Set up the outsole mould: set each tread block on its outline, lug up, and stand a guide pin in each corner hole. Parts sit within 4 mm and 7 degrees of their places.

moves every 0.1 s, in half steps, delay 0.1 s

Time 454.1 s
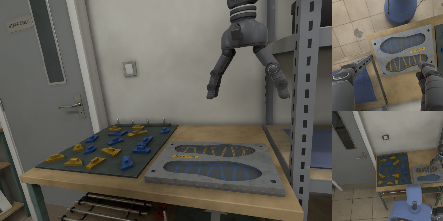C513 R545523376500600500419500559152t500408677i515590678m485590678e573410271

R497498499
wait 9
B500503500
B499511500
B498522500
B497532500
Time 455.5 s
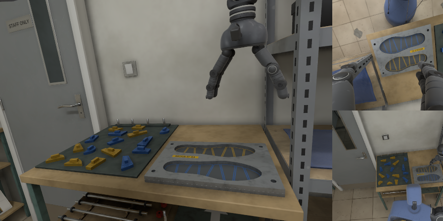C513 R544523376499600500419499559152t500408677i515590678m485590678e571410272

B496542500
B495550500
B494558499
B493563499
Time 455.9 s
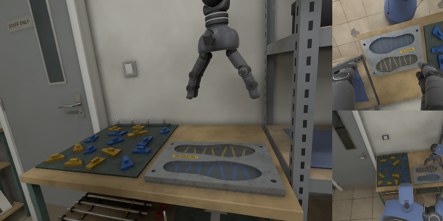C513 R528523386500600500419500559152t500408677i515590678m485590678e556410282

B493566500
B493568500
B494566500
B494565500
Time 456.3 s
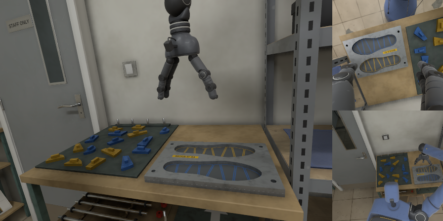C513 R504523400500600500419500559152t500408677i515590678m485590678e533410295

B494560500
B495554500
B496546500
B496537500
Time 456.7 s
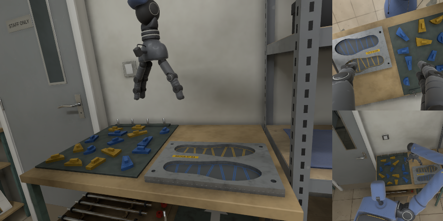C513 R482523413500600500419500559152t500408677i515590678m485590678e511410308

B497527500
B498517500
hold
hold
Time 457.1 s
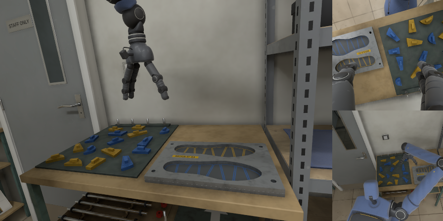C513 R472523419500600500419500559152t500408677i515590678m485590678e500411314

hold
hold
hold
R494498501t500506500i500494500m500494500
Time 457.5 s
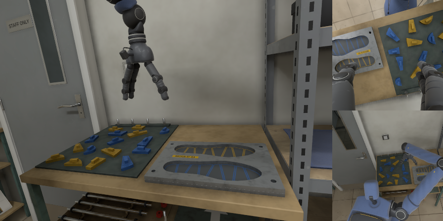C513 R472523419500600500419500559152t500408677i515590678m485590678e500410315

R497500499t500512500i500488500m500488500
R499502498
R496506500t500510499i500490499m500490499
R480512500500502500500t500507499i500489499m500489499
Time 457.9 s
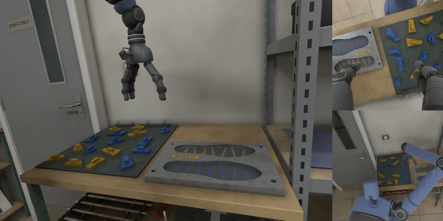C513 R472524419500600500419500559139t500419677i515580679m485580679e500411315

R463516501500504500500t500507500i500489500m500489500
R443524504500508500500t500506500i500488500m500488500
R424530505500510500500t500507500i500487500m500487500e497508537
R410534505500510500500t500507500i500488500m500488500
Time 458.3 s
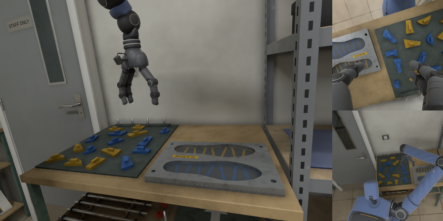C513 R465528420500600500421500562118t500427677i515567678m485567678e500412319

R406536505500512500500t500508500i500488500m500488500
R407540506500512500500t500508500i500488500m500488500
R408540506500512500500t500509500i500488496m500488496e489514559
R406540505501512502500t500509500i500488491m500488491e484512562
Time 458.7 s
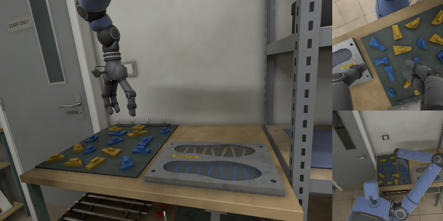C513 R446536421500600499427501568094t500436677i515553678m485553678e498414330

R403542504501512502500t500510500i500487484m500487484e483516565
R406542505501512502500t500510500i500488486m500488486e481520570
R407542506501512502500t500511496i500489491m500489491e478522573
R407542506500512500500t500512489i500490496m500490496e472522576
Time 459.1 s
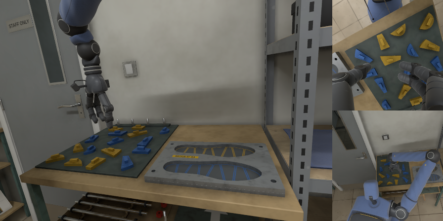C513 R426546422500600499434501575066t500447677i515535664m485535664e492416346

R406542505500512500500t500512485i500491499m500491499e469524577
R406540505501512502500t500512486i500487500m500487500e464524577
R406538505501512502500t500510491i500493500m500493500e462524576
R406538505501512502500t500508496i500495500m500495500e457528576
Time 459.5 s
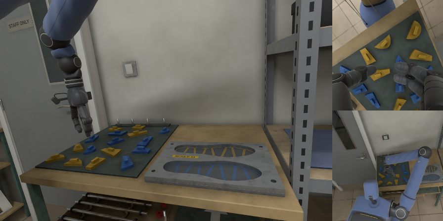C513 R406555423501600499441501581039t500463663i515524660m485524660e483419363

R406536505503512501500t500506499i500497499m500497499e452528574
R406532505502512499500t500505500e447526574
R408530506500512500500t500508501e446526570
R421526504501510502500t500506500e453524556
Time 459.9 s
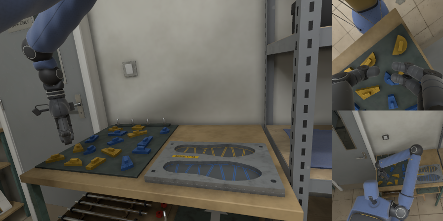C513 R386563423501600500449501586024t500472658i515518660m485518660e471424380

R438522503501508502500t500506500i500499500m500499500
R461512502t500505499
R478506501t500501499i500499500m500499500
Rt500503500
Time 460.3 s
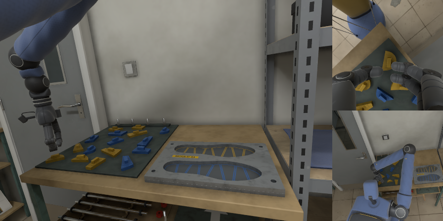C513 R373568424500600500454501589016t500479659i515517660m485517660e461428390

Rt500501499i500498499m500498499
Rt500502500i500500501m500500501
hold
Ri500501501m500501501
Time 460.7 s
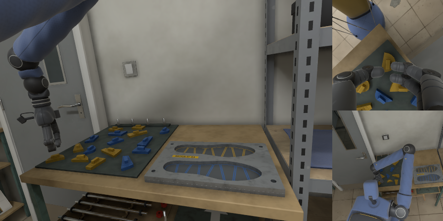C513 R372569424500600500454500589013t500481658i515517660m485517660e461428391

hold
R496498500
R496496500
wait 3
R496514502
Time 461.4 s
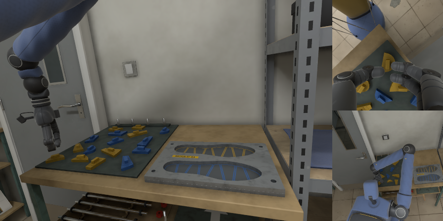C513 R372568424500600500454500589013t500481658i515517660m485517660e461428391

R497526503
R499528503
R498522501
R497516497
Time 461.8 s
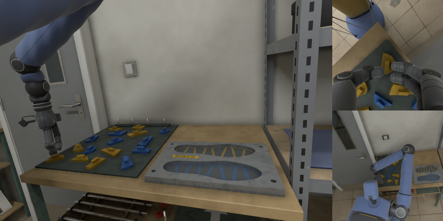C513 R372573425500600500454500589013t500481658i515517660m485517660e461432393

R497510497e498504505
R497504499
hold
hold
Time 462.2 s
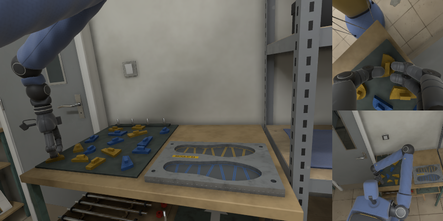C513 R372575424500600500454500589013t500481658i515517660m485517660e460433394

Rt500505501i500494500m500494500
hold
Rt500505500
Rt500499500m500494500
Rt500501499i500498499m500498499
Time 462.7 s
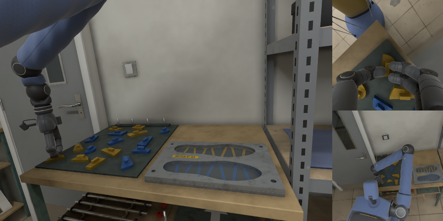C513 R372575425500600500454500589005t500485659i515513661m485513661e460433394

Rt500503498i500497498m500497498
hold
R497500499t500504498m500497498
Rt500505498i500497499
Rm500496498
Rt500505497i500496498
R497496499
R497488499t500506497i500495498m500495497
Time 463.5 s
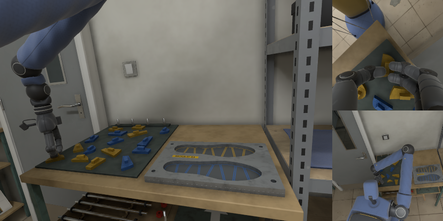C513 R372575424500600500454500589005t500485659i515512660m485512661e460433394

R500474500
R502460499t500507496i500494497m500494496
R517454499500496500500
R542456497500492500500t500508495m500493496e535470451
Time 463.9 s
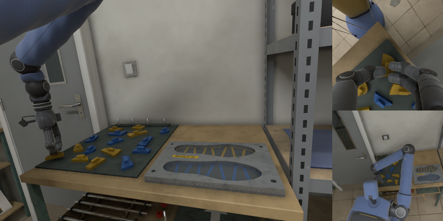C513 R372571424500600500454500589005t500485659i515512661m485512661e461430392

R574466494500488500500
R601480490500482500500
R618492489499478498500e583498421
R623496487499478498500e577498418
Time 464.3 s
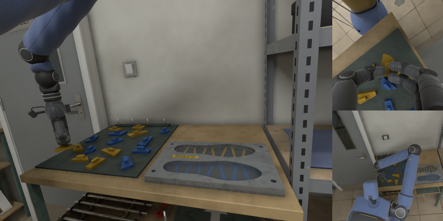C513 R387564423500600500446500584005t500485659i515512660m485512661e473425379

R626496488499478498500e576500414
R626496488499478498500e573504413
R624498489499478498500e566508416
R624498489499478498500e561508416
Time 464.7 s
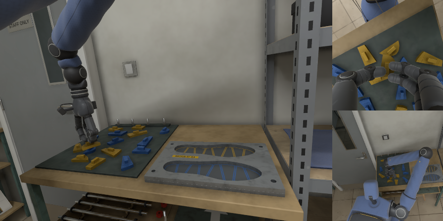C513 R415564421500600500432500574005t500485659i515512660m485512661e490425360

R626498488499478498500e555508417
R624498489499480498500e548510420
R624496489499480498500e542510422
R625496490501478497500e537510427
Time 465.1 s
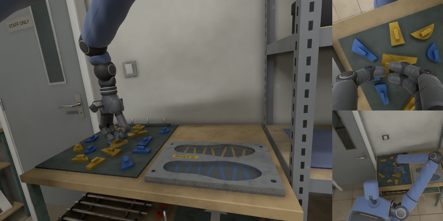C513 R443564419499600500421500562005t500485659i515512660m485512661e502427342

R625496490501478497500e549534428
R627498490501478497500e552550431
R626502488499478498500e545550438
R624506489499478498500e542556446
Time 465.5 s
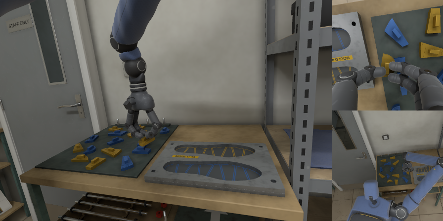C513 R471564417499600500412499548005t500485659i515512660m485512661e513433325

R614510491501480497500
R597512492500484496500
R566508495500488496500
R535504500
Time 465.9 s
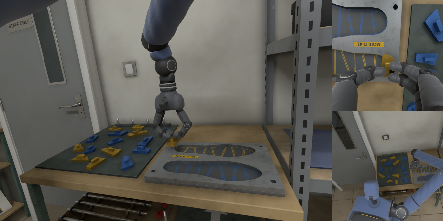C513 R496567415499600500406499535005t500485659i515512660m485512661e519442315

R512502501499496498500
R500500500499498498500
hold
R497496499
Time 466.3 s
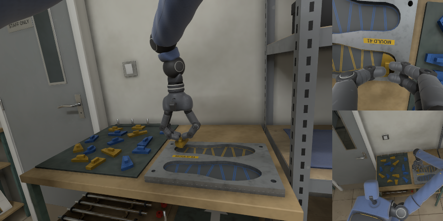C513 R501568415500600500405500531005t500485659i515512660m485512661e520443314

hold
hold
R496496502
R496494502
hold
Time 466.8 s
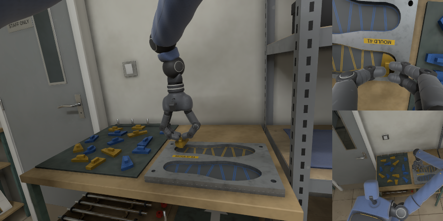C513 R501568415500600500405500531005t500485659i515512660m485512661e520443314

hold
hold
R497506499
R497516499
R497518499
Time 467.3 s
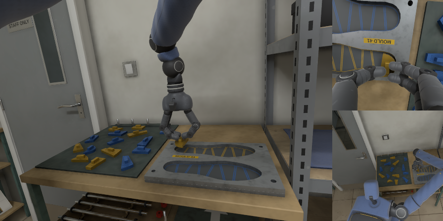C513 R501568415500600500405500531005t500485659i515512660m485512661e520443315

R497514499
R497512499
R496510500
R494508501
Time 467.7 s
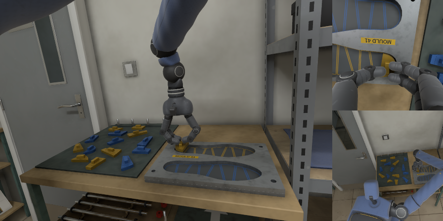C513 R501572415500600500405500531005t500485659i515512660m485512661e521445315

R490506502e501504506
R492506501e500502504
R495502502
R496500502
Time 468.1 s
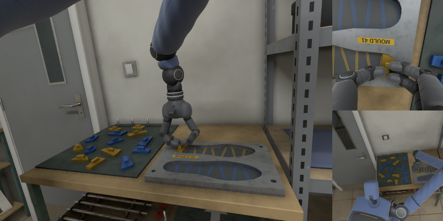C513 R500575415500600500405500531005t500485659i515512660m485512661e521446317

hold
R497498499
hold
Rt500506497i500496499m500494497
Rt500502499i500498500m500498499
Rt500499500i500501500m500501500
Rt500498500i500502500m500502500
Rt500497500i500503500m500503500
hold
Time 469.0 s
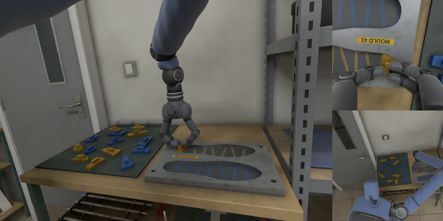C513 R500575415500600500405500531007t500484659i515513660m485513661e521446317

Rt500499500i500502500m500502500
Rt500501500
Rm500501499
R497492499m500500499
R497486499
R496478500
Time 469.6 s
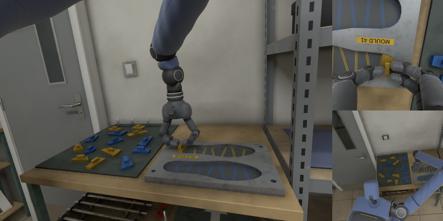C513 R500575415500600500405500531010t500483659i515515661m485515660e521446317

R491474500t500498499i500502499m500502500
R477472497
R458476495500502500500
R429484492i500501500e493488510
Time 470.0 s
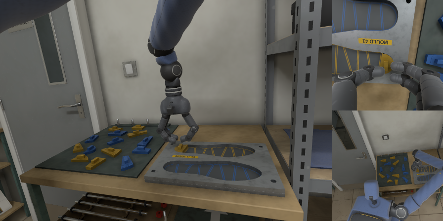C513 R498570415500600500405500531012t500482658i515516660m485516660e520444316

R402490491500502500500e490488522
R383494488e488490532
R378498486500502500500e487494539
R375498485e485494544
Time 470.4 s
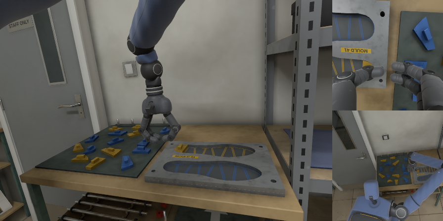C513 R479568413501600500405501533013t500481658i515517660m485517660e518440320

R373498486499502503500e483492549
R374496488499504503500
R376498487
R375500485e469492568
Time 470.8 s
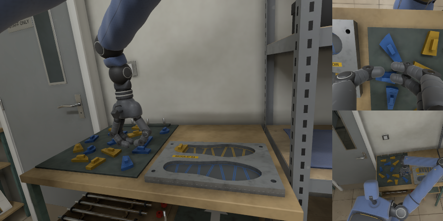C513 R453568410501600500406501535013t500481658i515517660m485517660e513437331

R378500486500502500500e464490573
R392500489e466492566
R415502492499502503500e473498552
R447500495
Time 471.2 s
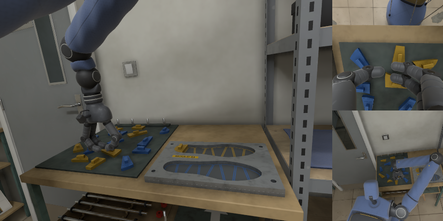C513 R428568407502600500407501536013t500481658i515517660m485517660e504434347

R472498497
hold
R496498500
hold
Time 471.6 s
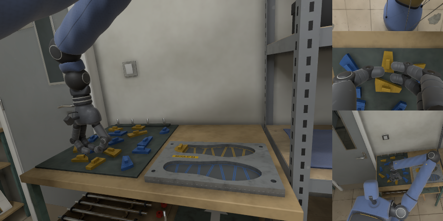C513 R421569406500600500407501537013t500481658i515517660m485517660e501433352

hold
R496510500
R496524500
R496526500
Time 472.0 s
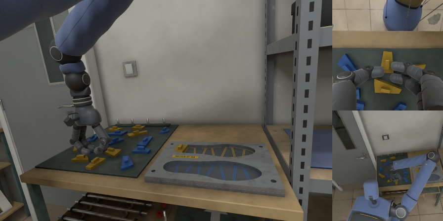C513 R420570406500600500407500537013t500481658i515517660m485517660e501434353

R497522499
R497516499
R497508499
R496502500
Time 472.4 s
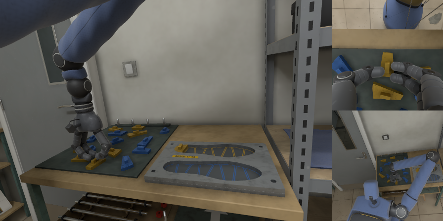C513 R420575406500600500407500537013t500481658i515517660m485517660e502438355

hold
hold
Rt500504500i500496500m500496500
Rt500505500m500495500
Ri500495500m500495500
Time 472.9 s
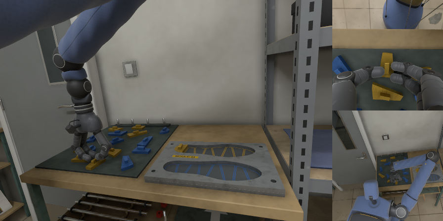C513 R420575406500600500407500537012t500482658i515517660m485517660e502439356

Rt500499500i500495500m500495500
Ri500495500m500499500
Rt500501499i500500499m500499499
Rt500505498i500499499m500498498
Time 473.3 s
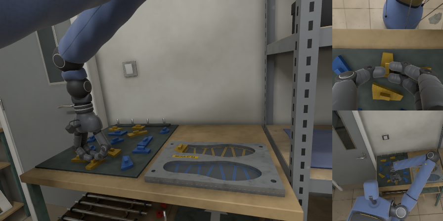C513 R420575406500600500407500537005t500484658i515511660m485511660e502439356

Rt500508496i500498498m500496497
Rm500495497
Rt500508496i500495497m500494497
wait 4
R499500498
hold
hold
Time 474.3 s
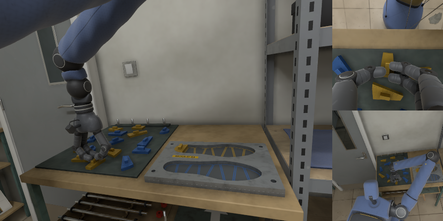C513 R420575406500600500407500537005t500485658i515512660m485512660e502439356

hold
R497492499
R497482499
R498466501500498500500e499478478
R502456499500494500500e500470471
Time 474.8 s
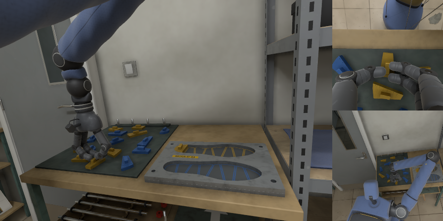C513 R420574406500600500407500537005t500485659i515512660m485512660e502438355

R515454500500482500500e508474459
R529460500500468500500e516482451
R545474502500452500500e519492450
R555488502499440498500e525500452
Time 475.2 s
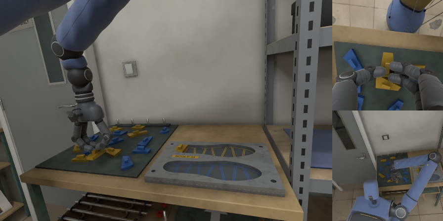C513 R424565406500600500403500524005t500485659i515512660m485512660e503432347

R563494503499434498500e526506451
R564496502500432500500e525506447
R566496501500430500500e522508451
R566498501501430497500e521506454
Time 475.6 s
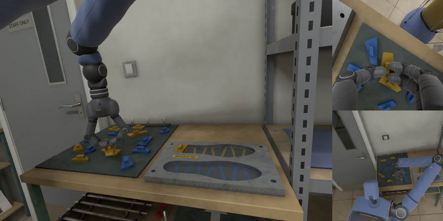C513 R437564407499600500403499477005t500485659i515512660m485512660e508432337

R564498502501428497500e518506457
R562496501499430498500e517504460
R564496502499430498500e515504460
R564498502500430500500e513504461
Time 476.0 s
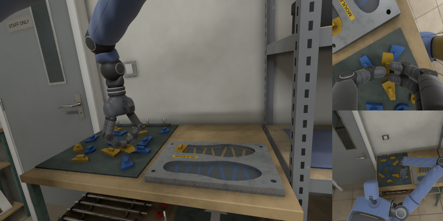C513 R452564407500600500428500431005t500485659i515512660m485512660e512433327

R564498502502430499500e512504462
R564496502501430497500e511504466
R564496502501430497500e520524467
R564496502499430498500e527538466
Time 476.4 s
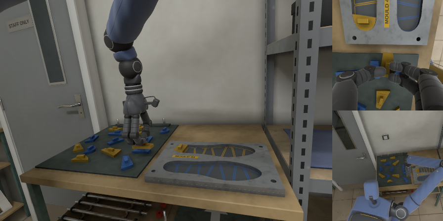C513 R466564408499600500471500404005t500485659i515512660m485512660e514433319

R564498500500430500500e519528470
R564496502500430500500e510510474
R563496503501430497500e504500479
R562498501501430497500e503500481
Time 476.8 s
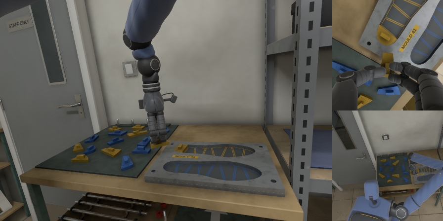C513 R481564408499600500523500403005t500485659i515512660m485512660e518438313

R563496503501430497500e512518482
R567498503502430499500e520534480
R566504501500430500500
R562510501499434498500
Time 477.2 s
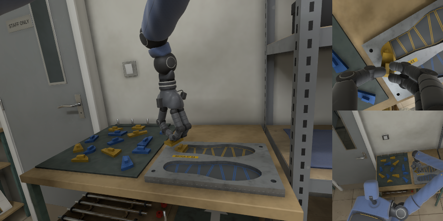C513 R496564409499600500568501427005t500485659i515512660m485512660e520440309

R551510501501442497500
R538510503501454497500
R526508499501470497500
R511504500500486500500e508518499
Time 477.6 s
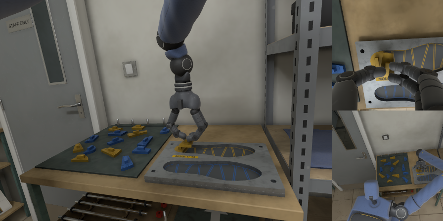C513 R508567410499600500592501462005t500485659i515512660m485512660e521442308

R502500499500494500500e508520499
hold
hold
hold
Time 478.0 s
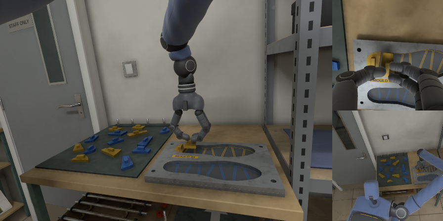C513 R510568410499600500595501469005t500485659i515512660m485512660e522444307

hold
R491504500
R486512498
R488514499
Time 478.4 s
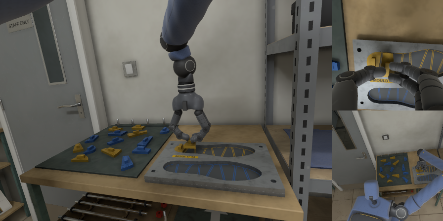C513 R509569410499600500595501468005t500485659i515512660m485512660e522444307

R493512499
R496510500
R497510499
R497508499
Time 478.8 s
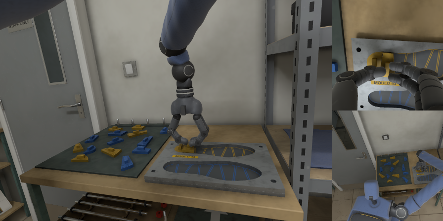C513 R508572410499600500595501468005t500485659i515512660m485512660e522446308

R496506500
R496506500
R496504500
hold
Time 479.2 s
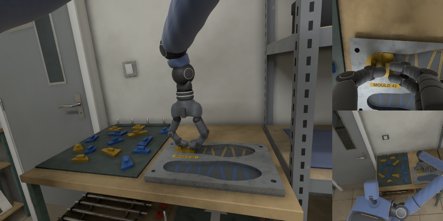C513 R508574410499600500595501468005t500485659i515512660m485512660e523447309

hold
Rt500504498i500498499m500497499
R498498501t500500499i500499500m500499500
Rt500498500i500502500m500502500
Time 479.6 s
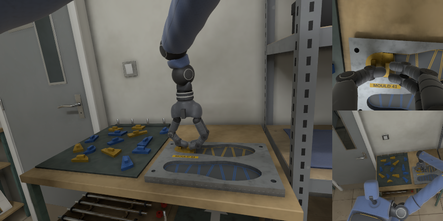C513 R507575410499600500595501468005t500485659i515512660m485512660e523448309

hold
hold
Rm500502500
R497494499i500501500
R497486499
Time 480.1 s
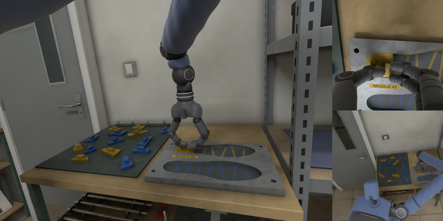C513 R508575410499600500595501468008t500483658i515514660m485514660e523448309

R496474500
R496464500500502500500
R491460509500506500500t500498500i500502500m500502500
R481460526500512500500e488480523
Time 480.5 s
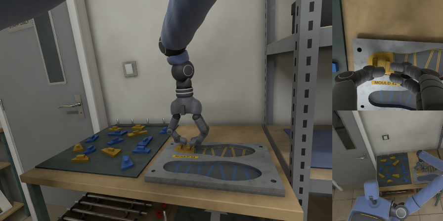C513 R507571410499600500595501468009t500483659i515515660m485515660e522446308

R465468550499524498500
R448480576499538498500
R436492592500546500500
R430496599500550500500e476508603
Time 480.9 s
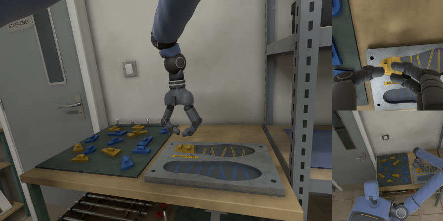C513 R501565420500600500588500452013t500481659i515517660m485517660e519442318

R427496602500552500500e471508607
R426496605502554499500e465512609
R428496604502554499500
R427498602502552499500
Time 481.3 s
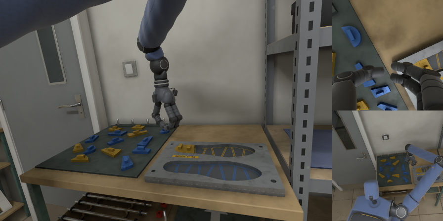C513 R486564442500600500563500422013t500481659i515517660m485517660e512443341

R427496602502552499500
R425498603502554499500
R427498602502552499500e435504599
R426498605502552499500e422494600
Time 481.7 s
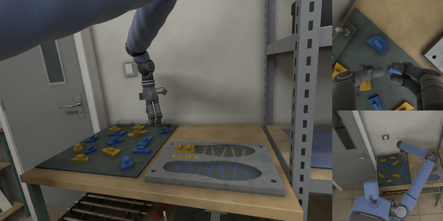C513 R470564464500600500528500404013t500481659i515517660m485517660e502448363

R428498604502552499500e423510598
R429502602502552499500
R436508592502548499500e428528584
R445508579502540499500e427512572
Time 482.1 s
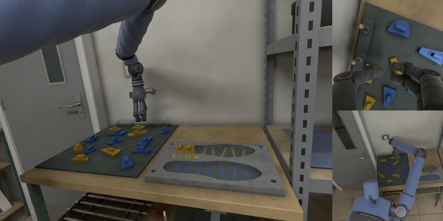C513 R455565486500600499489499401013t500481659i515517660m485517660e485449384

R460506557502530499500e446510550
R476504530502516499500
R490502511502506499500
R496500502
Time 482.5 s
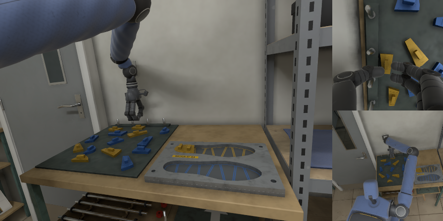C513 R446567499500600499467499406013t500481659i515517660m485517660e473451395

hold
hold
hold
R496516500
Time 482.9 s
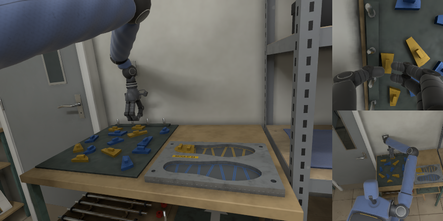C513 R445567499500600500466500406013t500481659i515517660m485517660e473451396

R496534500
R496538500
R498524501
R497514499
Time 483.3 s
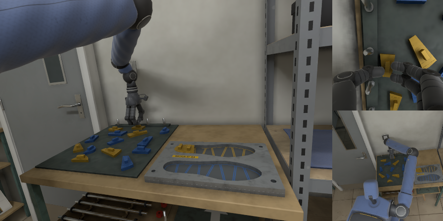C513 R445574499500600500467500406013t500481659i515517660m485517660e473455397

R497508499
hold
hold
Rt500505500i500496500m500495500
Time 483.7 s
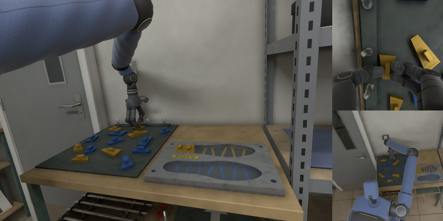C513 R445576499500600500467500406013t500481659i515517660m485517660e474456397

Rt500506500i500495500
R497498499i500495500m500495500
Rt500501500i500495500m500494500
Rt500500499i500499499m500498499
Rt500502498i500498498m500497498
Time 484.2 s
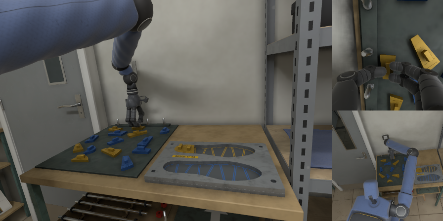C513 R445576499500600500467500406005t500485659i515513661m485512661e474456397

Rm500499498
Rt500504498i500498499m500497498
Rt500505498i500497499
Rm500496498
Ri500496499
R497496499
R497488499t500506497i500495498m500495497
R497474499
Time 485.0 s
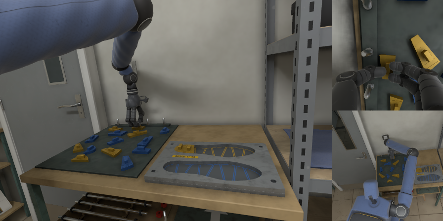C513 R445576499500600500467500406005t500485659i515513660m485513660e474456397

R498456496500498500500t500507496m500494497
R502442490500496500500
R516440473500486500500t500508496i500494497m500493497
R534448452500476500500e528456455
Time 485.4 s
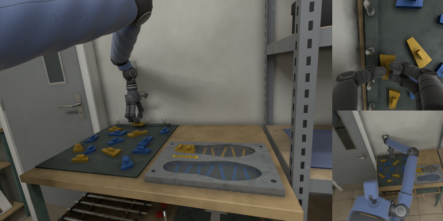C513 R446568498500600500468500405005t500485659i515513660m485513660e474452395

R555466427500466500500e548458435
R569482408500456500500
R577492398500450500500
R578496395498448501500
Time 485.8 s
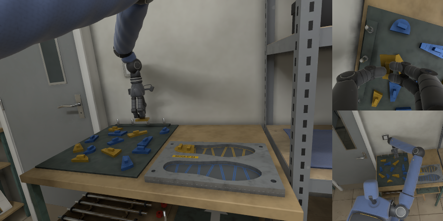C513 R457561484500600501492501400005t500486659i515513660m485512661e484442381

R576498396498450501500e557476411
R576498396498450501500e551474407
R576496396498450501500
R577496398500448500500
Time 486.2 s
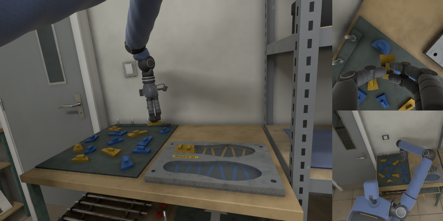C513 R475561462500600501530501405005t500486659i515513660m485512661e498435359

R578496395499448498500
R578498395497448499500e533484407
R576498396497450499500e528484406
R576500396498450501500e528492406
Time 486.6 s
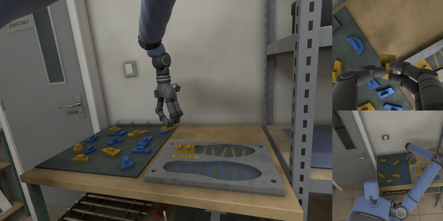C513 R492561440500600501564501423005t500486659i515513660m485512661e507431337

R576508396498450501500e528500406
R574518401499450498500e527510414
R565524414499456498500e540542419
R550526430497466499500e551572427
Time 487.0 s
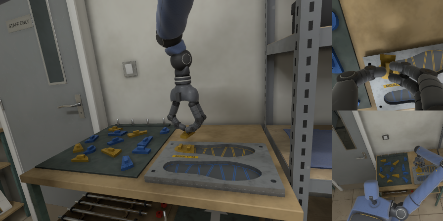C513 R510563418499600501587501451005t500486659i515513660m485512661e513430316

R533522455497478499500e540568452
R514512478499490498500e523542477
R500502496499496498500e509520496
Re503508503
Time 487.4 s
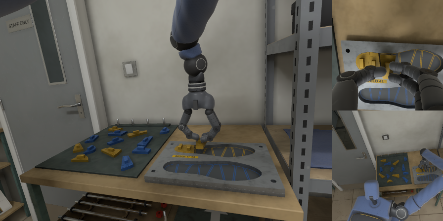C513 R518568407499600500595501468005t500486659i515513660m485512661e521442304

hold
hold
R494506501500502500500e507516501
R487512501e512528503
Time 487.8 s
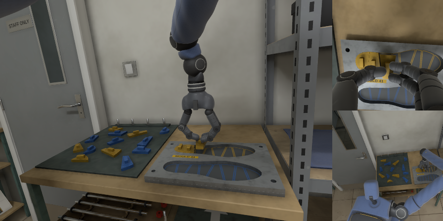C513 R518568407500600500595500468005t500486659i515513660m485512661e521443304

R490514502e512530503
R495510502e512530501
R496510500
R497508499
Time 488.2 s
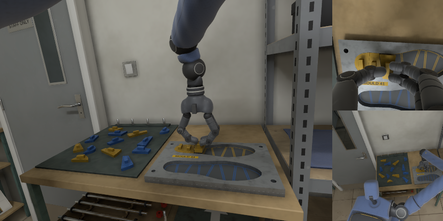C513 R517572408500600500595500468005t500486659i515513660m485512661e524448305

R496510500t500508494
R496508500
R496506500
R496502500
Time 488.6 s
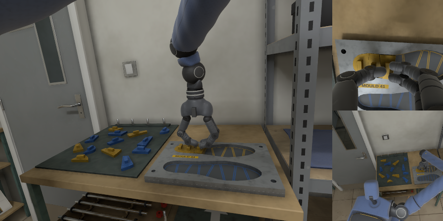C513 R516574408500600500595500468005t500486659i515513660m485513661e524450305

R497500499
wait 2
Rt500506496i500496498m500495497
Rt500502499i500498499m500498499
Rt500499500i500501500m500501500
Rt500498500i500502500m500502500
Rt500497500i500503500m500503500
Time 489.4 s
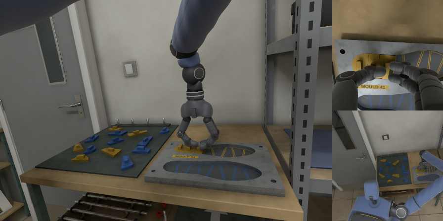C513 R516575408500600500595500468005t500485659i515512660m485512661e524450305

hold
R496496502
R496492502
R496486500
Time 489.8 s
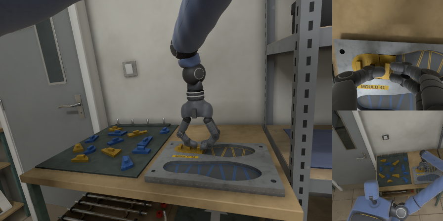C513 R516575408500600500595500468010t500483659i515515660m485515661e524450305

R496476500
R495470502500502500500t500499500i500502500m500502500
R482468514500508500500
R465472531500516500500
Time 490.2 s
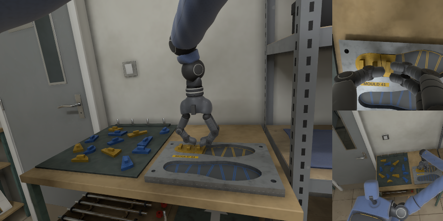C513 R516571408500600500594501467011t500482659i515516660m485516661e524448305

R440480553500526500500m500501499
R420490571499536498500e485496583
R406496583499542498500e478496599
R402496590500544500500e475500601
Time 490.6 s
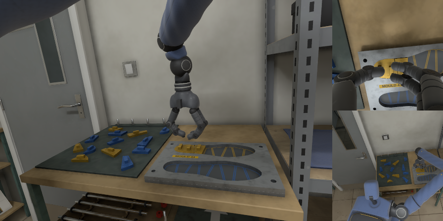C513 R505567418500600500587500450013t500482659i515517660m485517660e521446316

R401498588501544502500e473508602
R401496588501544502500e470510601
R401496588502546499500e466514601
R402496590502546499500e461516600
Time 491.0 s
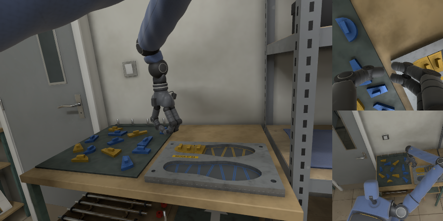C513 R484567437500600499566500425013t500482659i515517660m485517660e514446338

R399498589500544500500e457518600
R403496587502544499500e453518597
R399498589503546501500e441508598
R402496590503546501500e427488596
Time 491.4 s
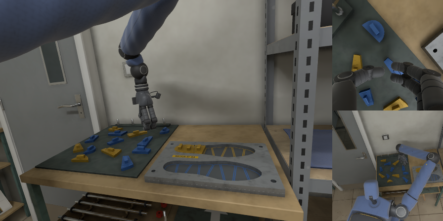C513 R462567456500600500537499407013t500482659i515517660m485517660e504449361

R401496588500544500500e424498595
R399496589502544499500e428516593
R401500588502546499500e428526589
R403498587502546499500e411504585
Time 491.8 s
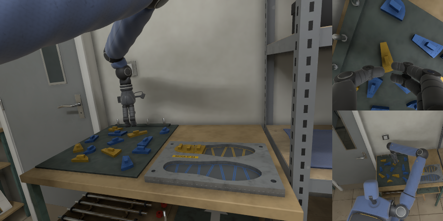C513 R441567475500600500504500400013t500482659i515517660m485517660e487448381

R403496587502544499500e403502582
R405494586502542499500e409516576
R419498573503536501500e424528565
R436498557503530501500e431514551
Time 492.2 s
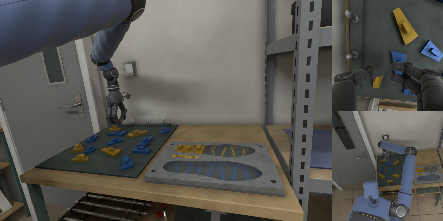C513 R420567494500600499471500404013t500482659i515517660m485517660e467450399

R458498534502518499500e447500532
R477498517502508499500e468494516
R491498504e489498505
Re498502501
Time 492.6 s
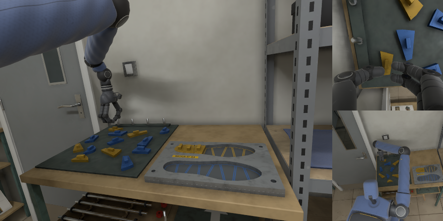C513 R410567503500600500457500410013t500482659i515517660m485517660e455450406

hold
hold
R498504501
R500512500
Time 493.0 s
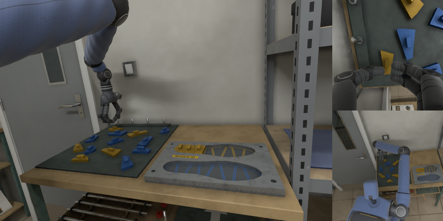C513 R410567503500600500457500410013t500482659i515517660m485517660e455449406

R500522500
R500524500
R497526499
R497522499
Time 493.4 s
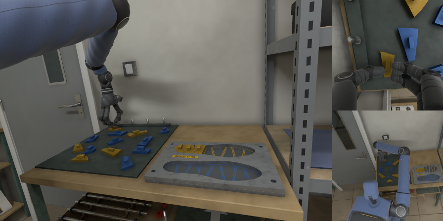C513 R411572503500600500457500410013t500482659i515517660m485517660e456452407

R497516499
R497508499
R497502499
hold
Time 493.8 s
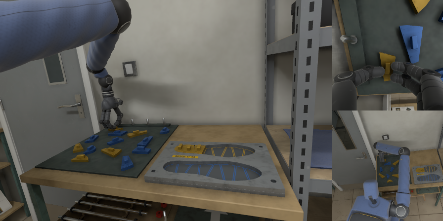C513 R411576503500600500457500410013t500482659i515517660m485517660e456454407

R499498498t500505500i500495500m500496500
Rm500495500
Rt500505500i500495500
R497498499t500504500i500495500m500495500
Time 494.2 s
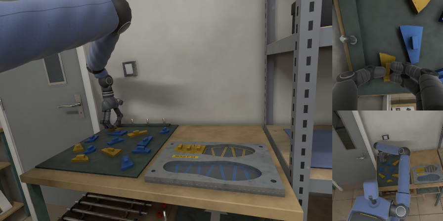C513 R411576503500600500457500410006t500485659i515514660m485514660e456454407

Rt500499499i500499499m500500501
Rt500502498i500497498m500498499
Rm500498498
Rt500503498i500497499m500497498
Rt500504498
Ri500496499
Rt500505497i500496498m500496498
hold
R497490499
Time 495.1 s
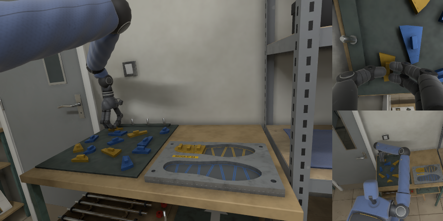C513 R411576503500600500457500410005t500485659i515513660m485513660e456454407

R497480499t500506497i500495498m500495498
R501466497500502500500
R506456493500504500500t500507496i500494497m500495497
R521452478500510500500
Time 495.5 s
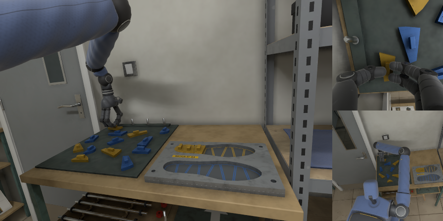C513 R411572503500600500457500410005t500485659i515513660m485513660e456452407

R539460461500516500500
R564474441500524500500e568484450
R581486427500530500500e584492438
R589494419498532501500e592500431
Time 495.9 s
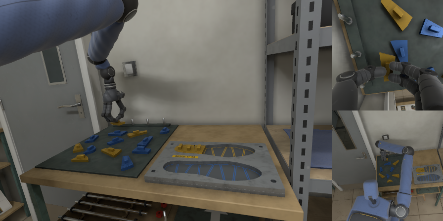C513 R420565495500600501446501416005t500485659i515512660m485513660e466447398

R592498417498534501500e590506427
R591498418498534501500e582504424
R590498416497534499500e565480421
R588496417499534498500e558476419
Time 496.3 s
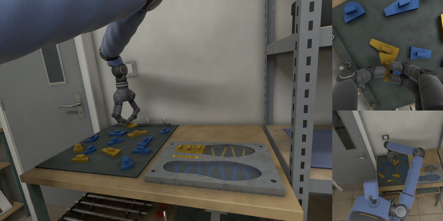C513 R440564478500600501427500431005t500485659i515512660m485513660e486447382

R589494419499534498500e562490418
R592498416498534501500t500508495i500493497m500494497e567506414
R592498417498534501500e564512412
R591498418498536501500e560514412
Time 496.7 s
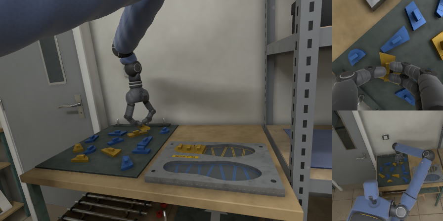C513 R460564460500600501412500452005t500485659i515512660m485513660e500443363

R591496418497536499500e554512410
R591496418499534498500e548512411
R592498416499534498500e546516407
R592498416498534501500e544518406
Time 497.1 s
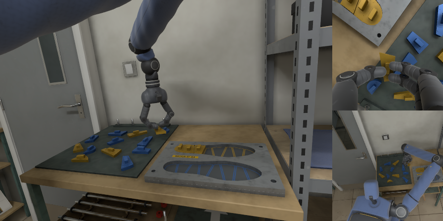C513 R481564443500600501403500477005t500485659i515512661m485513660e512445342

R591496418498534501500e537518407
R591498418499534498500e532518409
R589500419499534498500e528520411
R590502416499534498500e526522410
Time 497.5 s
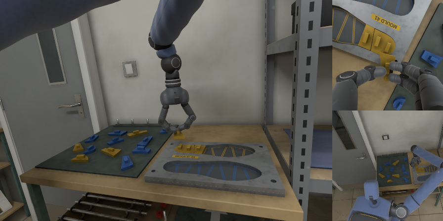C513 R501564425500600501400500502005t500485659i515512661m485513660e521449321

R585506421497534499500e522526420
R575510432497530499500e517526435
R558510448499522498500e512522449
R534508468499514498500e508514468
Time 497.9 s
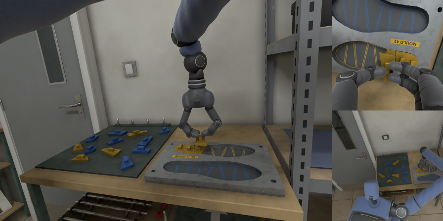C513 R520566409500600500404500526005t500485659i515512661m485513660e526453303

R515504485
R505500496499502498500
hold
hold
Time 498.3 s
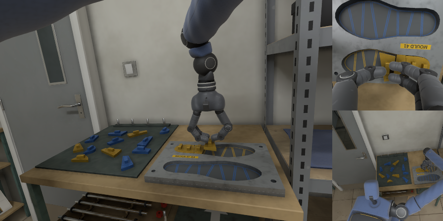C513 R526568404500600500406500533005t500485659i515512661m485513660e527455298

hold
hold
R496496500
R496494500
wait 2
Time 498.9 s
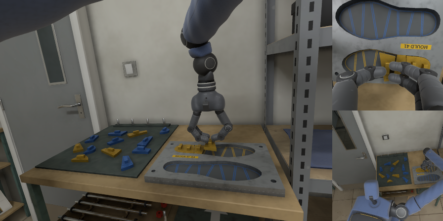C513 R526568404500600500406500533005t500485659i515512661m485513660e527455298

hold
R495504502m500495498
R490512502500498500500
R490514502
R496512500
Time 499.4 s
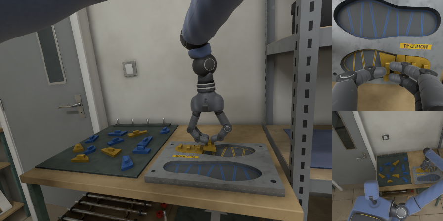C513 R525569404500600500405500532005t500485659i515512661m485513661e527456299

R497512499
R497510499
R492508501
R488506503
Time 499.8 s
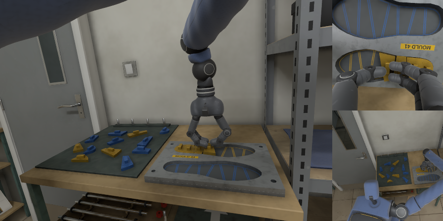C513 R525573405500600500405500532005t500485659i515512661m485513661e528457300

R490506502
R494504501
hold
hold
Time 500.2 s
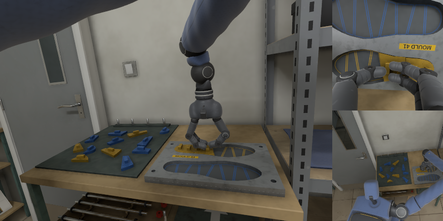C513 R524575405500600500405500532005t500485659i515512661m485512661e528458300

Rt500506496i500495497m500496498
Rt500502499i500498499m500499499
Rt500499500i500501500m500501500
Rt500498500i500502500m500502500
Rt500497500i500503500m500503500
Rt500498500
hold
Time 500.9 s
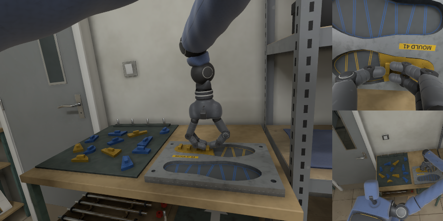C513 R524575405500600500405500532009t500483659i515514660m485514660e528458300

R497492499
R497486499
R496478500
R492472501500498500500t500499500i500502500m500502500
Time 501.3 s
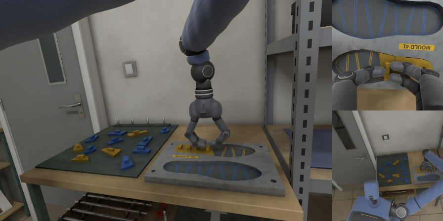C513 R524573405500600500405500532010t500483659i515515661m485515660e528458300

R477470502500490500500e494482501
R454476501500482500500
R422482502500468500500
R395490505500456500500
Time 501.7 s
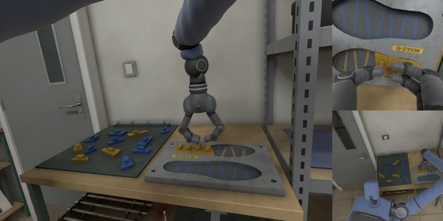C513 R517568405500600500403500523013t500482659i515517661m485517660e527454300

R378496506500450500500e490482533
R369498506498446501500
R365496507498444501500
R369498506501444502500
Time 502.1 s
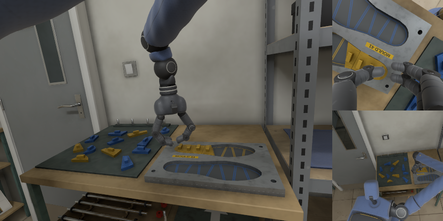C513 R491568406501600500401501485013t500482659i515517661m485517660e524450306

R369498506501444502500e483482556
R367498506499444503500e477478567
R365498507499446503500e474480575
R369498506499446503500e472484576
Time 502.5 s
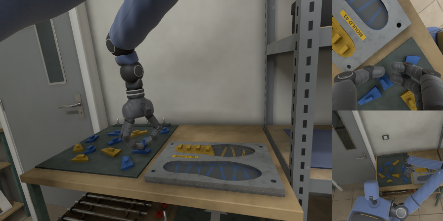C513 R463568407501600500416501446013t500482659i515517661m485517660e520445320

R369496506501444502500e465486583
R367498506501444502500e460486588
R365498507499444503500e455484592
R368498508499446503500e446486596
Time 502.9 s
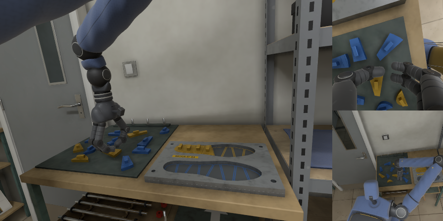C513 R435568408501600501445501417013t500482659i515517661m485517660e511440339

R370498507500446500500e441488598
R373498506501448502500e436488592
R389500506499454503500
R412500504499464503500
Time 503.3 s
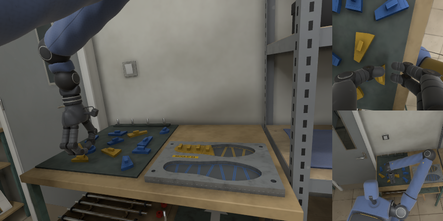C513 R408568409501600500481501402013t500482659i515517661m485517660e496435361

R444500503501476502500
R472500501501488502500
R489498500
hold
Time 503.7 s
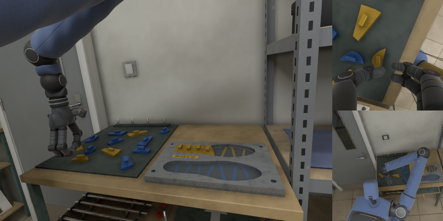C513 R398568409500600500496500400013t500482659i515517661m485517660e488434371

hold
hold
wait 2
R499500498
hold
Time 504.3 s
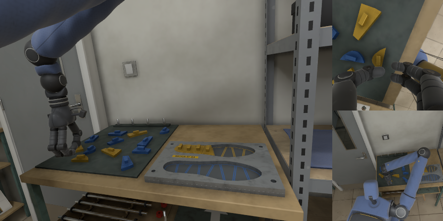C513 R398568409500600500496500400013t500482659i515517661m485517660e488435371

hold
hold
R499500507
R502504514
R506506524
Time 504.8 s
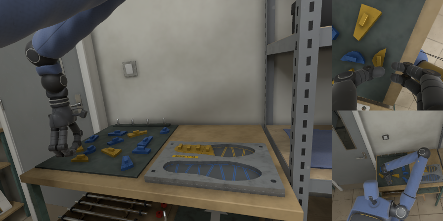C513 R398569410500600500496500400013t500482659i515517661m485517660e489435371

R510508528500502500500
R509510525
R505514517
R500516509e498510510
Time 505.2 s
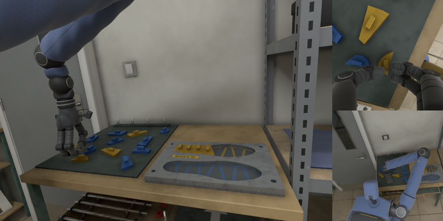C513 R401571415499600500495500400013t500482659i515517661m485517660e489438372

R497518503
R497514499
R497510499
R497504499
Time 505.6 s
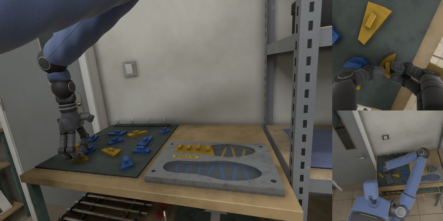C513 R401575416499600500495500400013t500482659i515517661m485517660e489440374

hold
hold
Rt500506500i500494500m500495500
hold
Rm500495500
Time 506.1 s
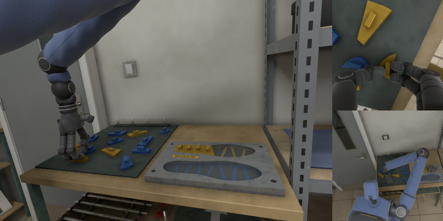C513 R401575416499600500495500400008t500484659i515515661m485515661e489440375

Rt500499499i500499499m500494499
Rt500501498i500497498m500498498
Rt500503498i500496498m500497498
Rt500504497
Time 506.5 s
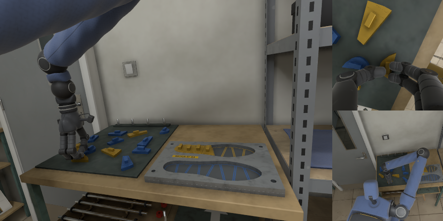C513 R401575416499600500495500400005t500485659i515512660m485512660e489440375

Rt500505498
Rt500505497i500496498m500497498
Rt500506497i500495498m500496498
hold
R497494499
R497486499t500507496i500494497m500495497
R500474500500502500500
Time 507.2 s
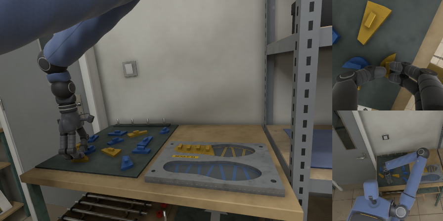C513 R401575416500600500495500400005t500485659i515512660m485512660e489440375

R502462499
R516456497499506498500
R541458493499516498500
R572468490500526500500e549488423
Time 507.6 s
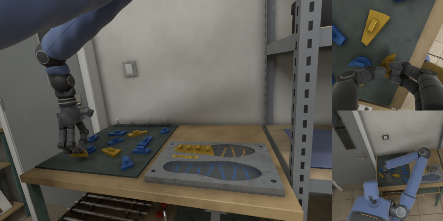C513 R402568416500600500493500400005t500485659i515512660m485512660e490436370

R598482485500534500500e564502408
R615490482500540500500e569514399
R621496481500544500500e566520398
R623498482499544498500e561522401
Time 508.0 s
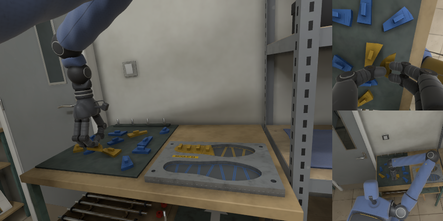C513 R422564413499600500470500405005t500485659i515512660m485512660e502435352

R622498483499544498500e555522401
R622496483499544498500e547524405
R623496482499544498500e542524407
R623498482501544497500e535526412
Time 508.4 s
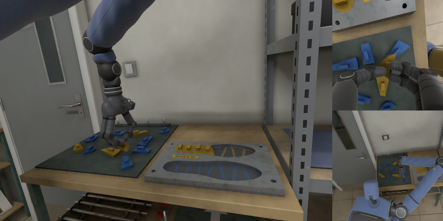C513 R449564410499600500440499420005t500485659i515512660m485512660e515440330

R622498483501544497500t500508495i500493496m500494497e530524419
R622496483499544498500e524524426
R624496484499544498500e522526431
R623498482498542496500e519526439
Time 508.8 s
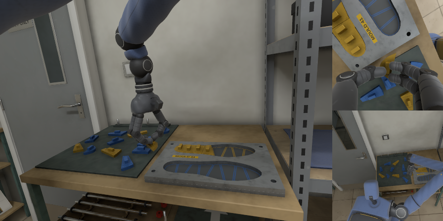C513 R477564407499600500417499444005t500485659i515512660m485512660e521445312

R622496483498542496500e516522447
R622496483499544498500e512522453
R624496484501544497500e510522458
R622498483500544496500e510522467
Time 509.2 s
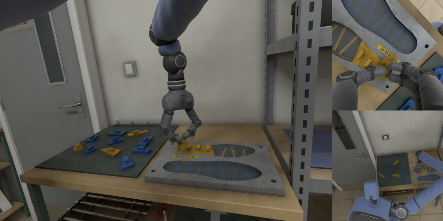C513 R504564403498600500404499473005t500485659i515512660m485512660e525450300

R624496484500544496500e508520474
R622500485499542498500e508520483
R622504485499544498500e508522492
R612508485498540496500e506520499
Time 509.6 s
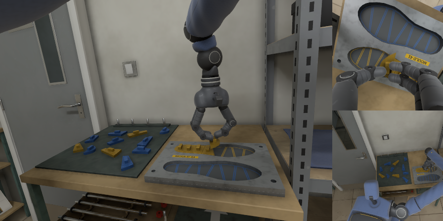C513 R528564400499600500400499501005t500485659i515512660m485512660e527454293

R594510489500532496500e506518504
R565508493500524496500
R534504498501514497500
R512500501
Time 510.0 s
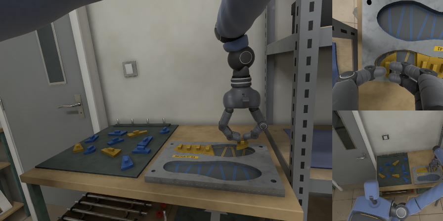C513 R552567397499600500404499529005t500485659i515512660m485512660e528457293

hold
hold
R496496500499500498500
hold
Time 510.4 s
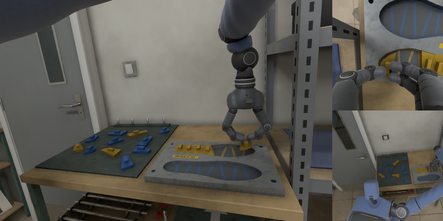C513 R554568397500600500405500532005t500485659i515512660m485512660e528458293

R500500500
R505508498
R507514497
R503514497
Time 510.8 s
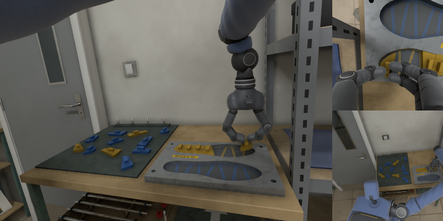C513 R555569397500600500405500532005t500485659i515512660m485512660e528458293

R497510499
R496510500
R497510499
R501508497
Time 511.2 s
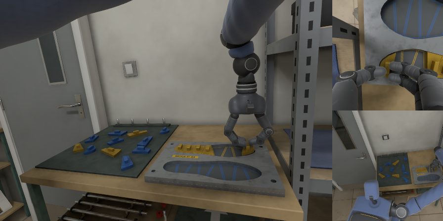C513 R555572397500600500405500532005t500485659i515512660m485512660e529460293

R502504499
R500504500
hold
hold
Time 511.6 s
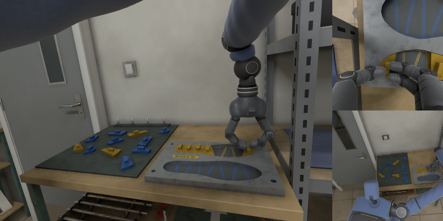C513 R556575396500600500405500532005t500485659i515512660m485512660e529461293

hold
R497498499t500506497i500494497m500496498
Rt500502499i500498499m500499499
Rt500499500i500501500m500501500
Rt500498500i500502500m500502500
Rt500497500i500503500m500502500
Ri500502500m500502500
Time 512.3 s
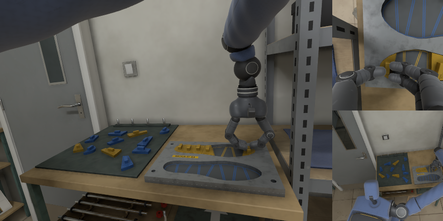C513 R556575396500600500405500532007t500484659i515513660m485514660e529461293

Rt500499500
R496490500
R496484500t500501500
R496478502500498500500
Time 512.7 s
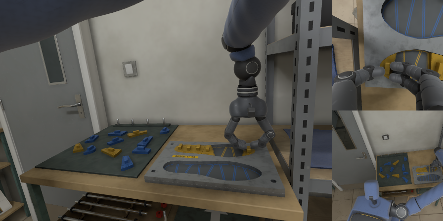C513 R556574396500600500405500532010t500483659i515515660m485515660e529461293

R494474501500496500500t500499500i500502500m500502500
R480472504500488500500e495484504
R461474511500476500500
R434482518499458498500
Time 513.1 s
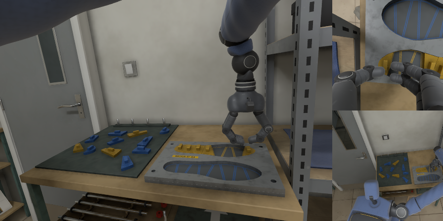C513 R553570397500600500403500525012t500482659i515516660m485516660e528459293

R413490526500444500500
R399494529500436500500e493484525
R396496531500432500500e491480530
R392496533500428500500e491482535
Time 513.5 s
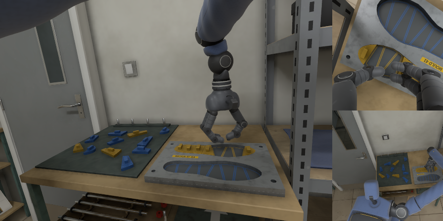C513 R535568402501600500401501484013t500482659i515517660m485517660e527455296

R391496531501428502500e492484536
R391496531499430503500e490482542
R393498530499430503500e488482547
R392498533501430502500e487484550
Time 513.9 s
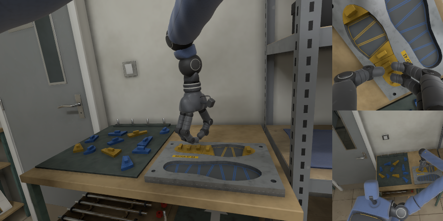C513 R512568409501600500423501436013t500482659i515517660m485517660e524449304

R392496533501430502500e486484552
R394496532501430502500e482484558
R392498533501430502500e481484561
R391498531500430500500e478482564
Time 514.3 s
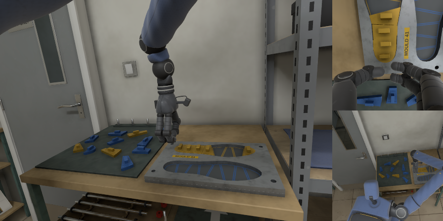C513 R489568416500600500466500406013t500482659i515517660m485517660e520444316

R391498531500430500500e475482566
R394496532501430502500e471484568
R392496533499430503500e469484568
R392496533499430503500e464484573
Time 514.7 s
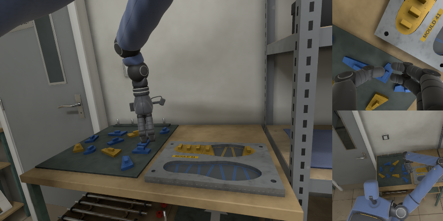C513 R466568422500600500518500402013t500482659i515517660m485517660e514439331

R391498531501430502500e459486575
R394496532501430502500e457484571
R394498532500430500500e453486576
R394498532500430500500e450488575
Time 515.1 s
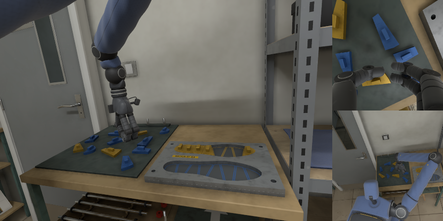C513 R443568429500600500565500424013t500482659i515517660m485517660e504434348

R394496532501430502500e447488572
R393496530501432502500e440488572
R391498531501430502500e438488571
R392498533501430502500e433490571
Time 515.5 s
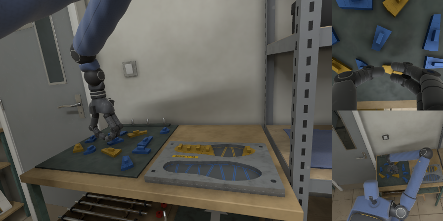C513 R421568435500600500594500467013t500482659i515517660m485517660e490430365

R392498533501430502500e430490568
R394498532500430500500e426490566
R397498530500432500500e424492560
R411500526501442502500e434494549
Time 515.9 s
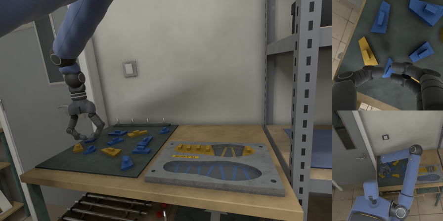C513 R398568442500600500598500519013t500482659i515517660m485517660e473427380

R430500520501454502500e449498538
R455498511501470502500
R476498506501486502500
hold
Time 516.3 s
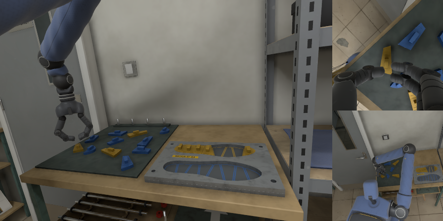C513 R385568446500600500588500547013t500482659i515517660m485517660e461425388

hold
hold
hold
R497514499
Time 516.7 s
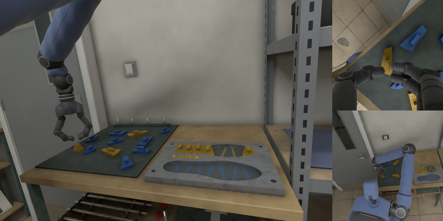C513 R385568446499600500588501548013t500482659i515517660m485517660e461425389

R497528499
R497530499
R498522501
R497516499
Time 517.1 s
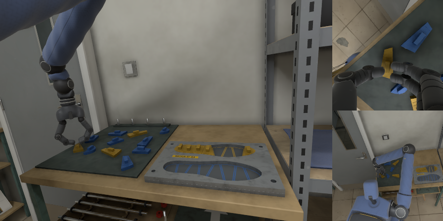C513 R385574446499600500588501548013t500482659i515517660m485517660e461428391

R497510499
hold
hold
Rt500505500i500495500m500495500
Rt500506500
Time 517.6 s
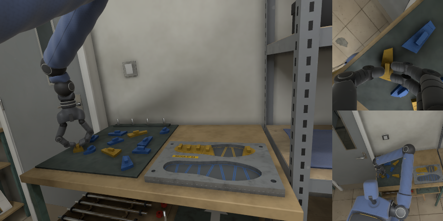C513 R385576446499600500588501547013t500482659i515517660m485517660e461430392

Ri500495500m500494500
Rt500499500i500499500m500494500
Rt500502498i500498498m500498498
Rt500503497i500497498m500497497
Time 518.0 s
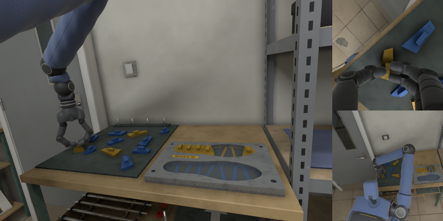C513 R385575446499600500588501547005t500485660i515513661m485512661e461430392

Rt500505498
Rt500504498i500497499
Rm500497499
Rt500505497i500496498m500496498
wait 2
R497490499
R497480499t500507497i500495498m500495498
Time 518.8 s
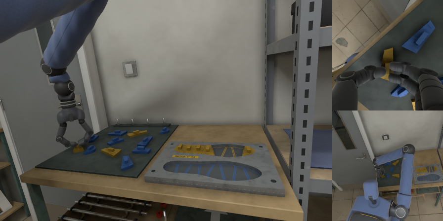C513 R385575446499600500588501547005t500485659i515513660m485513660e461430392

R500466500
R505456498499506498500t500508496i500494497m500494497
R525456491499520498500
R545462484500534500500e540484456
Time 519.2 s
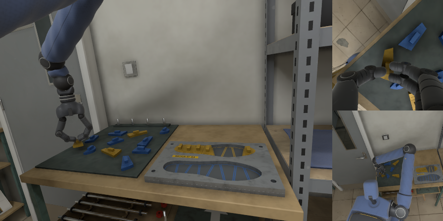C513 R386568445500600500590500544005t500486659i515513660m485513661e462426389

R574474478500552500500
R591484473500564500500
R598494470500570500500
R602498468500574500500e580518434
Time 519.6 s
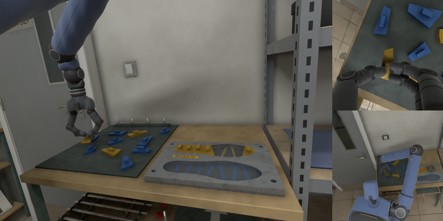C513 R403564441499600500600501505005t500486659i515513660m485513661e474425378

R602498468499574498500
R600498469499574498500
R600498469499574498500
R603498470499574498500e562520427
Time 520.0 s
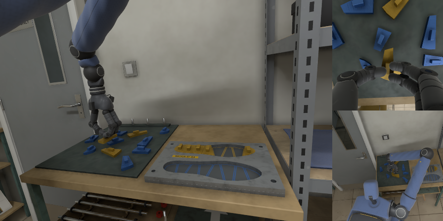C513 R426564434499600500588501452005t500486659i515513660m485513661e491429363

R603498470499574498500e556518425
R602498468499574498500e554522425
R600496469499572498500e551524427
R603496470499574498500e548524426
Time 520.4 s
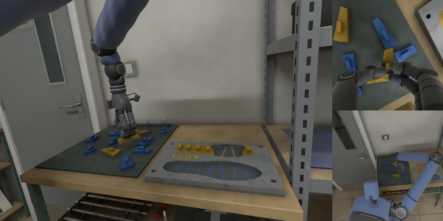C513 R448564428499600500549501413005t500486659i515513660m485513661e504433346

R604498469499576498500e544526426
R603498470499574498500e539526430
R602498468499574498500e536526429
R601496471499574498500e532524433
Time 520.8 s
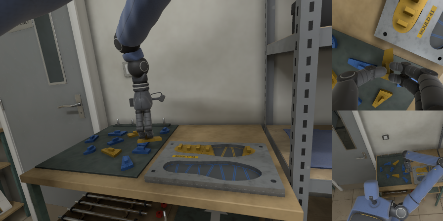C513 R472564422499600500496500400005t500486659i515513660m485513661e514438330

R602496468499574498500e528526435
R603496470499574498500e527528438
R602496468499574498500e523528444
R601496471499572498500e520526447
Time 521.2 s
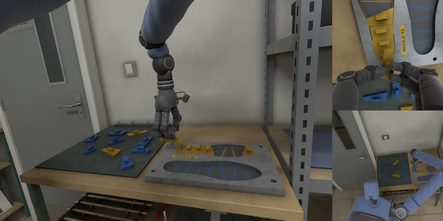C513 R494564415499600500443500418005t500486659i515513660m485513661e520444315

R601496471499572498500e517526451
R601498471499574498500e515526456
R602498468499574498500e513526461
R601498471499574498500e513526466
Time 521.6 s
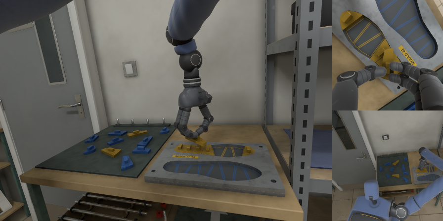C513 R517564409499600500409499460005t500486659i515513660m485513661e524449304

R603502470499574498500e512528473
R598506470498570496500e512528477
R583508476500560496500e509524485
R566508482501548497500
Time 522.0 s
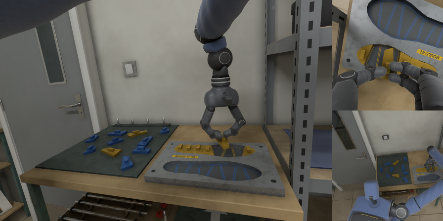C513 R539566403499600500401499512005t500486659i515513660m485513661e527454297

R538506487499530498500
R516504493499514498500
hold
R498496501
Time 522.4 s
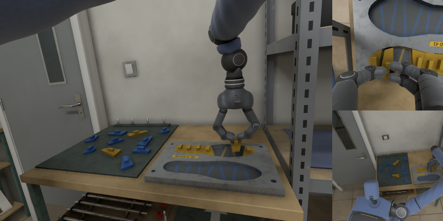C513 R547568400500600500405500531005t500486659i515513660m485513661e528457295

hold
hold
hold
R497496499500502500500
R497500499
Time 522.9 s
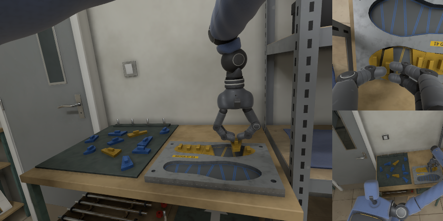C513 R547568401500600500405500531005t500486659i515513660m485513661e528457295

R501508497
R502514499
R500514500
R497512499
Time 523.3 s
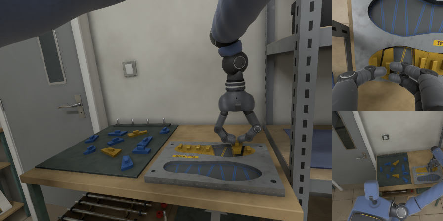C513 R548570400500600500405500532005t500486659i515513660m485513661e528458296

R497510499
R499508498
R504506498
R504506498
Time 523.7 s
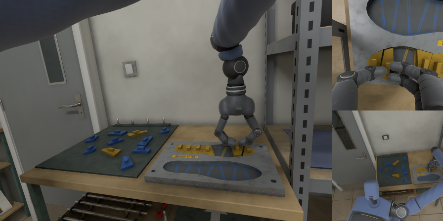C513 R548573400500600500405500532005t500486659i515513660m485513661e529460296

R501504497
R499502498
hold
hold
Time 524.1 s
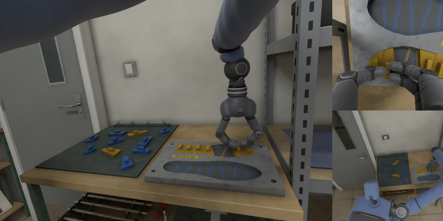C513 R549575400500600500405500532005t500486659i515513660m485513661e529461296

Rt500506496i500494498m500495498
Rt500502499i500498499m500498499
Rt500499500i500501500m500501500
Rt500497500i500502500m500502500
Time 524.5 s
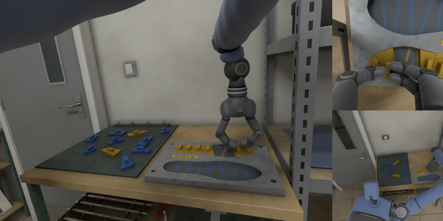C513 R549575400500600500405500532005t500486659i515513660m485513661e529461296

Ri500503500m500503500
Ri500502500
R497496499
R497492499t500497502
R497488499
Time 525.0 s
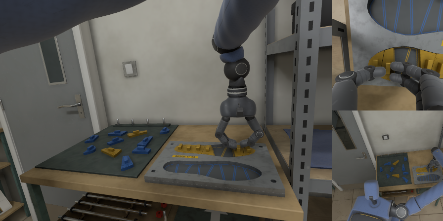C513 R549575400500600500405500532009t500484658i515515660m485516661e529461296

R496480502
R493472503t500498500i500502500m500502500
R480470513500504500500t500499499m500501499e495486513
R461474526500508500500e495486524
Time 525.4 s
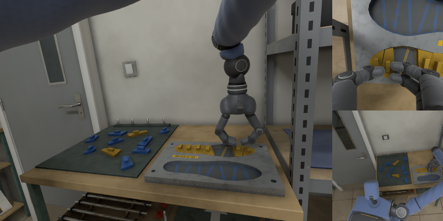C513 R549572400500600500405500532012t500482660i515516660m485516661e528460296

R435484546499514498500e495492544
R414492562499520498500e495496557
R401496572500524500500e491498569
R396494577500524500500e488492576
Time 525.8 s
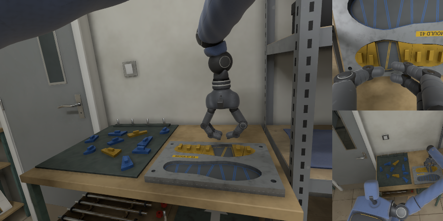C513 R537568409501600500409501541013t500481659i515517660m485517660e527456303

R394496578500524500500e477474587
R394496578501524502500e475474586
R394496578501524502500e476492585
R396496577501526502500e478504584
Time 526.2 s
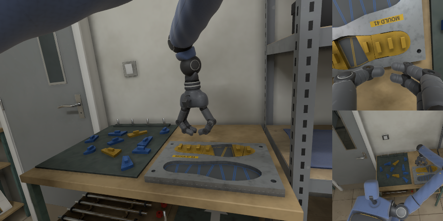C513 R514568426501600499418501557013t500481659i515517660m485517660e522451321

R396498577501526502500e475506586
R396498577502524499500e471508587
R394496578502524499500e455486592
R392496577501526502500e447478593
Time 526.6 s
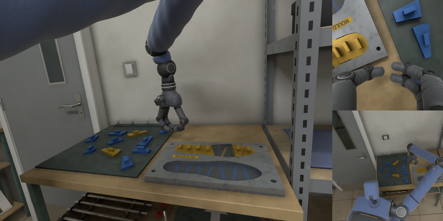C513 R492568442501600499430501572013t500481659i515517660m485517660e516451340

R393494578501526502500e449492593
R394498578500524500500e453512591
R398498576502524499500e450516590
R399500573503524501500e450518584
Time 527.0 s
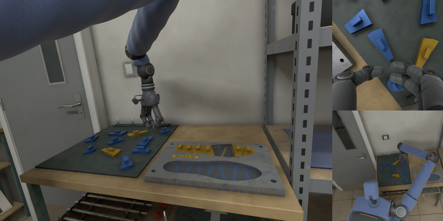C513 R469568459500600499445501584013t500481659i515517660m485517660e503448361

R412498563503520501500e452516574
R428500550500516500500
R454498534502512499500
R479500516
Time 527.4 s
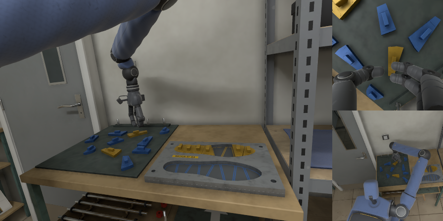C513 R450568472500600499459501591013t500481659i515517660m485517660e492450377

R493498503
R496496500501500502500
hold
hold
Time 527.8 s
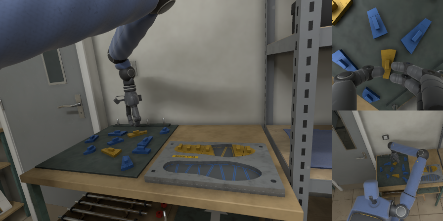C513 R448569474500600500461500592013t500481659i515517660m485517660e491451379

R497512499
R497526499500498500500
R497530499
R497522499
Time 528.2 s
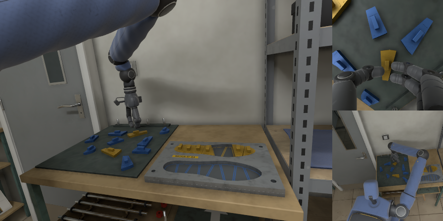C513 R447572474500600500461500592013t500481659i515517660m485517660e492453379

R497514499
R497508499
hold
hold
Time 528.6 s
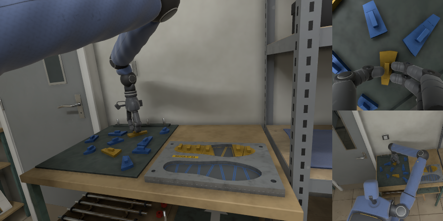C513 R447576475500600500460500592013t500481659i515517660m485517660e492456380

Rt500505500i500495500m500496500
Rt500506500m500495500
Ri500495500m500495500
Rt500499500i500494500m500495500
Rt500500499i500498499m500499500
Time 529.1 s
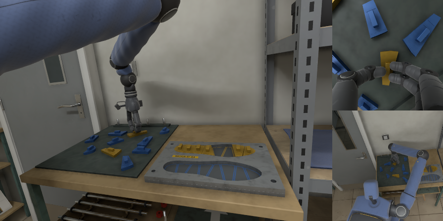C513 R447576474500600500460500592006t500485659i515514661m485513660e492456380

R497500499t500503497i500497498m500498498
Ri500499498
Rt500505498i500498499m500498499
hold
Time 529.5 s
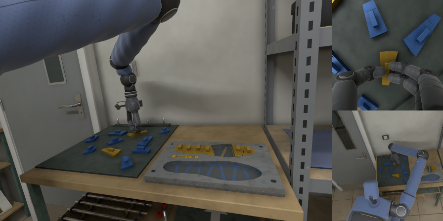C513 R448576474500600500460500592005t500485659i515513660m485513660e492456380

Rm500497499
hold
R498498501
R498490501
R497480499e496488500
R498466496
R505456491500498500500i500496498m500496498
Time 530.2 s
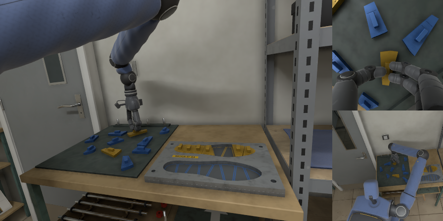C513 R448573474500600500460500592005t500486659i515513661m485513660e492454380

R523452479500494500500
R543458463500488500500t500505497m500495497e515454454
R568472441500482500500e522444436
R585484425499476498500t500506496i500495497m500494497e537458420
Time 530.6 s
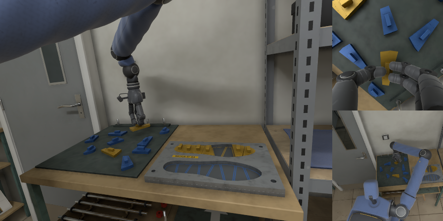C513 R455565469500600500454500589005t500486659i515513661m485513660e494447373

R594494417500474500500
R598498415498474501500t500507496i500494497m500493497e563510406
R600498414498474501500e558512409
R598496415499472498500e547504409
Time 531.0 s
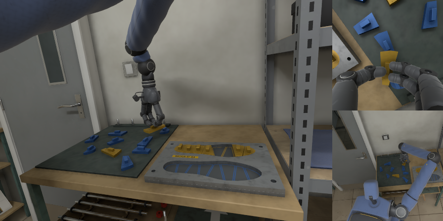C513 R476564451500600500438500579005t500485659i515513661m485513661e505442354

R596494416499472498500e538498409
R598496415499474498500e535500410
R599496417499474498500e531502412
R600498414497474499500e529504413
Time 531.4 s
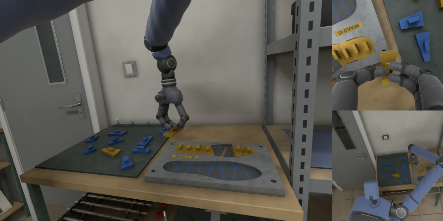C513 R498564433500600501424500565005t500485659i515512661m485512661e514442333

R596498416498474501500e524506415
R597498418500474500500e520506417
R596502416499474498500e518510422
R593506419499474498500
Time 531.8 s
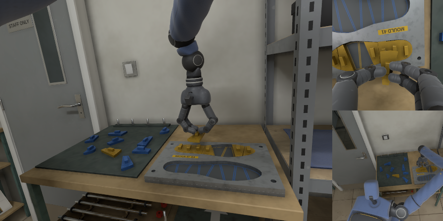C513 R520565415499600501412499548005t500485659i515512661m485512661e520442313

R579510432499478498500e519530439
R567510444499482498500
R538508463499490498500
R518504481499496498500
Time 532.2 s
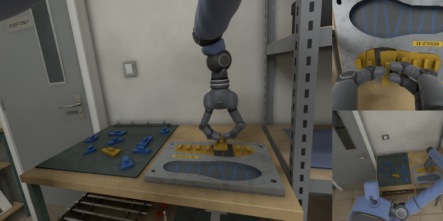C513 R537567401499600500406499534005t500485659i515512661m485512661e524447298

R503498497499498498500
R498496501t500508495m500493495
R496496502499500498500
hold
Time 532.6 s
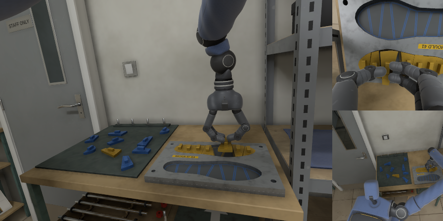C513 R539568400500600500406500533005t500485659i515512661m485512661e524447296

R497498499
R501504497500498500500
R505510498e509524500
R505512498500498500500e513534499
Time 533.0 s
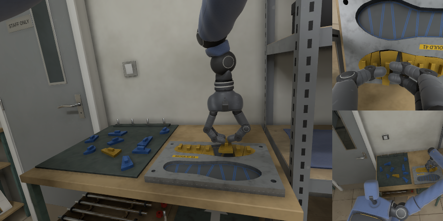C513 R539569400500600500405500532005t500485659i515512661m485512660e524448296

R501514497e512532497
R497512499e508522503
R496508500
R497508499
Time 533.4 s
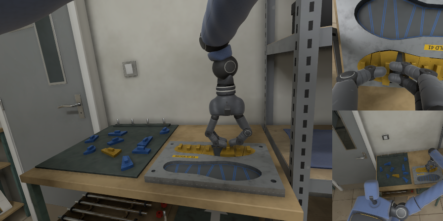C513 R540573400500600500405500531005t500485659i515512661m485512660e526453296

R501508497
R502506499
R500504500
hold
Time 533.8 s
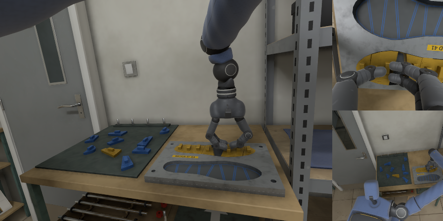C513 R540575400500600500405500531005t500485659i515512661m485513660e527454296

hold
R497500499t500504498i500497499m500496498
Rt500501500i500499500m500499500
Rt500498500i500502500m500502500
Rt500497500i500503500m500503500
hold
Rm500501500
R499496498
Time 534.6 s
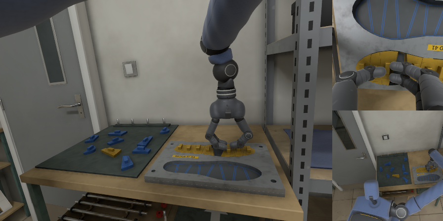C513 R540575400500600500405500531008t500484658i515515661m485515660e527454296

R499490498t500498501
R497482499t500498501
R496474500
R484472503500496500500t500498500i500502500m500502500
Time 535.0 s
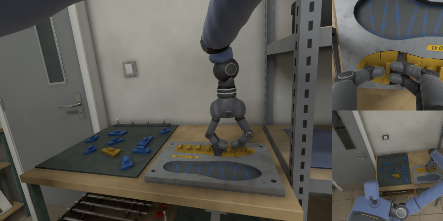C513 R541574400500600500405500531010t500482659i515515661m485515660e527454296

R465472509500490500500t500499499
R437478515500480500500e493484514
R407486522500468500500e492482526
R383492528500460500500e491484535
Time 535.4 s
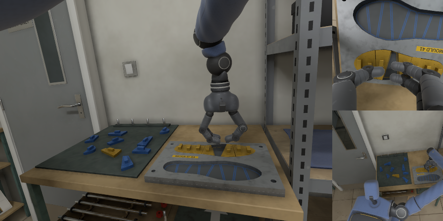C513 R534569401500600500403500524013t500481659i515517661m485516660e525451296

R372496533500458500500i500500499e491484543
R368498532500456500500e490484551
R365498531500456500500e488484556
R365498531499456503500e484482562
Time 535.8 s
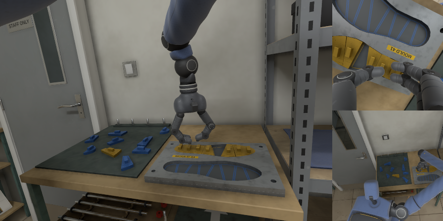C513 R508568407501600500400501494013t500481658i515517660m485517660e523446305

R370496532499456503500e482484567
R366496533501454502500e478486573
R368498532501456502500e475486577
R366498533501456502500e469486584
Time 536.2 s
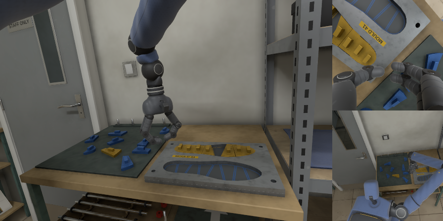C513 R480568414501600500408501461013t500481658i515517660m485517660e518441320

R368496532501456502500e464486586
R367498531499456503500e460488588
R368498532499456503500e455490592
R382500530501460502500e456492583
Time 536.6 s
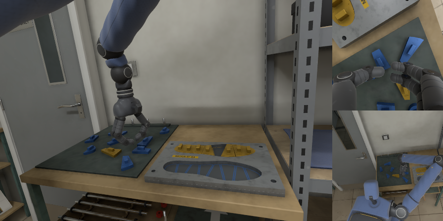C513 R451568420501600500425501433013t500481658i515517660m485517660e509436340

R399500525501466502500e460494568
R427500517501476502500
R458498510501488502500
R484498503501494502500
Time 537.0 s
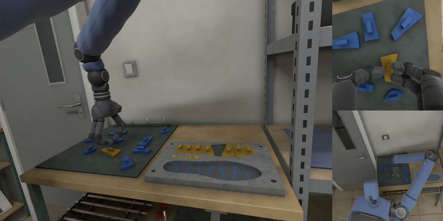C513 R430569425501600500444500417013t500481658i515517660m485517660e499434356

hold
R497498499
hold
hold
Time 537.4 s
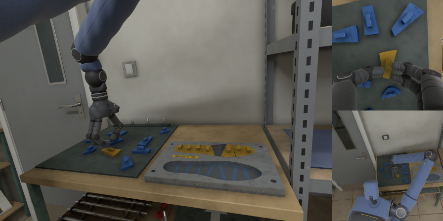C513 R428569426500600500447500415013t500481658i515517660m485517660e498434357

R496512502
R496524502
R497528499
R497522499
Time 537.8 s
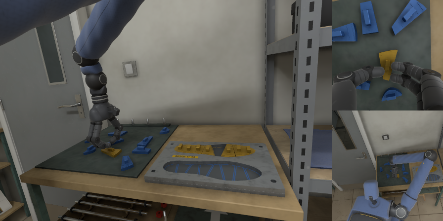C513 R428572426500600500446500416013t500481658i515517660m485517660e498436359

R497514499
R497508499
hold
R497500499
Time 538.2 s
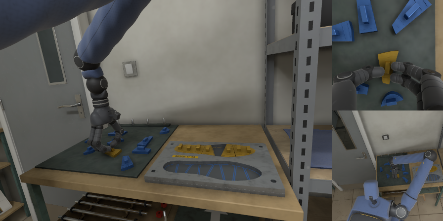C513 R428575426500600500446500416013t500481658i515517660m485517660e499439360

Rt500504500i500496500m500496500
Rt500505500i500495500m500495500
Rm500495500
Rt500504500i500495500m500495500
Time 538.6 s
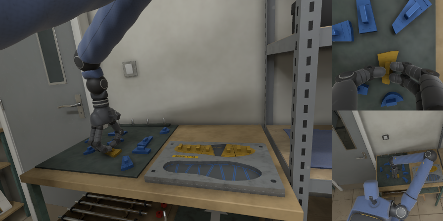C513 R428576426500600500446500416006t500485658i515514660m485513660e499439360

Rt500499500i500500501m500499500
Rt500501499i500498499m500498499
Rt500504497i500496498m500496497
Rt500506496i500495497m500495496
hold
Rt500507496i500494497m500493496
Rm500493497
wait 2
R498490501
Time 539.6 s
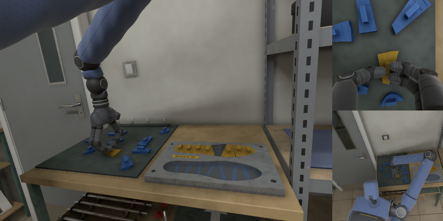C513 R428575426500600500446500416005t500485658i515512660m485512660e499439360

R498480501
R502466499e497478484
R507456497500496500500
R525454491500484500500
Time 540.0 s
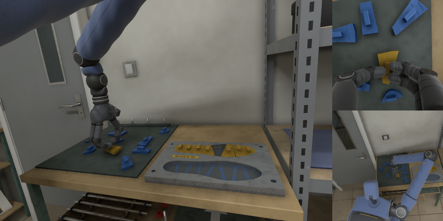C513 R429571426500600500447500415005t500485659i515512660m485512661e499436358

R549462487499472498500
R580474482499460498500
R601486477500450500500e537494420
R610494473500444500500e539498415
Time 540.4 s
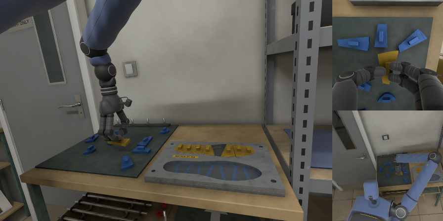C513 R442564423500600500468500405005t500485659i515512660m485512661e503432347

R615494473500442500500e534502419
R615496473499440498500
R613496474499440498500e545536423
R615498473499440498500e544542426
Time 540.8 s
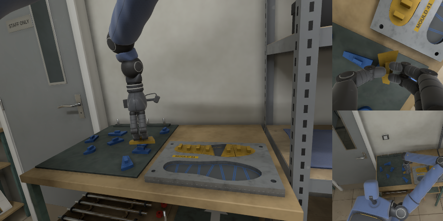C513 R467564418499600500511500401005t500485659i515512660m485512661e510431329

R615498473499442498500e529524432
R613494474501442497500e524522437
R613496474501440497500e530540439
R615498473499440498500
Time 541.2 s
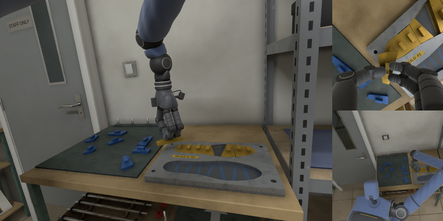C513 R492564412499600500552501415005t500485659i515512660m485512661e518438314

R615500473499442498500
R613502474501442497500
R609506474501444497500
R595510477501450497500e514528478
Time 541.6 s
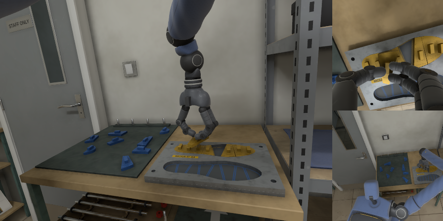C513 R518565407499600500583501445005t500485659i515512660m485512661e522443303

R576510484499460498500e516532486
R546508490499476498500
R520504496501488497500
R504500498
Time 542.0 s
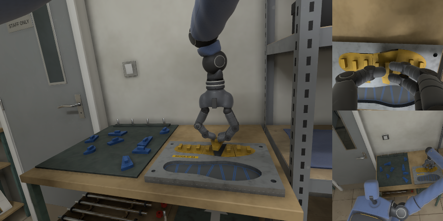C513 R533568404498600500594501467005t500485659i515512660m485512661e524447299

R497496499499498498500
hold
hold
R498504501
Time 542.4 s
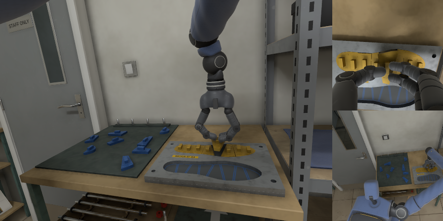C513 R533568403499600500595501468005t500485659i515512660m485512661e524448299

R498512501
R498516501
R498512501
R497510499
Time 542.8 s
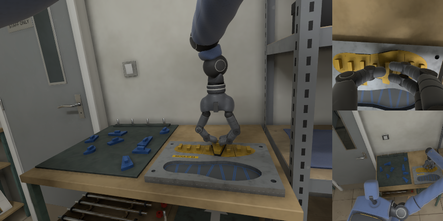C513 R533571404499600500595501468005t500485659i515512660m485512661e525449300

R497508499
R497508499
R496506500
R496506500
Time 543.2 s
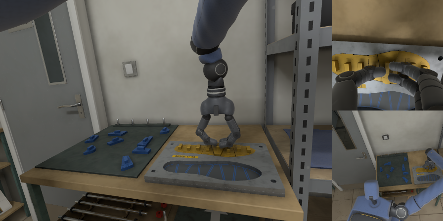C513 R533574404499600500595501468005t500485659i515512660m485512661e525450300

R497504499
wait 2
Rt500506497i500496499m500495497
Rt500502499i500499500m500498499
Rt500499500i500501500m500501500
Rt500498500i500502500m500502500
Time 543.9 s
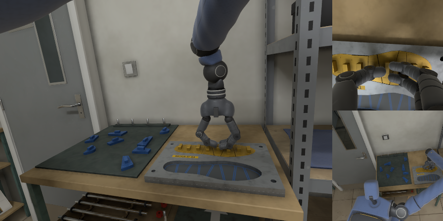C513 R533575404499600500595501468005t500484659i515512660m485512661e525451301

Rm500503500
Ri500502500
hold
R498492501
R498486501m500502501
R496478500m500502500
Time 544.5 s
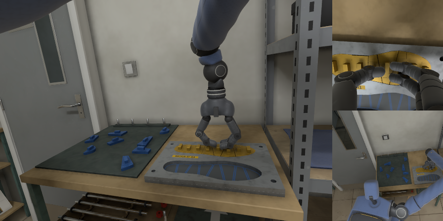C513 R533574404499600500595501468009t500483659i515514660m485514660e525451301

R493474503t500498500i500503500m500503500
R484472518
R472476536500502500500t500499500i500502500
R456482563499504498500e488488562
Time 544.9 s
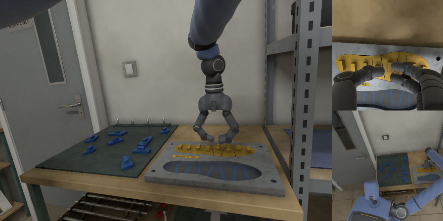C513 R531570406499600500595501468013t500481659i515517660m485517661e525449301

R440490586499504498500e484488586
R426494600500504500500e479494601
R423496607500504500500e476500605
R423496608502504499500e473504606
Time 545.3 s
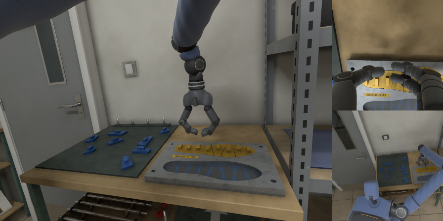C513 R518568425500600499594500465013t500482659i515517660m485517661e521446318

R423498607502504499500e468504606
R421496607502504499500
R423496607500504500500
R425496608503504501500
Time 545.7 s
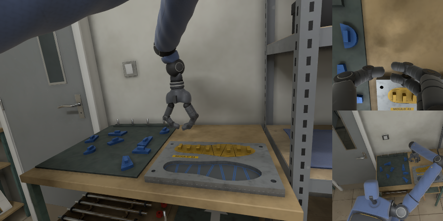C513 R501568448500600499593500462013t500482659i515517660m485517661e513446341

R425500603503504501500
R436500588502504499500
R447500572502504499500
R467498545
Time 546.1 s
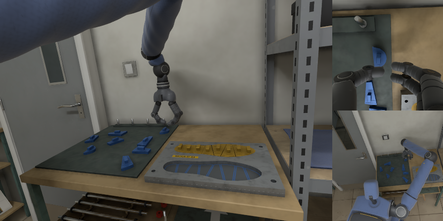C513 R487569468500600499591500459013t500482659i515517660m485517661e503448362

R483496521
R494498505
Re496500506
R497498499500500500500
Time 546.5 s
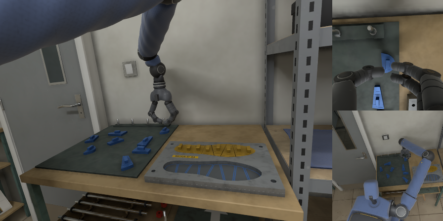C513 R484569473500600500591500459013t500482659i515517660m485517661e499449368

hold
R497498499
R497510499
R497522499
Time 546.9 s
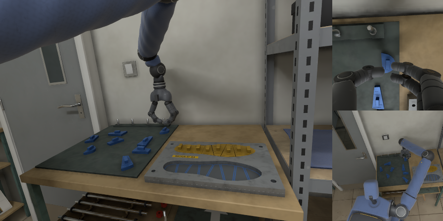C513 R484569473500600500591500459013t500482659i515517660m485517661e499448368

R497526499
R497522499
R497514499
R497508499
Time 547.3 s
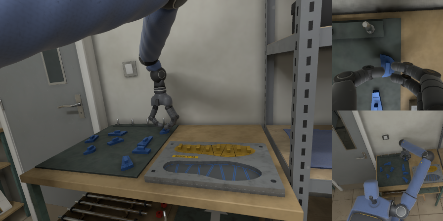C513 R484575473499600500591500459013t500482659i515517660m485517661e499452369

hold
hold
Rt500505500i500496500m500495500
Ri500495500
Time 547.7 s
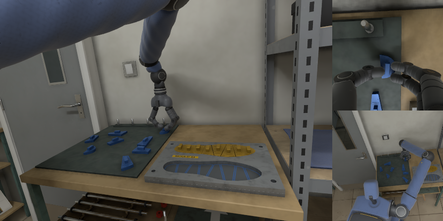C513 R484576473499600500591500459013t500482659i515517660m485517661e500452369

Rt500505500i500495500m500494500
Rt500499500i500495500m500494499
Rt500500499i500499499m500498499
Rt500502498i500498498m500498498
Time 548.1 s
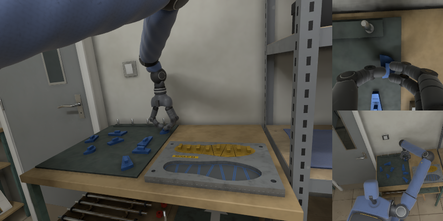C513 R484576473500600500591501459006t500484659i515512661m485512661e500452369

Ri500500499
Rt500504498i500498499m500498498
Rm500498499
hold
Rt500504498m500497498
R497496499t500505498
R497490499
R497480499t500506497i500496499m500496498
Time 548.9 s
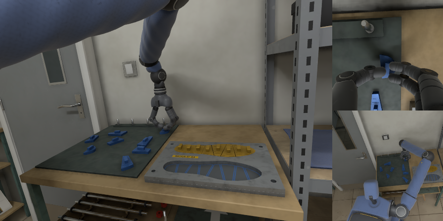C513 R484576473500600500591500459005t500485658i515512660m485513660e500452369

R497464497
R497454493500506500500
R498454481500518500500t500507496i500494497m500494497
R501462467500532500500
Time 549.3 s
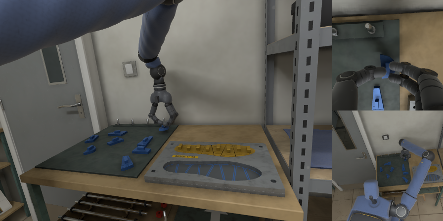C513 R484570472499600500590501457005t500485659i515513661m485513660e500449367

R501474449500550500500
R502486436500564500500
R503494429498570501500e531500447
R503496429498572501500e522484446
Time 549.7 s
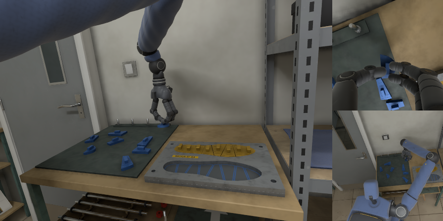C513 R485564462500600501570501429005t500485659i515513661m485513660e506449357

R501496428498572501500e525492443
R502498425498572501500
R504498426498572501500
R503498429498572501500e521494443
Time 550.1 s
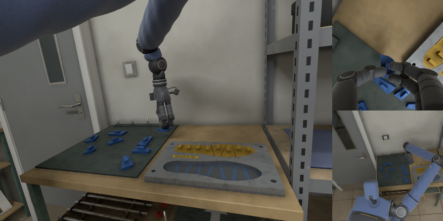C513 R486564446500600501524501403005t500485659i515513661m485513660e513447343

R502498427499574498500e515484441
R501494428499574498500e523500437
R502496427498572501500e528518435
R504498426499574503500e527522433
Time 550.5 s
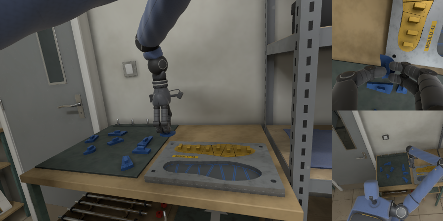C513 R487564431501600501470501405005t500485659i515513661m485513660e518446330

R504500426498574501500e515502436
R502498427498572501500e507486438
R501496428498572501500e510496434
R502496427500574500500e515514430
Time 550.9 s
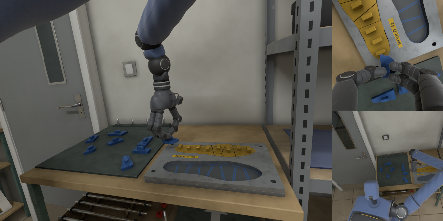C513 R489564415500600501425500434005t500485659i515513661m485513660e521446315

R504498426498574501500e517522429
R502498427498572501500e516524432
R502502427498572501500e515526430
R502506431498570501500e512526433
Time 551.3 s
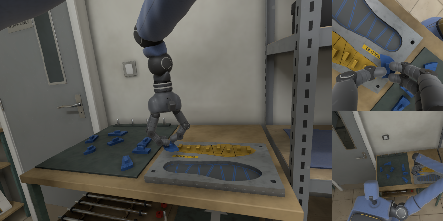C513 R490564399500600501401500483005t500485659i515513661m485513660e525449299

R501510438497562499500
R500510452499548498500t500508495i500493496m500494498
R500508470500530500500
R498504486498514501500
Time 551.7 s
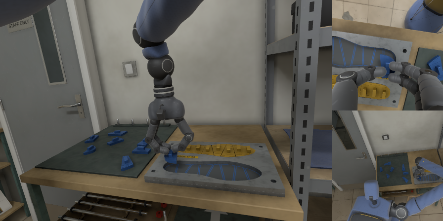C513 R491567386501600501404500528005t500485659i515513661m485513660e527454287

R498500496
hold
R497496499500500500500
hold
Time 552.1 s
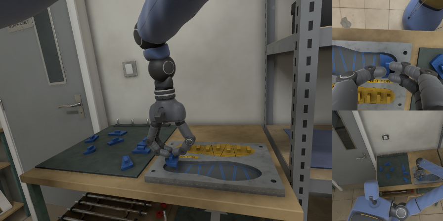C513 R491568384500600500406500534005t500485659i515513661m485513661e527455285

R496498500
R494506501500498500500
R492512501500496500500
R494514501
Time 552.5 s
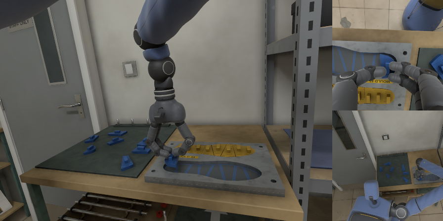C513 R491568384500600500406500533005t500485659i515513661m485513661e527456285

R496512500
R497512499
R496510500
R494508501e500500500
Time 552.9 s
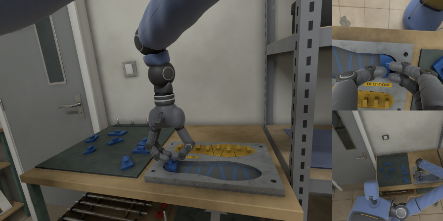C513 R490572384500600500405500532005t500485659i515513661m485513661e528457286

R490508502e500500504
R490506502e502506504
R494504501
hold
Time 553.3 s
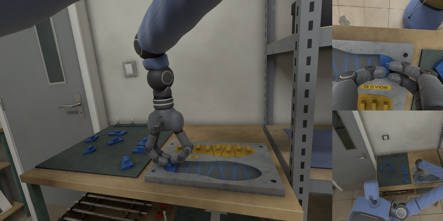C513 R489574384500600500405500532005t500485659i515512660m485513661e528457288

hold
Rt500506497i500495497m500496498
Rt500502499i500498499m500499499
Rt500499500i500501500m500501500
Rt500498500i500502500m500502500
Rt500497500i500503500m500503500
Rt500498500m500503500
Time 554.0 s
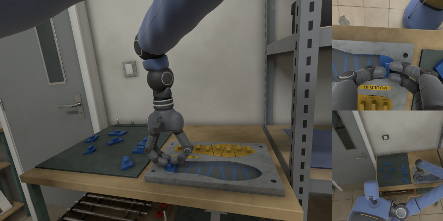C513 R489575384500600500405500532007t500484659i515513660m485514661e528458288

Ri500501500
R497492499m500500499
R497486499t500501500
R496478502
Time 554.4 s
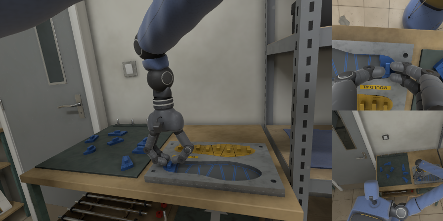C513 R489574384500600500405500532010t500483659i515515660m485515660e528457288

R494474505t500499500i500502500m500502500
R483474516499502498500t500498500
R470476531499506498500
R448484556500510500500e491478569
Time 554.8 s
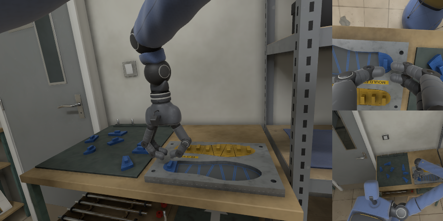C513 R487569386500600500406500533012t500482659i515517660m485517660e527455289

R431490577500512500500e487478598
R422494590500516500500e481480616
R417496594500518500500e477486620
R413496595503516501500e472490620
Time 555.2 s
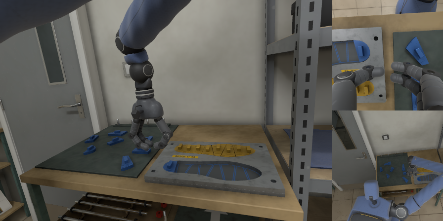C513 R473568403501600499410501543013t500481659i515517660m485517660e524450310

R415498595503516501500e467496618
R415498595503516501500e462498616
R415498595500516500500e458500613
R415496595500518500500e453504611
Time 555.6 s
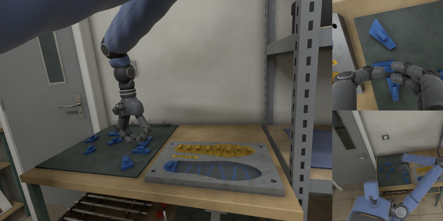C513 R454568423500600499416501554013t500481659i515517660m485517660e515447337

R414498597502518499500e449508608
R415498595503516501500e446508601
R418500591503516501500e444510595
R428498580503514501500
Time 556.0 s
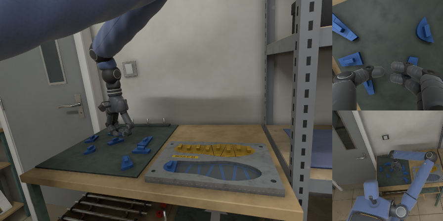C513 R436568444500600499423501564013t500481659i515517660m485517660e503447362

R443498563502510499500
R464500538502506499500
R482500519503504501500
hold
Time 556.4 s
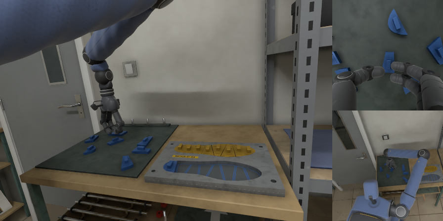C513 R426569455500600499428501569013t500481659i515517660m485517660e492448376

hold
hold
R496498502
hold
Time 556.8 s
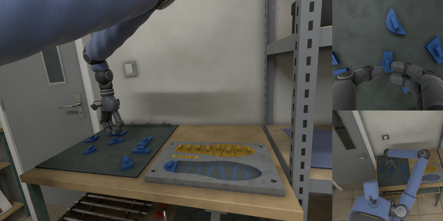C513 R426569456500600500428500570013t500481659i515517660m485517660e493449376

hold
R497510499
R497524499
R497528499
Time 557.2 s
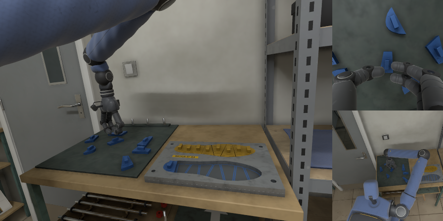C513 R425570456500600500428500570013t500481659i515517660m485517660e493450377

R497522499e499512507
R497514499
R497508499
R497504499
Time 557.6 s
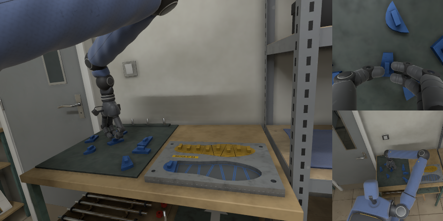C513 R425575456500600500428500570013t500481659i515517660m485517660e493452378

hold
Rt500505500i500495500m500496500
Rt500506500m500495500
Ri500495500m500495500
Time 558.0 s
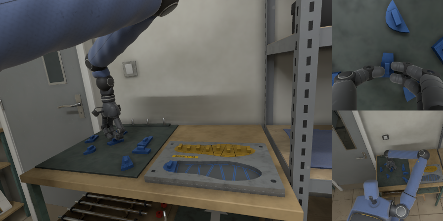C513 R425576456500600500428500570010t500483659i515515660m485516660e493453378

Rt500499500i500494500m500495500
Rt500500499i500498499m500499499
Rt500503498i500497498m500498498
Ri500499498
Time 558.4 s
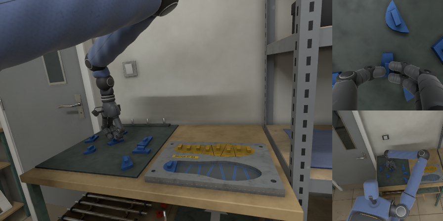C513 R425576456500600500428500570005t500484659i515512660m485513660e493453378

Rt500505498i500498499m500498499
Rm500497499
Ri500497499
Rt500505497i500496498m500496498
hold
R498490501
R498480501t500506496i500495497m500495497
R499466498
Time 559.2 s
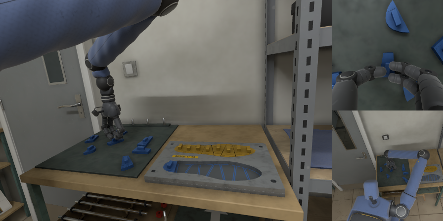C513 R426575456500600500428500570005t500485659i515513660m485513660e493452378

R503456492499498498500t500507496i500494497m500494497e500472485
R519456474499496498500e500444465
R540460456500492500500e513440442
R564472432500490500500e542462418
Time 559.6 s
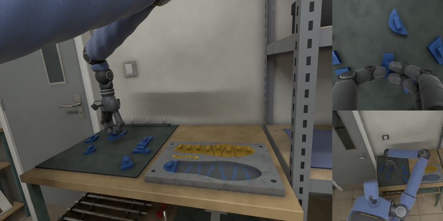C513 R428568454501600500427500569005t500485659i515512660m485513660e492445374

R582486413500488500500e560486403
R591494405498486501500e567498394
R591496405498484501500e562504389
R589498406498484501500e558506384
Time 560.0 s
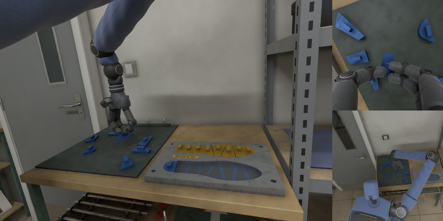C513 R445564437500600501421500562005t500485659i515512660m485512660e504439353

R589498406497486499500t500508495e552508385
R589496406499486498500e546510381
R591498405499486498500e541514377
R591498405497484499500e537518376
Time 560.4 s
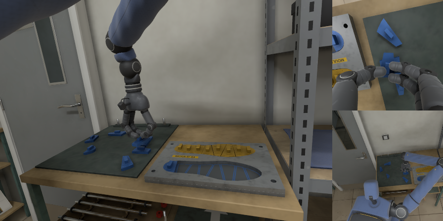C513 R465564417500600501415499552005t500485659i515512660m485513660e516440327

R592500402497484499500e532522374
R591502405499486498500e525526375
R588506408499486498500e521532379
R576508420497488499500e514532399
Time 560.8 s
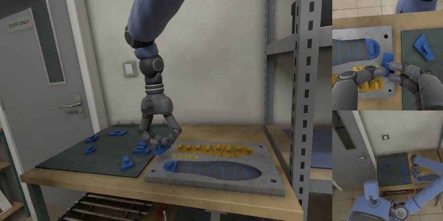C513 R486565397500600501409499542005t500485659i515512660m485513660e523445299

R559510436497490499500e509528426
R536508462
R516504482
R504502494499498498500
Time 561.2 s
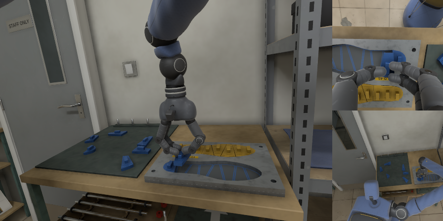C513 R499567383499600500407499536005t500485659i515512660m485513660e525450282

hold
R497496499499500498500
hold
R496498502
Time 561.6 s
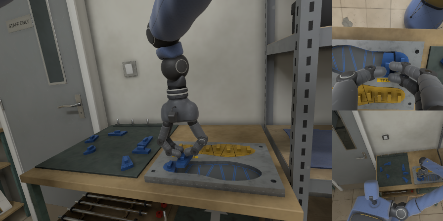C513 R500568382500600500406500535005t500485659i515512660m485513660e525451281

R493504503500498500500
R486510504500496500500
R488512503
R494512501
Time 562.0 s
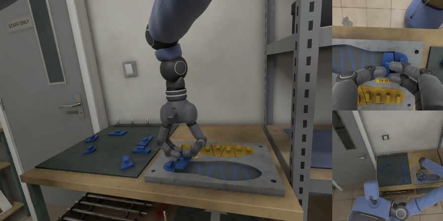C513 R499569382500600500406500534005t500485659i515512660m485513660e526451282

R497510499
R497510499
R496510500
R496508500
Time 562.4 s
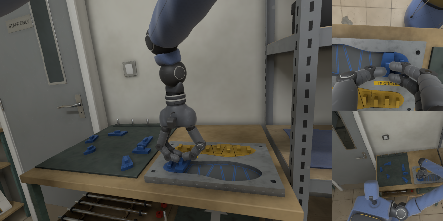C513 R499572383500600500406500533005t500485659i515512660m485513660e526453283

R496506500
R496502500
hold
R498498501
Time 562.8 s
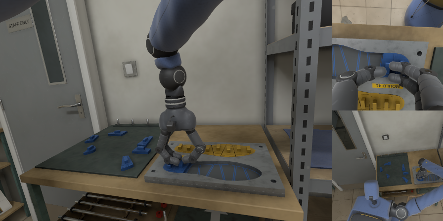C513 R498574383500600500406500533005t500485659i515512660m485513660e527454284

hold
hold
Rt500506496i500496498m500496498
Rt500502498i500498499m500499499
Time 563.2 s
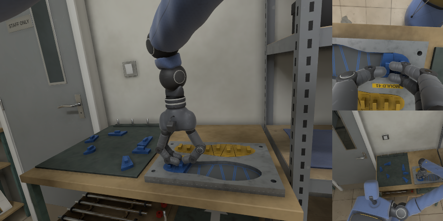C513 R498575383500600500406500533005t500485659i515513660m485513660e527454284

Rt500499500i500501500m500501500
Rt500498500i500502500m500502500
Rt500497500i500503500m500503500
Rt500498500m500502500
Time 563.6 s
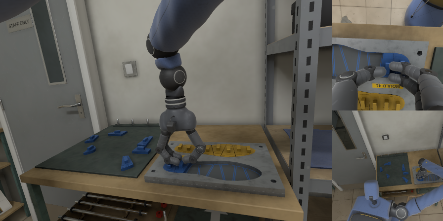C513 R498575383500600500406500533006t500485659i515513660m485513660e527454284

Ri500501500
R497492499
R496486500t500501500
R496480500e496490495
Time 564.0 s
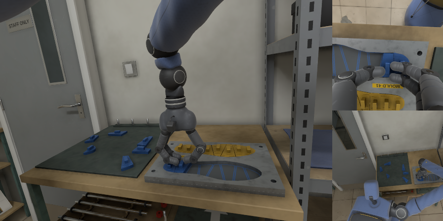C513 R498574383500600500406500533010t500483659i515515660m485515660e527454284

R495476502500496500500t500499500i500502500m500502500
R487474510500488500500t500498500
R478476521500478500500
R463484536500460500500
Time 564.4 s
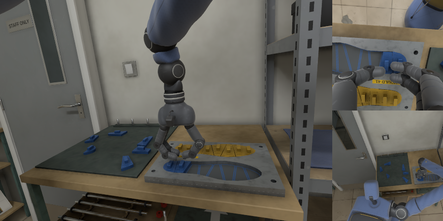C513 R497570384500600500405500530011t500483659i515516660m485516660e525451284

R451490548500446500500e492478561
R444494556500438500500e489474573
R439496560500434500500e487478580
R439498560500432500500e487484578
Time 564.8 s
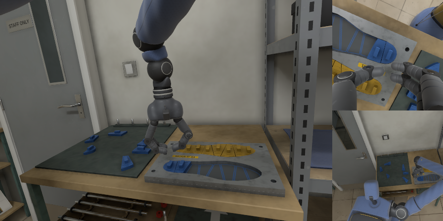C513 R488568393500600500400500493013t500482659i515517660m485517660e523445297

R441498559500432500500e484484577
R440496562502432499500e481484576
R440496562503432501500e477484576
R439498560501432502500
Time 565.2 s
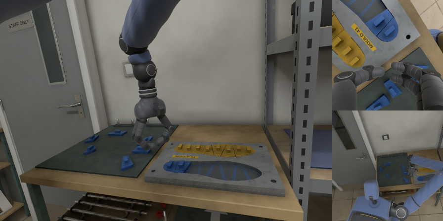C513 R475568406501600500416500446013t500481659i515517660m485517660e519440315

R441498559501434502500
R448500550500444500500
R459500540502456499500
R474498525503470501500e488496527
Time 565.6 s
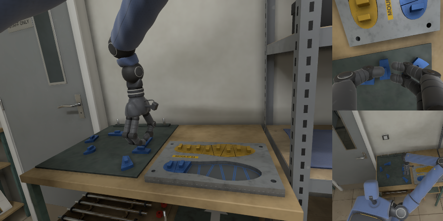C513 R463568418500600499451499413013t500481659i515517660m485517660e512437332

R487498510501486502500
R495498502500496500500
hold
hold
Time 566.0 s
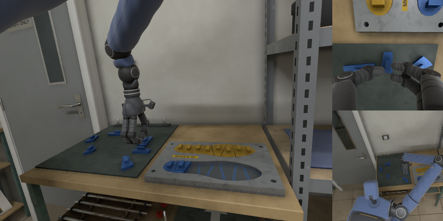C513 R460569422500600500464500407013t500481659i515517660m485517660e510436336

hold
R497510499
R496522500500498500500
R496526500
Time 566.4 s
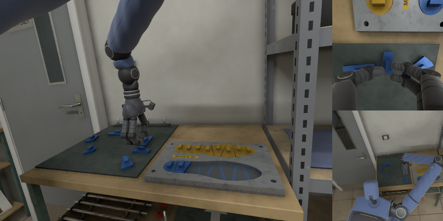C513 R460570422500600500464500407013t500481659i515517660m485517660e510436337

R498522501
R498514501502500499500
R497508499
hold
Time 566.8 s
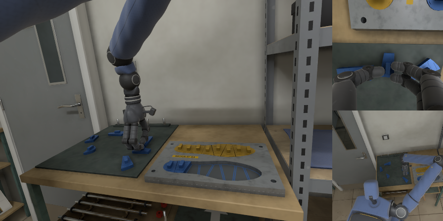C513 R460575422500600500464500407013t500481659i515517660m485517660e511440339

R497500499
Rt500505500i500495500m500495500
Rt500506500
Ri500494500m500495500
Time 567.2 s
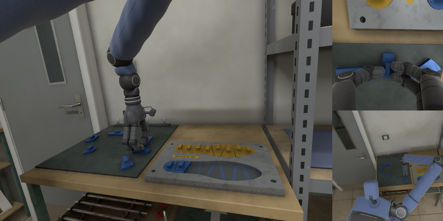C513 R460576422500600500464500407009t500484659i515515661m485515660e512440339

Rt500499500i500498500m500495500
Rt500501498i500498498m500498498
Rt500503498i500497498m500498498
Rt500503498
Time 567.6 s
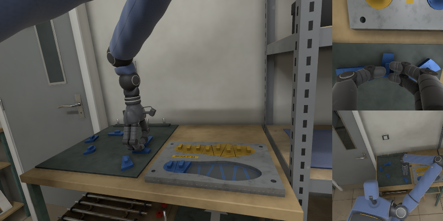C513 R460575422500600500464500407005t500485659i515512660m485512660e512440339

Rt500504498m500498499
hold
Ri500497499m500497499
Rt500505498
hold
R497490499t500506497i500496498m500496498
R497480499
R497466499500498500500t500506496i500495497m500494497
R502456495500494500500e495476478
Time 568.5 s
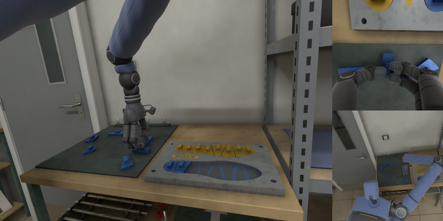C513 R460573422500600500465500406005t500485659i515513660m485513660e511439338

R514454483500484500500t500507495i500494497
R527460468500470500500
R547472453500452500500
R559486441500440500500
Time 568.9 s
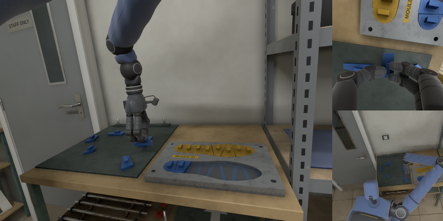C513 R464565417500600501481501402005t500485659i515513660m485513660e511434330

R567494433500434500500e536530409
R566498431499432498500e536536409
R567498433499432498500e526524412
R568496432499430498500e516514412
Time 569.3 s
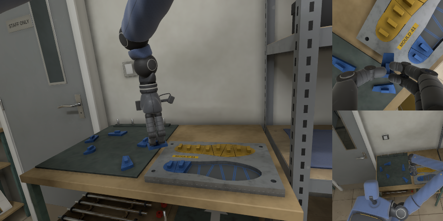C513 R480564403499600501530501404005t500485659i515513660m485513660e518438311

R566498431497430499500e512512414
R566500431497430499500e512518414
R567502433499432498500e509520417
R564506437499434498500e508522420
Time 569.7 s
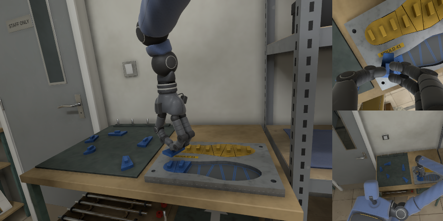C513 R495564389499600500573501431005t500485659i515513660m485513660e521441291

R555510443499440498500e506524434
R543510455499452498500m500493496e511536445
R526508471499470498500e512540464
R511506486499486498500e512536482
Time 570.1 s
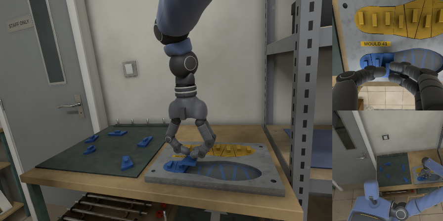C513 R507567378499600501594501465005t500485659i515513660m485513660e523446276

R503500497e506518493
hold
hold
hold
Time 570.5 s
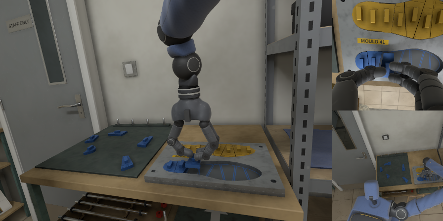C513 R508568377500600500595500468005t500485659i515513660m485513660e524450274

R494504501
R492512501
R492514501
R496512500500500500500
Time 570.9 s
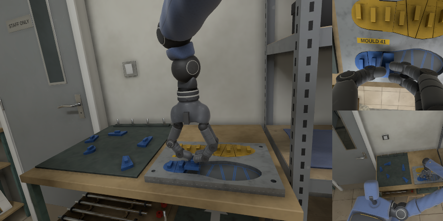C513 R507570377500600500595500468005t500485659i515513660m485513660e525450274

R498510501
R498510501
R492510501
R487508501
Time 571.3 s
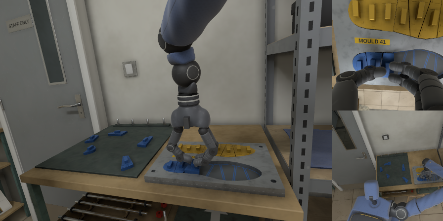C513 R507572377500600500595500468005t500485659i515513660m485513660e525452275

R490504502
R494502501
R497500499
hold
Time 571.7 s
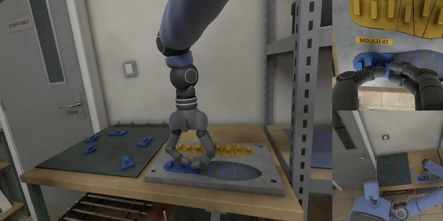C513 R506575377500600500595500468005t500485659i515513660m485513660e526452277

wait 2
Rt500504498i500497499m500496498
Rt500501500i500499500m500499500
Rt500498500i500502500m500502500
hold
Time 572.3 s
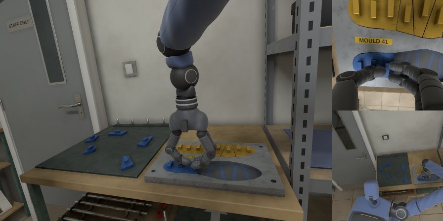C513 R506575377500600500595500468005t500485659i515513660m485513661e526453276

Rt500498500
Rm500502500
Ri500501500
R498490501
R496482502
R496476500
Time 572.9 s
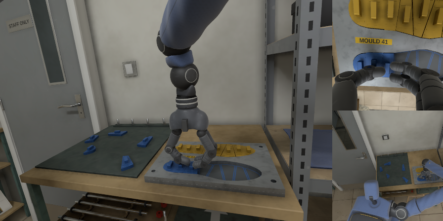C513 R506574377500600500595500468009t500483659i515515660m485515660e526452276

R485474506t500498500i500502500m500502500
R473474518500498500500e496482519
R453480538e494474546
R431486557500496500500e494474575
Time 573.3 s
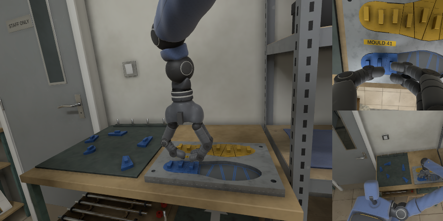C513 R502569380500600500595500469012t500482659i515516660m485517661e525449278

R415492570500494500500e492476595
R405496577500494500500e488476606
R403498578500494500500e485480609
R403496578501494502500e481484609
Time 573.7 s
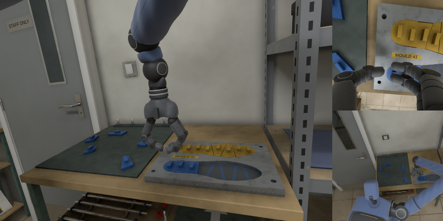C513 R484568395500600499596499473013t500481659i515517660m485517661e522442298

R402496581501494502500e476486609
R402498581501494502500e472490609
R402496581503494501500e466492607
R401496579503494501500e462494607
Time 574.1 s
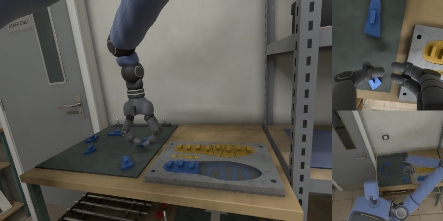C513 R463568412500600499597500477013t500481659i515517660m485517661e515438324

R403496578501494502500e457498605
R402498581501494502500e451500607
R402498581502494499500
R402496581502494499500
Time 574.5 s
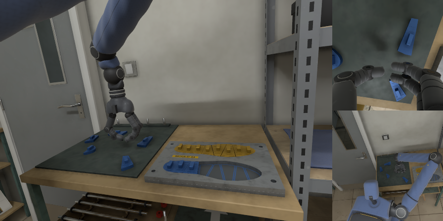C513 R442568429500600499598500481013t500481659i515517660m485517661e505436348

R401498579503494501500
R403498578501494502500e436506592
R405496577501494502500e429500586
R402498581502494499500e425508588
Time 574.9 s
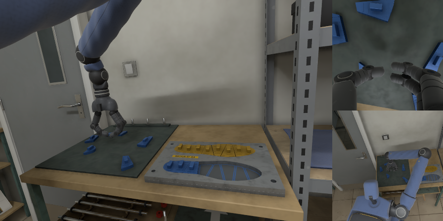C513 R421568446500600499599500486013t500481659i515517660m485517661e490436370

R401498579502494499500e425514583
R401500579503494501500e420516581
R413500571503494501500
R425500562503494501500
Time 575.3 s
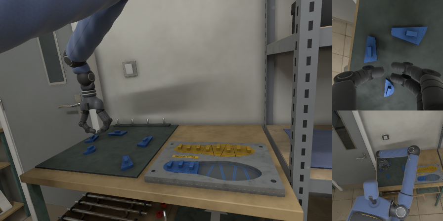C513 R401568463500600499600500490013t500481659i515517660m485517661e472437388

R447500543
R470500522
R488500508
R495498502
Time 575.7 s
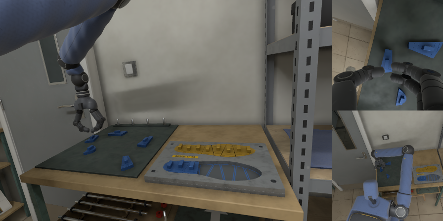C513 R391569471500600500600500492013t500481659i515517660m485517661e462439397

hold
hold
hold
R499512498500498500500
R498526496
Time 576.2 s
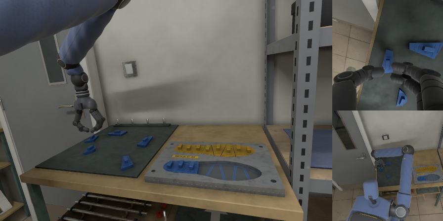C513 R391569471499600500600501492013t500481659i515517660m485517661e462439397

R497530499
R497524499
R497516499
R497508499
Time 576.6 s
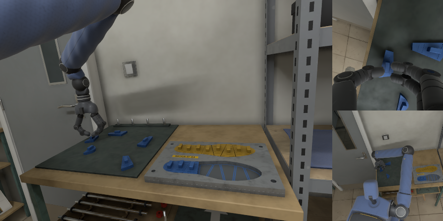C513 R391574471499600500600501493013t500481659i515517660m485517661e462443399

R497502499
hold
Rt500505500i500495500m500495500
Rt500506500m500494500
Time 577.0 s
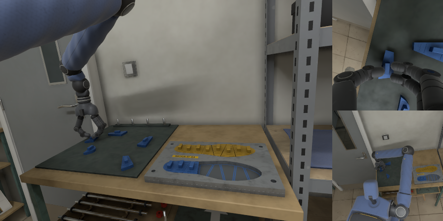C513 R391576471499600500600501493013t500481659i515517660m485517661e462444399

Ri500495500
Rt500499499i500499499m500494499
Rt500501498i500498498m500498498
Rt500503497i500497498m500497497
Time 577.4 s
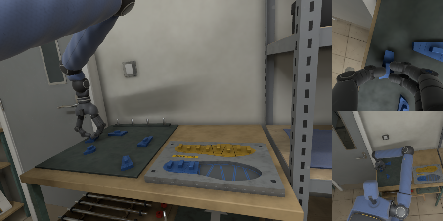C513 R391576471499600500600501493006t500484659i515513660m485512661e462444399

Rm500499498
Rm500498499
Rt500503499
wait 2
R497490499
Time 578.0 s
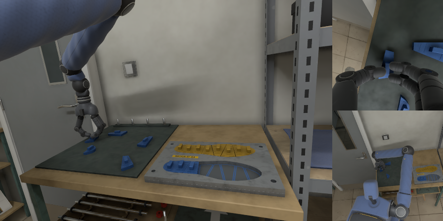C513 R391576471499600500600501493005t500485658i515513660m485513660e462444399

R497480499
R499466498499502498500
R504456494499506498500t500504498i500496498m500496498
R521454482500518500500t500505498
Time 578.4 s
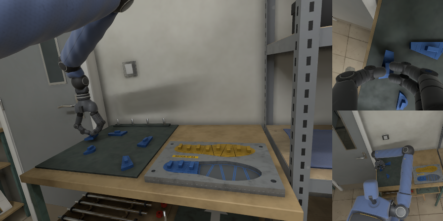C513 R391571470500600500600500492005t500485659i515513660m485513660e462441398

R542460466500534500500
R565472449500552500500t500506497i500495498m500495498e568496446
R581486436500564500500m500495497e583504435
R589496430498570501500t500507496i500494497m500494497e591514429
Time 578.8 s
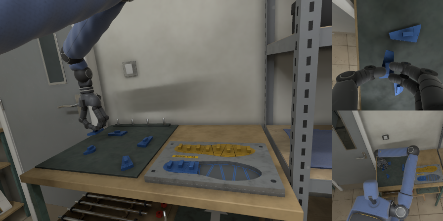C513 R402564462500600501593500463005t500485659i515512660m485512660e471438389

R593498428498574501500e591520424
R592498426497576499500e586524422
R590498427499574498500e579520417
R589498430499572498500e574518415
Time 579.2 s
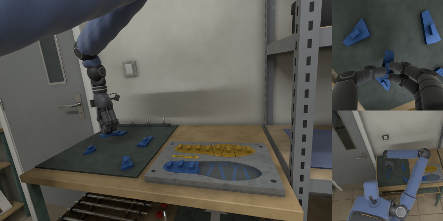C513 R423564447499600500560501420005t500485659i515512660m485512660e491441373

R590496427497574499500e567510409
R591498429497574499500e550484406
R591498429499574498500e546484401
R591496429499574498500e551504398
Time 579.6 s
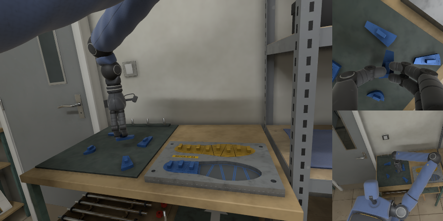C513 R443564432500600500509501400005t500485659i515512660m485512660e505442353

R590498427500574500500e554520395
R591498429498574501500e549524397
R591496429497574499500e544526397
R591496429499574498500e539528395
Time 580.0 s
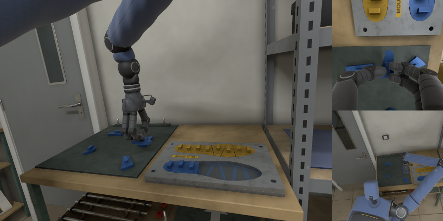C513 R464564417499600501455500411005t500485659i515512660m485512660e517444330

R589496430499574498500e533526396
R590496427497574499500e528528396
R590498427497574499500e524532397
R593500428499574498500e519532395
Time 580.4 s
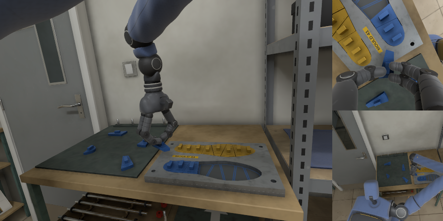C513 R484564401499600500415500448005t500485659i515512660m485512660e524449307

R592500431499572498500e513532402
R589502430499574498500e511536406
R587506431497572499500e507534412
R574510441497560499500e499512433
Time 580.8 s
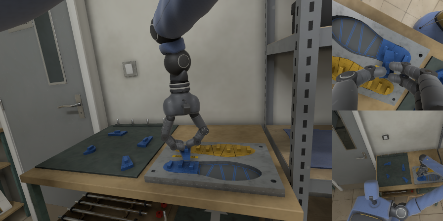C513 R505565386499600501400499501005t500485659i515512660m485512660e528456284

R558510454499548498500e495502450
R534504474499530498500e497502473
R516504486499514498500
hold
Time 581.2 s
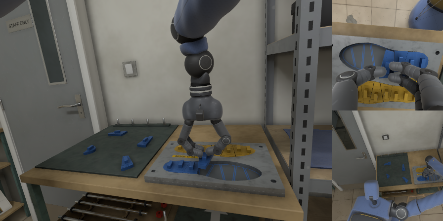C513 R516567378499600500405499531005t500485659i515512660m485512660e527458272

R499498498499502498500
R497496499499500498500i500493496
hold
hold
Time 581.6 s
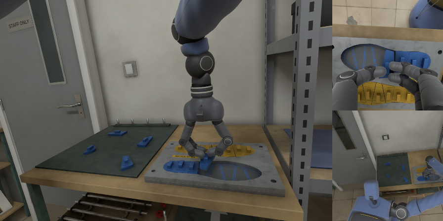C513 R517568377500600500405500532005t500485659i515512660m485512660e527459272

hold
hold
R496494502
hold
R496496500
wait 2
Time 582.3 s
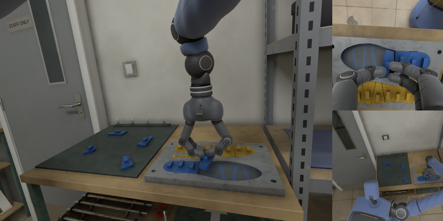C513 R517568378500600500405500532005t500485659i515512660m485512660e527458272

R496504502
R495512502500498500500
R494514501
R496512500
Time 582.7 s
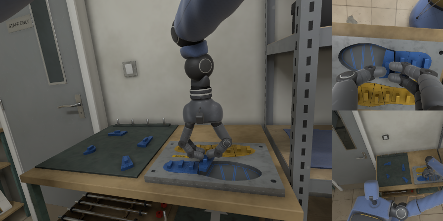C513 R516570378500600500405500531005t500485659i515512660m485512660e527459273

R497512499
R496510500
R492508501
R490508502
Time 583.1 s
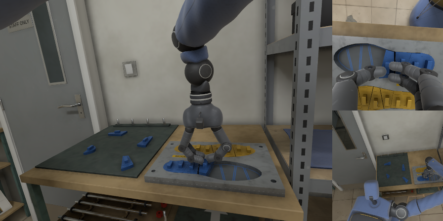C513 R516573378500600500405500531005t500485659i515512660m485512660e528461273

R490506502
R494502501
hold
R497498499
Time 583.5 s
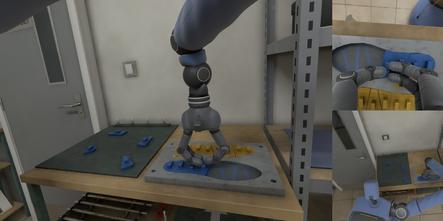C513 R515574378500600500405500531005t500485659i515512660m485512660e528461274

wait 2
Rt500506497i500494497m500496498
Rt500502499i500498499m500498499
Rt500499500i500501500m500501500
Rt500497500i500502500m500502500
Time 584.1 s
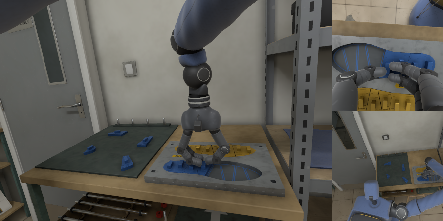C513 R515575378500600500405500531005t500485659i515512660m485512661e528461274

Rm500503500
Rt500498500i500502500
hold
R498492501t500501500
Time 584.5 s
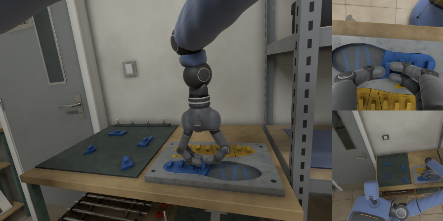C513 R515575378500600500405500531009t500483659i515514660m485515661e528462274

R498486501
R496478500
R492472501t500498499i500502500m500502499e497488497
R478472510e495482509
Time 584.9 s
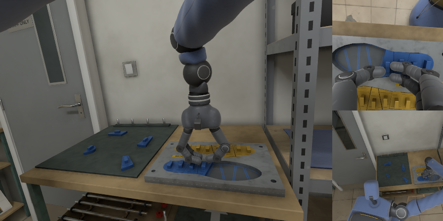C513 R515573378500600500405500531009t500483659i515515660m485515661e528461274

R458476523
R429484538
R406488550e499478571
R390494558500498500500e496474585
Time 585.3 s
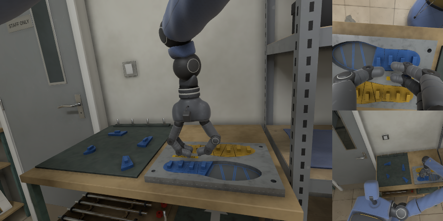C513 R506568383500600500405500531013t500481658i515517660m485517660e527456280

R385496562e492476595
R383498563e488480602
R383498563e485482605
R383498563e480484607
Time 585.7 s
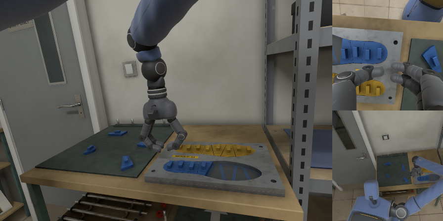C513 R483568395501600500405501531013t500481658i515517660m485517660e525450301

R383496563501498502500e474486610
R383496561e468488610
R383498563e463490613
R385498562e457494611
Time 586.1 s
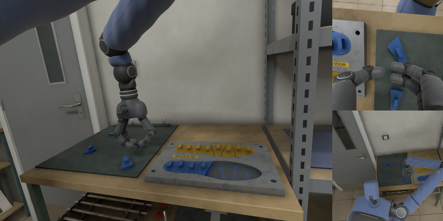C513 R457568408501600499405501530013t500481658i515517660m485517660e518445327

R383498563501498502500e451496611
R383496563e446498609
R383496563e440498607
R385498562e436502603
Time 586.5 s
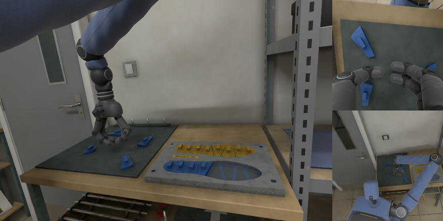C513 R433568422501600499404501529013t500481658i515517660m485517660e506442353

R386500559e432506598
R400502551e438504582
R420500542503498501500e451506563
R450500526
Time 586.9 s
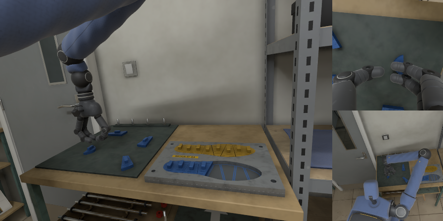C513 R409568434501600499404501529013t500481658i515517660m485517660e490441374

R476500511
hold
hold
hold
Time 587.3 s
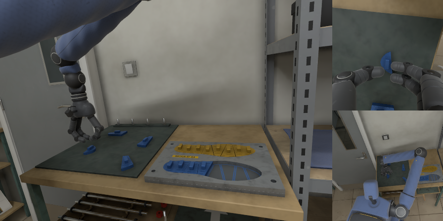C513 R403568437500600500404500528013t500481658i515517660m485517660e486442379

R496498502
hold
hold
hold
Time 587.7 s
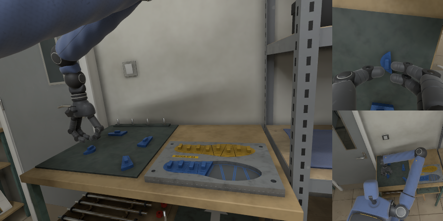C513 R403568438500600500404500528013t500481658i515517660m485517660e486442380

R499498498
hold
hold
hold
R497514499
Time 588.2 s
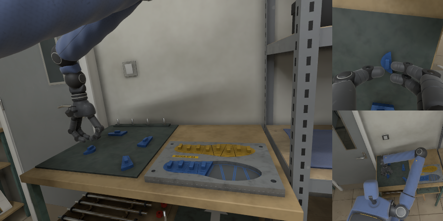C513 R403568437500600500404500528013t500481658i515517660m485517660e486442379

R497528499
R498530501
R498522501
R497514499
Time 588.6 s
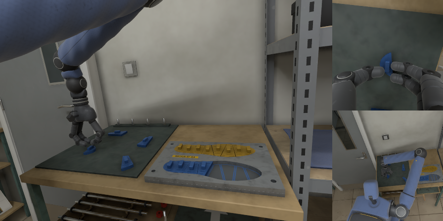C513 R403574438500600500404500528013t500481658i515517660m485517660e486446381

R497508499
R497502499
R497500499
Rt500505500i500496500m500496500
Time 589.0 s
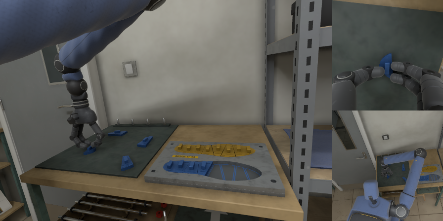C513 R403576437500600500404500528013t500481658i515517660m485517660e487448382

Ri500495500m500495500
Rt500505500i500495500
Rt500501500i500495500m500495500
Rt500499500i500499499m500501500
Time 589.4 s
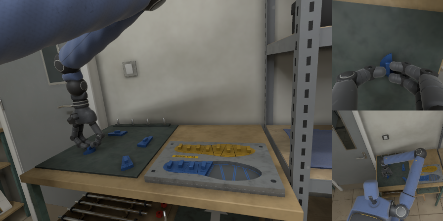C513 R403576437500600500404500528006t500485659i515513661m485513660e487448382

Rt500502498i500497498m500498499
Ri500498498
Rt500503499
Rm500498499
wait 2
R497490499t500504498i500497499m500497498
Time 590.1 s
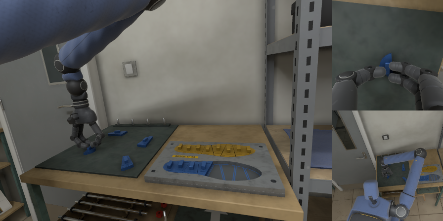C513 R403576437500600500404500528005t500485658i515512660m485513660e487448382

R497480499
R499466498t500505497i500496498m500496498
R506456495e503470477
R527454486t500506497i500495498m500495498
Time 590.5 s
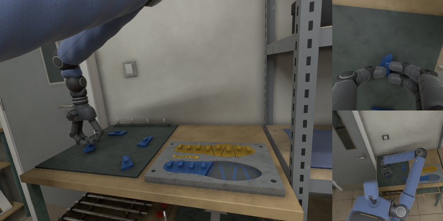C513 R403571437500600500404500528005t500485658i515512660m485513660e487445380

R549460472
R577474457
R599486447t500508495i500494497m500494497e568496406
R610494442497502499500e567500400
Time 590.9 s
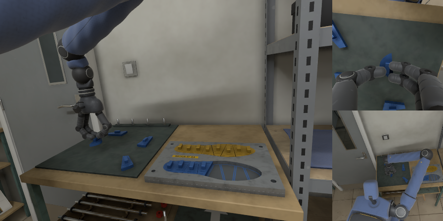C513 R417564430500600501404500528005t500485659i515512660m485512660e494440368

R611496440e568508393
R611498440499502498500e566514388
R611498440e559512386
R613496439499502498500e554514384
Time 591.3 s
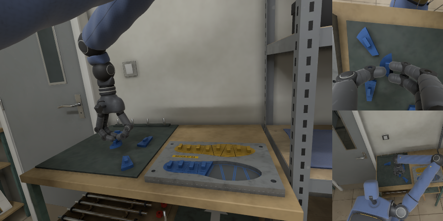C513 R442564418500600500404500529005t500485659i515512660m485512660e509441345

R609498441e547518385
R612498442e539520386
R612496442499502498500e535522386
R614496441e529524389
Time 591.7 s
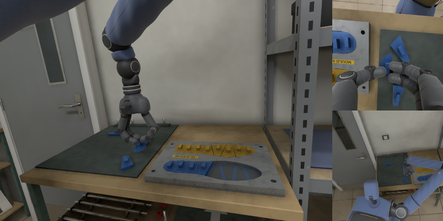C513 R467564405500600500405500530005t500485659i515512660m485512660e520445320

R613498439e524526391
R612498442499502498500e518528398
R612496442e513528402
R614496441e509528406
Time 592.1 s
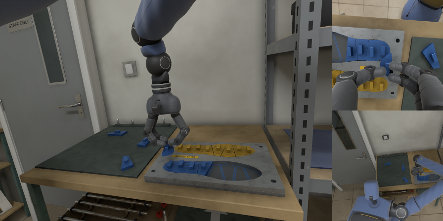C513 R492564393499600501405499531005t500485659i515512660m485512660e525450296

R612496442499502498500e506530414
R614498441e503530422
R612498442e501528428
R610502442498502496500e501530438
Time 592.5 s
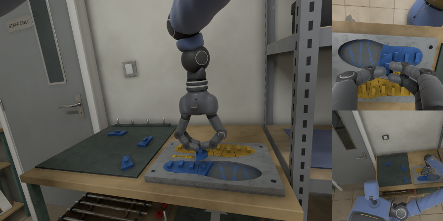C513 R517564380499600500405499532005t500485659i515512660m485513660e527456276

R611506444e500530445
R593510452e500526461
R574510460e500520470
R545506478
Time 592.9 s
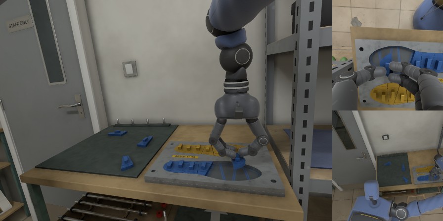C513 R539567369499600500406499533005t500485659i515512660m485512660e527462263

R520502491
R506500499
R500498500
hold
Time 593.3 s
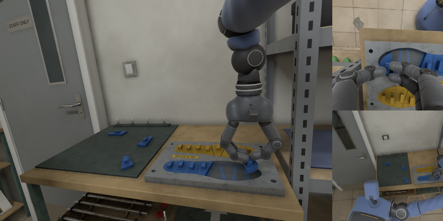C513 R544568367500600500406500533005t500485659i515512660m485512660e527463261

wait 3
R496494502
hold
R496494502
hold
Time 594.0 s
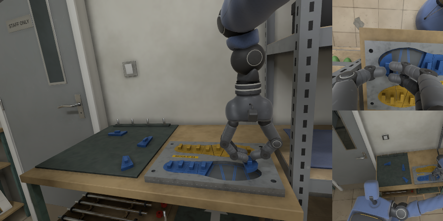C513 R544568367500600500406500533005t500485659i515512660m485513660e527463261

hold
hold
R503504497
R506512495500498500500
R505516496
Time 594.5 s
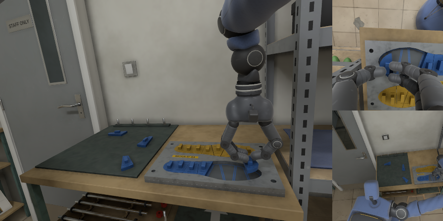C513 R545569367500600500406500533005t500485659i515512660m485512660e527464261

R499512498
R497510499
R497510499
R499510498
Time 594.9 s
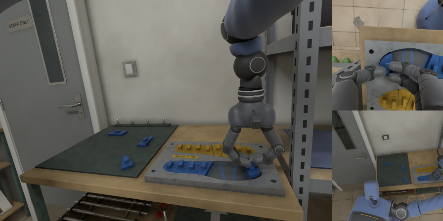C513 R545572366500600500405500532005t500485659i515512660m485513660e527465261

R501508497
R499504498
R497502499
hold
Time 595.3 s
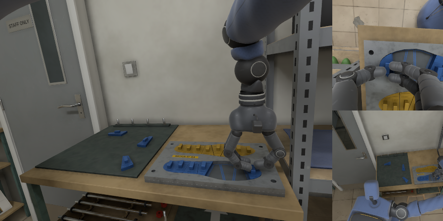C513 R546574366500600500405500532005t500485659i515512660m485513660e527466261

hold
R498498501t500506496i500495498m500496498
Rt500502499i500498500m500498500
Rt500499500i500501500m500501500
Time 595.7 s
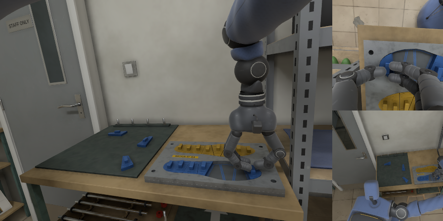C513 R546575366500600500405500532005t500485659i515512660m485513660e527466262

R497498499t500498500i500502500m500502500
hold
Ri500502500m500502500
hold
R497492499
R497486499
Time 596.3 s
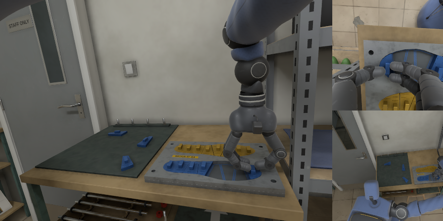C513 R546575366500600500405500532009t500483659i515514660m485515660e527467261

R496478502
R492472501500498500500t500498500i500502500m500502500e497488499
R479470507500496500500
R460474513500494500500
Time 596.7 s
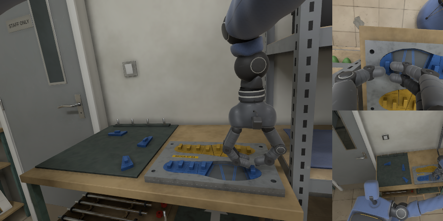C513 R545571366500600500405500532010t500483659i515515660m485515660e527465261

R432482524500488500500
R410488533500484500500e501486526
R394494538500482500500e501480537
R389496541500480500500e502482545
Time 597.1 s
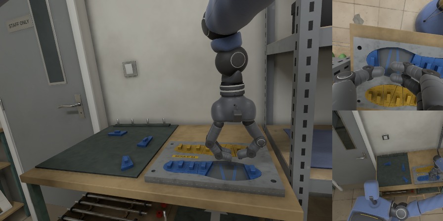C513 R533568371501600500403501524013t500482659i515517660m485517660e527462264

R387498541501480502500e502482549
R387498541501480502500e501482556
R384498540501480502500e501482561
R384498540501480502500e499480566
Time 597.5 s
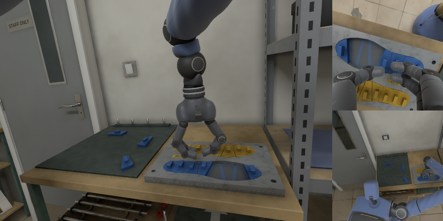C513 R509568379501600500400501510013t500482659i515517660m485517660e527456276

R387496541499480503500e498480573
R385496542499480503500e494480581
R387498541501480502500e491480583
R387498541501480502500e488480586
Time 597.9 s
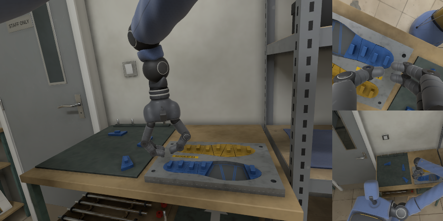C513 R485568388501600500400501495013t500482659i515517660m485517660e525450293

R389498541501480502500e483482591
R391500540501480502500e480486592
R404500536501484502500e481490581
R423500528501486502500e483494565
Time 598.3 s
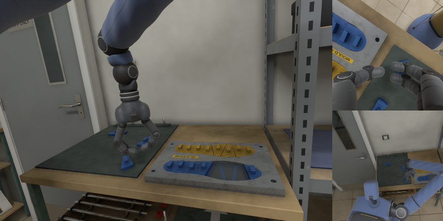C513 R461568396501600500402501480013t500482659i515517660m485517660e521444315

R451498517
R475498507501496502500
hold
hold
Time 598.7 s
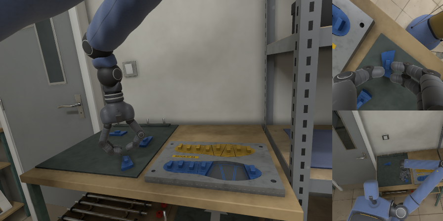C513 R450568400501600500404501473013t500482659i515517660m485517660e517443326

R496498502
R496498502
hold
hold
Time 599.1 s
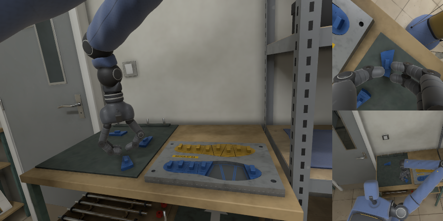C513 R449568400500600500404500473013t500482659i515517660m485517660e517443326

R499498498
hold
hold
R497498499
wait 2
R497512499
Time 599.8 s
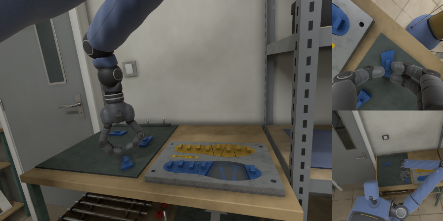C513 R450568400500600500404500473013t500482659i515517660m485517660e517443325

R496526500500498500500
R496528500
R498520501
R497514499
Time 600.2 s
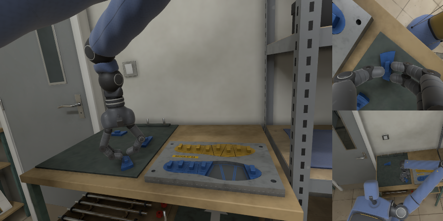C513 R450573400500600500404500472013t500482659i515517660m485517660e518446327

R497508499
R497502499
hold
Rt500505500i500495500m500496500
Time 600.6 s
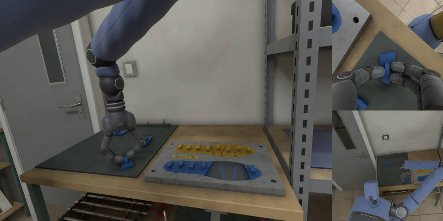C513 R450576400500600500404500472013t500482659i515517660m485517660e519448328

Rt500506500m500495500
Ri500495500m500495500
Rt500499500i500499500m500495500
Rt500501499i500498499m500499499
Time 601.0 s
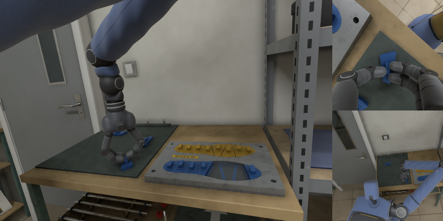C513 R450575400500600500404500472005t500485659i515513661m485513661e519448328

Rt500502498i500497498m500498498
Rt500503498
Rt500504498m500498499
Ri500497499
hold
Rm500497499
hold
R496490500t500505497i500496498m500496498
R497480499e498488490
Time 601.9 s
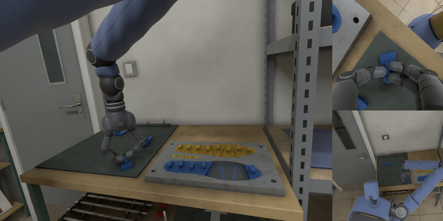C513 R450575400500600500404500472005t500485659i515513660m485512660e519448328

R500466500e498480481
R505456496500502500500t500506497i500495498m500495498e499480472
R524454489500506500500e505486452
R548460479500510500500t500508496i500494497m500494497e513494431
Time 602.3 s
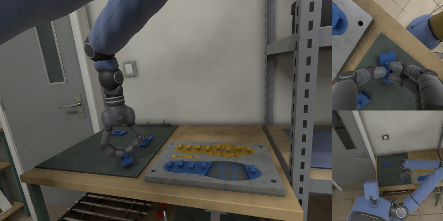C513 R450569400500600500404500473005t500485659i515512660m485512660e518444325

R576474469500516500500e520508412
R594486460500520500500e525522399
R604494458500522500500e524530397
R606496457499520498500e520530402
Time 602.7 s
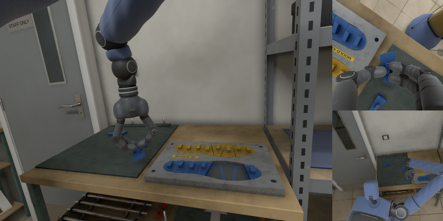C513 R466564394500600501401500484005t500485659i515512660m485512660e522444307

R606498457499522498500e514530408
R605498456499522498500e510532410
R608496457499522498500e507532418
R608498457498522496500e506532425
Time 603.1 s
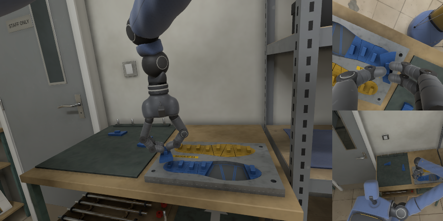C513 R489564385499600501400499499005t500485659i515512660m485512660e526451286

R608498457498522496500e504532430
R606498457499522498500e501530434
R608502457499522498500e501532443
R604506458498522496500e501530453
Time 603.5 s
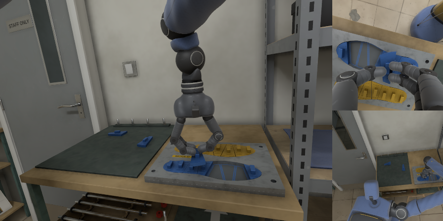C513 R513564376499600500401499516005t500485659i515512660m485512660e526457270

R589510465498518496500e501524467
R571510473499514498500e500520476
R545508482499510498500
R520504491
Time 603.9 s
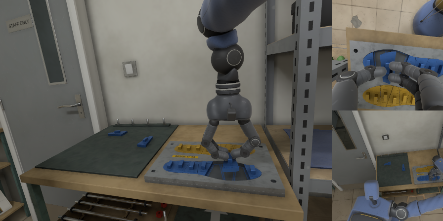C513 R533567368499600500404499529005t500485659i515512660m485512660e526462262

R504498498500502496500
R498496501
hold
hold
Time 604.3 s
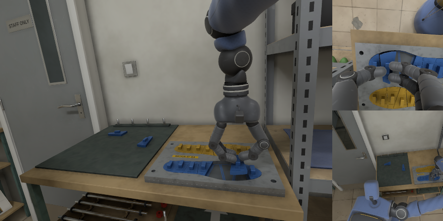C513 R536568367500600500405500531005t500485659i515512660m485512660e526463260

hold
hold
R496496502
hold
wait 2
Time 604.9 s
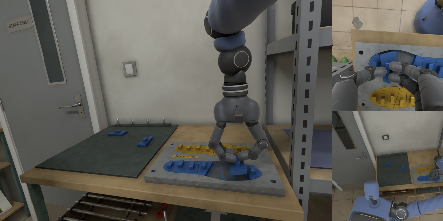C513 R536568367500600500405500531005t500485659i515512660m485512660e526463261

R499502498
R502510499
R502514499
R500512500
R497510499
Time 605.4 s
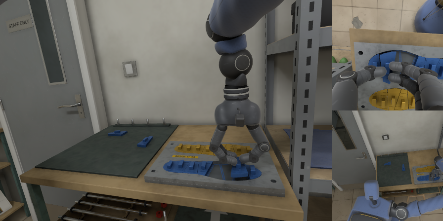C513 R537570367500600500405500531005t500485659i515512660m485512660e527464261

R497510499
R501508497
R505506496
R503504497t500508494i500494498m500493496
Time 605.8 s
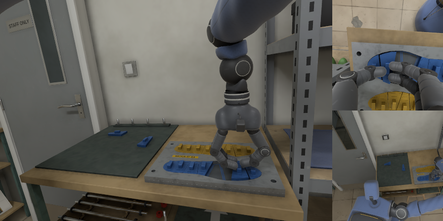C513 R537573367500600500405500531005t500485659i515512660m485512660e527465261

R500504500
hold
hold
R497498499t500506496i500496498m500495497
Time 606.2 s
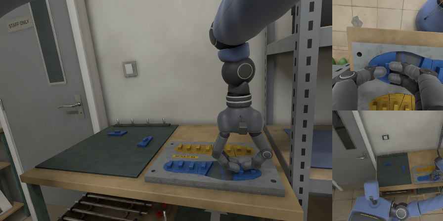C513 R538574367500600500405500531005t500485659i515512661m485512661e527466261

Rt500502499i500499500m500498499
Rt500499500i500501500m500501500
Rt500498500i500502500m500502500
Rt500497500i500503500m500503500
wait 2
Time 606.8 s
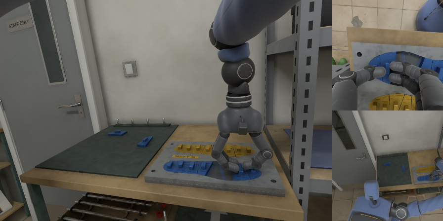C513 R538575367501600500405500531008t500484658i515514661m485514661e527466261

R497492499t500498501
R497486499t500498501
R496478502t500499500
R495474502500498500500t500499500i500502500m500502500e497488503
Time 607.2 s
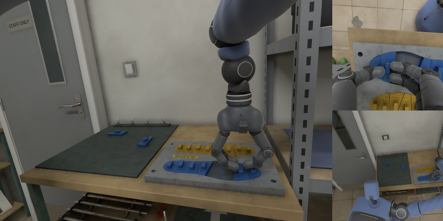C513 R538573367500600500405500531011t500482659i515515661m485515661e527466261

R487474510500488500500
R477476521500474500500
R461482539500456500500i500501499
R447490552500442500500m500500499
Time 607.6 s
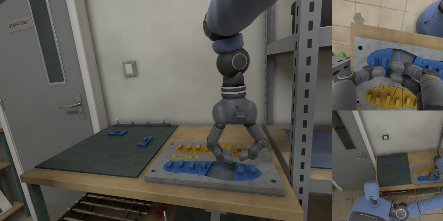C513 R535568370500600500402500518013t500482659i515517661m485517661e527463262

R437494561500432500500e502472565
R436496563500428500500e500466568
R434496564500426500500
R435498562500426500500
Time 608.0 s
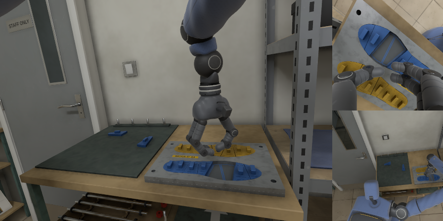C513 R522568383500600500405500468013t500481659i515517660m485517660e527456276

R434498564501424502500
R434496564501426502500e494478570
R436496563502426499500e490474570
R434496564502426499500e489478573
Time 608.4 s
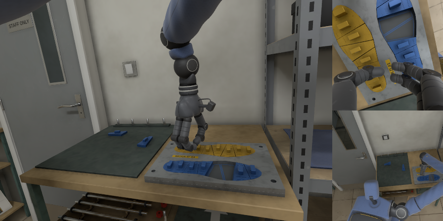C513 R508568397500600500437500422013t500481659i515517660m485517660e526451292

R434496564501426502500e487482574
R434496564501426502500e485482575
R436496563501426502500e483486575
R434496564503426501500e478484578
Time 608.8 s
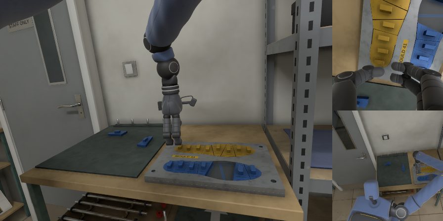C513 R494568411500600500488500401013t500481659i515517660m485517660e522445309

R436498563502426499500
R436496563502426499500
R434496564501426502500
R433498565501426502500e465484579
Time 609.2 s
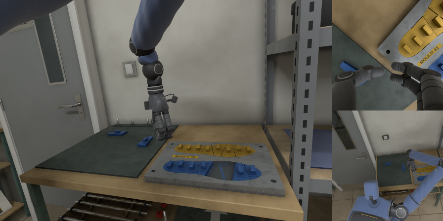C513 R481568424500600500542500409013t500481659i515517660m485517660e516440327

R436498563500428500500e462482576
R438498563502428499500e461486574
R447500552501438502500e468492560
R457500541501452502500
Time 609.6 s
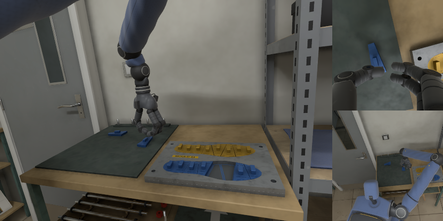C513 R467568438500600500583500444013t500481659i515517660m485517660e507436344

R472500526502470499500
R484498514502484499500
hold
hold
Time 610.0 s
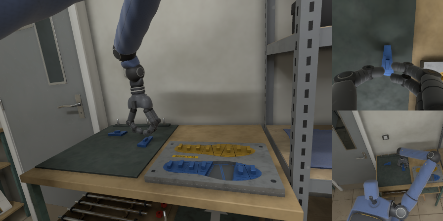C513 R462569443500600500592500461013t500481659i515517660m485517660e502434351

hold
R497510499
R497524499
R497528499
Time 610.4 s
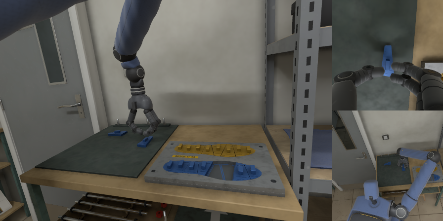C513 R462570443500600500592500461013t500481659i515517660m485517660e502435352

R497522499
R497514499
R497508499
hold
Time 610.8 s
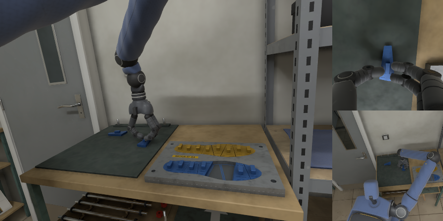C513 R462575443500600500592500461013t500481659i515517660m485517660e503438353

hold
Rt500505499i500496500m500496500
Ri500495500m500495500
Rt500505499
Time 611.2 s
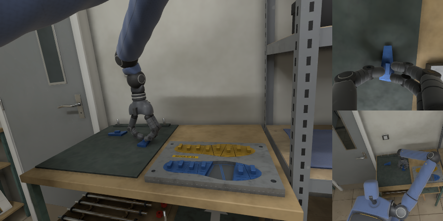C513 R462576443500600500592500461010t500483659i515516660m485515660e503439353

Rt500504500i500495500m500495500
Rt500499500i500500501m500499500
Rt500501499i500498499m500498499
Rt500504496i500496497m500496497
Rt500506496i500495497m500495497
hold
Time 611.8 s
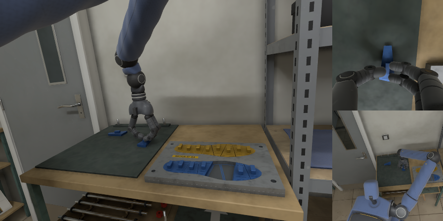C513 R462576443500600500592500461005t500485658i515513660m485513660e503439353

Rt500507496m500494497
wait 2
R498490501
R497480499
R499464498500502500500
R502456495500506500500
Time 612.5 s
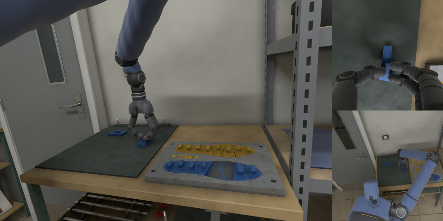C513 R462574443500600500592500461005t500485658i515513660m485512660e503438353

R511454484500518500500e503480472
R521460473500532500500
R535474460500550500500
R545488449500564500500
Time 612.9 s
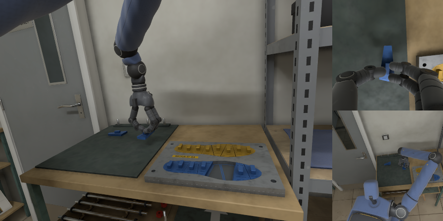C513 R465565440500600500586500449005t500485658i515513660m485512660e504433346

R551494442500570500500
R552496440498572501500e534518434
R550496441498572501500
R549496443499572498500
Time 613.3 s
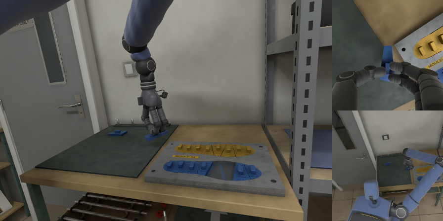C513 R476564428499600501551501414005t500485658i515513660m485512660e513437332

R551498442499574498500
R553498442499574498500e526522431
R551496442498572501500e523520433
R551496442498572501500e522522431
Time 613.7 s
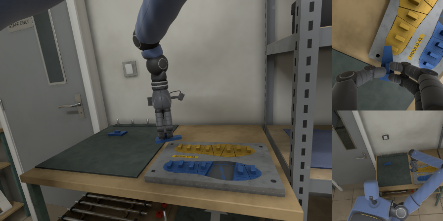C513 R488564416500600501499501400005t500485658i515513660m485512660e519441316

R551498442499572498500e520526432
R550498441499574498500e517526431
R550496441497572499500e516526432
R551496442498572501500e513526435
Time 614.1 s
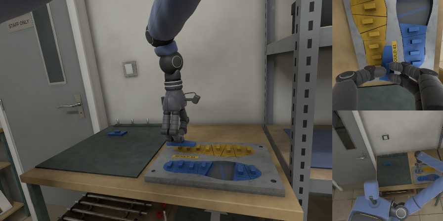C513 R500564403500600501447501415005t500485658i515513660m485512660e523446301

R552496444499572498500e510526434
R552496444499572498500e510528434
R549498443499572498500e508528435
R551500442500574500500e506530434
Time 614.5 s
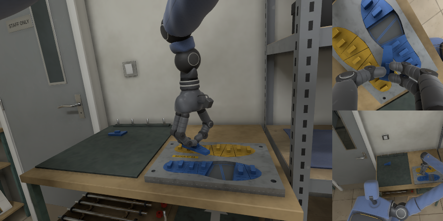C513 R511564393500600501414500448005t500485658i515513660m485512660e526451286

R550504441498572501500e504532439
R549506443497570499500e503532444
R542508453499560498500e502528451
R533510461499548498500
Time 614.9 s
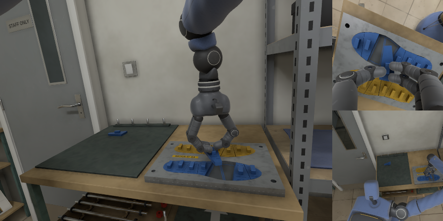C513 R524565379500600500400500507005t500485658i515513660m485512660e527458272

R520508476499530498500
R509504490499514498500
R501500497500506500500
hold
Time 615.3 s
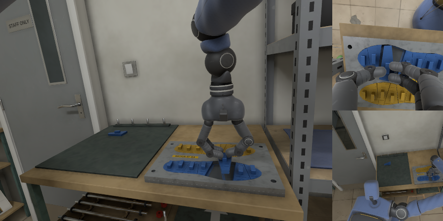C513 R529568373500600500405500531005t500485658i515513660m485512660e527461266

hold
hold
R502504499499498498500
R507512497
R505514498
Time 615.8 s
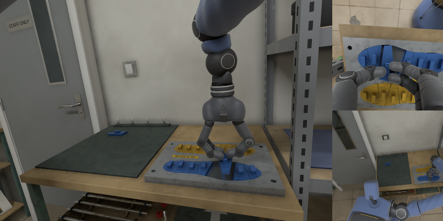C513 R530568373500600500405500532005t500485658i515513660m485512660e527462266

R499512498
R497510499
R497508499
R500508500
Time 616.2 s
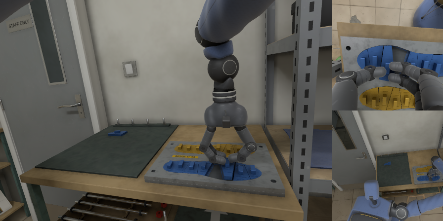C513 R531572373500600500405500531005t500485658i515513660m485512660e528463266

R502506499
R501506497
R499504498
hold
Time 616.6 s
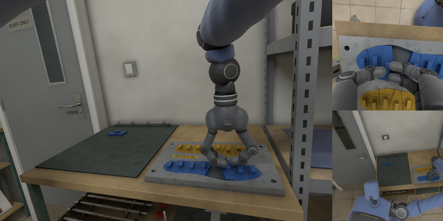C513 R531574372500600500405500531005t500485658i515513660m485512660e528464267

hold
R496498500t500506497i500496499m500495497
Rt500502499i500499500m500498499
Rt500499500i500501500m500501500
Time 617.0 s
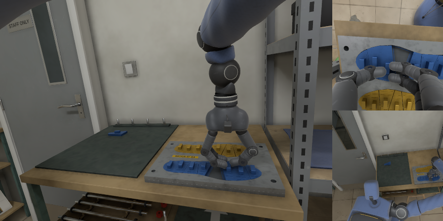C513 R531575372501600500405501531005t500485658i515513660m485513660e528464267

Rt500498500i500502500m500502500
hold
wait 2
R497492499
R497486499
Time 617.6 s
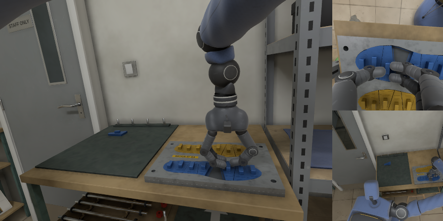C513 R531575372501600500405501531008t500484658i515514660m485514660e528465267

R498478501500498500500m500501500e497490499
R494472505t500498500i500502500m500503500
R481472517500494500500
R465476531500486500500i500502500m500502500
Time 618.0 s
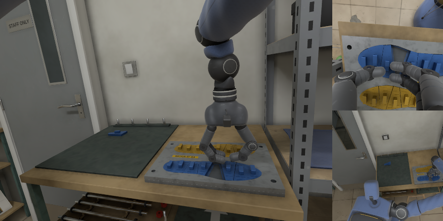C513 R531570373500600500405500530010t500483658i515515660m485516660e527462267

R444482556500476500500
R424488575500466500500i500501500e501470581
R412494587500462500500e497466597
R407496592500460500500e496474605
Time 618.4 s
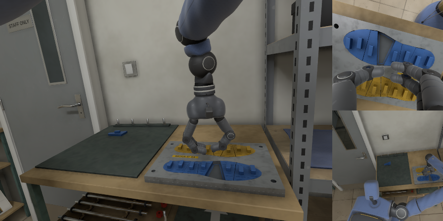C513 R518568386501600500401501510013t500482658i515517660m485517660e527457278

R404498593500458500500e492476611
R405496592501460502500e487478609
R404496593501460502500e482480608
R404496593503458501500e477484611
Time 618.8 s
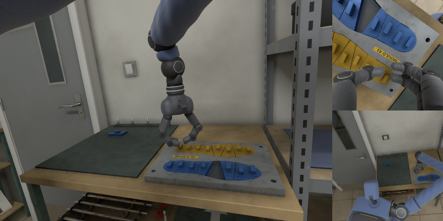C513 R497568406500600499402500480013t500481658i515517660m485517660e525450303

R405496592503458501500e473486611
R404496595501460502500e467488613
R405496592500460500500e462490611
R404498595503458501500e457492609
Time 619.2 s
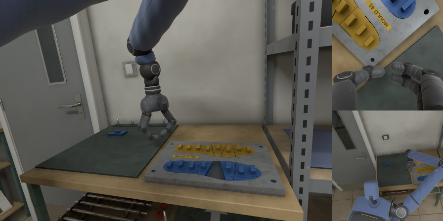C513 R477568426500600499413500451013t500481658i515517660m485517660e518445328

R406498594503458501500e451494607
R407496592502460499500e448496604
R404496593502460499500e440496606
R404496593501460502500e434496602
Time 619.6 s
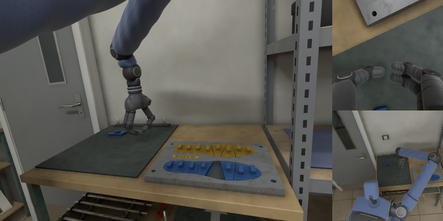C513 R457568446501600500432500427013t500481658i515517660m485517660e506443353

R405498592501458502500e430500599
R407498592503458501500e426502594
R406498594502460499500e420502595
R407500592502462499500e417506589
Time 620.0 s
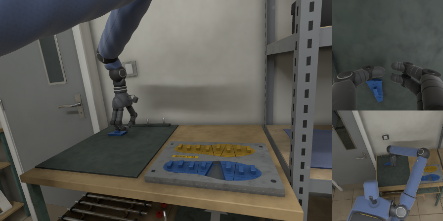C513 R436568466500600500457500410013t500481658i515517660m485517660e490441374

R419500578503466501500e425506573
R436500559503472501500e441508555
R462498537503484501500
R479498518502492499500
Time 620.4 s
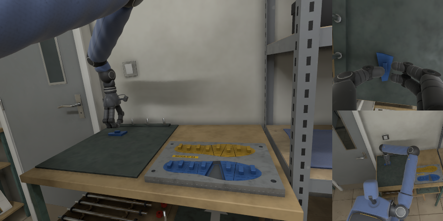C513 R421569481500600500479500402013t500481658i515517660m485517660e473441390

R494498505
hold
hold
hold
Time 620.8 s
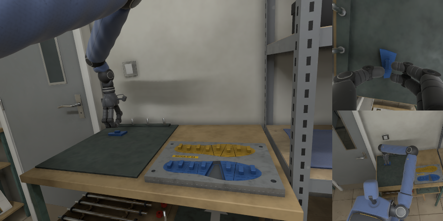C513 R419569483500600500481500402013t500481658i515517660m485517660e470441393

hold
R497500499
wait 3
R499510498500498500500
R500524500
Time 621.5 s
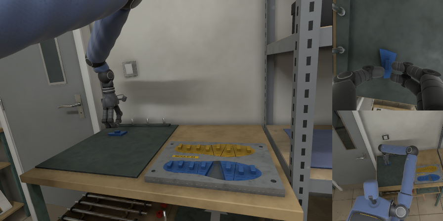C513 R419569483500600500481500402013t500481658i515517660m485517660e470442393

R500528500500498500500
R497524499
R497514499
R497508499
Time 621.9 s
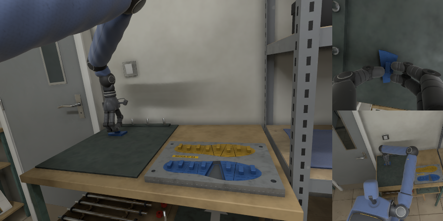C513 R420574483500600500482500402013t500481658i515517660m485517660e471445394

R497502499
hold
Rt500504501i500496500m500495500
Rt500505500i500495500
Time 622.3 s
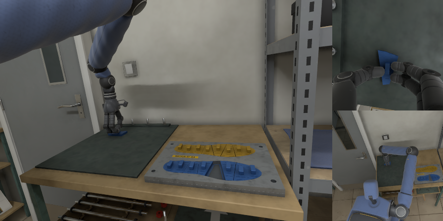C513 R420576482500600500482500402013t500481658i515517660m485517660e471446394

Rt500505500i500495500m500495500
Rt500499500i500495500m500495500
Rt500500499i500499499m500499499
Rt500502498i500498498m500498498
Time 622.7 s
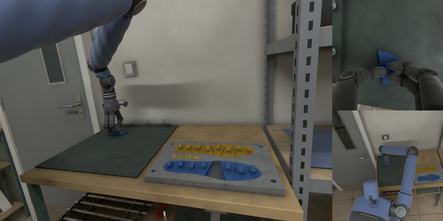C513 R420576482500600500482500402005t500484659i515512661m485512661e471446394

hold
Rt500504498i500498499m500498499
Rm500497499
Rt500505498i500497499
Rm500496498
Ri500496499
R497490499
R497480499t500506497i500495498m500495498
R499466498500502500500
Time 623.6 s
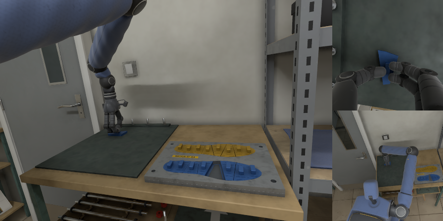C513 R420575482500600500482500402005t500485659i515512660m485512660e471446394

R505456491500504500500t500508496i500494497m500494497
R518452477500510500500
R536458458500518500500e536478458
R557472435500528500500e556484440
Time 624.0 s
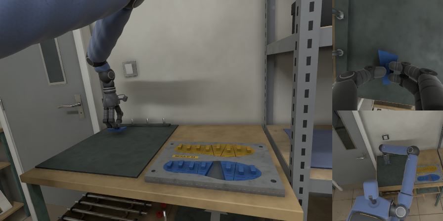C513 R422567480500600500479500402005t500485659i515512660m485512660e473441390

R571486418500536500500
R579494408498540501500
R579498408498540501500
R579498408497540499500e573508413
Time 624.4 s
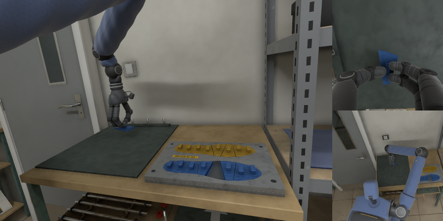C513 R437564464500600501456501410005t500485659i515512660m485512660e489439374

R578498409497540499500e565506410
R579496408497540499500e564508404
R581498407498540501500e561512401
R580496410500540500500e556512399
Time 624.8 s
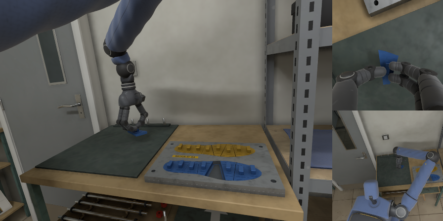C513 R455564444500600501431500428005t500485659i515512660m485512660e504441353

R580498410499540498500e551516398
R581498407497542499500e549520393
R579498408497542499500e543520391
R578496409497540499500e537520392
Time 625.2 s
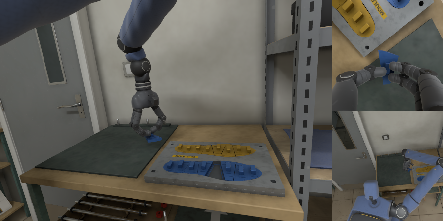C513 R473564425500600501412500452005t500485659i515512660m485512660e516443330

R578496409497540499500e532522390
R578498409500540500500e527524388
R580496410499540498500e522526387
R579496408497540499500e518530392
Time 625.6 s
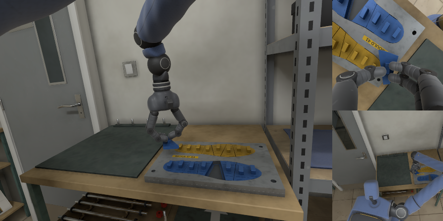C513 R491564405500600501402500481005t500485659i515512660m485512660e524448305

R579500408497540499500e513534391
R578502410499540498500e508536396
R577508413499538498500e506540399
R565510425497534499500e503536418
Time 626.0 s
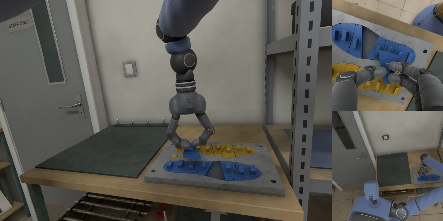C513 R509565386500600501401500511005t500485659i515512660m485512660e527455280

R552510440497528499500e501532438
R530506465499516498500e500522465
R514504483499508498500
hold
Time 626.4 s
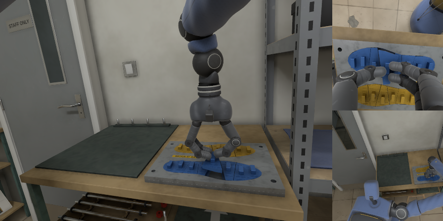C513 R521567373500600501405499531005t500485659i515512660m485512660e527461266

hold
hold
R497496499
R497498499
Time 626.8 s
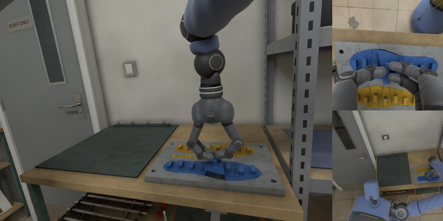C513 R522568372500600500405500532005t500485659i515512660m485512660e527461266

R497504499
R497510499500498500500
R498514501
R498512501
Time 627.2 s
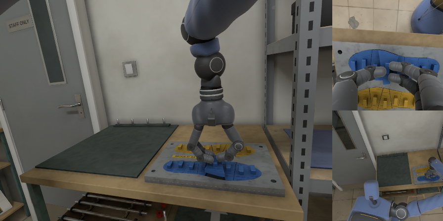C513 R522570372500600500405500531005t500485659i515512660m485512660e527462266

R498510501
R497508499
R497508499
R497508499
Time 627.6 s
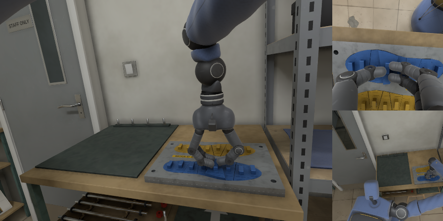C513 R522573372500600500405500531005t500485659i515512660m485512660e528464266

R497506499
R497502499
R496500500
hold
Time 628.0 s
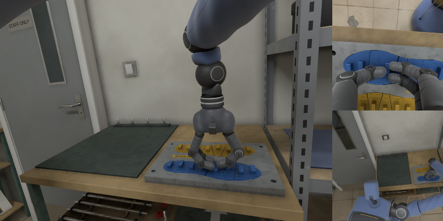C513 R522575372500600500405500531005t500485659i515512660m485512661e528464266

hold
hold
Rt500504498i500497499m500497499
Rt500500501i500499500m500499500
Rt500498500i500502500m500502500
Rt500497500i500503500m500503500
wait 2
R498494501
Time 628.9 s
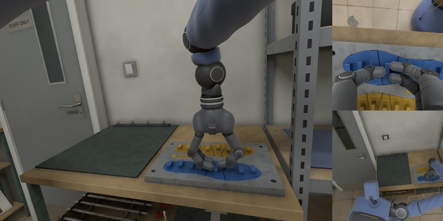C513 R522575372500600500405500531009t500483659i515515661m485514660e528465266

R498486501
R498474501m500501500
R496464500t500501500e496486495
R489460509t500497500i500504500m500504500e495480504
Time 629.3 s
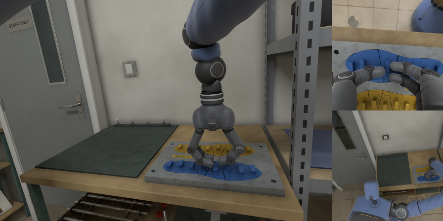C513 R522571372500600500405500531010t500482659i515515661m485515661e528464266

R479460527e497476523
R462468552e501476552
R445480577502500499500e502472578
R430492594e501472596
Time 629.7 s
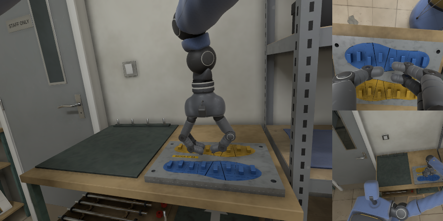C513 R517565380500600500405500531017t500480659i515519661m485519661e527458272

R422496605502500499500e498474613
R421496607e495480616
R421496607e490484616
R421496607504500500500m500500499e483486615
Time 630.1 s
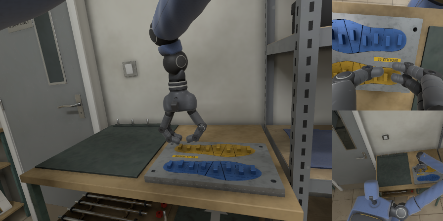C513 R500564402501600501405501531017t500480659i515519661m485519661e526451296

R421496607e480490612
R421496607504500500500e474492614
R422496609504500498500e470494614
R422496609e466498611
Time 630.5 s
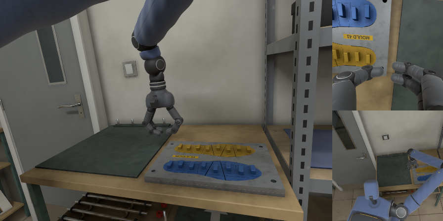C513 R483564425501600502405501531017t500479659i515519661m485519660e520447322

R423496607504500500500e461502609
R421496607e456504607
R421498607504500500500e449506608
R423498607504500498500e446508605
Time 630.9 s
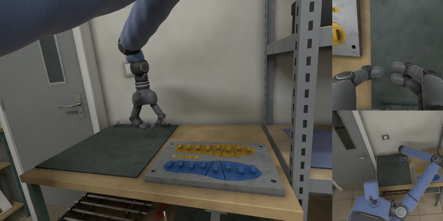C513 R466564448501600504405500531017t500479659i515519661m485519660e510446347

R422494609e441508603
R421496607504500498500e435512601
R423498607e431512596
R422496609504500500500e424514595
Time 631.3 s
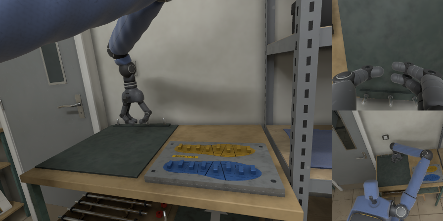C513 R450564472502600505405501531017t500479659i515519661m485519660e496447370

R422496609e421516592
R421498607505500498500e413518591
R423498607e407518587
R423498607e401524583
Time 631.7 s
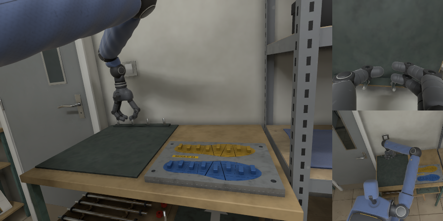C513 R433564495502600506405500531017t500479659i515519661m485519660e478449391

R423498607e392528583
R427502598e396530572
R442502581504500498500e410528559
R460500557e433522541
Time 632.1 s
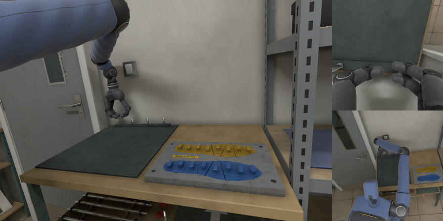C513 R417565516502600507405500531017t500479659i515519661m485519660e455454408

R479498531
R494498511
hold
R499498498
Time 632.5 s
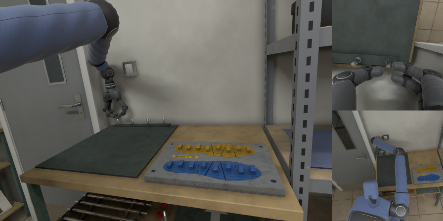C513 R412565523503600508405500531017t500479659i515519661m485519660e444456413

hold
hold
R501514497
R504528498
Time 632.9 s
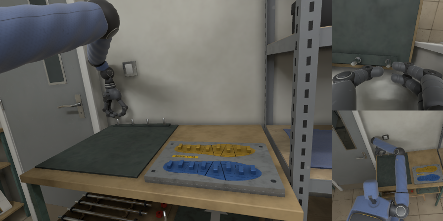C513 R412565523503600508405500531017t500479659i515519661m485519660e445456413

R502536499
R500532500
R497524499
R497516497
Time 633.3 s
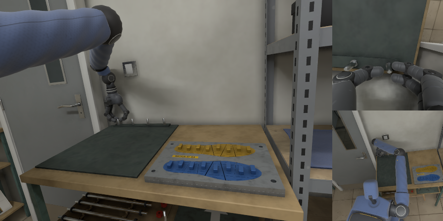C513 R413573523503600508405500531017t500479659i515519661m485519660e446461414

hold
R499500498
hold
Rt500505499i500494499m500495500
hold
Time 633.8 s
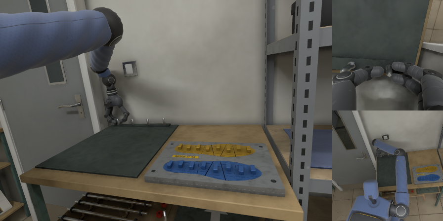C513 R413575523503600508405500531017t500479659i515519661m485519660e446462415

Rt500505500
Rt500504500i500495500m500495500
Ri500495500m500495500
Rt500503500
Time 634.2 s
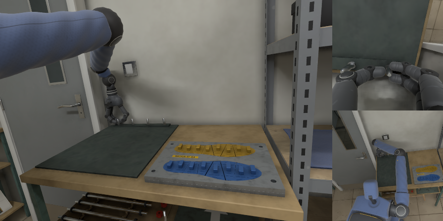C513 R413575523503600508405500531006t500485659i515513660m485514660e446462415

Rt500499500i500501500m500495500
Rt500500499i500499500m500500499
Rt500501498i500499499m500500499
Rt500502499
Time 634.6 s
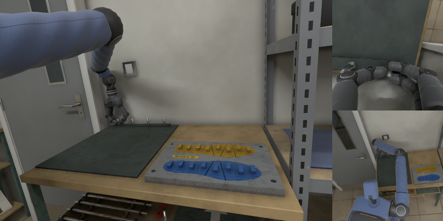C513 R413575523503600508405500531003t500485659i515511660m485510660e446462415

Ri500498499m500499500
hold
hold
R499486498
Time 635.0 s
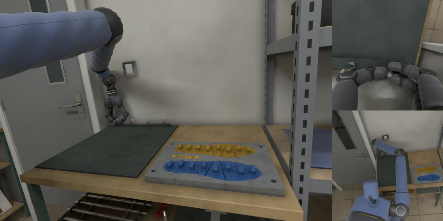C513 R413575523503600508405500531001t500486658i515510660m485510660e446462415

R499472498
R497454499
R497442497
R502442490
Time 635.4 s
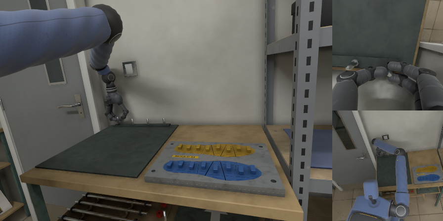C513 R413570523503600508405500531001t500486658i515510660m485510660e446459414

R508448479e510466483
R516466453
R528482426
R539492402
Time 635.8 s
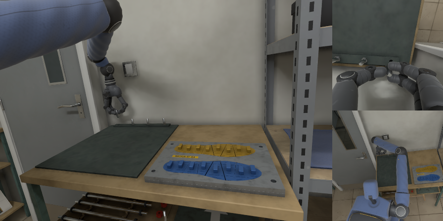C513 R415560518503600508405500531001t500486658i515510660m485510660e450451409

R546498388
R547498383e599484423
R548498382e591484420
R545498384e585490421
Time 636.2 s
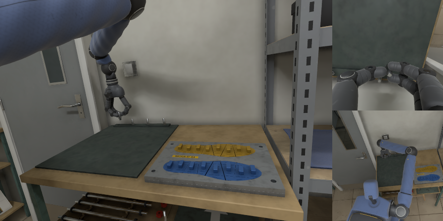C513 R425559496503600509405500531001t500486658i515510660m485510660e472447394

R546500381e584498419
R547498383e578496415
R546498386e573496413
R546498386e569498410
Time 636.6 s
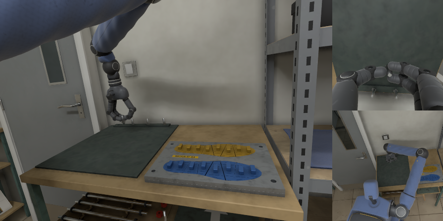C513 R435559471503600509405500531001t500486658i515510660m485510660e491444375

R545500384e564500408
R546500381e563502400
R547498383e559504397
R547498383e556506394
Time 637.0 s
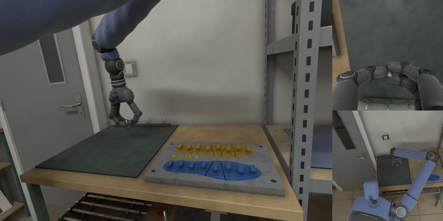C513 R446559447503600509405500531001t500486658i515510660m485510660e505443355

R546500386e552510391
R546500386e549512384
R545498384e543514380
R545500384e540518377
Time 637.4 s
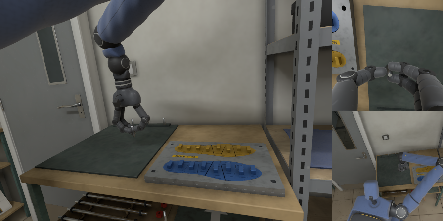C513 R456559422503600509405500531001t500486658i515510660m485510660e516444331

R546502386e534522375
R546512386e533532372
R545522388e526538372
R537526405e511518392
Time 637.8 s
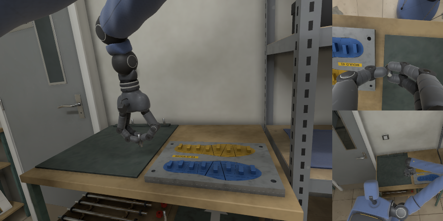C513 R467560397503600509405500531001t500486658i515510660m485510660e524449303

R528528424e504508415
R515522454e505512447
R507516477e506516473
hold
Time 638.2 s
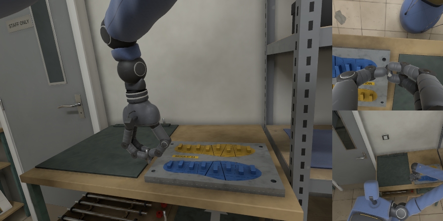C513 R474566381503600509405500531001t500486658i515510660m485510660e526452285

hold
R497496499
hold
R497498499
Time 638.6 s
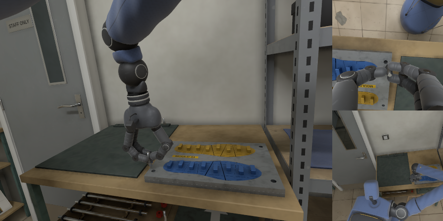C513 R475568380503600508405500531001t500486658i515510660m485510660e526453285

R501500497
R504504494
R508506492
R508508492
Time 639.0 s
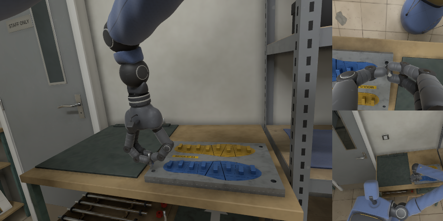C513 R476569379503600508405500531001t500486658i515510660m485510660e526453284

R502510495
R497510497
R496510500
R498510501
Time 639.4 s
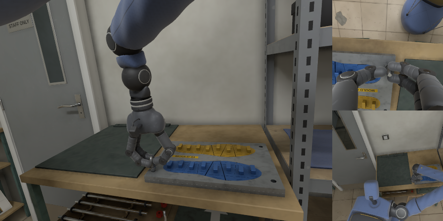C513 R476571378503600508405500531001t500486658i515510660m485510660e527455283

hold
hold
hold
hold
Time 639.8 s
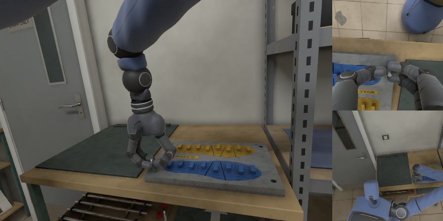C513 R477573378503600508405500531001t500486658i515510660m485510660e527456283

hold
R497502499
R497504499
R498504501
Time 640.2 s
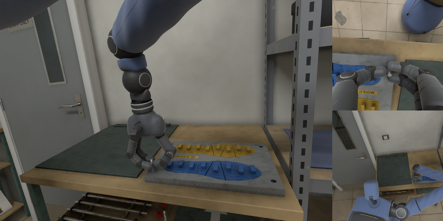C513 R477573378503600508405500531001t500486658i515510660m485510660e528457283

R498502501
Rt500500499i500501500m500501500
Rt500497500i500505500m500504500
Rt500495500i500507500m500507500
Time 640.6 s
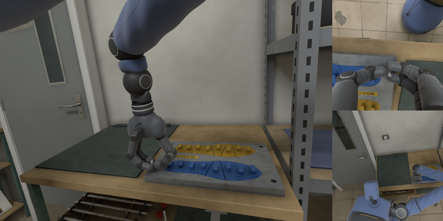C513 R477574379503600508405500531002t500486658i515510660m485510660e528457284

Ri500507501
Rm500505500
Rm500502500
hold
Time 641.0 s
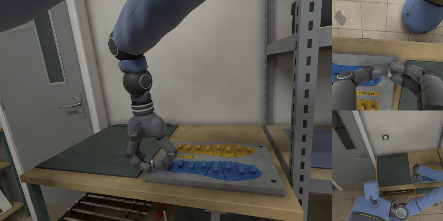C513 R477574379503600508405500531013t500482658i515517660m485517660e528457284

hold
R497490499
R497482499
R497470499e495488485
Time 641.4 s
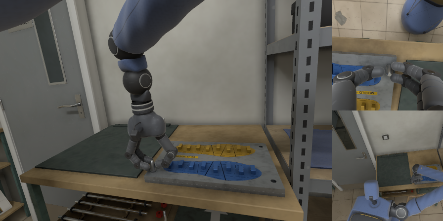C513 R477573378503600508405500531014t500481658i515517660m485517660e528457283

R496462502t500498500i500502499m500502500e495480483
R496458506
R493464514500498500500i500501500
R487476539
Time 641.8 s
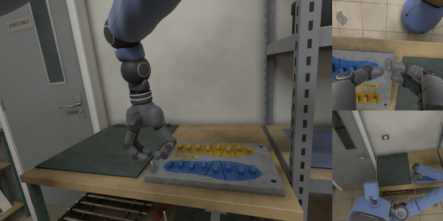C513 R477566379503600508405500531016t500480658i515519660m485519660e526453282

R478490564500500500500
R472496594e490476601
R468496610e484474617
R463496619e480482623
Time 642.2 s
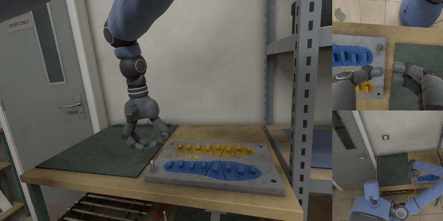C513 R472564395503600508405500531017t500480658i515519660m485519660e524448297

R461496620502500499500e477490620
R462496622e474494614
R464496621e469496612
R463496619e465500608
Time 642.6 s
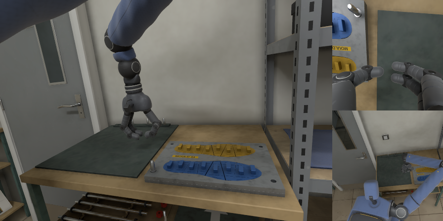C513 R464564421503600508405500531017t500480658i515519660m485519660e518444324

R464496621e461502605
R464496621504500498500e458506602
R464496621e454508599
R464498621e449510597
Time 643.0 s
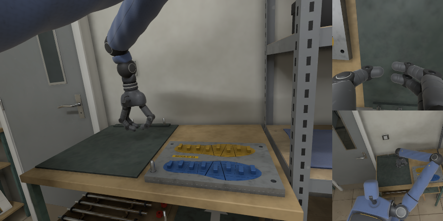C513 R456564447503600508405501531017t500480658i515519660m485519660e508443349

R462496622e445512597
R462496622e441514594
R463496624e436516592
R465498623e428518593
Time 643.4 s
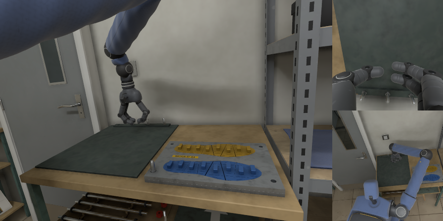C513 R448564473503600508405500531017t500480658i515519660m485519660e495444370

R465498623e425520588
R465498623504500498500e421524588
R464500617e417530585
R470502601e424530571
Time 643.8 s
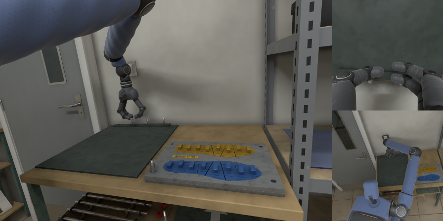C513 R441564499503600508405500531017t500480658i515519660m485519660e477448390

R477502580e435526555
R487500550
R493500525
R499498507
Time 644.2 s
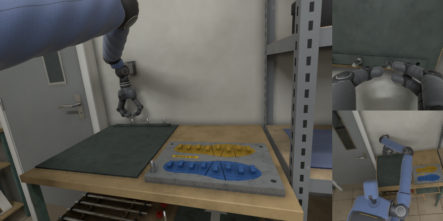C513 R436565514503600509405501531017t500480658i515519660m485519660e463452403

hold
hold
R500512500
R501528502
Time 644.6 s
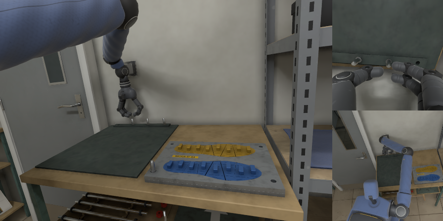C513 R436565515504599510405500531017t500480658i515519660m485519660e462453403

R500536500
R499532498
R499526498
R497516499
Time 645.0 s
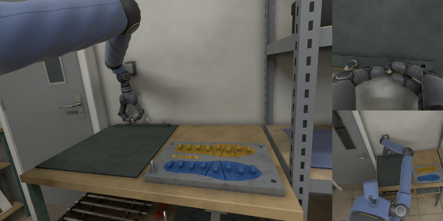C513 R437573515504599509405500531017t500480658i515519660m485519660e463457404

R497506499
hold
R497498499
Rt500505501i500496500m500496500
Ri500495500m500495500
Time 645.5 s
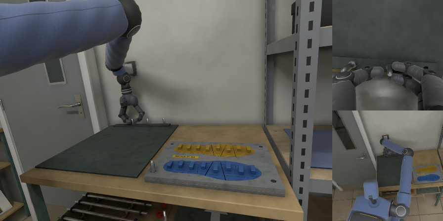C513 R437575515504599510405501531017t500480658i515519660m485519660e464458404

Rt500505500i500495500
Rt500504500i500495500m500495500
Rt500503500i500495500m500495500
Rt500503500i500495500m500495500
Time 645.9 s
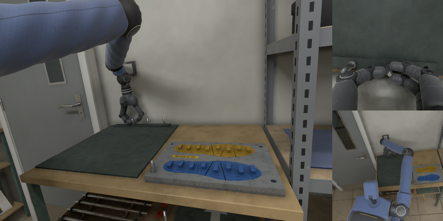C513 R437575515504599510405500531007t500485659i515514660m485514660e464459404

Rt500499500i500499500m500495500
Rt500500499i500499500m500499500
Rt500501499i500499499m500500499
Rm500500499
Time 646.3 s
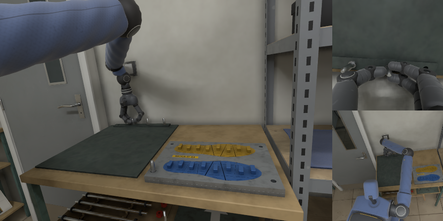C513 R437575515504599510405500531002t500485659i515511661m485510660e464459404

Rt500502499i500498499m500499499
Rt500502499
hold
hold
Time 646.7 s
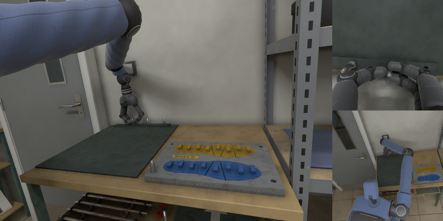C513 R437575515504599510405500531001t500486658i515510660m485510660e464459405

R497486499
R497472499
R497454499
R499442498e490470493
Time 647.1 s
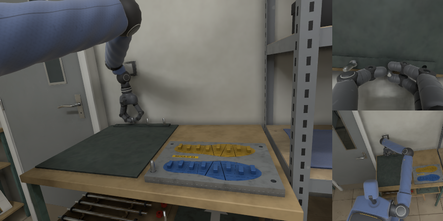C513 R437572515504599510405500531001t500487658i515510660m485510660e464457404

R503440492e496470491
R507448482e508474483
R523466457e536480467
R540484432e561484449
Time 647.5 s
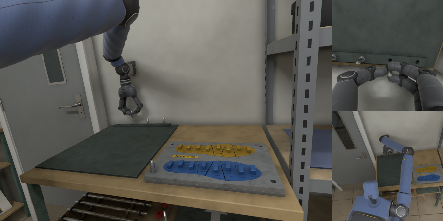C513 R438561513504599510405500531001t500487658i515510660m485510660e464450401

R553494408e580484429
R558496398e586486418
R561498392e586490414
R561498392e581492411
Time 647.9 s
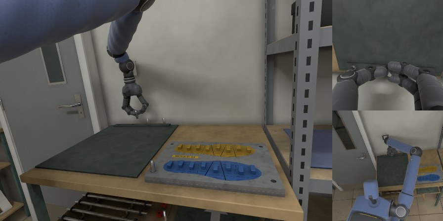C513 R449559496504599510405500531001t500487658i515510660m485510660e481445386

R560498393498500501500e574494410
R561498392e570496406
R561498392e566498403
R562496394e562500403
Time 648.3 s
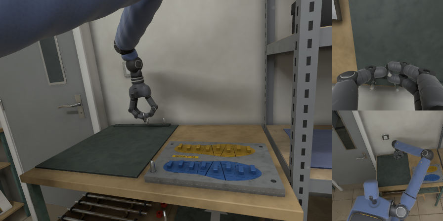C513 R463559473504599511405500531001t500487658i515510660m485510660e498443365

R562500394e557504402
R562502394e553506398
R561510392e550512397
R560520394e547518398
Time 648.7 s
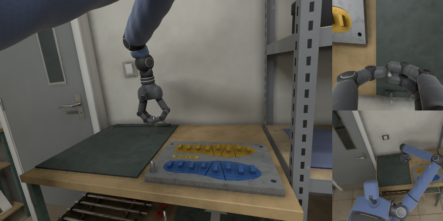C513 R477560450503599511405500531001t500487658i515510660m485510660e511442343

R551526412e539524415
R541528429e530526434
R523522457e520520461
R510516478e512514482
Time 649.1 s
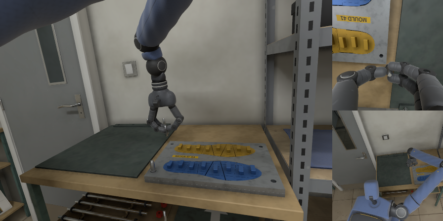C513 R489565431503599511405500531001t500487658i515510660m485510660e519446323

R501506493
hold
R497496499
hold
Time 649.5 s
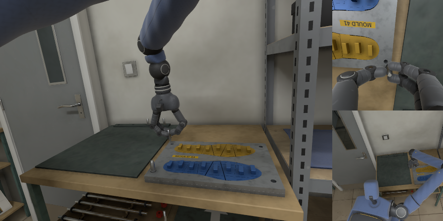C513 R491568428503599510405500531001t500487658i515510660m485510660e521448321

hold
R501500497
R504502494
R505506491
R505508491
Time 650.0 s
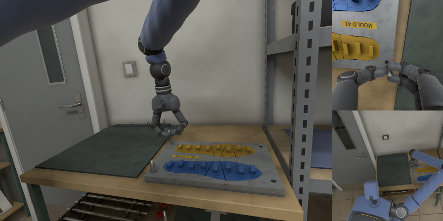C513 R491568427504599510405500531001t500487658i515510660m485510660e521448320

R502510495
R499510498
R498510501
R498508501
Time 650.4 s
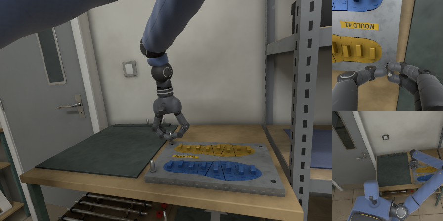C513 R492571426503599510405500531001t500487658i515510660m485510660e522450320

R497504499
hold
hold
hold
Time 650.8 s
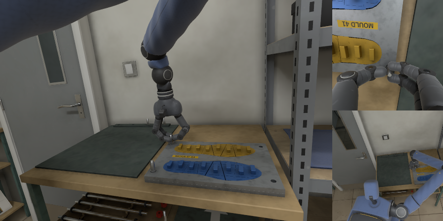C513 R492573426503599510405500531001t500487658i515510660m485510660e522451320

hold
hold
R498496501
hold
hold
R496496500
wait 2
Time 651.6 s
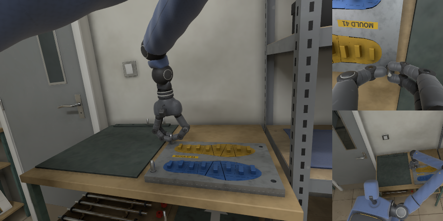C513 R492573426503599510405500531001t500487658i515510660m485510660e522451320

R498500501
R500504500
R500504500
R498502501
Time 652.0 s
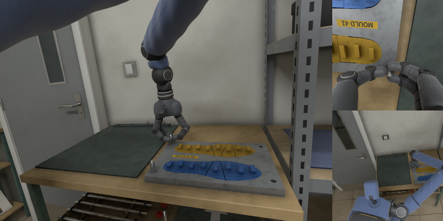C513 R493573426504599510405500531001t500487658i515510660m485510660e522451320

Rt500500499i500501500m500501500
Rt500497500i500504500m500504500
Rt500495500i500507500m500506500
Ri500507500m500506500
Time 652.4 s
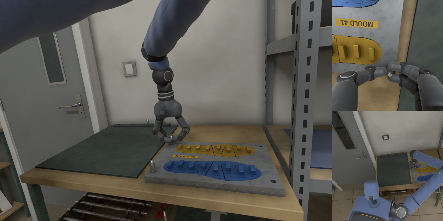C513 R493574426504599510405500531003t500486658i515511660m485511660e522451321

hold
R497498499i500502500
hold
R497496499
R497490499
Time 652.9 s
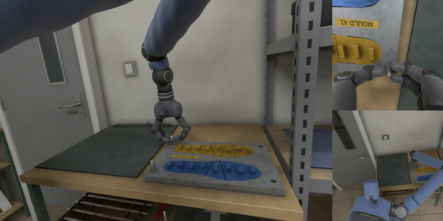C513 R493574426504599510405500531013t500482658i515517660m485517660e522452321

R497480499
R497470499e495486494
R496462502t500498500i500502500m500502500e493480494
R495460504
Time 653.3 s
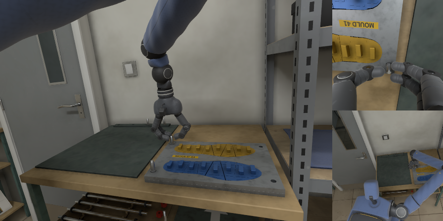C513 R493571426504599510405500531013t500482658i515517660m485517660e522450320

R492464512
R483476536
R473488562498500501500
R463496589e471496592
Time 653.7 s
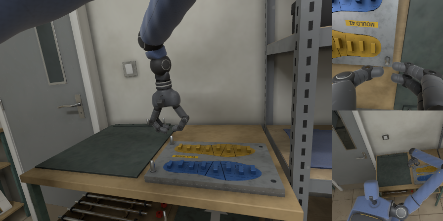C513 R491564430503599510405500531017t500480658i515519660m485519660e520446322

R456496607e462496607
R452496613e456502614
R453496615e452508613
R451496616e447512611
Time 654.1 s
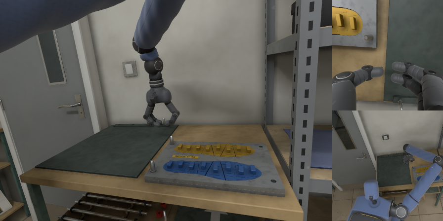C513 R483564451503600508405500531017t500480658i515519660m485519660e511445344

R453496615e443514608
R452496618502500499500e436514607
R452498618
R453500615
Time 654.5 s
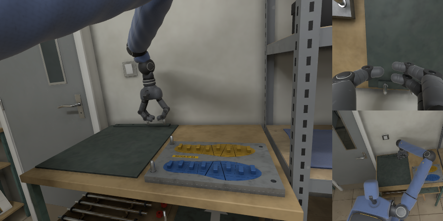C513 R472563477503600508405500531017t500480658i515519660m485519660e498446368

R454500612502500499500
R460502597
R469502577e435520570
R480502548
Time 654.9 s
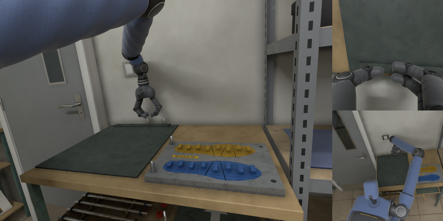C513 R463564500502600508405500531017t500480658i515519660m485519660e482451388

R488500523502500499500
hold
hold
hold
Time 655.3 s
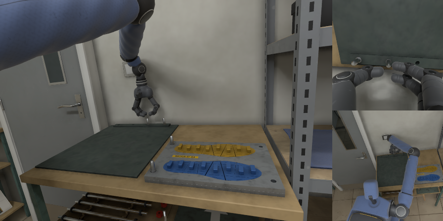C513 R460565507503600508405500531017t500480658i515519660m485519660e476452394

hold
R498514501
R500530500
R500536500
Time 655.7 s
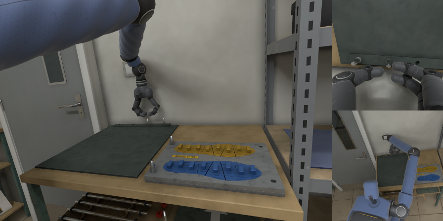C513 R460566507503600508405500531017t500480658i515519660m485519660e476453394

R500530500
R497524499
R497516499
R497506499
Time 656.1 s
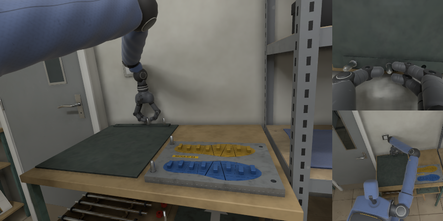C513 R460574507503600508405500531017t500480658i515519660m485519660e477457395

hold
hold
Rt500505500i500496500m500496500
Ri500495500m500495500
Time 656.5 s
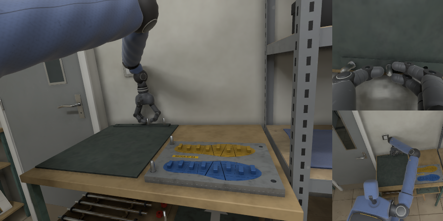C513 R460575507503600508405500531017t500480658i515519660m485519660e477458395

Rt500505500i500495500m500495500
Rt500504500i500495500m500495500
Ri500495500m500495500
Rt500503500i500495500m500495500
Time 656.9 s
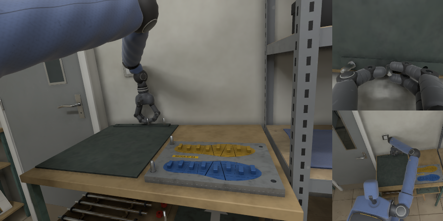C513 R460575507503600508405500531005t500486658i515514660m485513660e477458395

Rt500498500i500500499m500495500
Rt500499500i500499500m500500499
R497498499t500501499i500499499m500500499
hold
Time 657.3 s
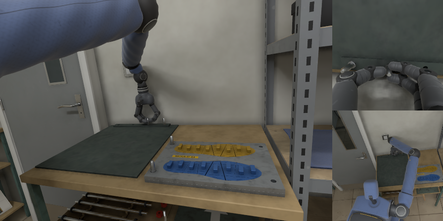C513 R460575507503600508405500531003t500485659i515512660m485510660e477458395

hold
R497486499i500498499m500499499
R497472499
R497454499
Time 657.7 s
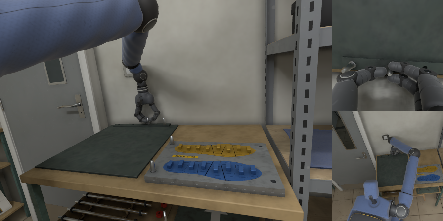C513 R460573507503600508405500531002t500486658i515511660m485510659e477458395

R497442499m500499500e487472499
R503442492
R512450484
R536468462
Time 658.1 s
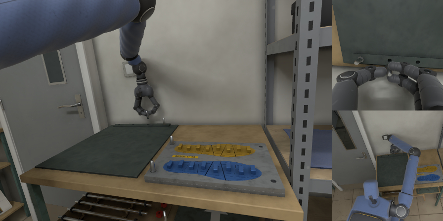C513 R461562506503600509405500531001t500486658i515510660m485510659e476451393

R556482440
R576492420e564488432
R585496410e568488422
R588496408e568494417
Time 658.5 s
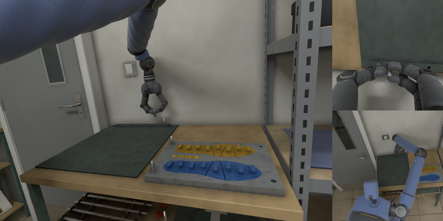C513 R475559493503600509405500531001t500486658i515510660m485510660e487447381

R590496407e566500416
R589498406e560500414
R589498406e556502414
R590496407e550500415
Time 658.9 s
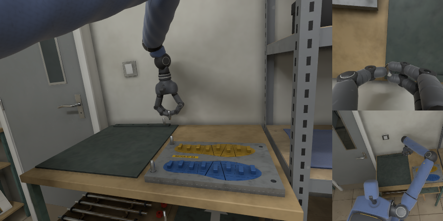C513 R495559473503600509405500531001t500486658i515510660m485510660e502445361

R590496407e546502416
R589498406e543506415
R591498405e539508415
R589496406e534508415
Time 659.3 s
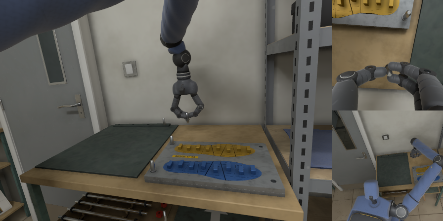C513 R516560453503600509405500531001t500486658i515510660m485510660e513445341

R588496408e530508419
R588496408e527510422
R588496408e523512424
R589498406e521514425
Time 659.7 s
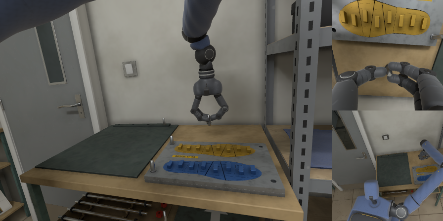C513 R536559433503600509405500531001t500486658i515510660m485510660e520445322

R589502406e519516428
R588510408e516518434
R584520413e521538438
R575524423e524554446
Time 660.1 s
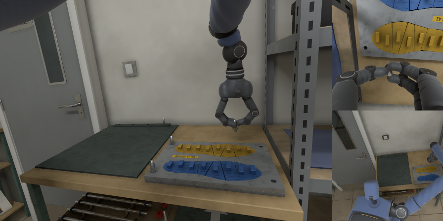C513 R556561414502600509405500531001t500486658i515510660m485510660e524448305

R559528436e518546461
R534520463
R514512483
R502502495
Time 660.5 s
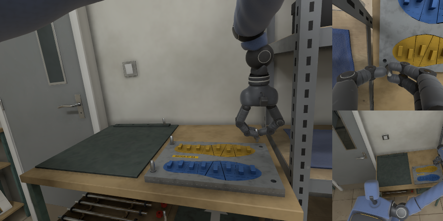C513 R567567403502600508405500531001t500486658i515510660m485510660e527456295

hold
hold
hold
R501500497
R504502494
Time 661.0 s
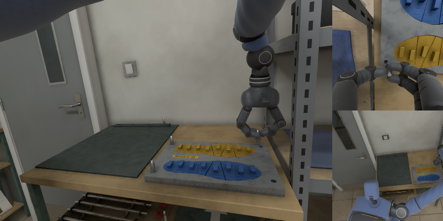C513 R568568402503600508405500531001t500486658i515510660m485510660e527456294

R506504493
R504506494
R500508496
R499510498
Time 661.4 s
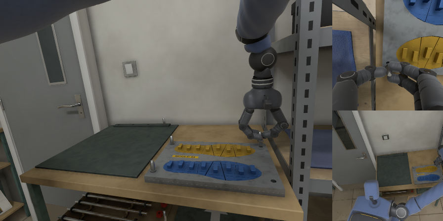C513 R569569401503600508405500531001t500486658i515510660m485510660e528457294

R497510499
R497508499
hold
hold
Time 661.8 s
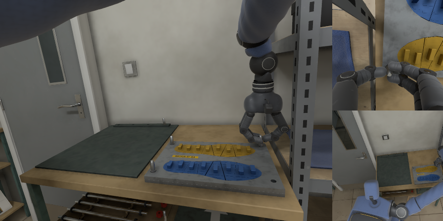C513 R570572401503600508405500531001t500486658i515510660m485510660e528459294

R496496500
hold
hold
R498500501
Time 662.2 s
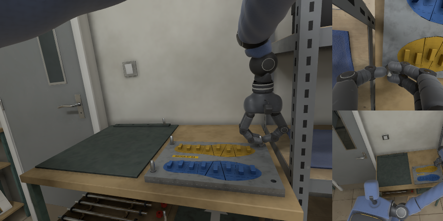C513 R569573401503600508405500531001t500486658i515510660m485510660e528459294

R500504500
hold
R497500499i500499500
Rt500500499i500501500m500501500
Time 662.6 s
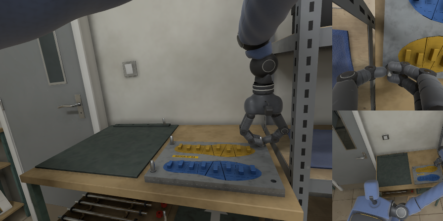C513 R570574401503600508405500531001t500486658i515510660m485510660e528460294

R497498499t500497500i500504500m500504500
Rt500495500i500506500m500507500
Ri500506500
hold
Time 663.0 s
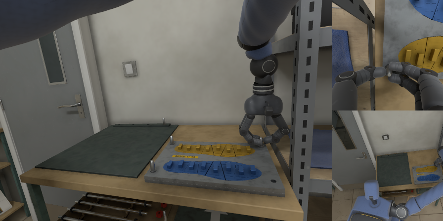C513 R570574401503600508405500531007t500484658i515513660m485513660e529460294

hold
hold
hold
R497490499
R497480499
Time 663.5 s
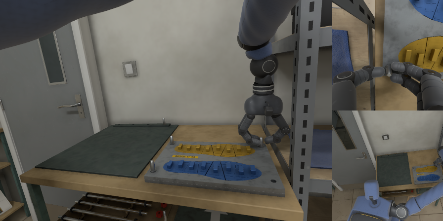C513 R570574401503600508405500531013t500482658i515517660m485517660e529460294

R496468500
R496460502t500498500i500502500m500502500e495484504
R494460505
R488464512
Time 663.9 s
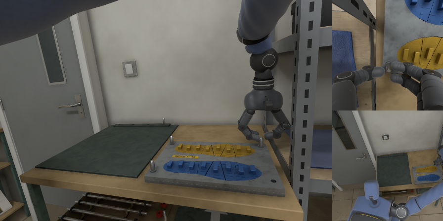C513 R570569401503600508405500531014t500481658i515518660m485517660e528457293

R472478530
R455486551
R434494573e493492562
R422496590e490492577
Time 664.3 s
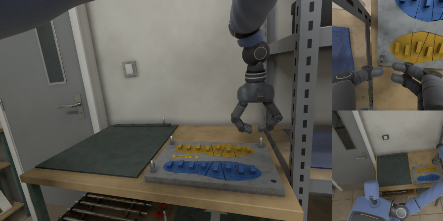C513 R564564407503600508405500531017t500480658i515519660m485519660e527455298

R414496597e489496584
R412496598e487498584
R414496597e484500586
R416496596e481502590
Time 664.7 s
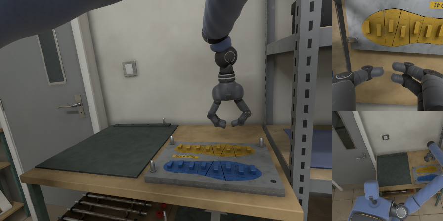C513 R547564427503600508405501531017t500480658i515519660m485519660e524452315

R414496597e477502591
R412496598e472502594
R412496598e468506595
R415494599e464508597
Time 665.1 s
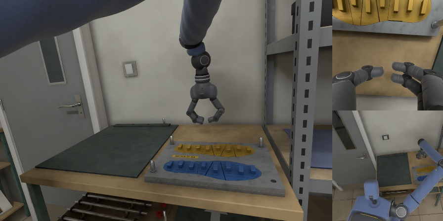C513 R529564448503600508405501531017t500480658i515519660m485519660e518451334

R416496596e462510596
R414498597e455510596
R414496597e449510597
R414496597e446514596
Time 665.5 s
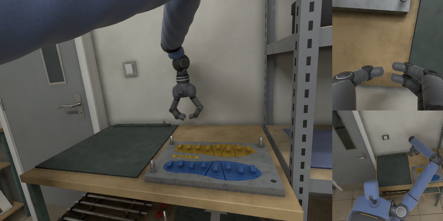C513 R511564469503600508405500531017t500480658i515519660m485519660e509451355

R414498597e441518598
R415502595e436518596
R426504581
R443502565
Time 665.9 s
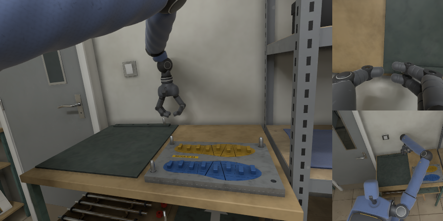C513 R492564489503600507405500531017t500480658i515519660m485519660e495453375

R465500540
R482498519
R493498503
R496498500
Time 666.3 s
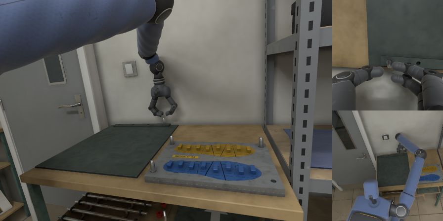C513 R484565499503600508405500531017t500480658i515519660m485519660e488455384

hold
hold
R498514501
R500528500
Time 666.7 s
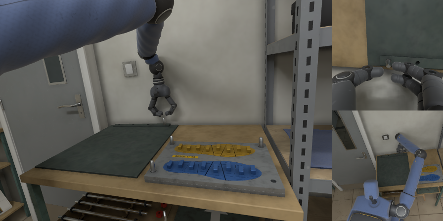C513 R484566499503600508405500531017t500480658i515519660m485519660e488455384

R502536499
R500530500
R497522499
R497516499
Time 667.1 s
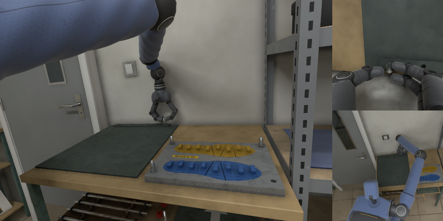C513 R484573500503600508405500531017t500480658i515519660m485519660e489460385

hold
R497500499
Rt500505500i500496500m500496500
Ri500495500
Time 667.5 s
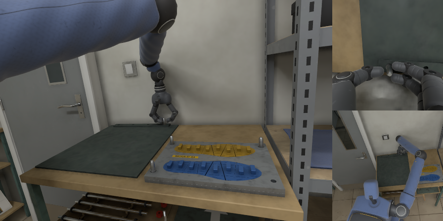C513 R484575499503600508405500531017t500480658i515519660m485519660e490461385

Rm500495500
Rt500504500i500495500m500495500
Ri500495500m500495500
Rt500503500i500495500m500495500
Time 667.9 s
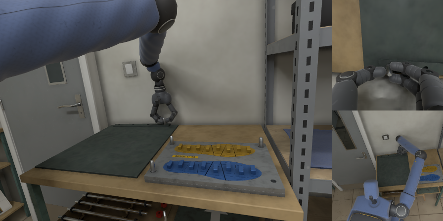C513 R484575499503600508405500531006t500485658i515514660m485513660e490461385

Rt500498500i500501500m500495500
Rt500499500i500499500m500499500
Rt500501499i500499499
hold
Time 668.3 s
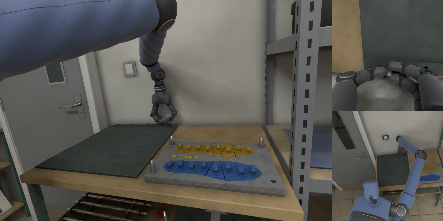C513 R484575499503600508405500531003t500485658i515512660m485509660e490461385

Ri500498499m500500499
hold
hold
R497488499
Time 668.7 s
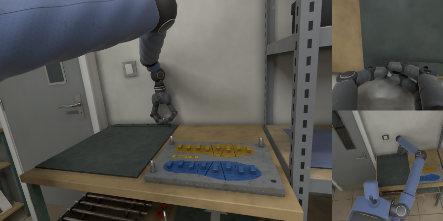C513 R484575499503600508405500531002t500486658i515511660m485510659e490461385

R497478499
R497464499e490482502
R497456497
R500452491
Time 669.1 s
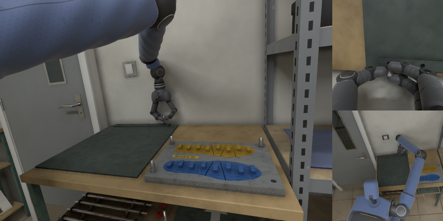C513 R484570499503600508405500531002t500486658i515511660m485510659e489459385

R506458480
R518474452
R530486425
R544492402e562488418
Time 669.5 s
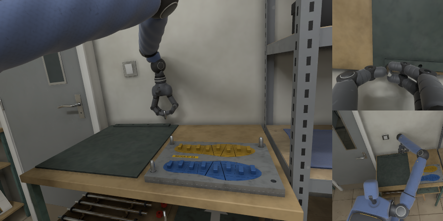C513 R487563492503600508405500531002t500486658i515511660m485510659e492454379

R549496389e565490405
R547498385e563494400
R548498382e559498397
R549496384e553500398
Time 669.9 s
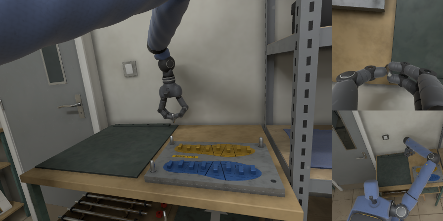C513 R498563469503600509405500531002t500486658i515511660m485510659e507450358

R551496383e550504395
R549498384e544506393
R550498381e539506391
R549496384e533508391
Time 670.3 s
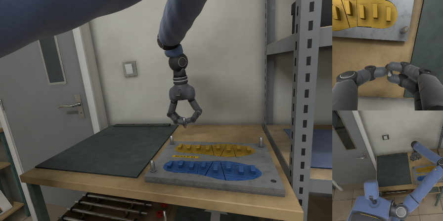C513 R510563444503600509405500531002t500486658i515511660m485510659e518450333

R549496384e529512389
R549498384e525514388
R549498384e520516388
R549496384e516520388
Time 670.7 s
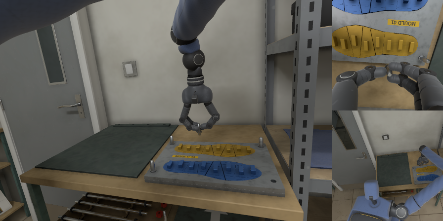C513 R522563419503600509405500531002t500486658i515511660m485510659e525451308

R549498384e511526388
R551496383e505524388
R549498384e501528390
R549498384e498534392
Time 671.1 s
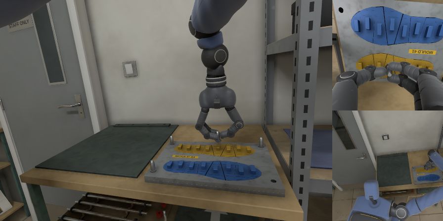C513 R534563394503600509405500531002t500486658i515511660m485510659e527456282

R549500384m500500501e494538393
R549504384e490544395
R548508391e488546405
R541514405m500499500e488546418
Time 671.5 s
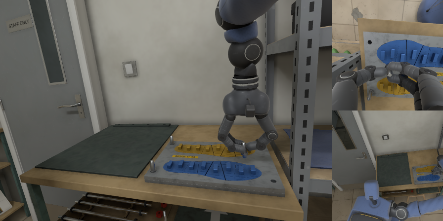C513 R545564369503600509405500531002t500486658i515511660m485510660e526464257

R532512424m500499499e488538439
R520510452
R510504478
R501500493
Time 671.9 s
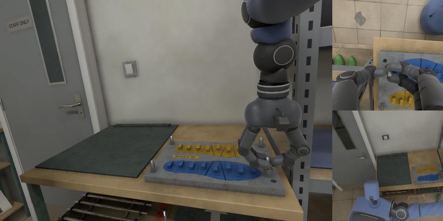C513 R552567355503600509405500531002t500486658i515511660m485510660e524472243

R497498499
hold
hold
R502504495
R507510490
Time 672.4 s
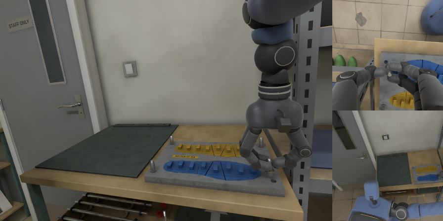C513 R552568354503600508405500531002t500486658i515511660m485510660e523472243

R506512493
R501510497
R498508501
R498508501
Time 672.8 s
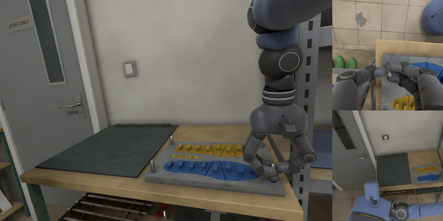C513 R554571353503600508405500531002t500486658i515511660m485510660e524474242

hold
R497500499
hold
hold
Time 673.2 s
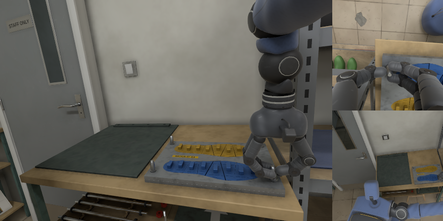C513 R554572353503600508405500531002t500486658i515511660m485510660e524474242

R497500499
R497502499
R497504499
R500502500
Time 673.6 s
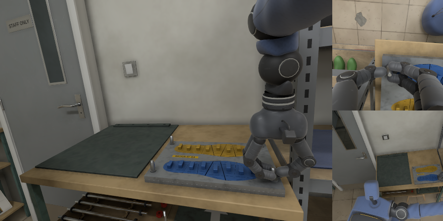C513 R554573353503600508405500531002t500486658i515511660m485510660e524475242

Rt500500499i500501500m500501500
Rt500497500i500504500m500505500
Rt500495501i500506501m500507501
Ri500506500m500507500
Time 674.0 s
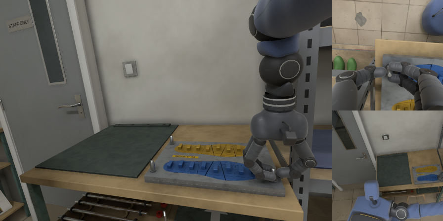C513 R554574353503600508405500531005t500485658i515513660m485512660e524475242

Rm500504500
hold
hold
R496492500
R496476500
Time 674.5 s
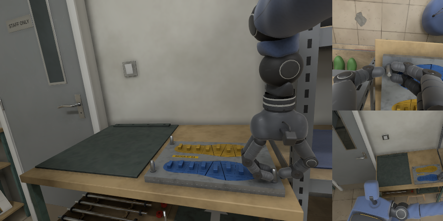C513 R554574353503600508405500531013t500481659i515517660m485517660e524475242

R497458499
R497438499e496478500
R497426499e495470502
R496416502t500493500i500507500m500507500e493460503
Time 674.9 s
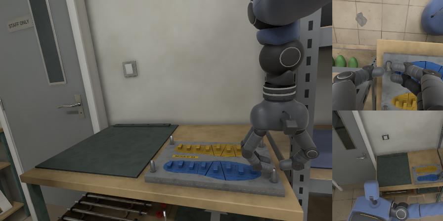C513 R554566353503600508405500531013t500481659i515518660m485517660e523473242

R494416507t500485500i500515500m500516500e490442511
R492426521t500485501e491434524
R485456544i500510500e499446542
R478480569e508456562
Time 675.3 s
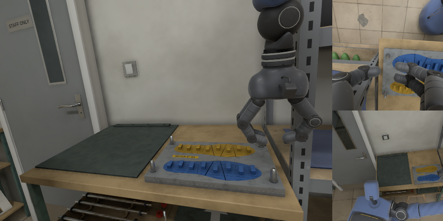C513 R553550355503600509405500531037t500470659i515529660m485529660e521461244

R473492591e512460580
R469496597t500500499e511464585
R472498585t500500499e508474573
R477494563e505484555
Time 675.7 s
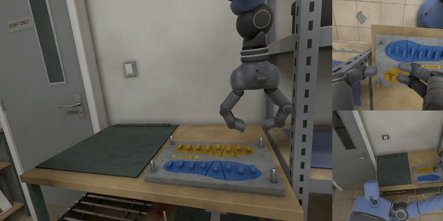C513 R548548372503600507405501531045t500465659i515533660m485533660e522451260

R485496535e503496527
R493496514
hold
R496498502
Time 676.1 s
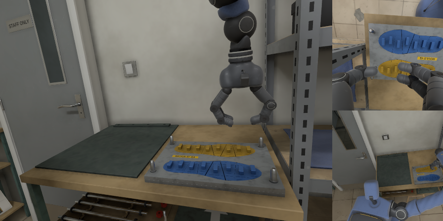C513 R545547382503600508405501531045t500466659i515533660m485533660e523448268

hold
hold
hold
hold
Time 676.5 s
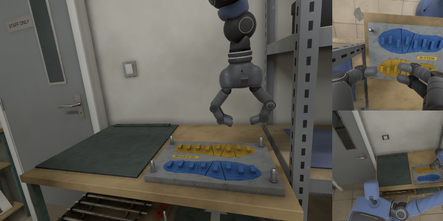C513 R545548382503600508405500531045t500466659i515533660m485533660e523448269

hold
hold
hold
hold
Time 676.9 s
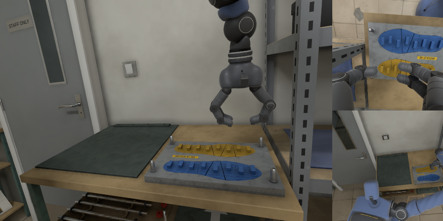C513 R545548382503600508405500531045t500466659i515533660m485533660e523448268

hold
hold
hold
hold
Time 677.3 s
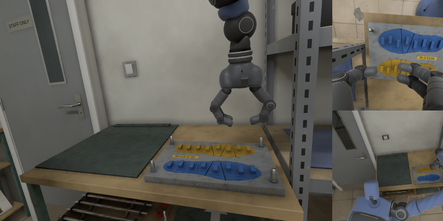C513 R545548382503600508405500531045t500466659i515533660m485533660e523448268

done
